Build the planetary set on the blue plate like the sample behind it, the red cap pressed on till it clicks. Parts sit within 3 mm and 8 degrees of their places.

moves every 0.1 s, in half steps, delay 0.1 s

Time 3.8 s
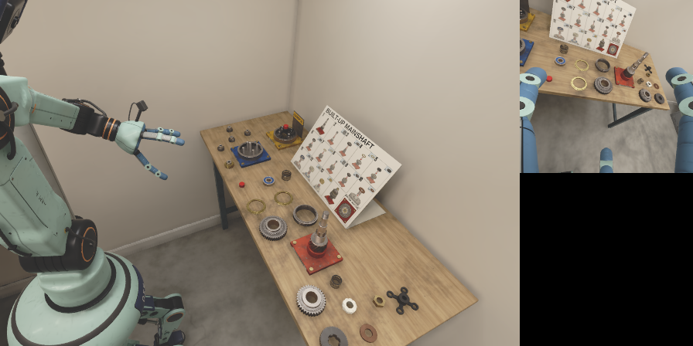C543 R438628411586550510510503401142t500418647i571541647m429541647e398552332

hold
B503502500
B510507500
B520513500
B531519500
B540525500
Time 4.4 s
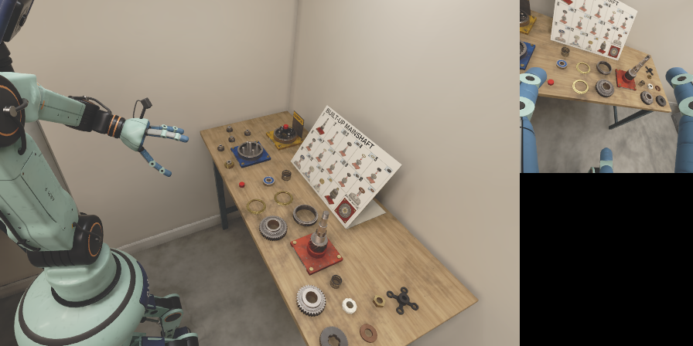C543 R441628416586550510510503401142t500418647i571541647m429541647e401552336

B546529499
B550532499
B554535500
B554535500
B552533499
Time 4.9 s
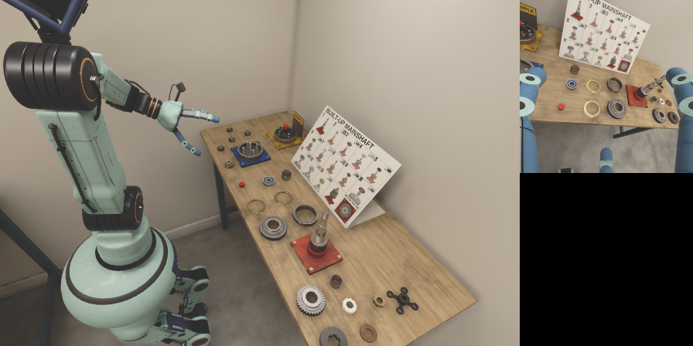C543 R461628442586550510509503400142t500418647i571541647m429541647e419552360

B550532499
B544528500
B537524500
B529519500
B519512500
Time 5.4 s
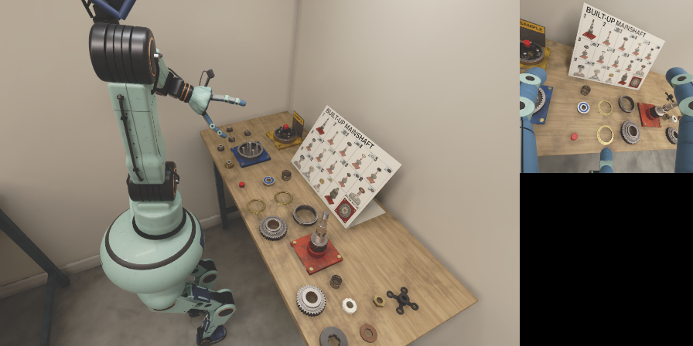C543 R478628465586550509509503400142t500418647i571541647m429541647e437552385

B509506500
hold
hold
hold
hold
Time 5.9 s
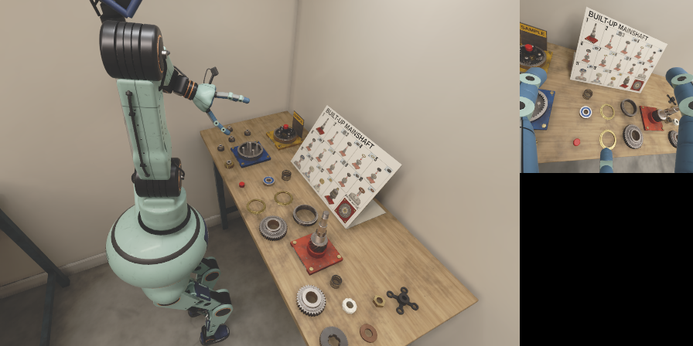C543 R480628468586550509509503400142t500418647i571541647m429541647e441552390

hold
hold
hold
R499506501506504505500t500508500i493496500m507496500
R497514506510506512500t500512500i490494500m510494500
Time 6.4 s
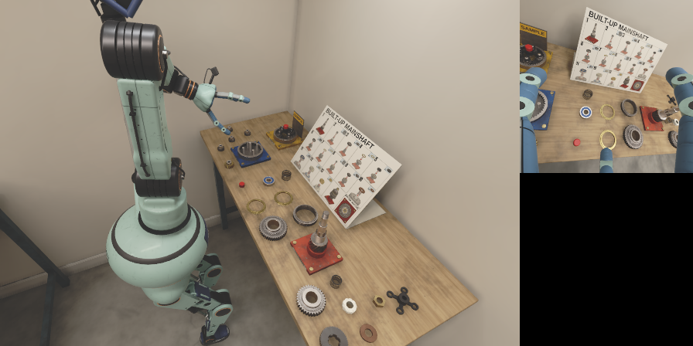C543 R480628468586550509509504400142t500418647i571541647m429541647e441552389

R496522507515510519500t500511500i490494500m510494500
R495526509518514522500t500509499i491495499m509495499
R495530512520516523500t500506500i491495500m509495500
R495532512520516523500t500505500i490495500m510495500
R493534510521520524500t500505500i490494500m510494500
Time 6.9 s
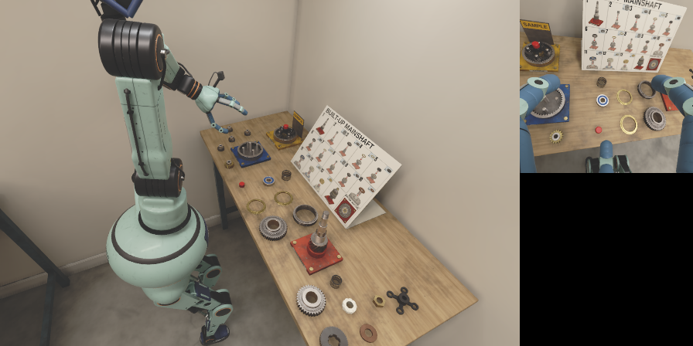C543 R479635471576564509495519402113t500434647i555532647m445532647e440551391

R493532510520520523500t500507500i490494500m510494500
R495532512518522522500t500508500i490494500m510494500
R495534512518522522500t500508500i490494500m510494500
R495536512518524522500t500508500i490494500m510494500
R495534512518526522500t500508500i490494500m510494500
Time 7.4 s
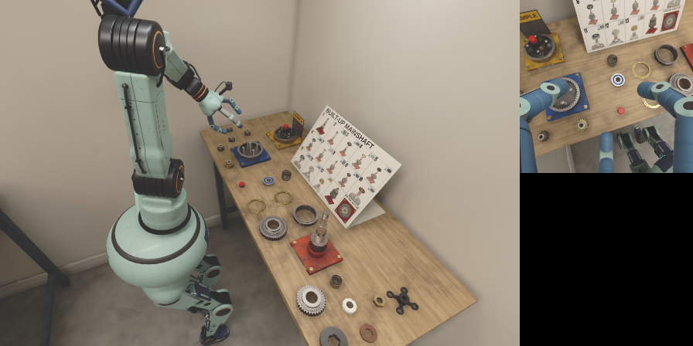C543 R477645474563577507470533411084t500444647i541523647m459523647e439551395

R494532513517526520500t500509500i489494500m511494500
R492534512515526519500t500510500i489494500m511494500
R493536510514528521500t500512500i489494500m511494500
R495536512512528519500t500512500i495497500m505497500
R495534512512528516500t500512500i496497500m504497500
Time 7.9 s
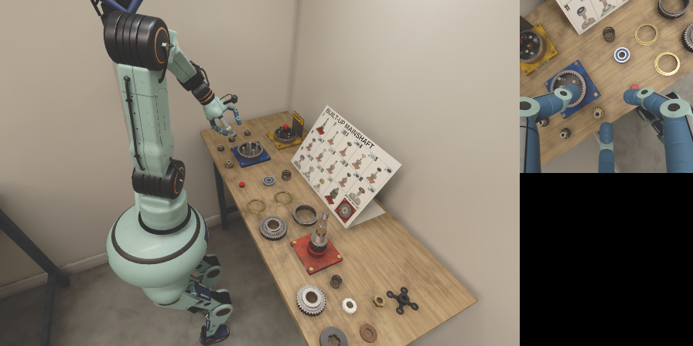C543 R475655477548587505442536427051t500459647i526515647m474515647e439551402

R494536513512530516500t500512500
R492536512511530518500t500506498i490494496m510494496
R495536512509532517500t500504500i499500500m501500500
R494536513508532515500t500502500
R494536513506532514500
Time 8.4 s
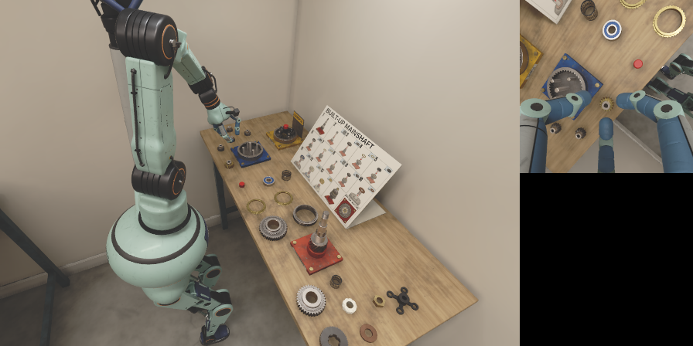C543 R473665480535594501419531451033t500472646i520511646m480511646e441552411

R494536513506534514500
R494536513505534513500
R493536510502534513500
R492538512502534513500
R494536513503534511500
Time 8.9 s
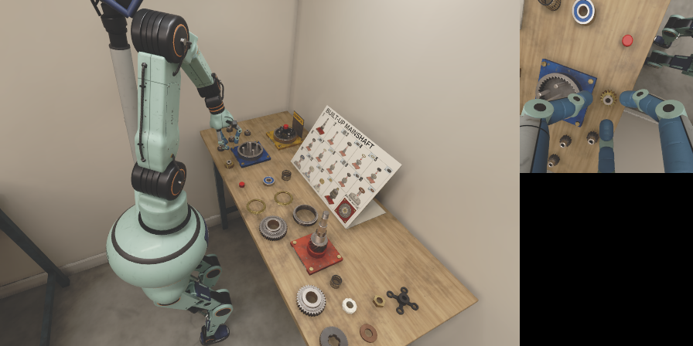C543 R471675483523597496404521481037t500473647i523513647m477513647e444555423

R495536512503534511500
R494534513506534511500
R494534513506534511500
R493534510505536510500
R495534512506534508500
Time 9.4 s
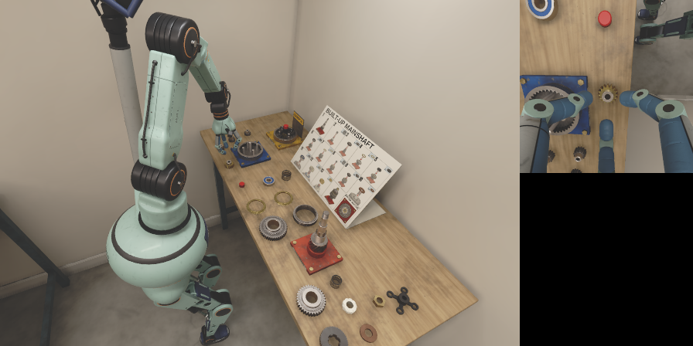C543 R469685487510599494402511514037t500473647i523513647m477513647e448558432

R495532512508534510500
R493530510508534510500
R493526510507528507500
R495522509504524504500
R496514504503518503500
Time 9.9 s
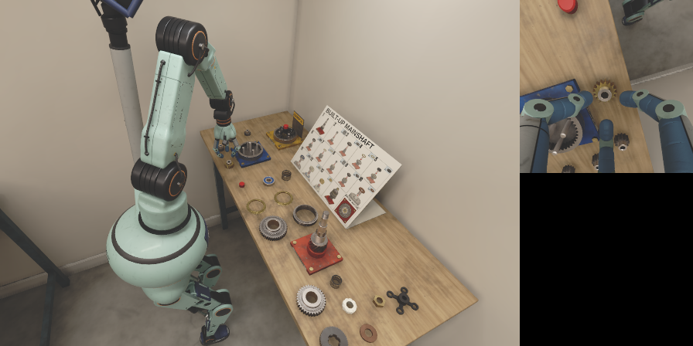C543 R467693490502600499410502543037t500473647i523513647m477513647e452562438

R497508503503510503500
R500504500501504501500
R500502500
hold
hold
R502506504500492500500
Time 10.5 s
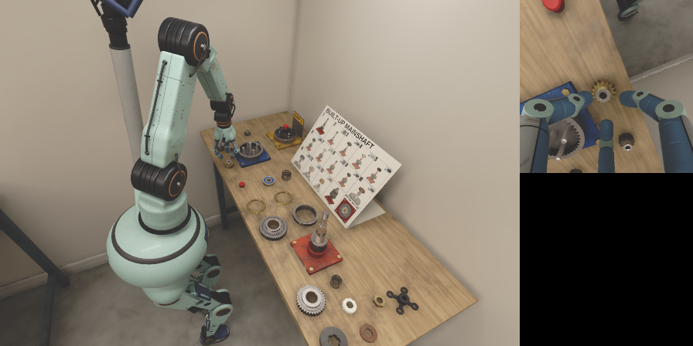C543 R466695491500600500413500550037t500473647i523513647m477513647e452563440

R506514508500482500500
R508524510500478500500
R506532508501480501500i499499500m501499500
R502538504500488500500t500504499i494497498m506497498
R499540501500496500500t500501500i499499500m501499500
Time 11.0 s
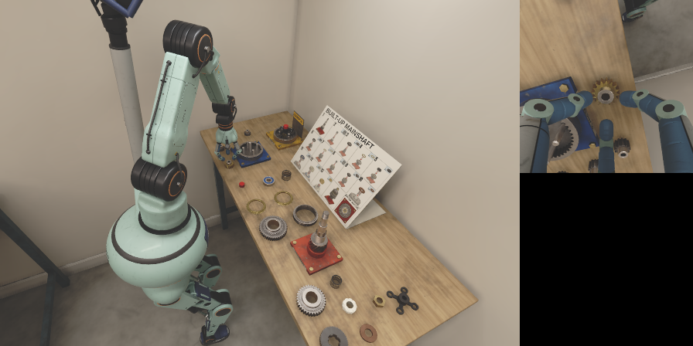C543 R467700492500600500407500537037t500473647i523513647m477513647e455566444

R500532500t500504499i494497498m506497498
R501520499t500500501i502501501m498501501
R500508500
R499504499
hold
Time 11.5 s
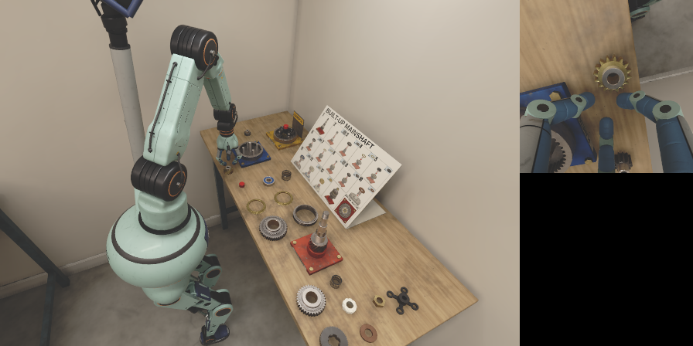C543 R467707493500600500406500535031t500476647i520512646m480512646e457570449

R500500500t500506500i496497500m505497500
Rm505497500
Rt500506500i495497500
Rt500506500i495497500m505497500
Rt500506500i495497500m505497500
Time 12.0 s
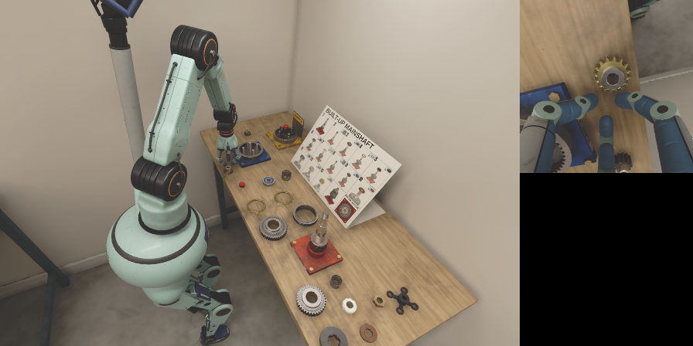C543 R467707493500600500406500535023t500481647i517510647m483510647e457570449

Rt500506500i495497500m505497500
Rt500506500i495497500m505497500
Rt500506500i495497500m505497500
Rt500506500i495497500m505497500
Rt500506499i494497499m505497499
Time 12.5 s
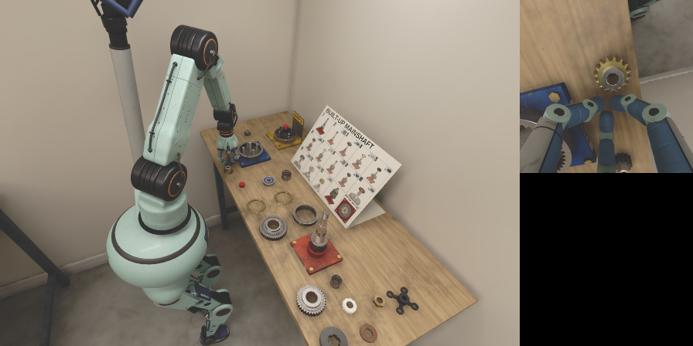C543 R467707493500600500406500535007t500490647i511506647m490506647e457570449

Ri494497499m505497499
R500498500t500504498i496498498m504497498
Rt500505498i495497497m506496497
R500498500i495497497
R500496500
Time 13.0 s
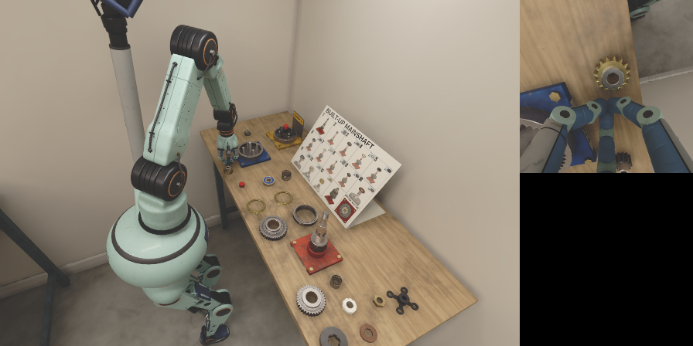C543 R467707493500600500406500535000t500493647i507504647m493504647e456570449

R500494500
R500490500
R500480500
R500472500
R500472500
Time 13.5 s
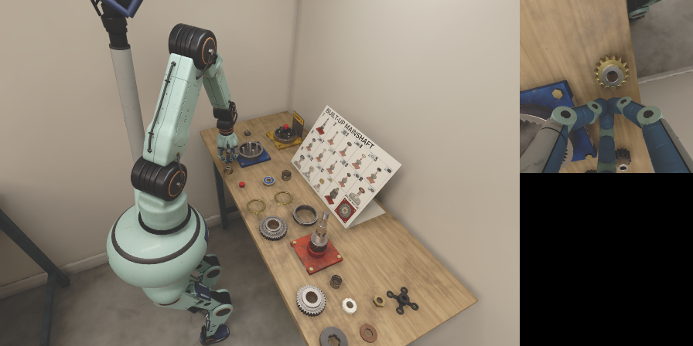C543 R467705492500600500406500535000t500494647i507504647m493504647e456568447

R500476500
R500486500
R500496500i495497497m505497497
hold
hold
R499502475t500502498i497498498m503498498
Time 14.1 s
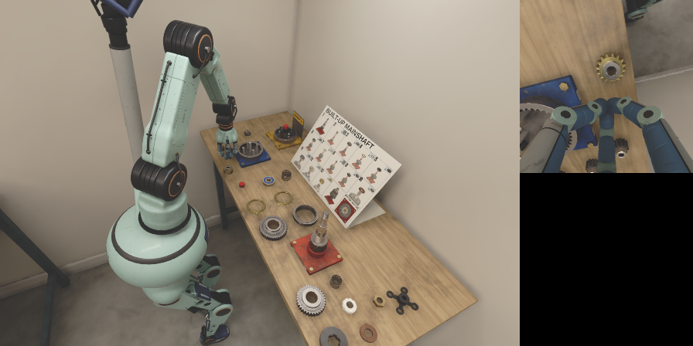C543 R467699492500600500406500535000t500494647i507504647m493504647e454566444

R499504453t500493499i505503499m495503499
R499504453t500482500i513508500m486508500
R498504466t500484499i516509500m484509500
R499502483t500485500
Rt500493500m493503500
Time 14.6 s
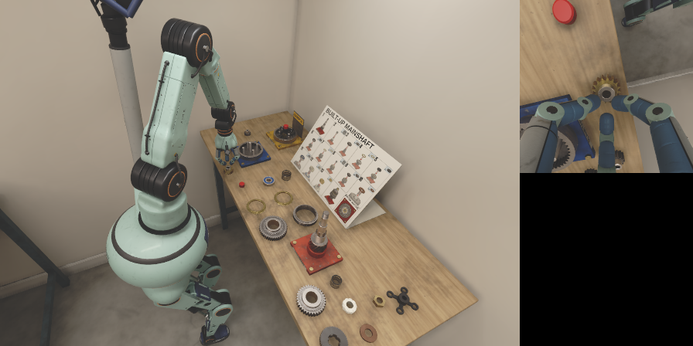C543 R467700483500600500406500535023t500480647i516510647m484510647e454563439

Ri503501500
Rm499500500
R501502501
R501512501500498500500
R501524501t500501500i499499500m501500500
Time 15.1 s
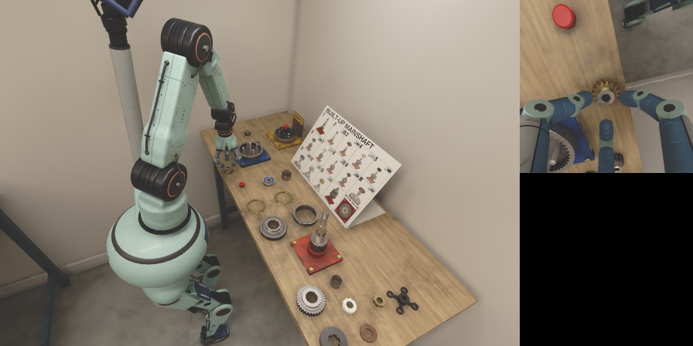C543 R467700483500600500406500535037t500473647i523513647m477513647e454563439

R500526500500498500500t500505498i494497498m505497498
R500526500500498500500t500501500i499500500m501500500
R500518500t500504499i495497498m505497498
R500512500t500498501i501501501m499501501
Rt500500501
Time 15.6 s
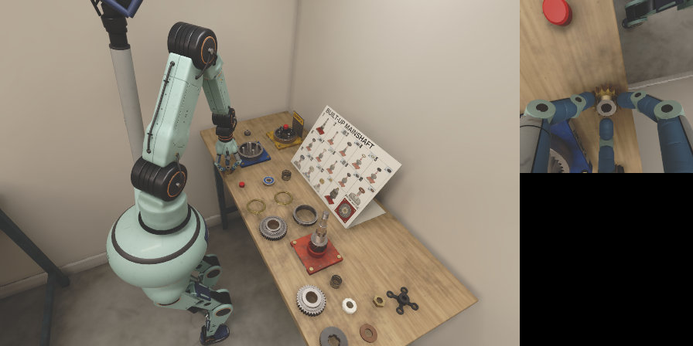C543 R467707483500600500406500533030t500476646i520511646m480511646e457567444

Rm498501501
R500500500t500505500i497498500m503498500
Rt500506500i496498500
Rt500506500i496497500m504498500
Rt500505500i501500500m499500500
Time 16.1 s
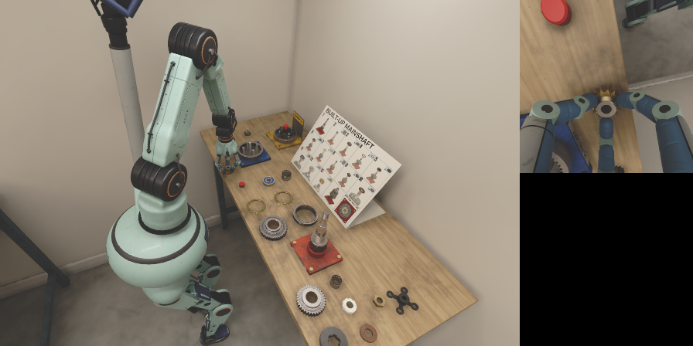C543 R467707483500600500406500533028t500479647i519511647m480511647e457567445

Rt500504498i495497498m505497498
Rt500506496i492495496m508495496
Rt500505497
R500500500
Rt500505498i491496496
R501498501t500505498i493496497m507497497
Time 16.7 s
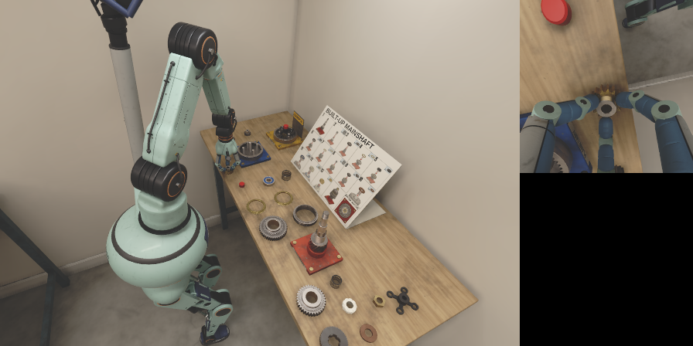C543 R467707483500600500406500533021t500483646i517509646m483509645e457567445

R500496500t500506498i492495497
R500492500i493495497m507497497
R500488500
R500480500m507496497
R500472500
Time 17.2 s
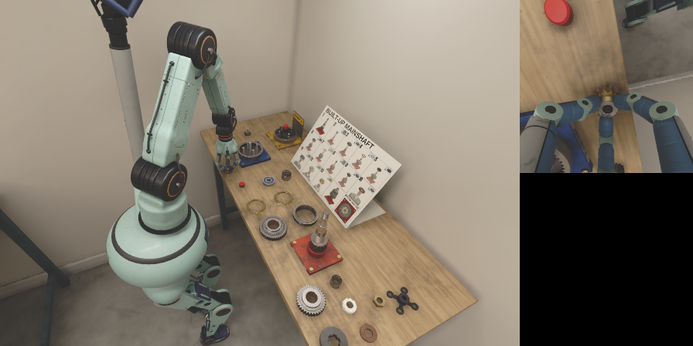C543 R467705483500600500406500533019t500484646i516509646m484509645e456566443

R500470500t500506497i492495496
R500474500t500507497i491494495m509495496
R500484500t500508496i489493494m510495495
Rm511494495
hold
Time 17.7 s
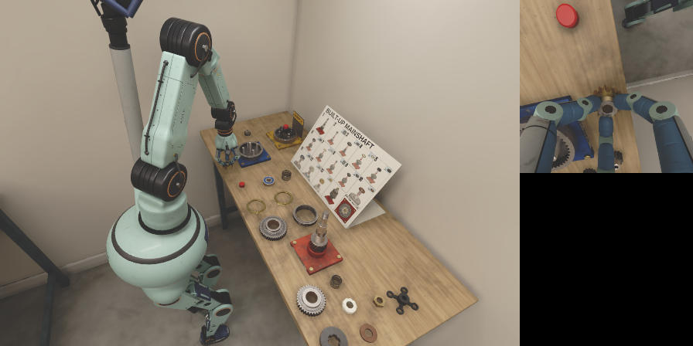C543 R467699483500600500406500533019t500484646i516509646m485508645e454563439

Rt500508496
R501498501
R512488514500506500500
R523478529500514500500
R533468541500522500500
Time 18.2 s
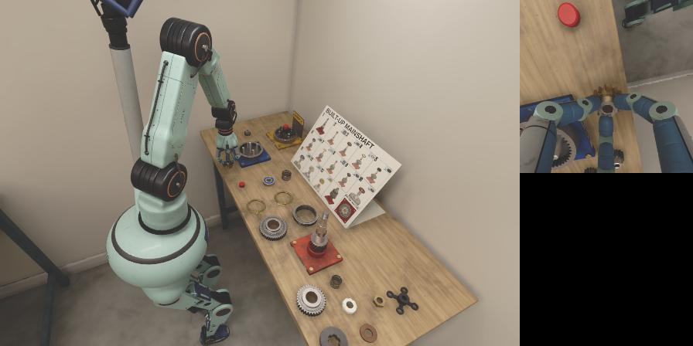C543 R468698484500600500406500535019t500484645i516509646m485508645e454563438

R542462552500526500500
R547460559500528500500
R548460560500530500500
R551464563500532500500i490492494
R548472560500530500500
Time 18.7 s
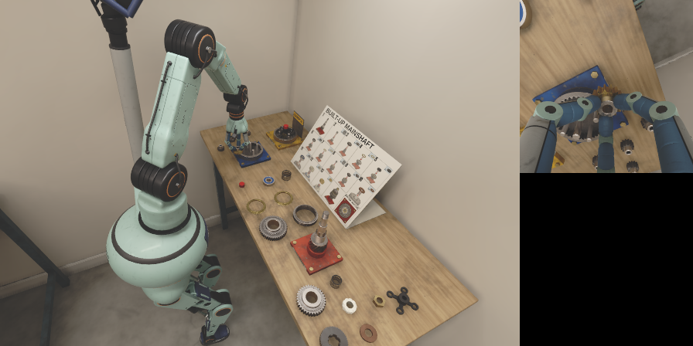C543 R480688498500600500418500557019t500484645i516509646m485508645e457565441

R542484555501526499500
R535496545501522499500
R527502533500516500500
R517504520500508500500
R508502510501504499500
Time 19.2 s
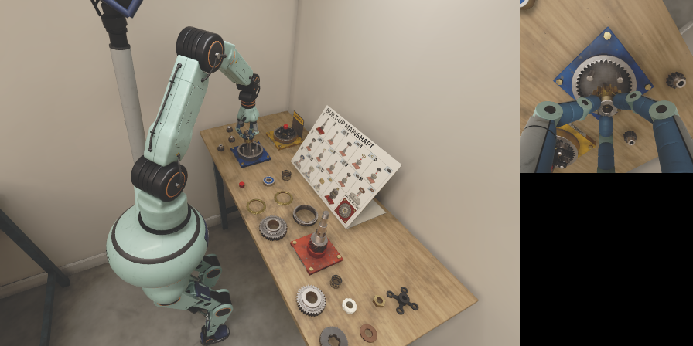C543 R490685512499600500433500574019t500484645i517508646m485508645e461571448

hold
R500498500
hold
R500500500
R500506500500502500500
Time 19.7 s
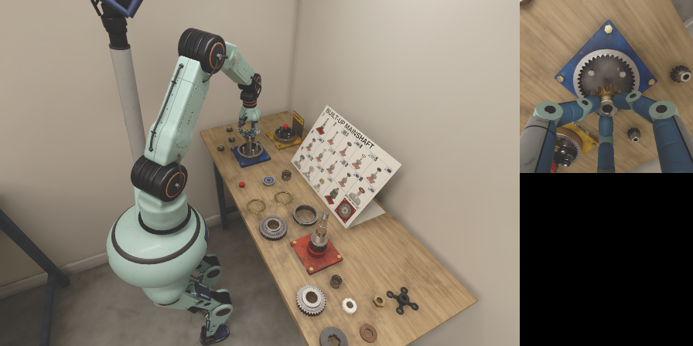C543 R492685513500600500434500575019t500484645i517508646m485508645e462572449

R501512501500504500500
R501514501
R501516501
R500522500
R499532499
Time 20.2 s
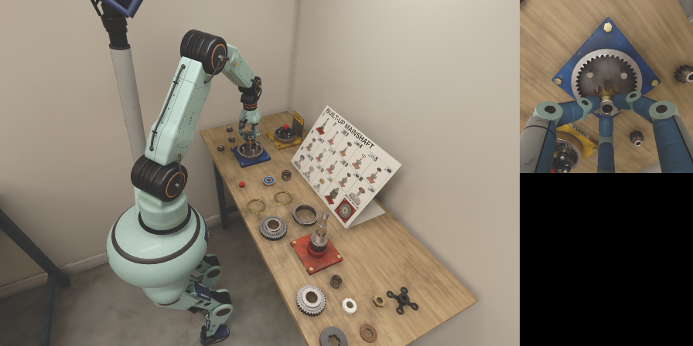C543 R492689513500600500436500576019t500484645i517508646m485508645e462573450

R500538500m509494495
R500540500
R500534500
R500528500
R500520500
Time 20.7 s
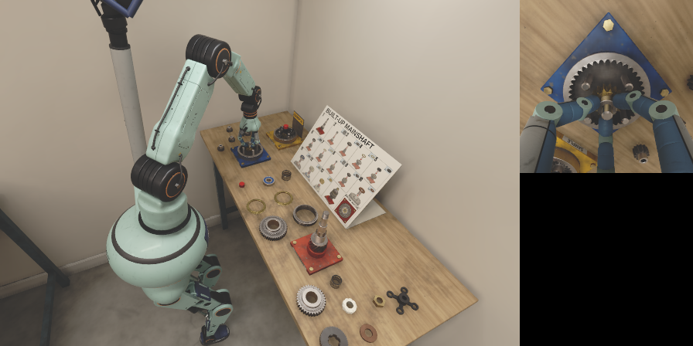C543 R492698513500600500436500576019t500483646i517507645m485508645e465577454

R500514500
hold
Rt500510496i491494496
hold
hold
R500502500t500505498i495497498m505497498
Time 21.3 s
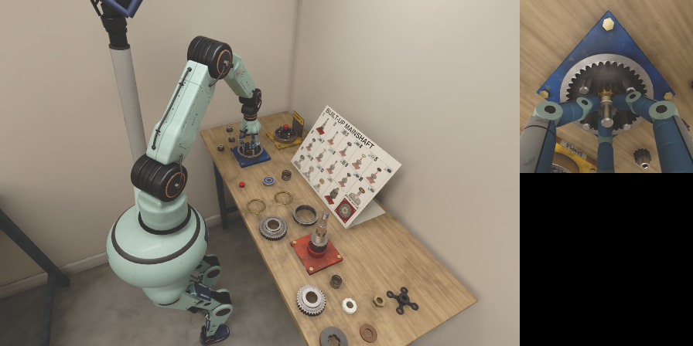C543 R492700513499600500436499577018t500483646i516508645m485507645e465578455

R500498500t500500499i500500499m500499500
R500494500t500498500i502501500m498501500
R500492500t500497500i503501500m497502500
hold
R500498500t500497500i501501500m498502500
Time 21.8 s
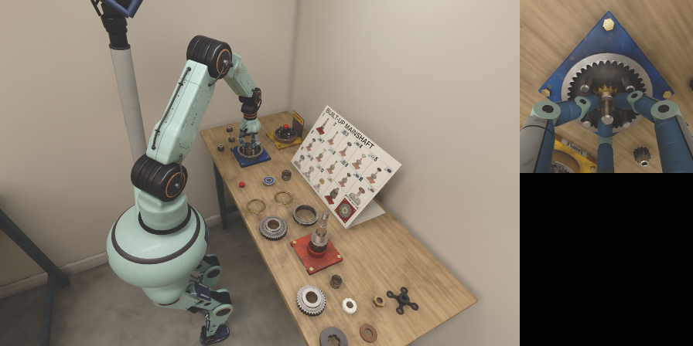C543 R492699513500600500436500576022t500481646i518509645m483508645e465578455

Rt500497501i501502501m498502501
Ri501502501m498502501
R500496500
R500484500t500499500m499502501
R500470500
R500462500
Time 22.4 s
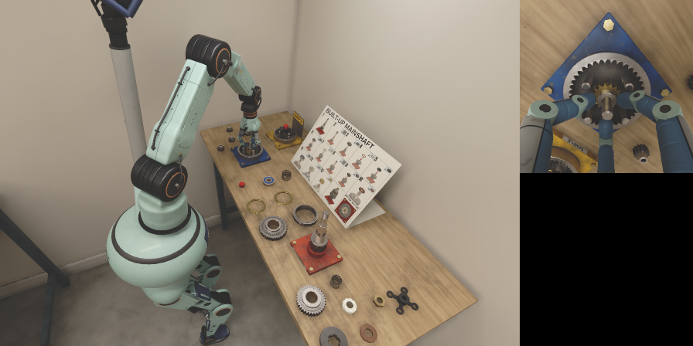C543 R492697513500600500436500576030t500477647i520511646m480511647e465577454

R497460506t500499500i501501500
R483468531500504500500
R467476560499506499500
R457492577499506499500
R452506583500508500500
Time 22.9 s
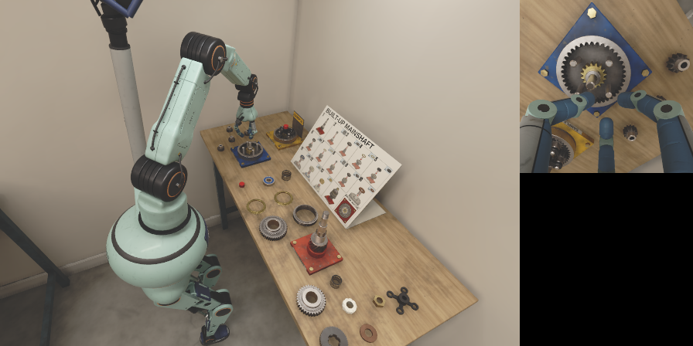C543 R487688522501600500438500578031t500476647i520512646m480512647e461575454

R453514582501508501500
R454518580501508501500
R453522582500508500500
R454524580500508500500
R454526580501508501500
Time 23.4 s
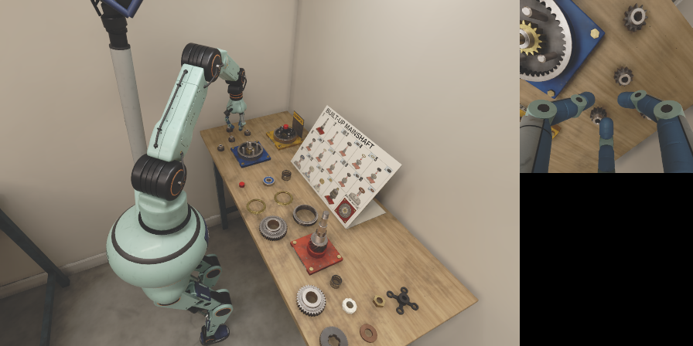C543 R474693544500600499444501583032t500476647i521512646m480512647e456587469

R456526576501506501500
R462524566501506499500
R470522554m499500500
R479516538503502500500
R487512523501502501500
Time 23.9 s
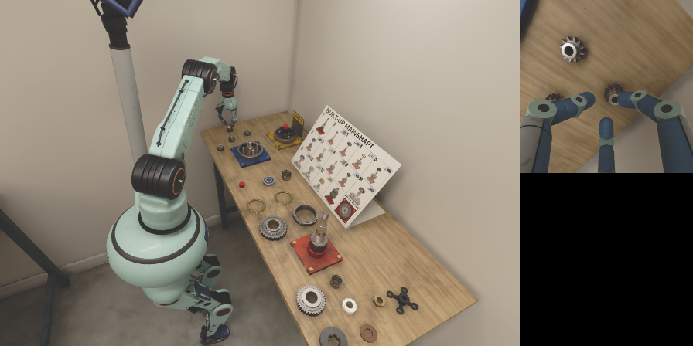C543 R464699562500600499448501586032t500476647i521512646m480512647e450604482

R492506512
R497502503
hold
hold
R500510497
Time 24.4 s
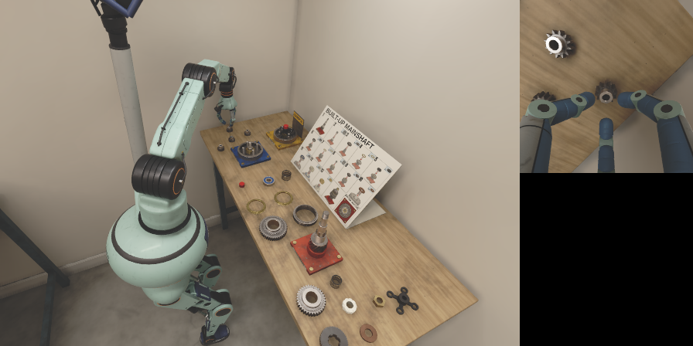C543 R462700564500600500449500586032t500476647i521512646m479512647e449608484

R500522497t500501500m502499500
R499526499t500504498i495497498m506497497
R500524500t500501500i500499500m501500500
R500518500t500503499i496498499m504498498
R500512500t500505498i494496497m507496497
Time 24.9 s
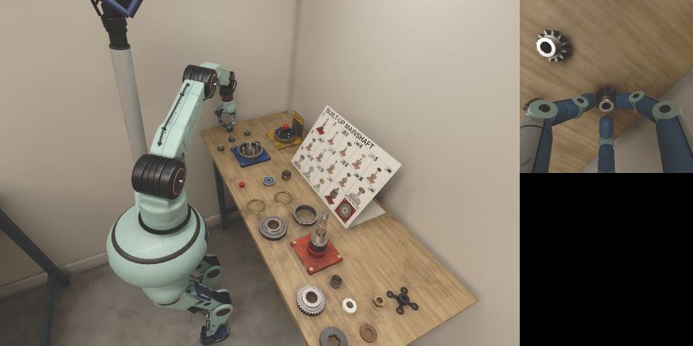C543 R462705564500600500449500586027t500478646i519510646m482510646e450610484

R500506500t500499500i501501500m499500500
Rt500498501i502501501
Rm495503503
Rt500503501i499499502m501499502
Ri497499501
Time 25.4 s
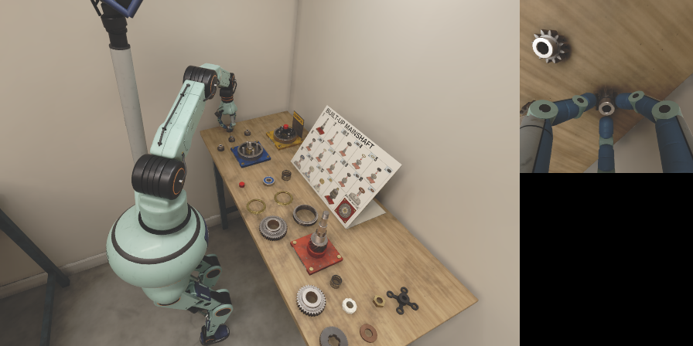C543 R462707564500600500449500586027t500478646i518510646m481511646e450611485

Rt500505500i496498500m505497500
Rt500505500i495497500m506497500
Rt500505500i495497500m506497500
Rt500503500m501500499
Rt500503498i496498497m505497497
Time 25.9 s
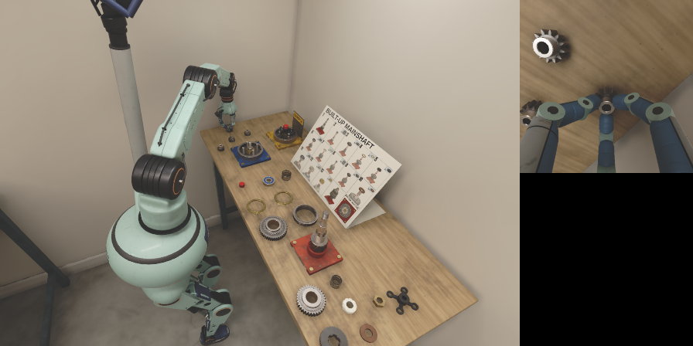C543 R462706564500600500449500586017t500484647i515508648m486508648e450611485

Rt500506496i492496495m509494494
hold
Rm508495496
R500498500m507496497
hold
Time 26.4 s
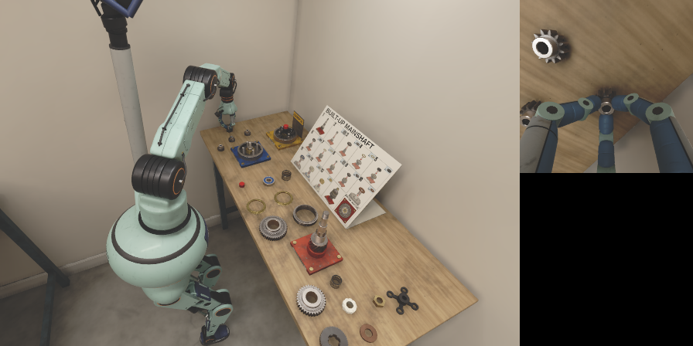C543 R462707564500600500449500586014t500484646i513508646m487507646e450611485

R500494500t500505498
R500492500
R500486500
R500478500
R499470499
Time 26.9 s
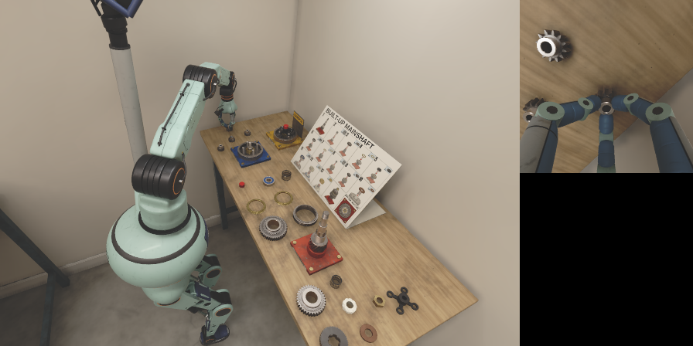C543 R462705564500600500449500586015t500484646i513508646m487507647e450610484

R499468499t500506498i492495496m508495496
R500474500t500507497i491494495m509494495
Rt500508496i490494494m510494494
hold
R500500500
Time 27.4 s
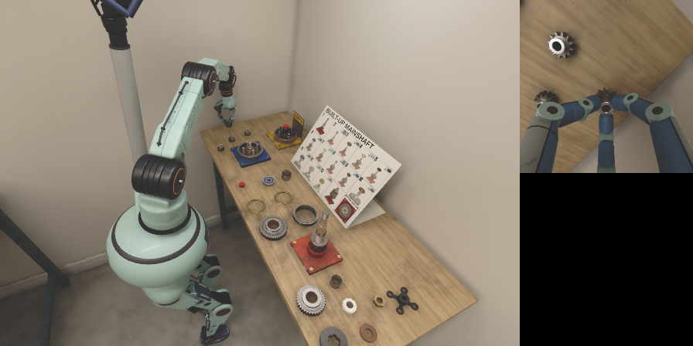C543 R462699564500600500449500586014t500485646i513507646m488507646e449606483

Rm509494495
R507494490500502500500
R514488472500504500500
R526478453500508500500
R535472437500510500500
R543472426500510500500
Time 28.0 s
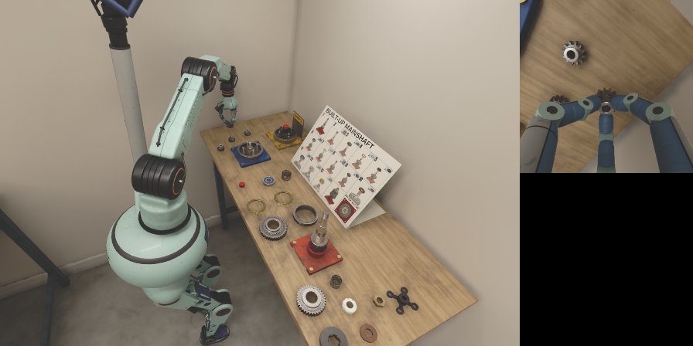C543 R465696558500600500452500588014t500485646i513507646m488507646e451600479

R546472417500512500500
R547472416500512500500
R546474417499512499500
R547476416497512500500
R547478416497512500500
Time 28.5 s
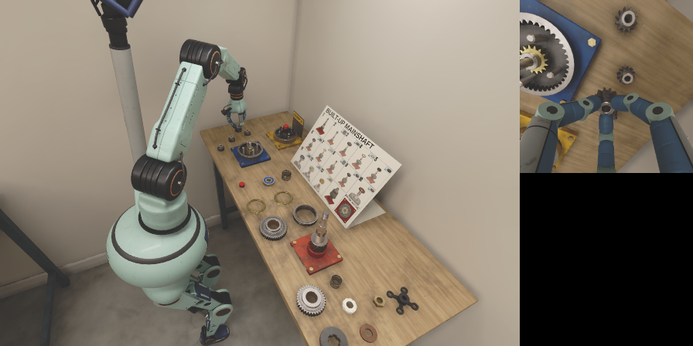C543 R478689536500600501462499592014t500485646i513507646m488507646e457582464

R548482417499512501500
R547486416500512500500
R543492423499510499500
R537498436499510499500
R529504450497508500500
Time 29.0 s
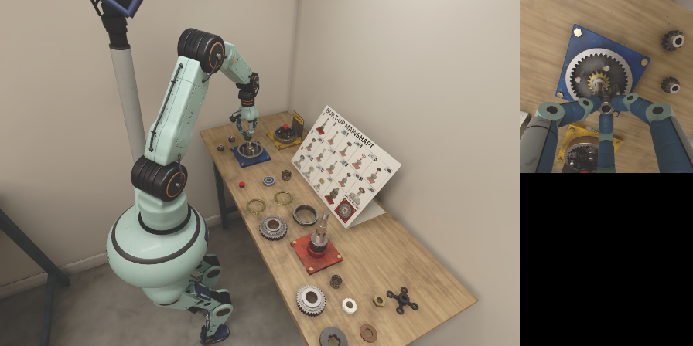C543 R490685514500600501472499596014t500485646i513507646m488507646e461571449

R521506465
R510506480500502500500
R504502493500502500500
hold
R499500501
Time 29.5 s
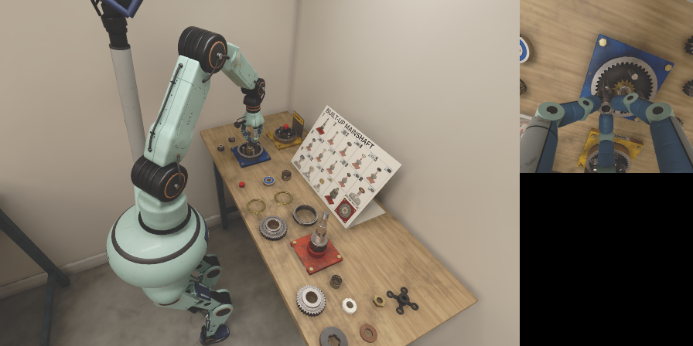C543 R495686505500600500476500597014t500485646i513507646m488507646e463570445

Rm508493495
hold
R500502500
R500514500500496500500
R501526499500494500500
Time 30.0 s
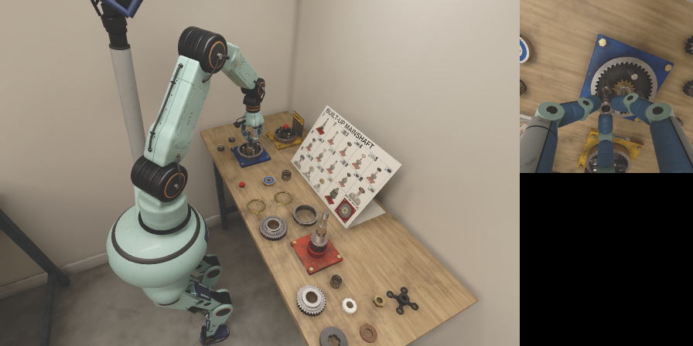C543 R495686505500600500476500597014t500484646i513507646m487506646e463570445

R503526500500496500500
R500520500500496500500
R500516500
R500516500
R500518500
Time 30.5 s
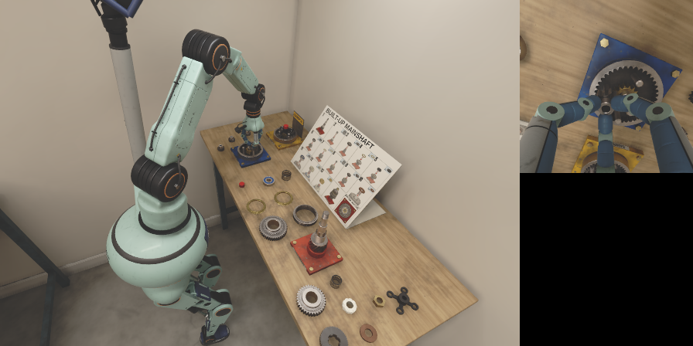C543 R495692505500600500472500596014t500484646i513507646m487506646e465572448

R500522500
R500522500t500509496i491494495m509494495
R500522500
R500520500
R500516500
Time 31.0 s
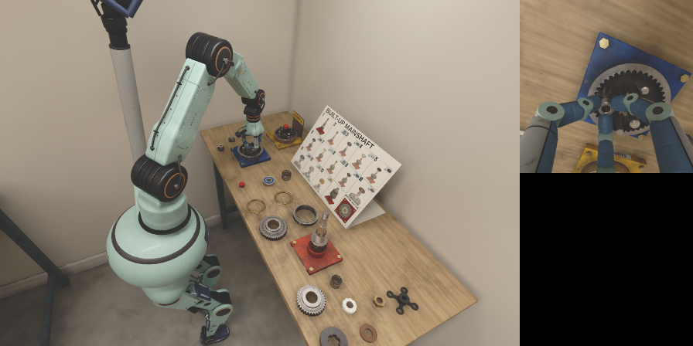C543 R495698505500600500472500596014t500484646i513507646m487506646e466575450

R500516500
R500514500
hold
hold
hold
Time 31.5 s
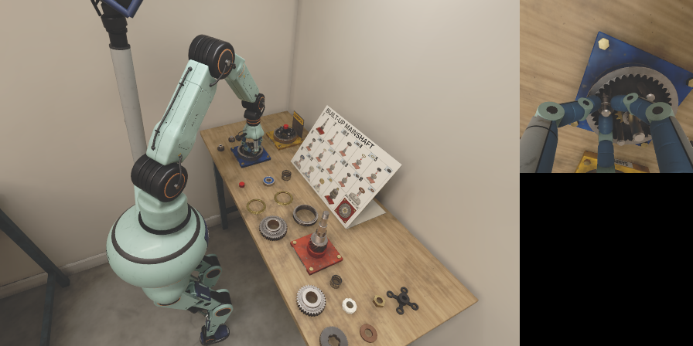C543 R495702505500600500472500596014t500484646i513507646m487506646e467577452

R500500500t500504498i496497498m505497498
Rt500499500i499500500m501500500
Rt500498500i502501500m498501500
Rt500496500i503502500m496502500
hold
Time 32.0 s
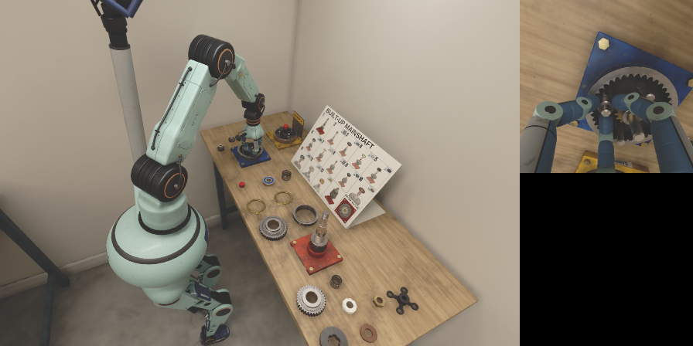C543 R495702505500600500472500596017t500482646i515508646m486507646e467577452

hold
Ri501501500m497502500
Ri501501500
hold
hold
R500480500t500499500
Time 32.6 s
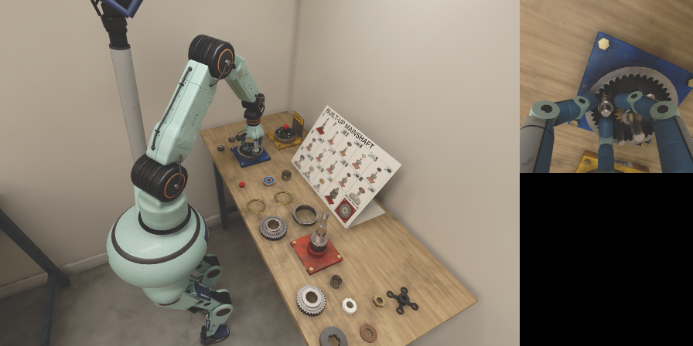C543 R495702505500600500472500596024t500480646i517509646m482510646e467577452

R500460500
R500448500i501501500
R494448503500498500500t500497500i503502500m498502500
R463460517500490500500
R428480532500480500500
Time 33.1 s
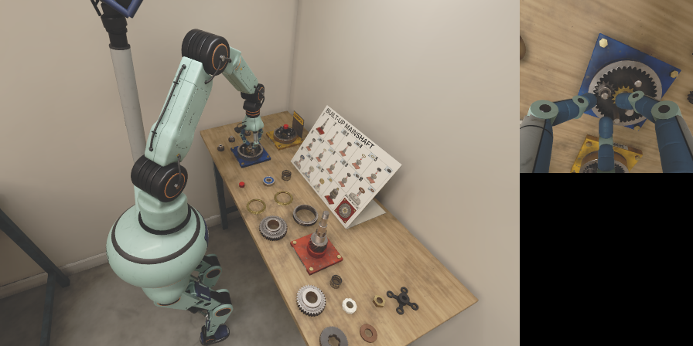C543 R494690506500600500471500596028t500478646i519511646m481511646e464572447

R409504541500474500500
R403520544500472500500
R404530543500472500500
R408534538499474501500
R420532535500478503500
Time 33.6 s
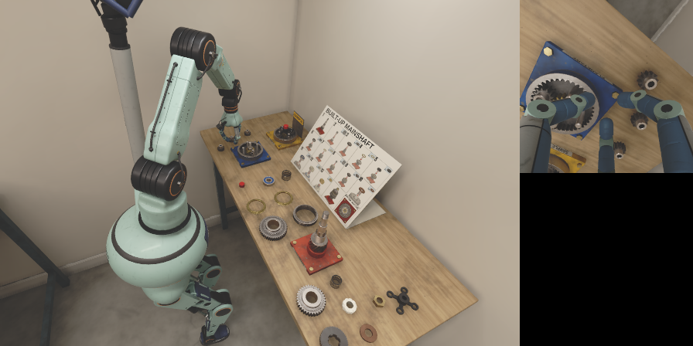C543 R469694517501600500449501586031t500476646i520512646m480512646e455572453

R436528529501482501500
R456522519501486501500
R469516513501490501500
R486506506
R497502503500500500500
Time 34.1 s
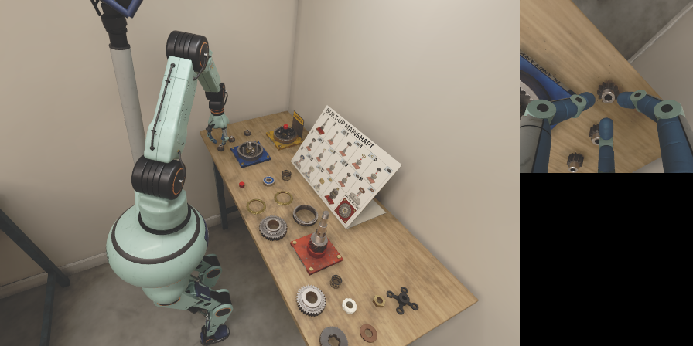C543 R455700523500600500437500578031t500476646i520512646m480512646e449576461

hold
hold
R499510499
R499522499
R499526499t500503499i496498498m504498498
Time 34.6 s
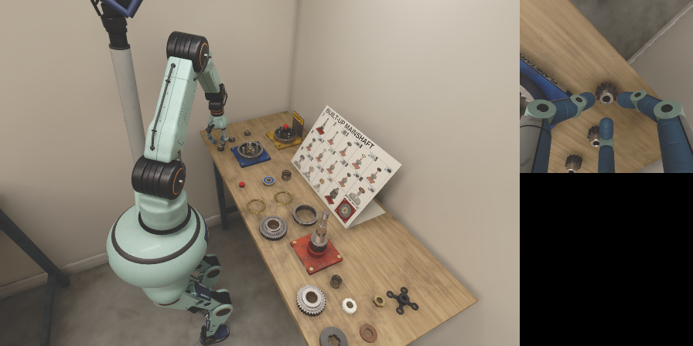C543 R455702523500600500437500578031t500476646i520512646m480512646e449577462

R500526500t500502500i499499500m501499500
R500520500t500502499i497499499m503498499
R500510500t500504499i494497498m506496498
R500504500t500500501i499500500m501500500
Rt500503500i497498499m504498499
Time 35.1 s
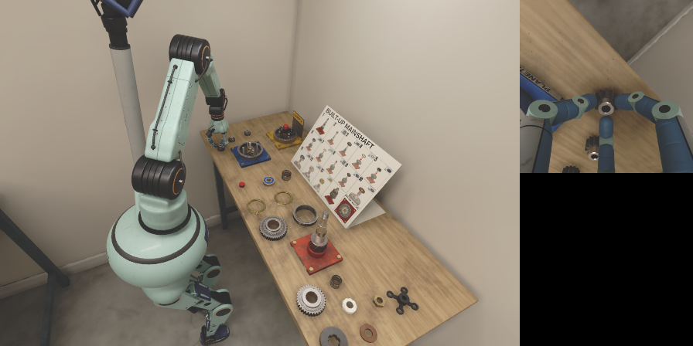C543 R455707523500600500437500578022t500480645i516509645m484509645e449580464

Rt500499501i502501501m499501501
Rt500503499i497498499m504498499
Rt500503501i499500502m501499502
hold
Rt500503501i499500502m501499502
Rt500500501i497498500m504498500
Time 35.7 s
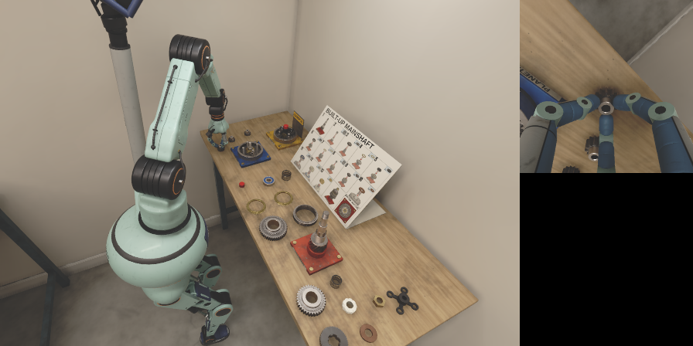C543 R455707523500600500437500578018t500483647i515509647m486508647e449580465

Rt500499500i496497500m505497500
Rt500502499i500499499m501499499
Rt500506498i496498498m504498498
Rt500510496i492496495m508496495
Rt500511495i488494494m511494494
Rt500509496i489493494
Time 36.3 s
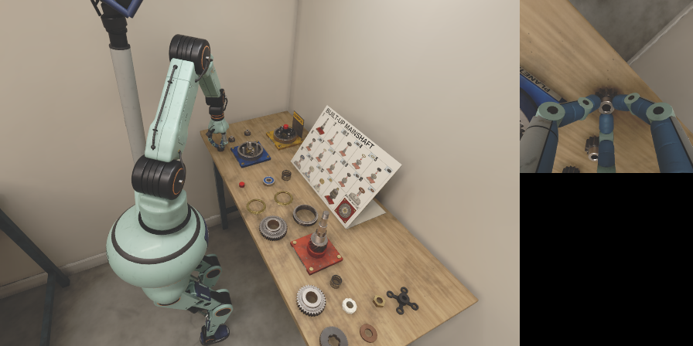C543 R455707523500600500437500578015t500484647i514509646m488507647e449580465

R500498500m510493494
R500494500i490492494
R500490500
R500480500
R500472500
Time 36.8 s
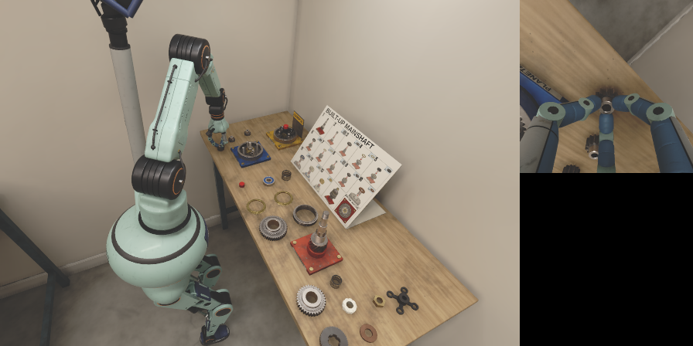C543 R455706523500600500437500578014t500485647i513508646m488507646e449579464

R500468500
R500470500
R500482500
hold
R500500500m509495495
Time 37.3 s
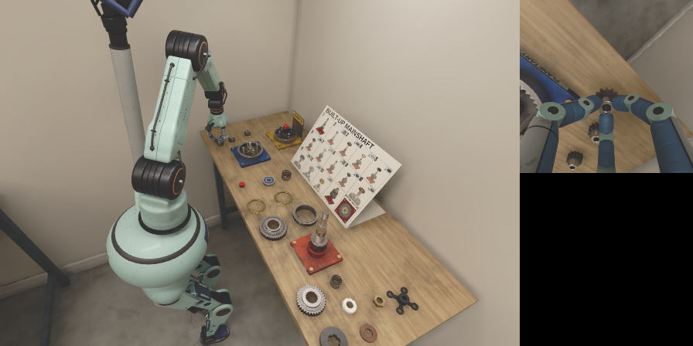C543 R455699523500600500437500578014t500485647i514508646m488507646e448576461

hold
R504498498
R517490494500494500500
R533482484500488500500
R551474476500484500500
R565470470500480500500
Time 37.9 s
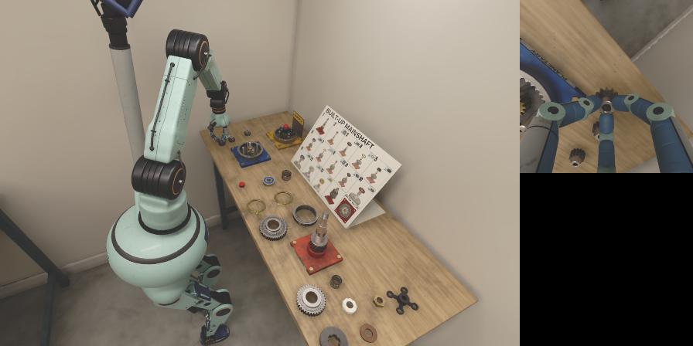C543 R457697522500600500435500576014t500485647i514508646m489507646e450574459

R573472467500476500500
R576476467500476500500
R568484470500478500500
R557492476500482500500
R540500482499488499500
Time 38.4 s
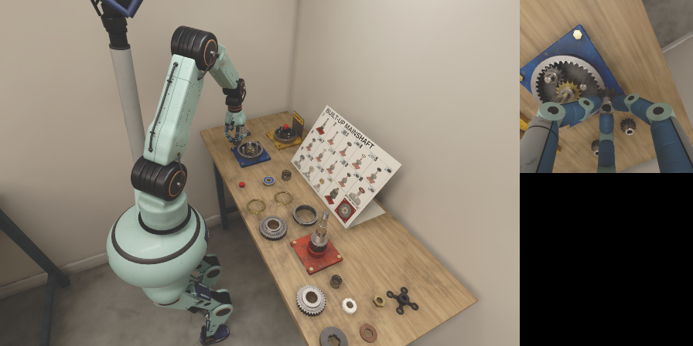C543 R477690513500600500420499560014t500485647i514508646m489507646e457571450

R525502490499492499500
R513502495
hold
hold
hold
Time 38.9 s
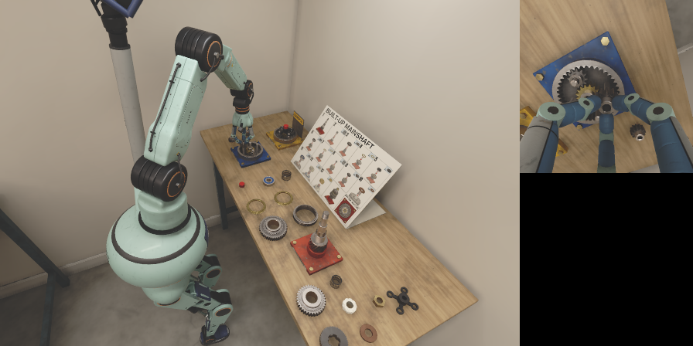C543 R484691510500600500416500554014t500485647i514508646m489507646e459571449

hold
R499504499500502500500i490491494
R499510499500504500500
R497514500
R499516501500502500500
R500518500m508494496
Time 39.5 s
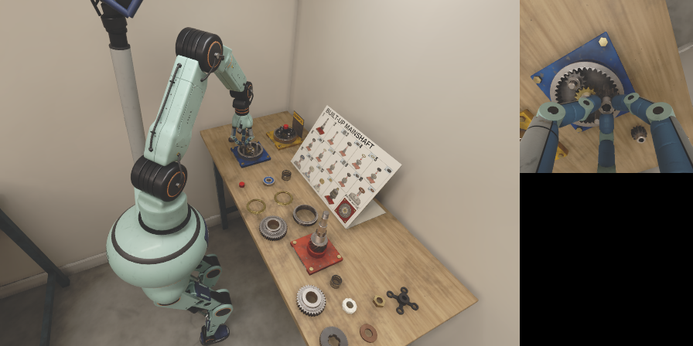C543 R483692510500600500417500556014t500484647i514508646m489507646e460572450

R500524500
R500524500
R500520500
R500518500
R500516500
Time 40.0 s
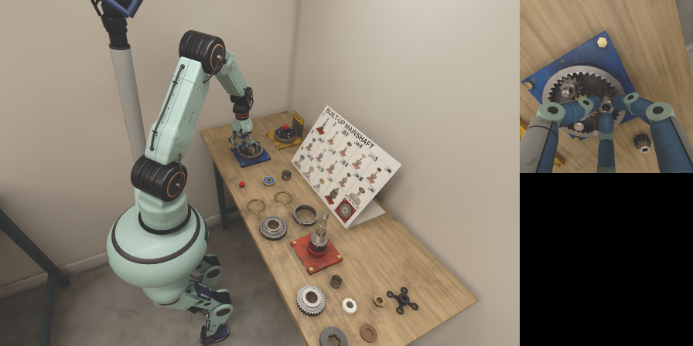C543 R483698510500600500417500556014t500484647i514507646m489506646e461574453

R500516500
R500514500t501510495i489493494
hold
hold
Rt501507497i492494496m506496497
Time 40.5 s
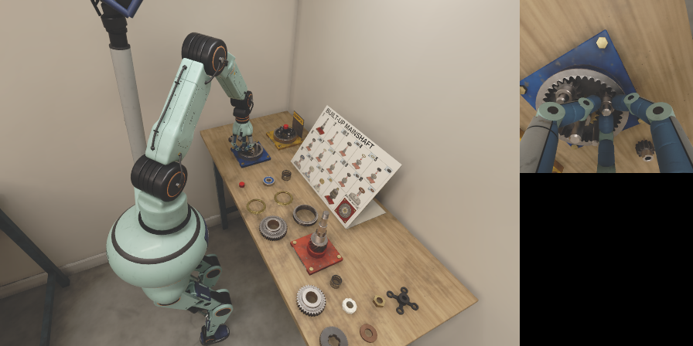C543 R483702510500600500417500556014t500484646i514508646m489506646e462576454

Rt500502499i497498499m502499499
Rt500499500i501500500m499501500
Rt500497500i503501500m497502500
Rt500496500i504502500m496502500
hold
Ri501501500
Rm497502500
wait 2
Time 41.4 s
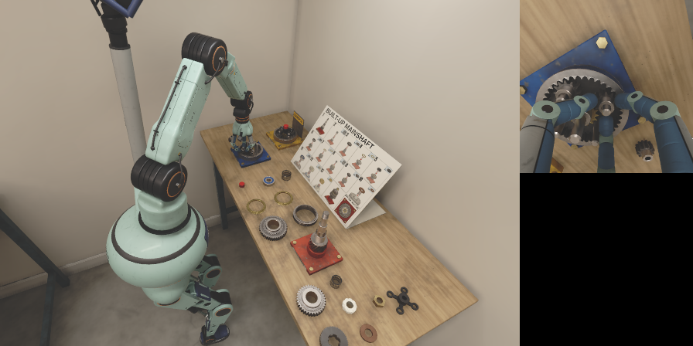C543 R483702510500600500417500556023t500479647i518510646m484509647e462576454

R500480500
R500460500
R500448500
R497448506500498500500t500497500i503502500m497502500
R485466532500492500500
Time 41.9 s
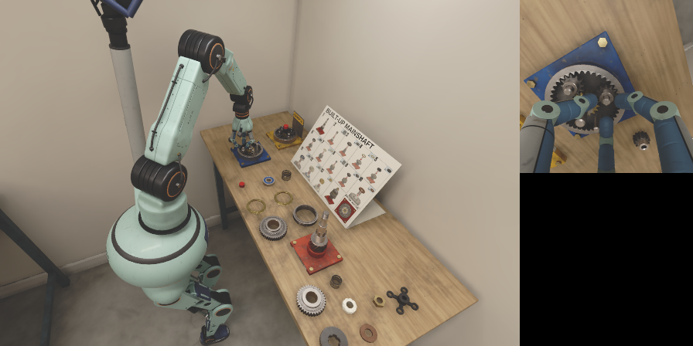C543 R483695510500600500417500556025t500479647i517510646m482510646e460572451

R470490559500484500500t500497500
R464512573500480500500
R463522577500480500500
R461528575500480500500
R462530571501482501500
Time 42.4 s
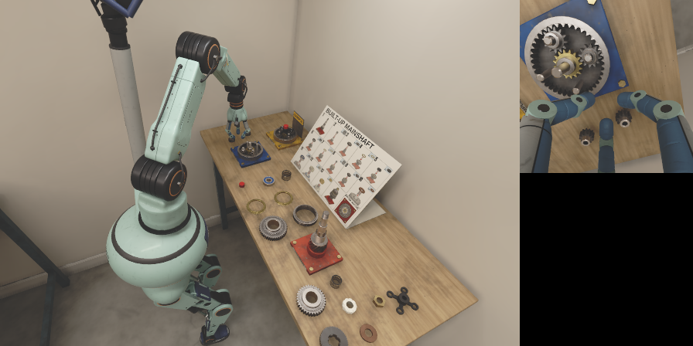C543 R476693525500600500410501544032t500476647i520512646m479512647e457577459

R468528562501484501500
R476524551501486501500
R483518536501490501500
R488512522501494499500
R493506510501496499500
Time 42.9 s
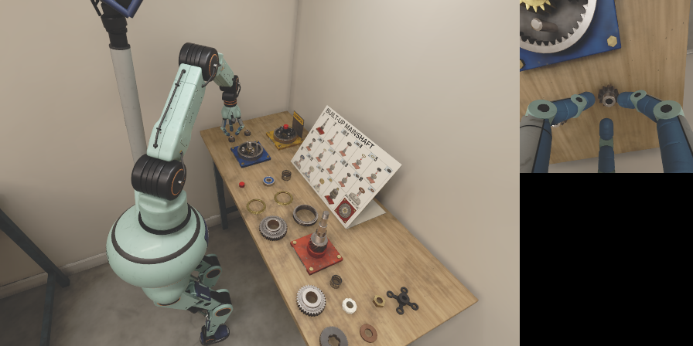C543 R468699540500600499405500531032t500476647i520512646m479512647e454588470

hold
hold
hold
R500512500
R499522499t500501500i499500500m501499500
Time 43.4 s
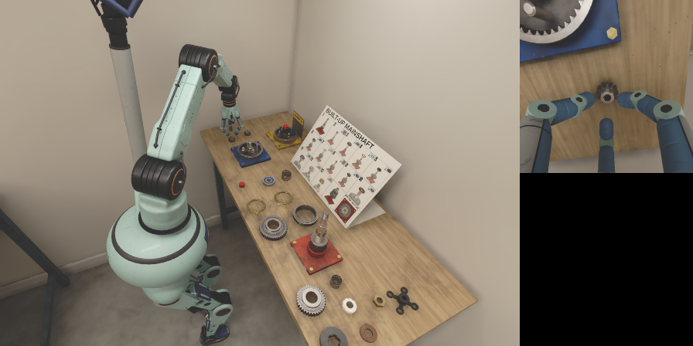C543 R467700542500600500404500530032t500476647i520512646m479512647e453589471

R499526499t500504498i495497498m505497498
R499524499t500501500i499500500m501500500
R501518499t500503499i496498499m504498499
R500512500t500505498i494496497m506496497
R500506500t500499500i501500500m499500500
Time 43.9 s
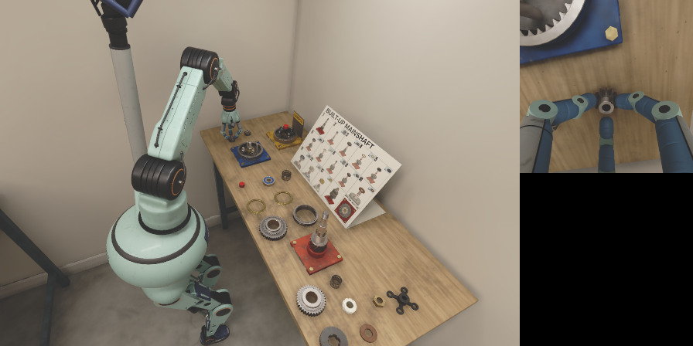C543 R467706541500600500405500530027t500478646i518511646m482511646e454591473

Rt500498501i503501501m498501501
hold
Rt500503501i498499501m502499501
Ri497499501
Rt500505500i497498500
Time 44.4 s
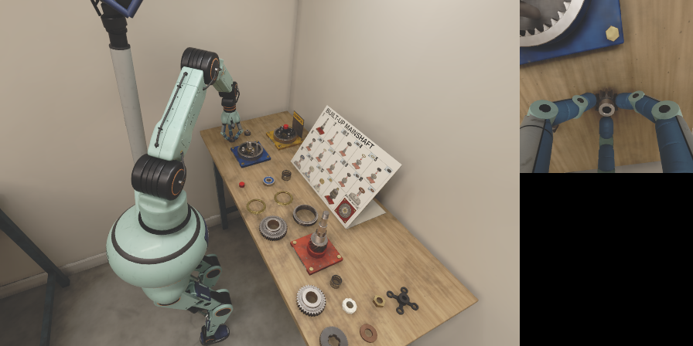C543 R467707541500600500404500530027t500478646i518510646m482510646e454592473

Rt500505500i496498500m504498500
Rt500505500i496498500m499500500
Rt500505500i500501500
Rt500502498i497498498m503498498
Rt500505497i494495496m508496497
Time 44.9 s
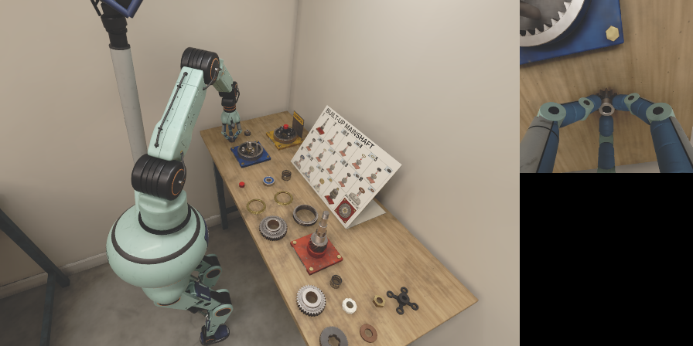C543 R467707541500600500404500530018t500485647i514509647m484509646e454592473

Rt500502498
R500498500t500503498i493496497
R500496500t500504498
R500494500
R500490500
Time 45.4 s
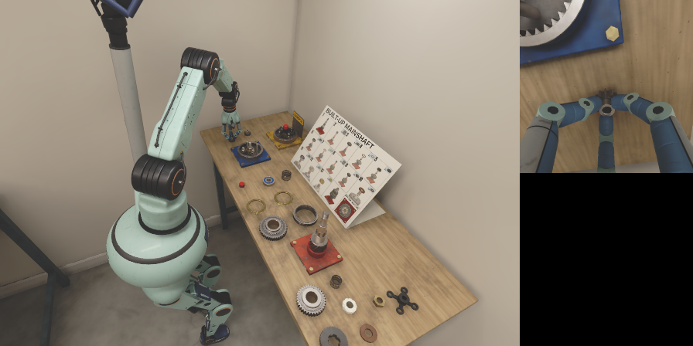C543 R467707541500600500404500530015t500486646i514507646m486508646e454592473

R500480500
R500472500
R500468500i492497496m507496496
R500470500t500505498i491496496m508496496
R499482501t500506497i490496495m509495495
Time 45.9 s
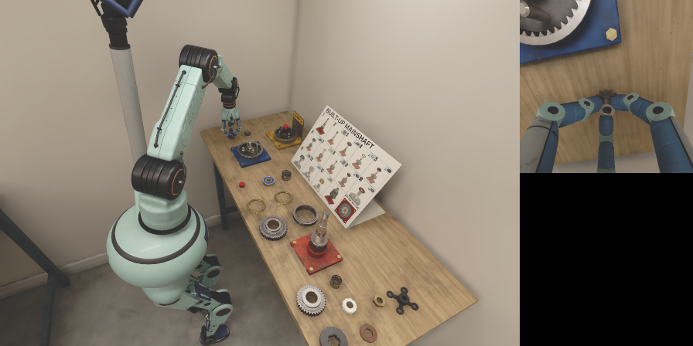C543 R467702541500600500404500530015t500486646i514507646m486508646e453589471

hold
R500500500m510495495
hold
Ri490495495
hold
R507496493
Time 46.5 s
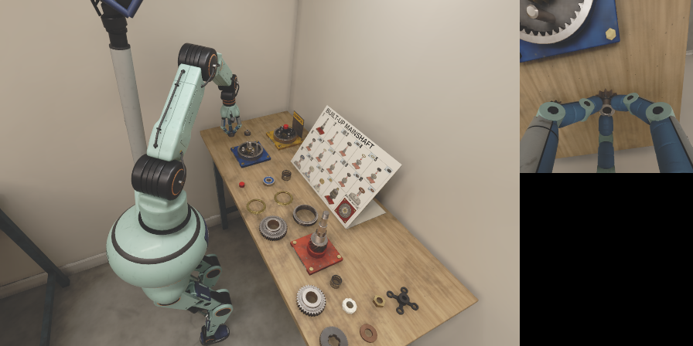C543 R467699541500600500404500530014t500486645i513507646m486507646e453588470

R519488482500498500500
R533478470500494500500
R543474458500492500500
R551472449499492501500
R554472446499492501500
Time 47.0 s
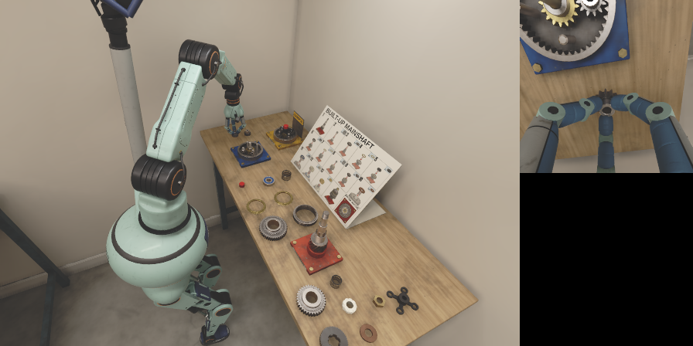C543 R474695535500600500403500526014t500486645i513507646m486507646e456583465

R551476449500492500500
R545486457500492500500
R537496466
R526502478499496499500
R515502487
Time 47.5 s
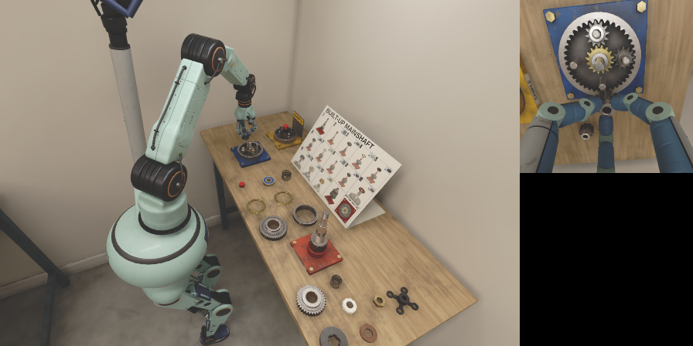C543 R486690523500600500402499520014t500486645i514507646m486507646e461577456

hold
hold
hold
R499506499
R499510499500502500500
R499514499
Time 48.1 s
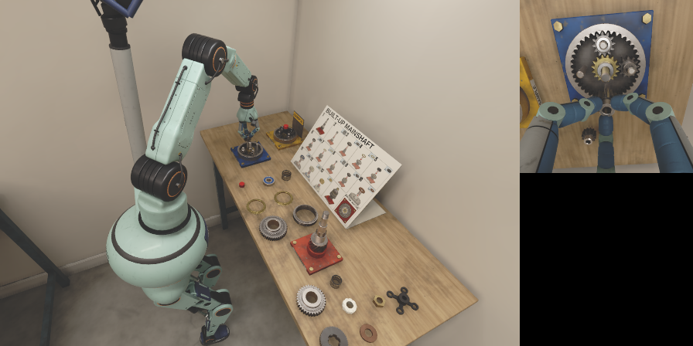C543 R488690521500600500402500518014t500486645i513507646m486507646e462577456

R500516500
R500520500
R500522500
R500522500
R500520500
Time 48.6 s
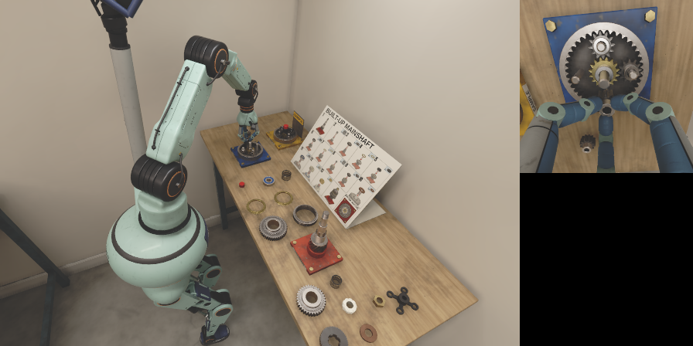C543 R488696521500600500402500519014t500486645i513507646m486507646e463579458

R500518500
R500518500
R500516500
R500512500
R499506499t501505498i489496494
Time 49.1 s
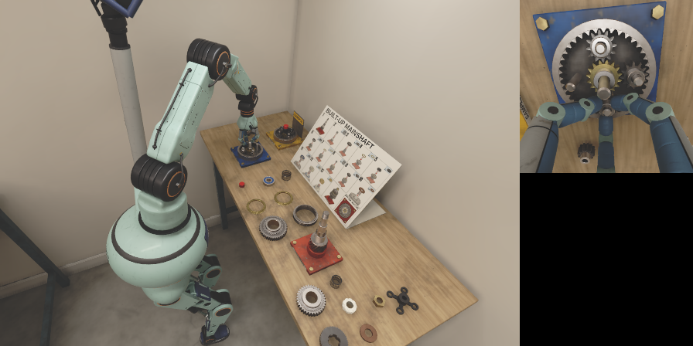C543 R488701521500600500402500519014t500486645i513507646m486507646e464582460

R499502499
hold
R500500500
Rt501504498i492497496m508497496
Rt500501499i497499499m503499499
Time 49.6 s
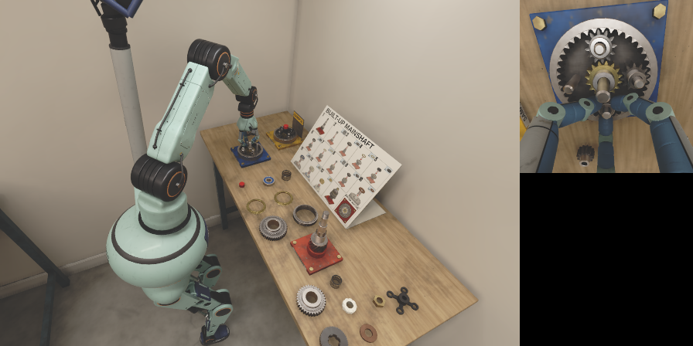C543 R488702521500600500402500519014t500486646i513507645m486507646e464582460

Rt500499500i501501500m499501500
Rt500497500i503502500m497502500
Rt500497500
Rm498501500
Rt500497500
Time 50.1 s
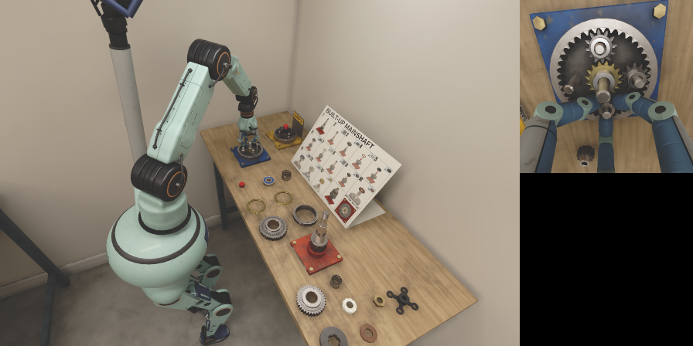C543 R488702521500600500402500519020t500483646i516508646m484509646e464582460

Ri501501500
hold
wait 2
R500480500
R500460500
R500446500i501501501m499501501
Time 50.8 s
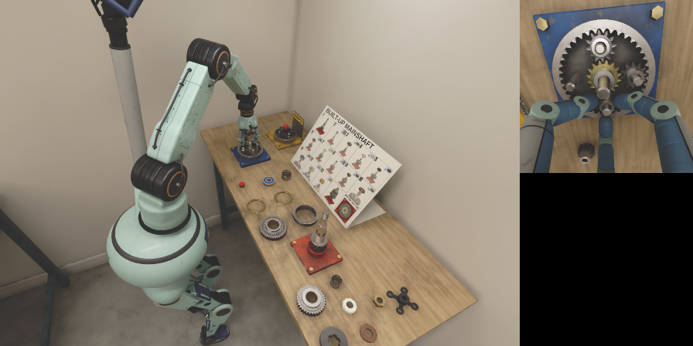C543 R488699521500600500402500519023t500480646i517509646m483509646e463581459

R500446503500502500500t500496501i503502501m497503501
R499464518500512500500
R499484537500526500500i503502500m497502500
R498502544500532500500
R498508547500534500500i501501500
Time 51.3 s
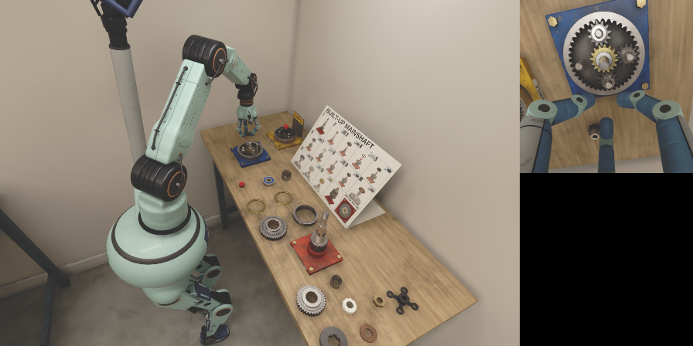C543 R488690524500600500404500528030t500477647i520511646m480512647e461578458

R499510548500534500500
R499512548500534500500
R499516548500534500500
R498518547500534500500
R498518547501534499500
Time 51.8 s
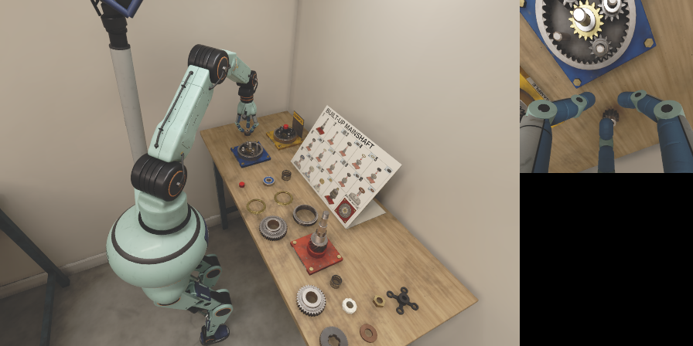C543 R487693539500600499420500560032t500476647i521512646m479512646e462588466

R498518547501536499500
R499518545500534500500
R499518545500532500500
R499516540501528499500
R497514533501524499500
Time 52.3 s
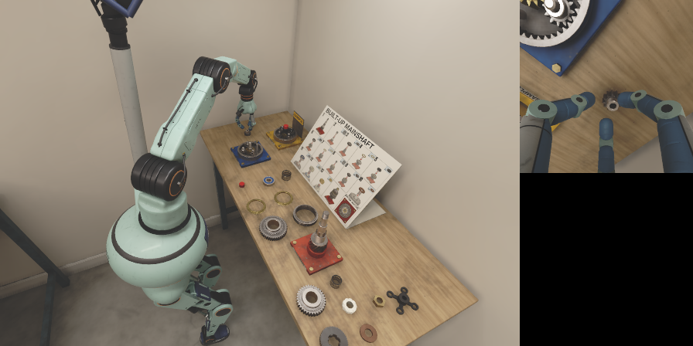C543 R487698551500600499443501582032t500476647i521512646m479512646e462600475

R498510523501516499500
R499508516500510500500
R500504508501506501500
hold
hold
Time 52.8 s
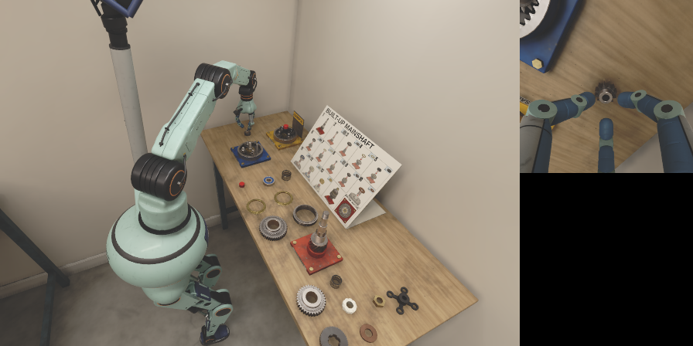C543 R487700556500600500453500588032t500476647i521512646m479512646e461607479

hold
R500512500
R500524497t500501500m501500500
R500528497t500504498i495497498m505497498
R499524499t500501500i500500501m500501500
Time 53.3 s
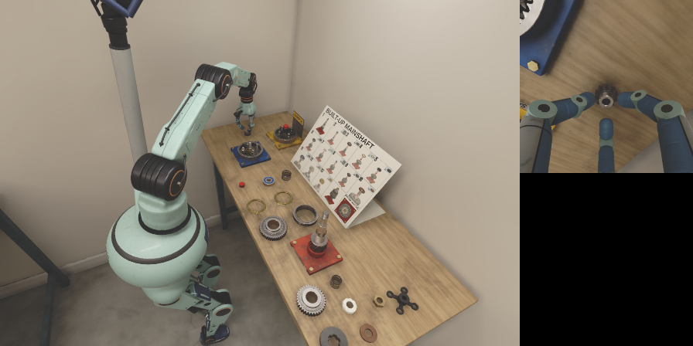C543 R487703556500600500453500588031t500477647i521512646m479512646e462607479

R500518500t500503499i496498499m504498499
R500512500t500505498i494496497m506496497
R500506500t500499500i500500501m499500500
Rt500498501i502501501m498501501
Rt500501502i499500502m500500503
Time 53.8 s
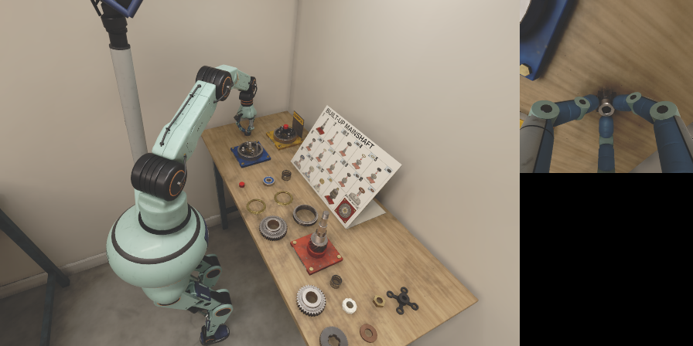C543 R487707555500600500453500588022t500480645i516509645m484509644e462609480

Rt500503501m501499502
Rt500504500i496498500m503498500
Rt500505500i496497500m505497500
Rt500505500i496497500m505497500
Rt500505500i500500499m501500500
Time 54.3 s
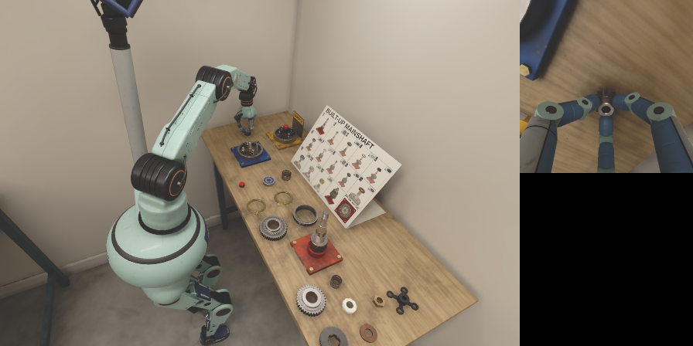C543 R487707556500600500453500588019t500484647i515508647m484509647e462609480

Rt500502498i496498497m504498497
Rt500505497i492495495m508495495
Rt500508495i488493494m512492493
Ri489494495
Ri490495496m511493494
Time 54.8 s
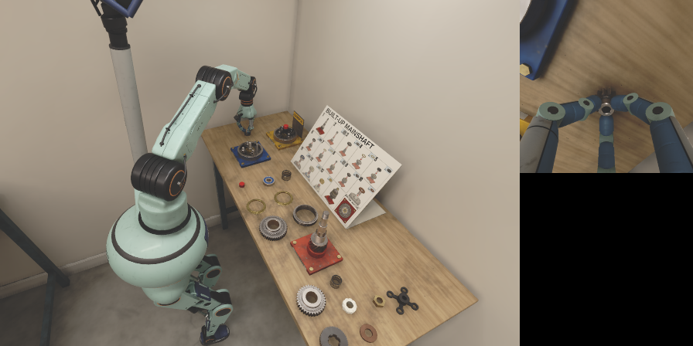C543 R487707556500600500453500588016t500485646i513507646m485509647e462609480

Rt500505498i494497498m505497498
R500496500i494497497
R500494500
R500490500i494496497
R500482500
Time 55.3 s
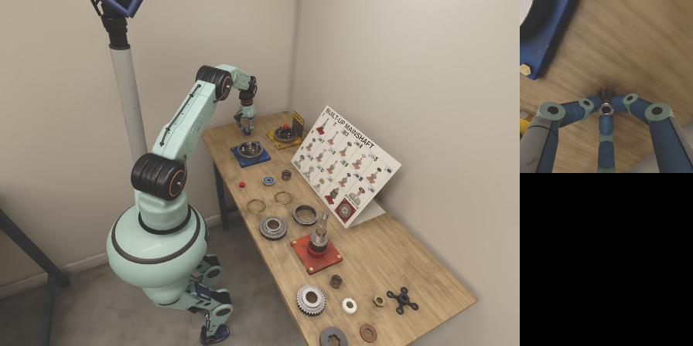C543 R487706555500600500453500588015t500485646i513507646m486508646e462609480

R500472500
R500468500
R500472500t500506497i493495496m507495496
R500482500t500507497i492494496m508495496
Rt500508496i491494495m509494495
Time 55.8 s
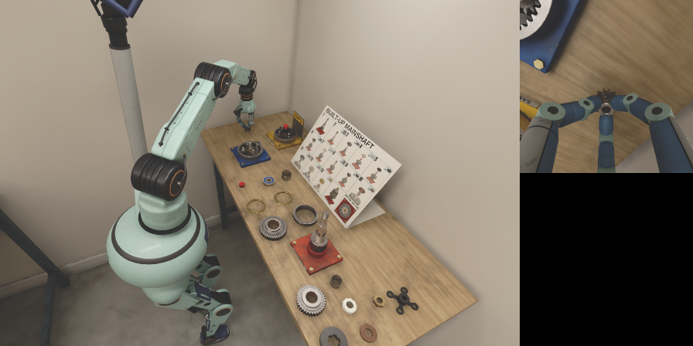C543 R487699555500600500453500588014t500485646i513507646m486508646e461605478

hold
hold
R505494486500508500500
R510486468500518500500
R516480453500528500500
R519478444499532499500
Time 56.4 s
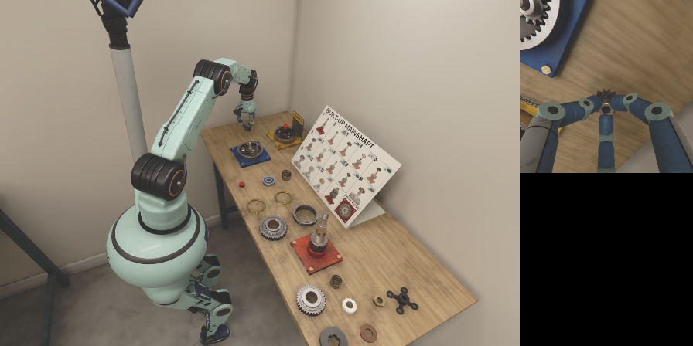C543 R488698552500600500459500591014t500485646i513507646m487508646e462602476

R521478438499536499500
R521480435500538500500
R524480432500538500500
R522482434499538501500i490493495m508494496
R521486435497538500500
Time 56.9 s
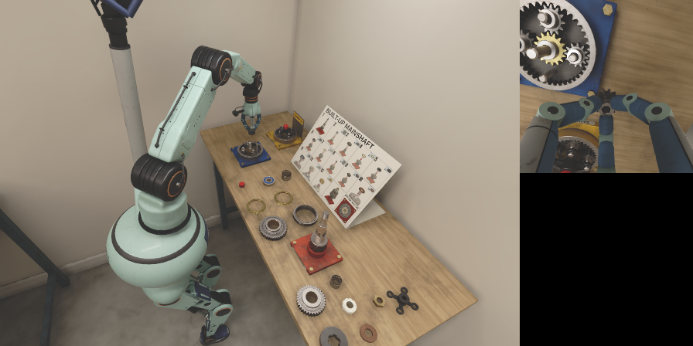C543 R493692535500600501491499600014t500485646i513507646m487508646e464587465

R521490435499536499500
R519494444500532500500
R513498453499526501500
R510502466497518500500
R506504478499512499500
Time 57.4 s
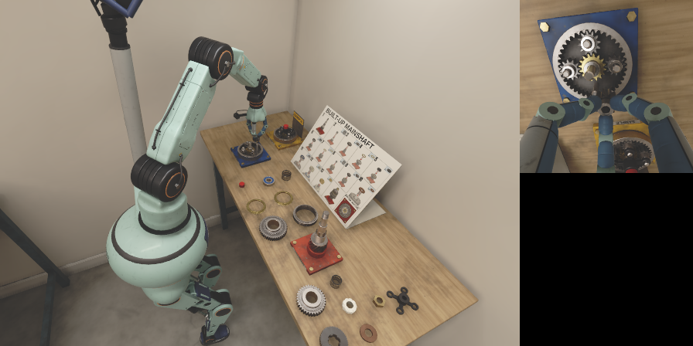C543 R498690521500600501521499598014t500485646i513506646m486507646e466579455

R504502490500506500500
hold
hold
hold
R500506503500502500500
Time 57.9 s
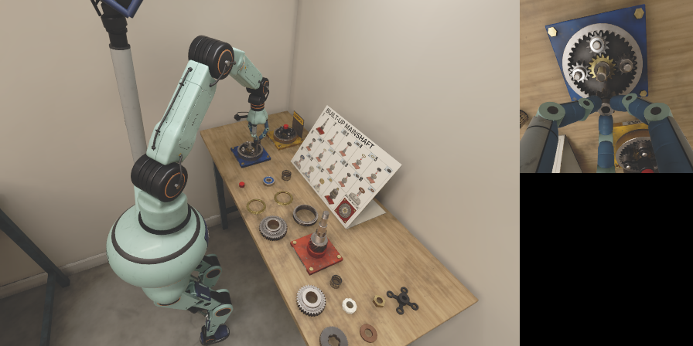C543 R499690516500600500528500596014t500485646i513506646m486507646e467578454

R500510503
R499514501500502500500i491493494m507494496
R499514501
R500518500
R500522500
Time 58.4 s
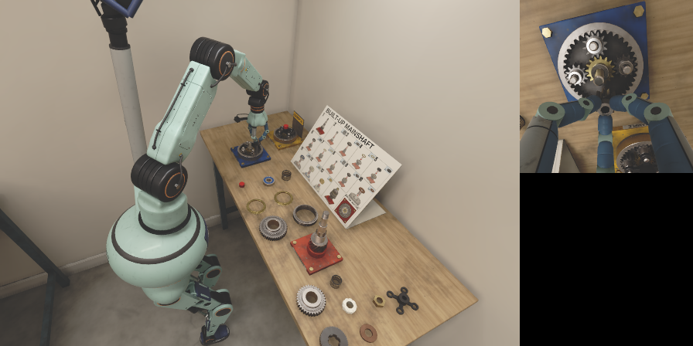C543 R499693517500600500530500595014t500485646i512506646m486507646e467579455

R500524500
R500522500
R500518500
R500516500
R500516500
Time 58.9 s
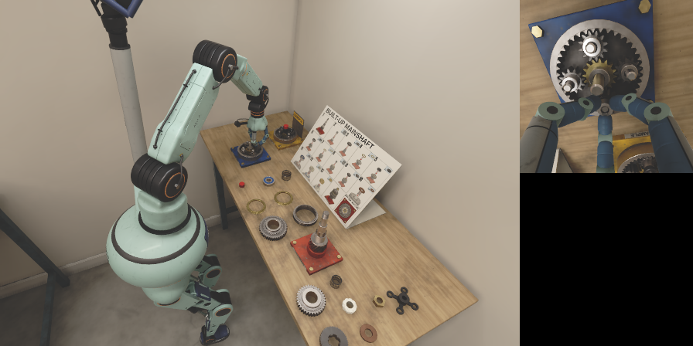C543 R499699517500600500530500595014t500484646i512506646m486506646e468582457

R500514500
R500508500
hold
hold
Rt500504498i496496497m504497498
Rt500499500i499500500m500499500
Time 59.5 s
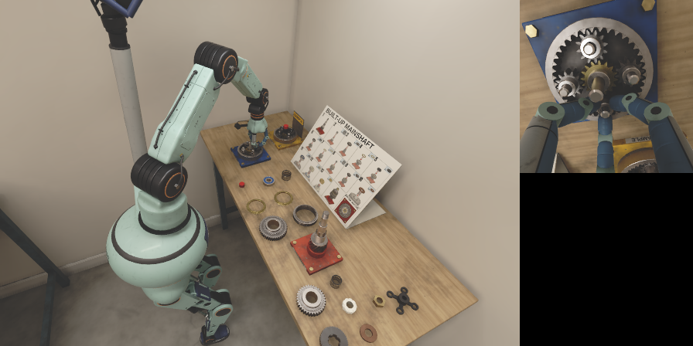C543 R499702517500600500530500595014t500484646i512506646m486506646e469583458

Rt500498500i502501500m498501500
Rt500496500i503502500m496502500
hold
Rt500498500m497502500
hold
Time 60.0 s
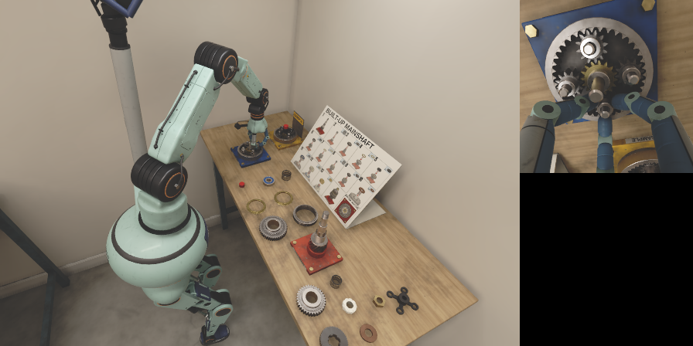C543 R499702517500600500530500595021t500480646i516507646m483508646e469583458

hold
hold
Rm499501501
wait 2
R500480500
R500460500
R500448500i501502500
R504444496t500494500i506505500m496504500
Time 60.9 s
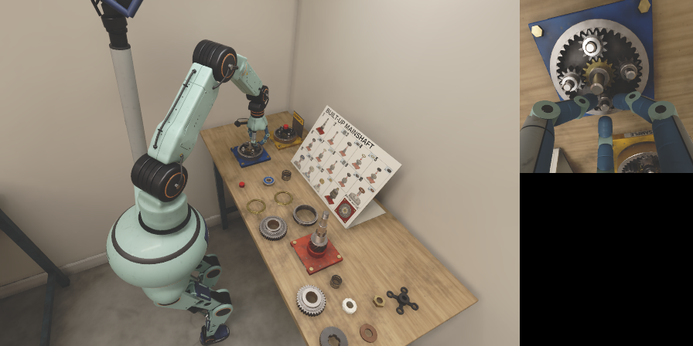C543 R499698517500600500530500595023t500480646i516508646m482509646e468581456

R520446469501500499500t500491500i509507501m493505500
R537450439506500497500m493505500
R547454418512500492500t500495500
R550458413516500488500
R551462408520502481500
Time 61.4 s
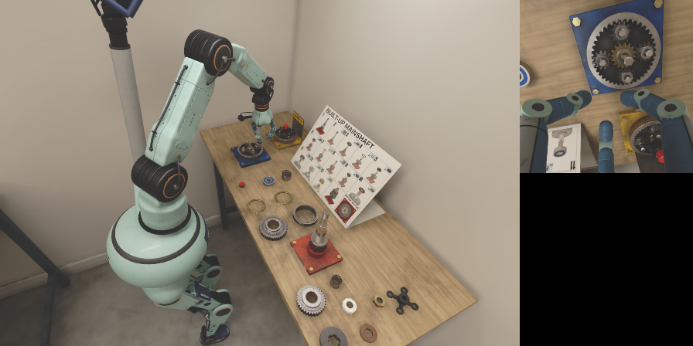C543 R506684506503600505530494595041t500471646i524514647m475514647e466570443

R551468408522502476500
R552468407521500473500i501500500
R551470411518502471500
R551472411514502470500
R550472413511502470500
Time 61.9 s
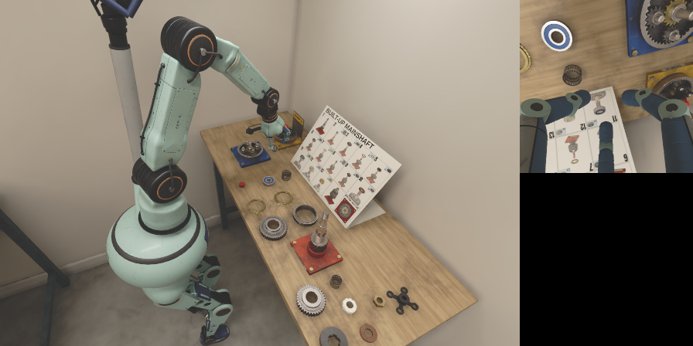C543 R521674481525594525526469591043t500470646i525515647m474514647e458558421

R543476426506504476500
R537480439499504483500
R529486456497502489500
R520492469498502493500
R510496483498500496500
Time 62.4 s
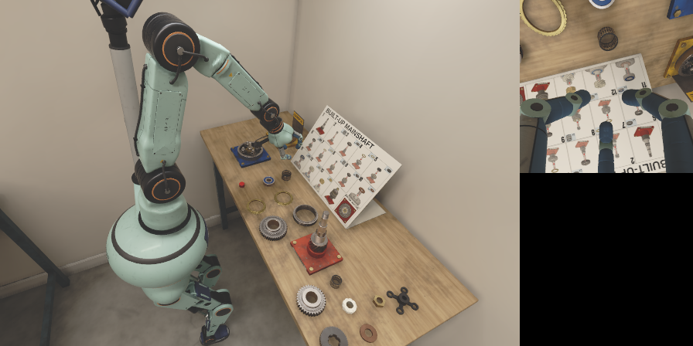C543 R532668463543586528521460589043t500470646i526515647m474514647e452554412

R504498493
hold
hold
B502497500
B507491500
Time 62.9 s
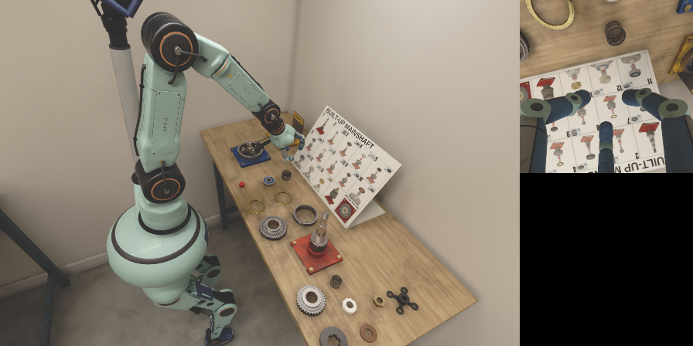C543 R534667461545585528520460590043t500470646i526515647m474514647e452554411

B515483500
B521476499
B523474499
B521476500
B516482500
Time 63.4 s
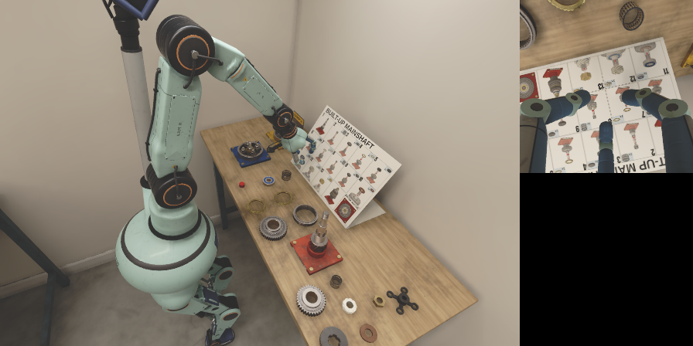C543 R545667454545585527521460589043t500470646i526515647m474514647e463554405

B508490500
hold
R494498503
hold
hold
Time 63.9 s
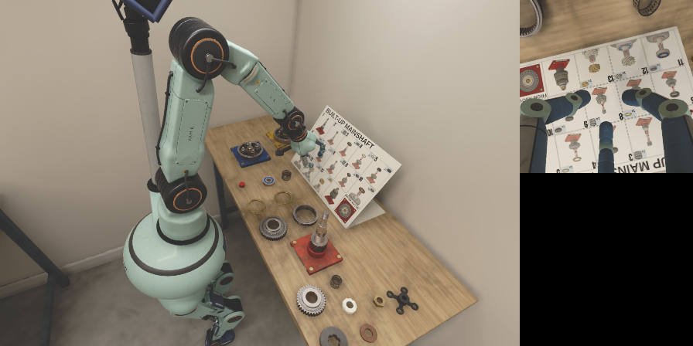C543 R551667451545585527520460589043t500470646i526515647m474514647e469554402

hold
hold
hold
R516500482497500497500
R533498460494500495500
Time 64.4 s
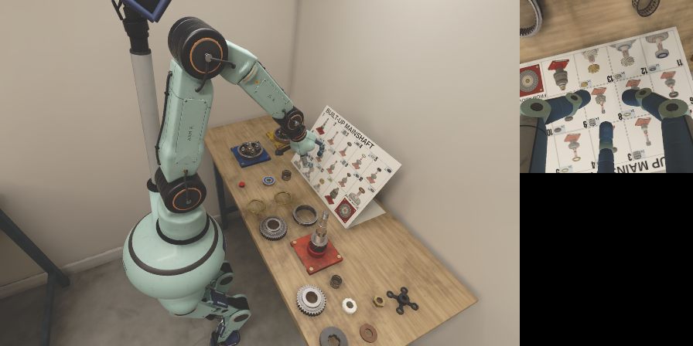C543 R551667452545585527520460589043t500470646i526515647m474514647e468554402

R550498442490498493500
R559498429485498492500
R566498422484500491500
R570498417484500491500
R570500415484498491500
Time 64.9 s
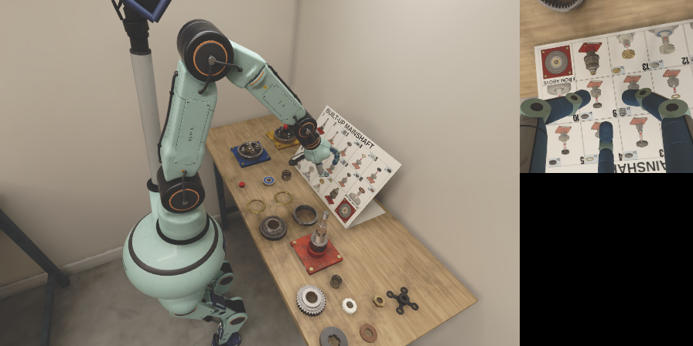C543 R564667436550585519517468593043t500470646i526515647m474514647e473555401

R569502412484498491500
R569504412483500492500
R567508412483500495500
R562512411485498502500
R561518406483498509500
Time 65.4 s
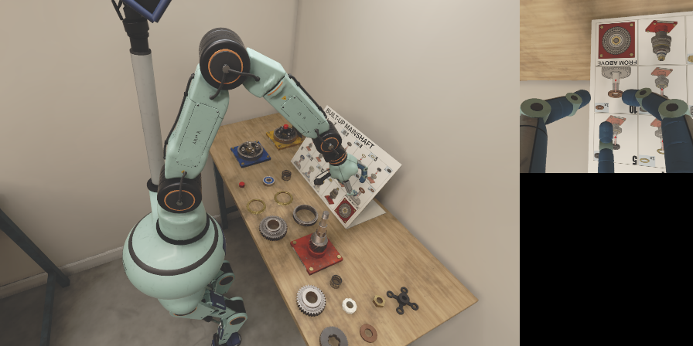C543 R583667412555583508514482597043t500470646i526515647m474514647e483559399

R555526407484500518500
R549532407487500526500
R542538409492498530500
R538544408493496531500
R534548406494496533500
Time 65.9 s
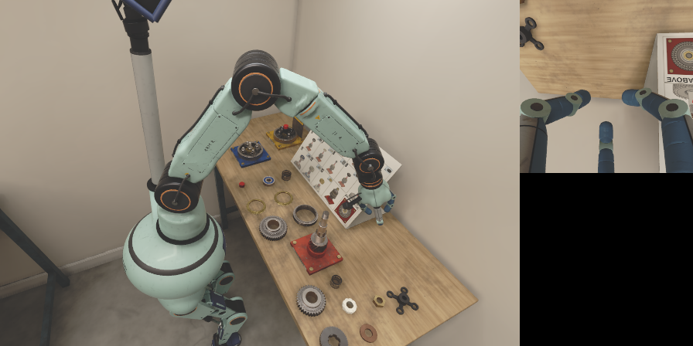C543 R597675387538593498514496599043t500470646i526515647m474514647e501569392

R531548409497496533500
R528550407500496530500
R525552407501496525500
R524552408504494520500
R524552411502494515500
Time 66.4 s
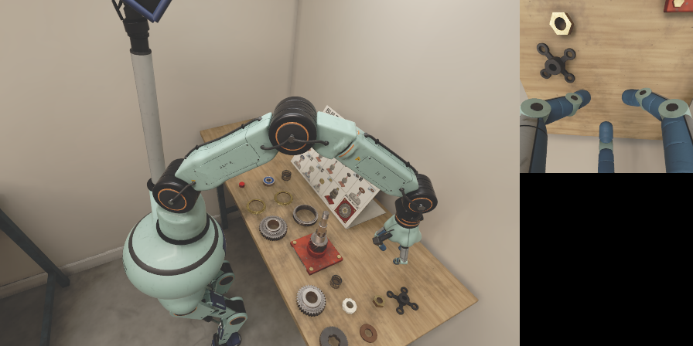C543 R604689361509600498510501600043t500470646i526515647m474514647e521590380

R520544424502496510500
R515538438502498504500
R511528456500498500500
R507518471
R504508487
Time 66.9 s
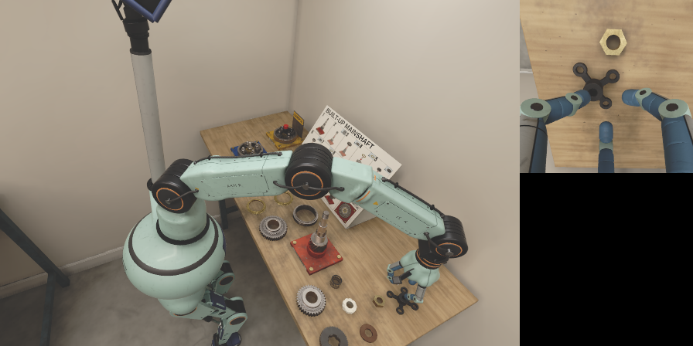C543 R608700342500600500506500600043t500470646i526515647m474514647e530610368

R503502497500500500500
hold
R500500500
hold
R501504496
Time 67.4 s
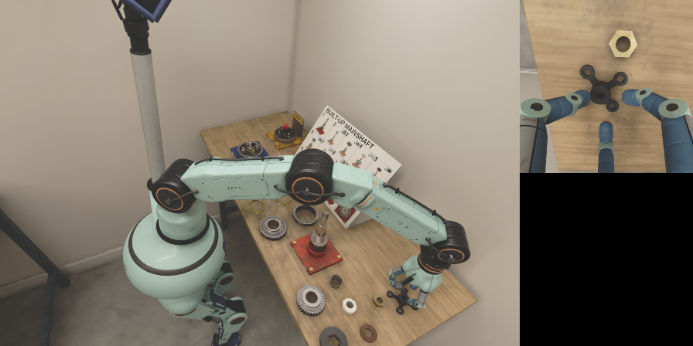C543 R609701340500600500506500600043t500470646i526515647m474514647e530613367

R502510491
R502514491
R502518491i499499500m501500500
R501522496t500504499i494497498m506497498
R500524497t500500501i499500500m501500500
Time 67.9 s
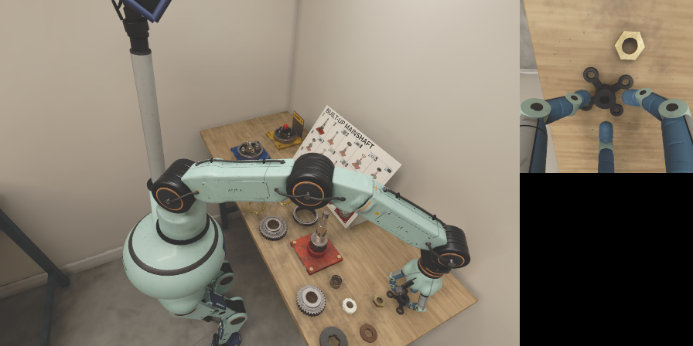C543 R609704339500600500506500600043t500470646i526515647m474515647e531615365

R500520500t500504499i494497498m505497498
R500512500t500499501i501501501m499501501
R500506500t500501500
hold
Rt500505500i496498500m503498500
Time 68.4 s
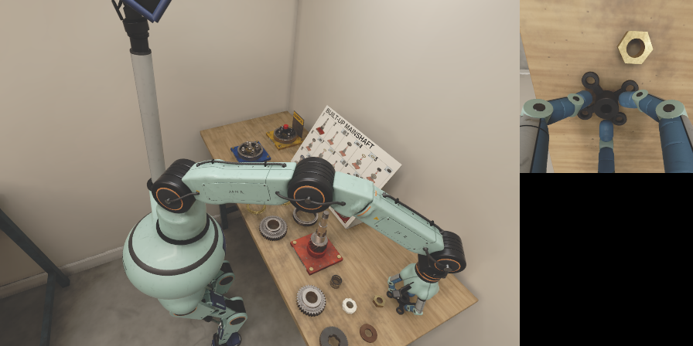C543 R609709338500600500506500600037t500472647i522513646m477513646e531618365

Rt500505500
Rt500505500m504497500
Rt500505500i496497500m504498500
Rt500505500i496497500m504498500
Rt500500499i501500500m504498500
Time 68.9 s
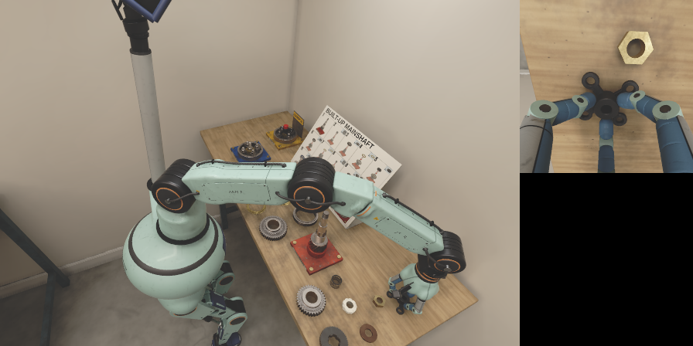C543 R609709338500600500506500600029t500478647i519511647m480511646e531618365

Rt500502499i498498499m501499500
Rt500506497i493495496m506497497
Rt500510496i488493494m509495495
Ri489494495
Rt500509497
R500496500
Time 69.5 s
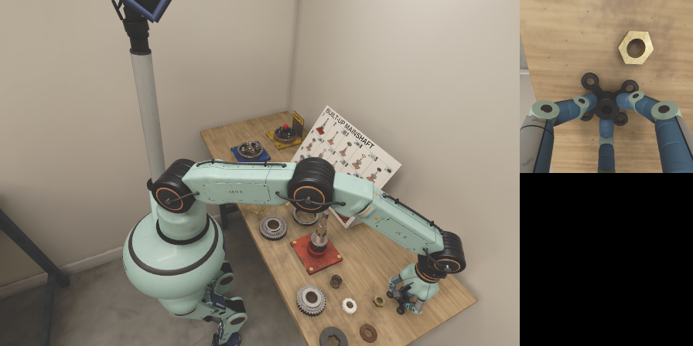C543 R609709338500600500506500600025t500479646i518511646m483510646e531618365

R500492500t500508497m508495496
R500480500i490493496
R500470500
R500464500
R500466500
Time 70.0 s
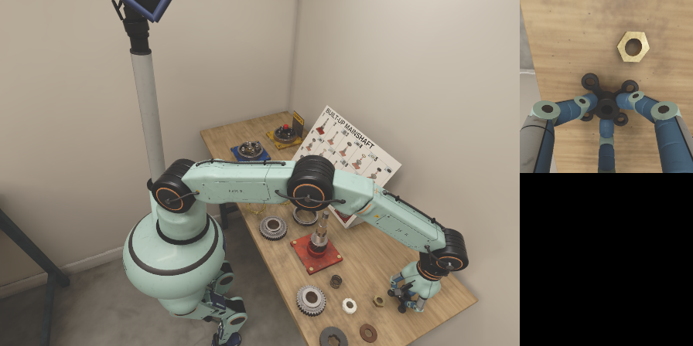C543 R609705338500600500506500600025t500480647i518511647m483510646e531616365

R500480500t500510496i488492494m510493495
Rt500511496i486492493m512492494
R500498500t500511495i486491492
hold
R497496503
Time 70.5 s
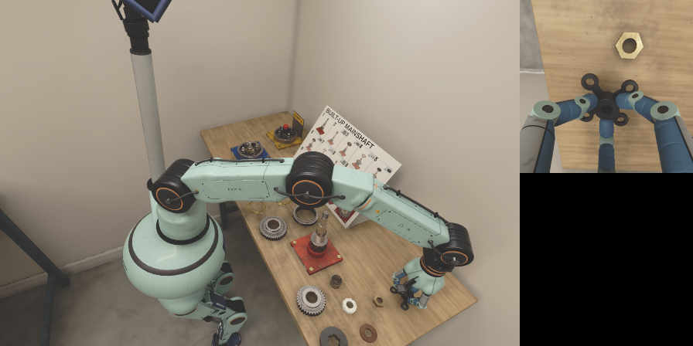C543 R609701338500600500506500600025t500480647i518511647m483510646e530614365

R490488520500496500500i486492493
R481478539500494500500
R470468559500492500500
R462462574500490500500
R457458583500488500500
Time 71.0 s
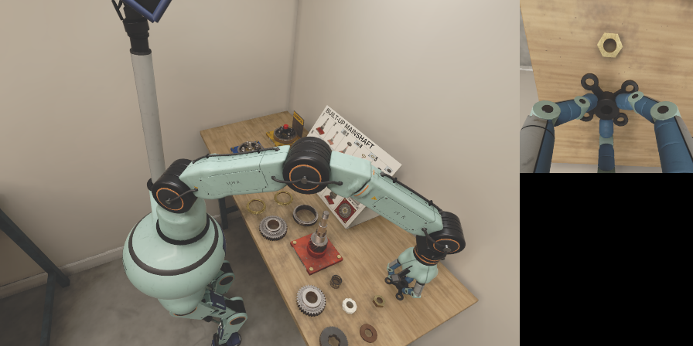C543 R605697346500600500502500600024t500480646i517511646m483510646e527604370

R453460590499488501500
R453462593500486503500
R453464590501486501500
R453466590501488501500
R452468592501488501500
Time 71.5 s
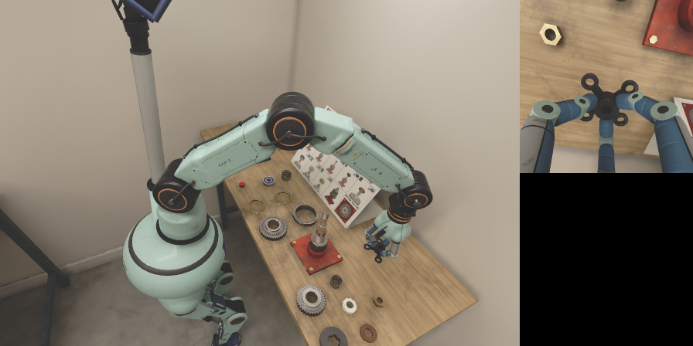C543 R593686370501600500490500599024t500480646i517511646m483510646e517584384

R451472593501486501500
R449474592500486500500
R449476589500488500500
R448480590500488503500
R446484589500486503500
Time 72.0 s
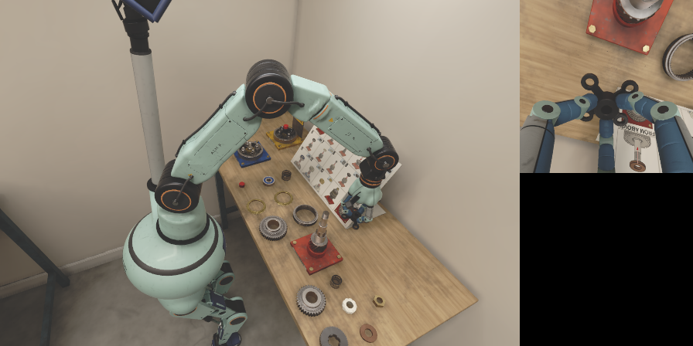C543 R579679395501600500478501597024t500480646i517511646m483510646e504572395

R442488588501486501500
R438492589501486501500
R438494587501488501500
R438496587501488501500
R435496587500486500500
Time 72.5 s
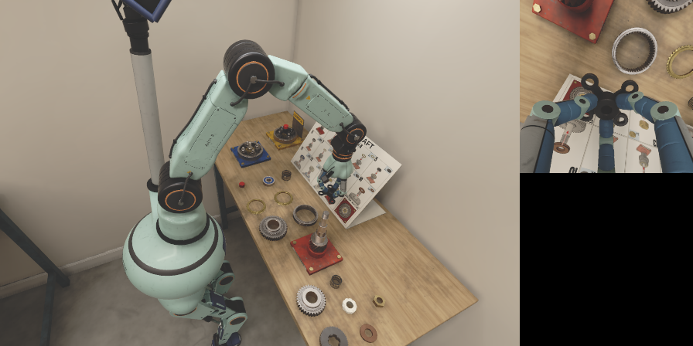C543 R563676420500600500466500594024t500480646i517511646m483510646e493565403

R436498585500486500500
R435500584501486501500
R433500585501486501500
R433500585501488501500
R436502585501488501500i487491493m513492493
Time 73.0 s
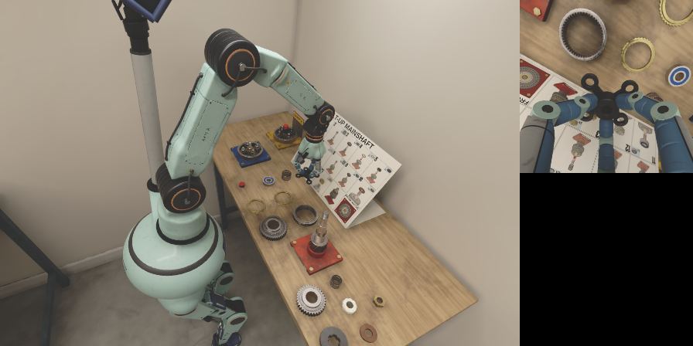C543 R546676443501600499454501589024t500480646i517511646m483510646e484561410

R435502584501486501500
R433502585501486501500
R435504584501488501500
R433504585501486501500
R435506584500486500500
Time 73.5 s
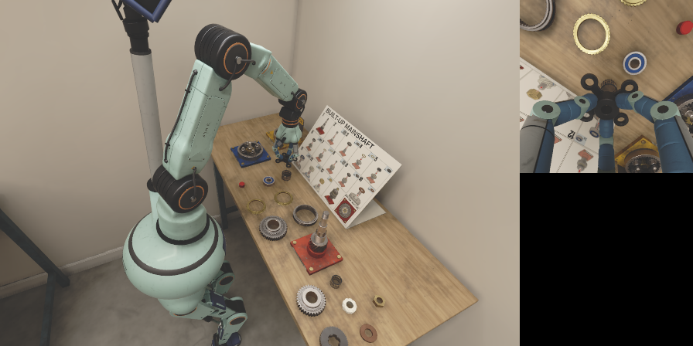C543 R527677467500600500444500583024t500480646i518510646m483510646e479561417

R436508582500488500500
R436508582501488501500
R436510582501486501500
R436514582501486501500
R437518581501488501500
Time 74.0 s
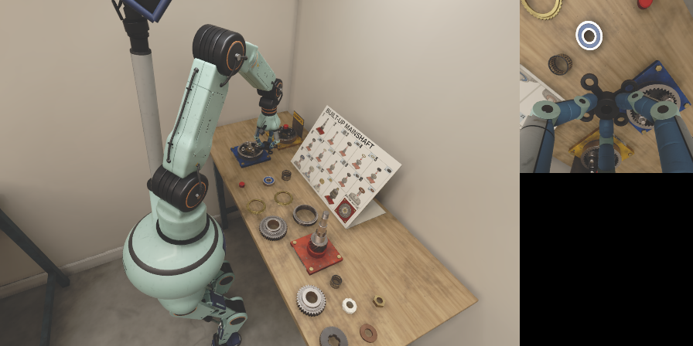C543 R509679490501600499433501575024t500480646i518510646m483510646e476564429

R439522579501488501500
R447522568501490501500
R456522555501492501500
R469518540501494501500
R481512526501496499500
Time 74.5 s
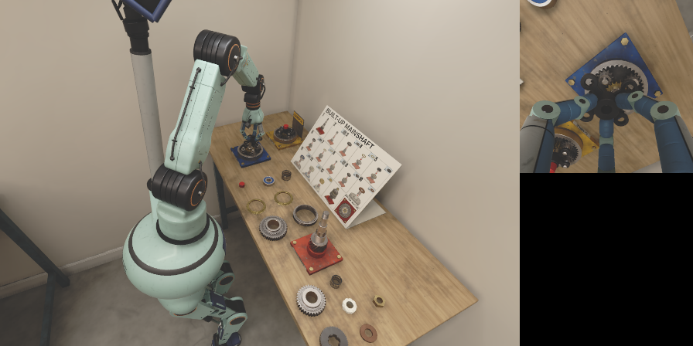C543 R494685509500600499426500567024t500480646i518510646m483510646e473571442

R491504510
R497500503501500501500
hold
hold
R500508500
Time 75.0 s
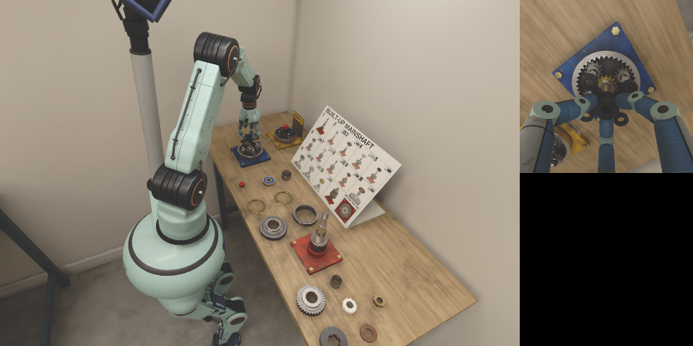C543 R491687513500600500425500566024t500480646i518510646m483510646e472573445

R501514501
R503516500i486492493m512492494
R501516501
R500520500
R500522500
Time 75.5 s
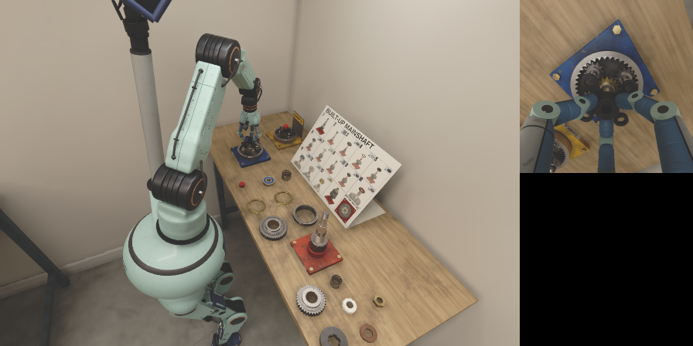C543 R492690513500600500425500566024t500480646i518510646m483510646e473574447

R500522500
R501520499
R501516499
R499514499
hold
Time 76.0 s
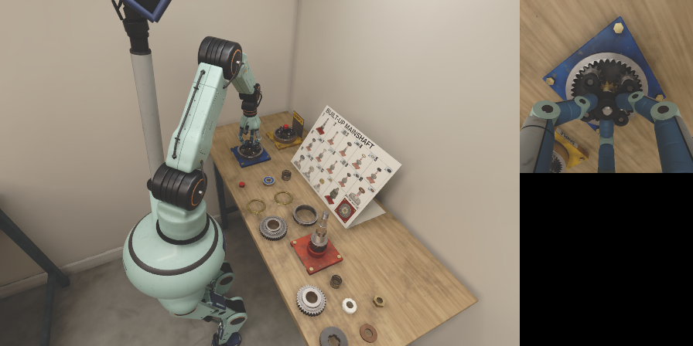C543 R492696513500600500425500566024t500480646i517511646m483510646e474577449

R500502500
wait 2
Rt500506498i493496497m506495497
R501500499t500501500i499500500m501500500
Rt500498500i502501500m498501500
Rt500496500i503502500m496502500
Rt500495500i503501500
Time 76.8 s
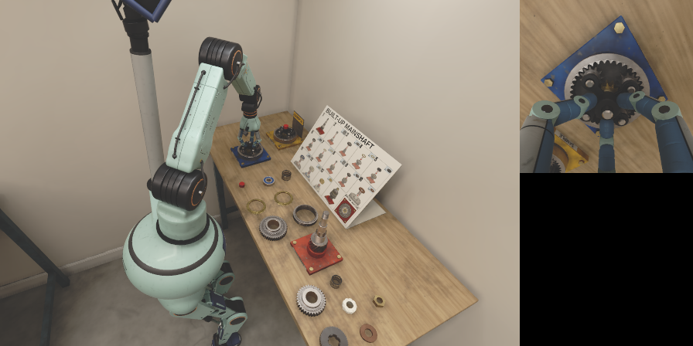C543 R492697513500600500425500566028t500479647i519512647m481511646e474577450

hold
Ri502501500
Rm499501500
Rm499501500
Ri501500500
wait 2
R500488500
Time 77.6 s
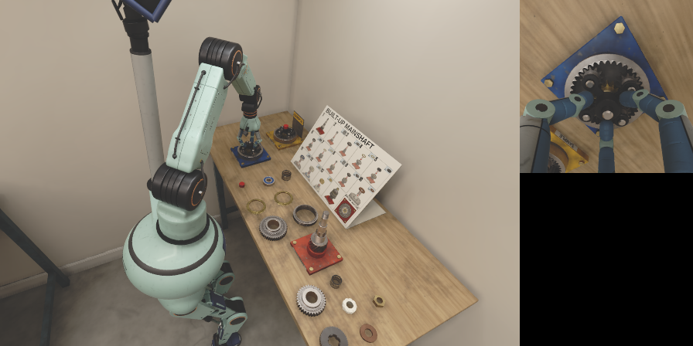C543 R492697513500600500425500566036t500474647i523513647m478513646e474577450

R500476500t500499500
R499470501
R497468494
R494474462
R489482425
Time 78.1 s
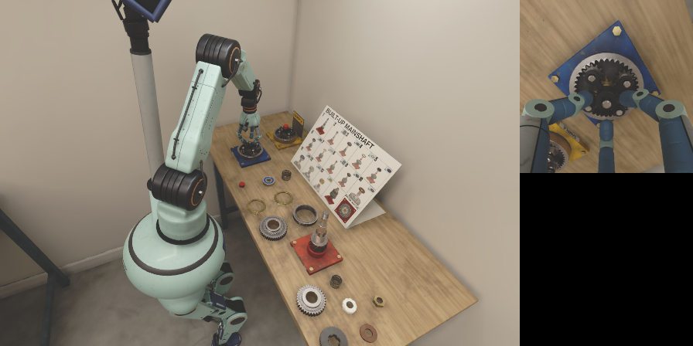C543 R491690512500600500425500566037t500473647i523513647m478513646e473574447

R485496403
R484512396
R484524399
R484528399
R482528400
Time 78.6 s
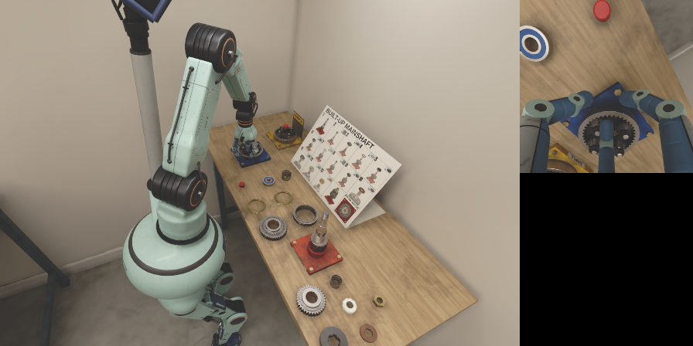C543 R487693485500600501425499566037t500473647i523513647m478513646e471564432

R484528404
R486528417
R490524434
R492518452
R496512469
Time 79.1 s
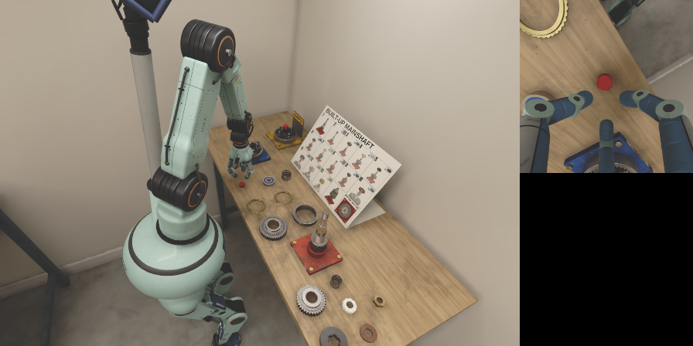C543 R483700463500600501425499566037t500473647i523513647m478513646e470560424

R496508486
hold
R500500500
hold
R500502500
R501516501
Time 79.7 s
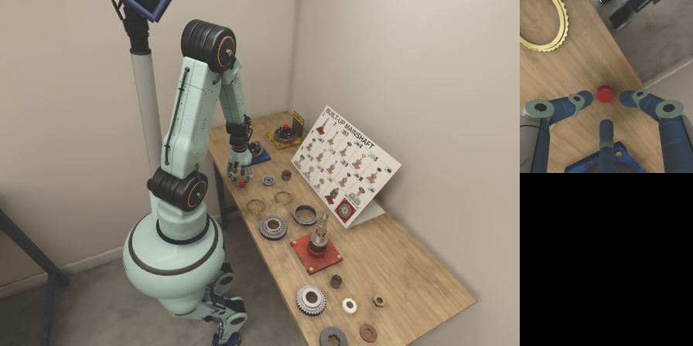C543 R483701460500600500425500566037t500473647i523513647m478513646e471560424

R504528501t500501500i499499500
R504532501t500505498i494497498m505497498
R503530500t500501500i499500500m499500500
R500522500t500504499i495497498m505497499
R499514499t500498501i501500501m498501501
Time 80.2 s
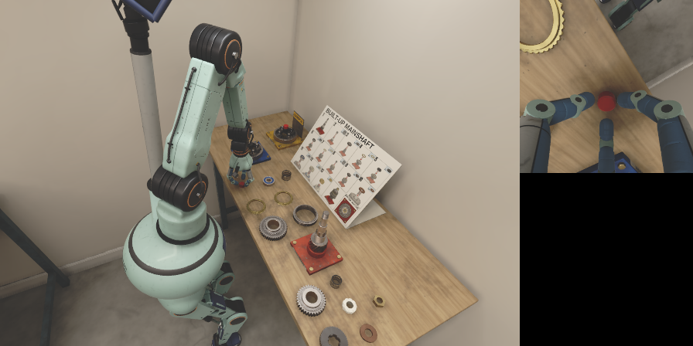C543 R484708460500600500425500566031t500476646i520511646m480512645e474564430

R500508500t500500501i501501501m500500501
hold
hold
Rt500506500i496497500m504498500
hold
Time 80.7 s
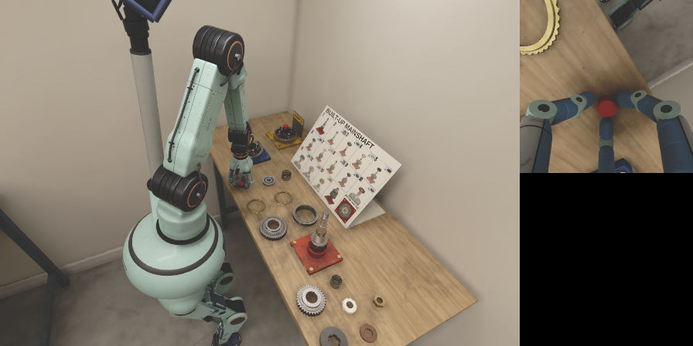C543 R484710460500600500425500566032t500476647i520512647m479512647e475565431

Rt500506500i495497500m504497500
Rt500506500i495497500m504497500
Rt500506500i495497500m504497500
Rt500502499i498499499m502499499
Rt500505497i493496496m507496496
Rt500509494i488493492m512493493
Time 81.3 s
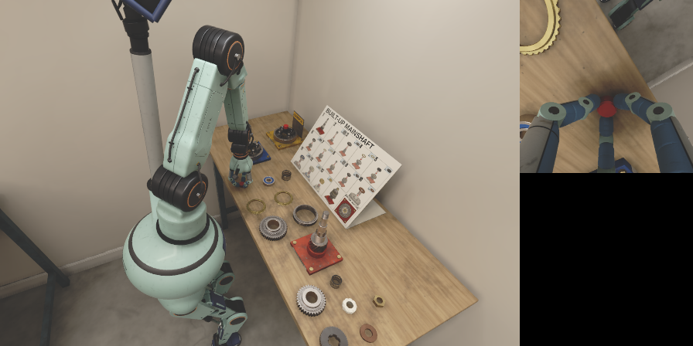C543 R484710460500600500425500566021t500483648i516509648m483510647e475565431

R500500500t500512494i485491491m514492492
R500496500i486492493
R500492500
R500482500
R500472500
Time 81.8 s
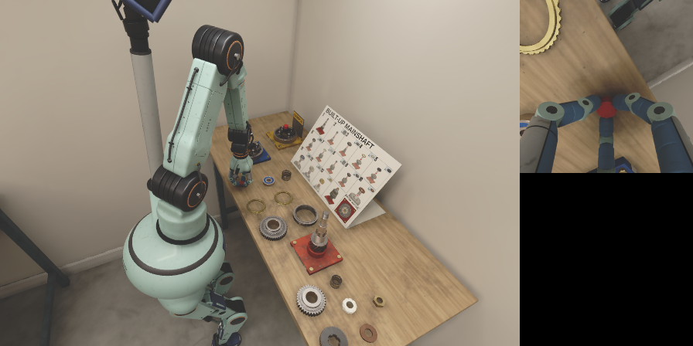C543 R484709460500600500425500566019t500484646i515509646m484509646e475565431

R499468499
R499470499
R500482500
hold
hold
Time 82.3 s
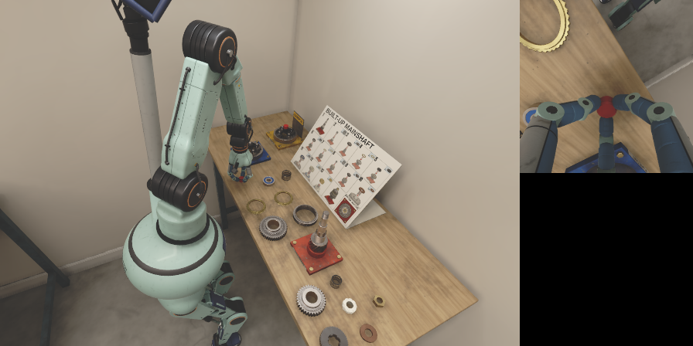C543 R483702460500600500425500566019t500484646i515509646m484509646e471561424

R504492520
R506482541
R509476562
R511474575
R513472584
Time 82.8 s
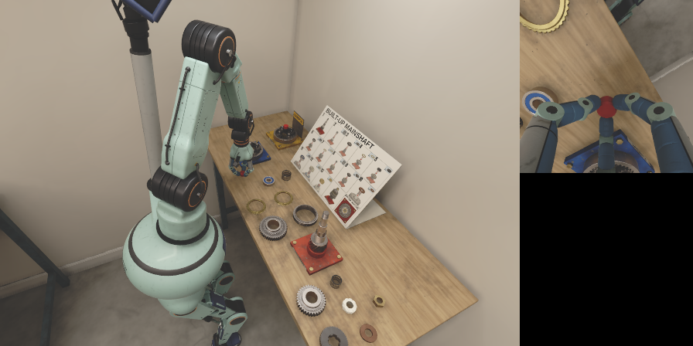C543 R485698468500600500425500566019t500484646i515509646m484509646e471561426

R513472590
R513472590
R513474590
R514478589
R513482587
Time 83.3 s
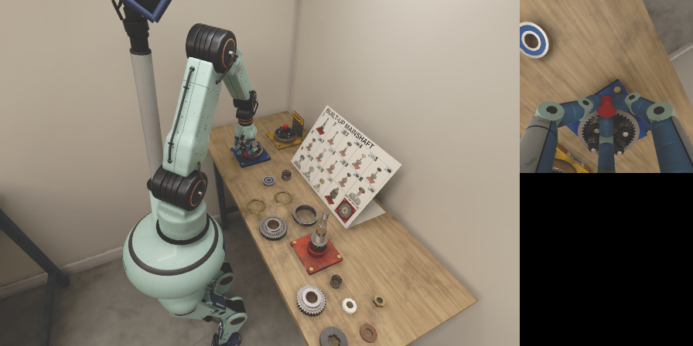C543 R488691492500600500425500566019t500484646i515509646m484509646e471565434

R512488576
R509494562
R505500545
R504504528
R504502514
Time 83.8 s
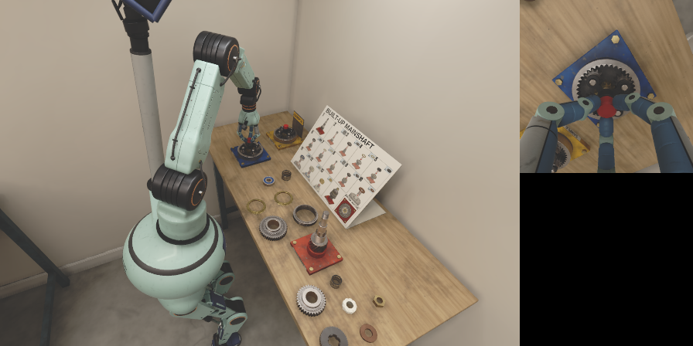C543 R491688511500600500425500566019t500484646i515509646m484509646e472572444

hold
hold
hold
R501506501
R501510501
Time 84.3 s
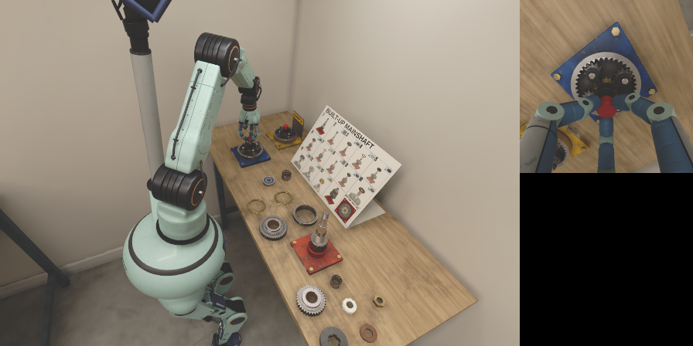C543 R491688512500600500425500566019t500484646i515509646m484509646e472573445

R501512501
R500512500
R500512500t500510495i486493492
R500512500
hold
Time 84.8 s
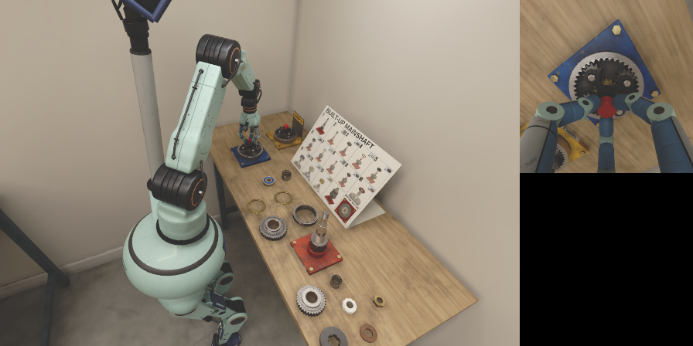C543 R491691513500600500425500566019t500484646i515509646m484509646e473575447

hold
hold
R500502500t500517492i478488487m522488487
R500504500t500525485i469483476m531482477
R500506500t500526484i468482475m532482475
R500510500
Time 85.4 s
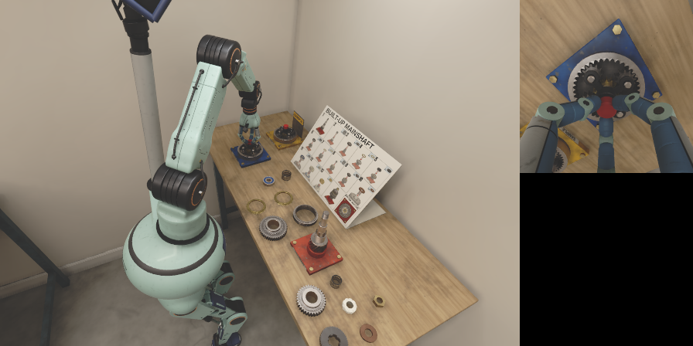C543 R491693513500600500425500566018t500484646i514508646m484509646e473575448

R500514500t500525485m532482476
R500520500
R500526500
R500530500
R500530500
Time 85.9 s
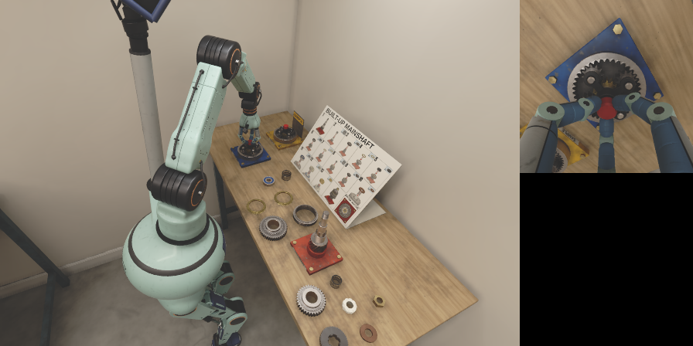C543 R491693513500600501425499566017t500485645i514508645m485509645e473576448

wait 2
R500514500t500522487i472484480m527484481
R500500500t500521488i474485482m525485483
R500498500t500519490i476486484m524486485
R500496500t500518490m523486485
R500494500i477487485m523487486
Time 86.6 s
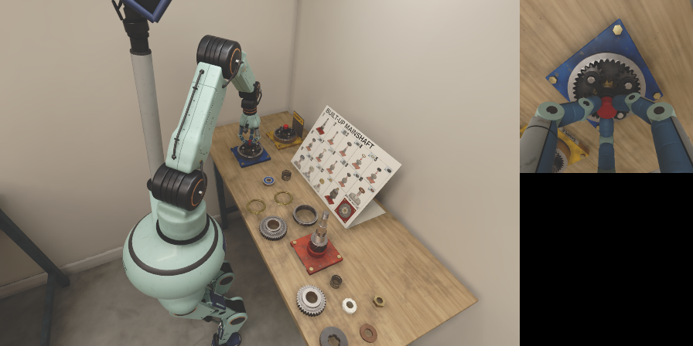C543 R491693513500600500425500566017t500485646i514508646m485509645e473575448

Rt500518491i478487486m522487486
R500494500t500517491
Ri479488486m522488487
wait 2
Rt500509496i489494494m511494494
Rt500499500i500499500m500499500
Rt500498500i502501500m498501500
Rt500496500i503502500m497502500
Rt500494499i505503499m495503499
Rt500494500i505503500m495503500
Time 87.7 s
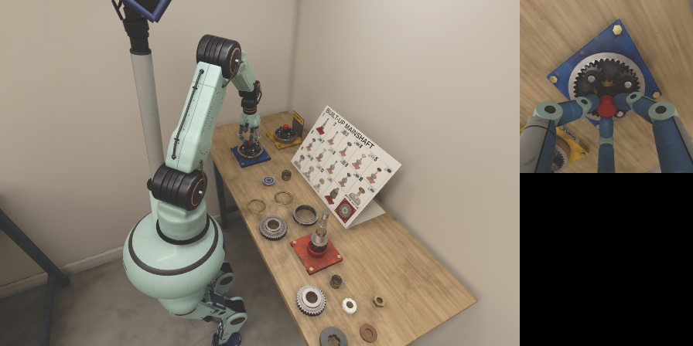C543 R491692513500600500425500566023t500482646i517509647m482510646e473575447

Rm498501500
Rm500500501
hold
hold
R500488500
R499474499501500499500t500494500i505503500m495503500
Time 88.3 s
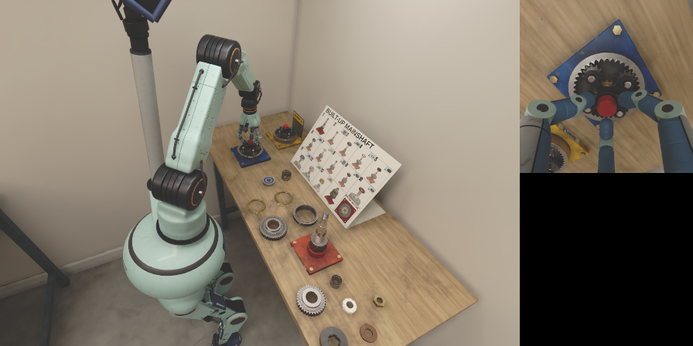C543 R491692513500600500425500566033t500476646i521512646m479512647e473575447

R494456489510500498500
R490444478520500496500m495503500
R492446474527500494500
R492454476529500492500t500499500
R492460479532502491500
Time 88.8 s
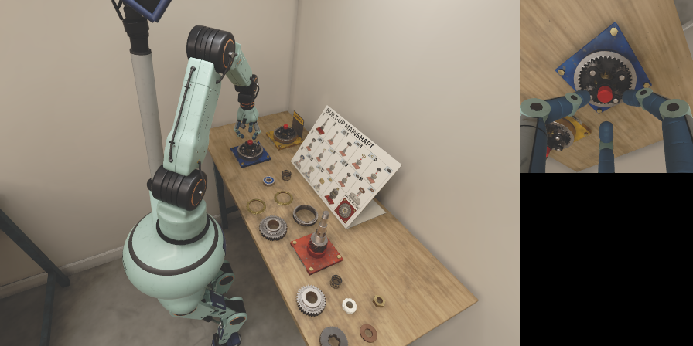C543 R490681509503599513425493566044t500470646i526515646m474515647e469565435

R492464482534502493500
R494466483531502493500
R494466483529502492500
R492466485527502494500
R492468485522500496500
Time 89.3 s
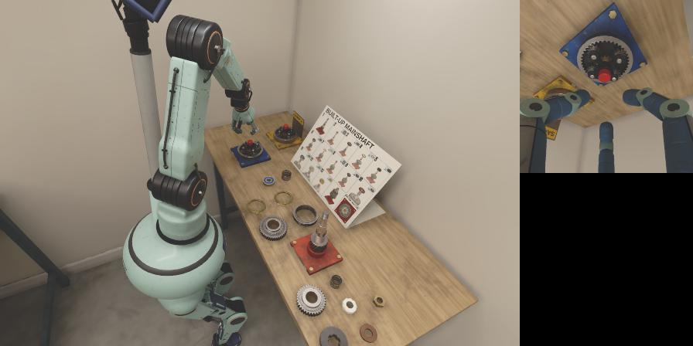C543 R488670505511590542425480563045t500470646i526515646m474515647e464556416

R495474487515500495500
R497478492508500497500
R497488494504500498500
R499496499
hold
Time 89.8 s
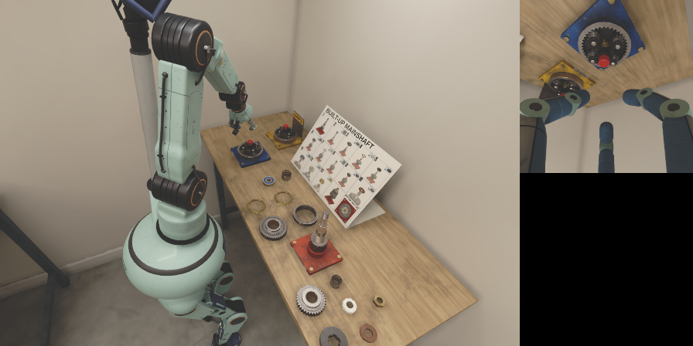C543 R487663502514584553424474560045t500470646i526515646m474515647e460553407

hold
hold
hold
hold
hold
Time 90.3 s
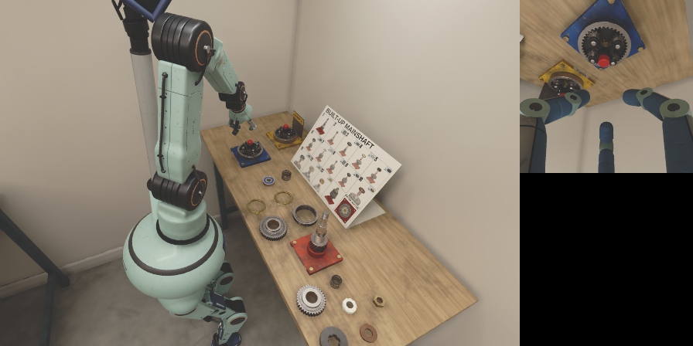C543 R487663502514583553424474560045t500470646i526515646m474515647e460553407

hold
hold
hold
hold
hold
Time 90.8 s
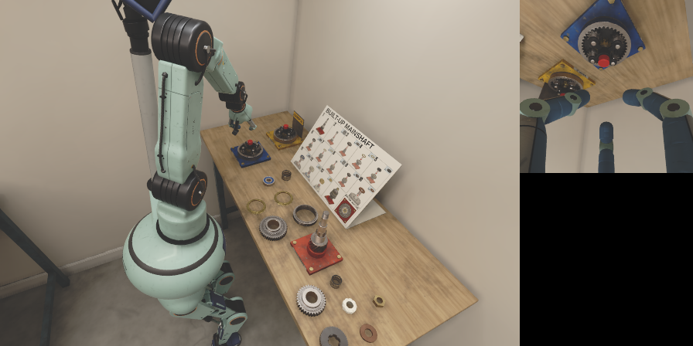C543 R487663502514584553424474560045t500470646i526515646m474515647e460553407

done
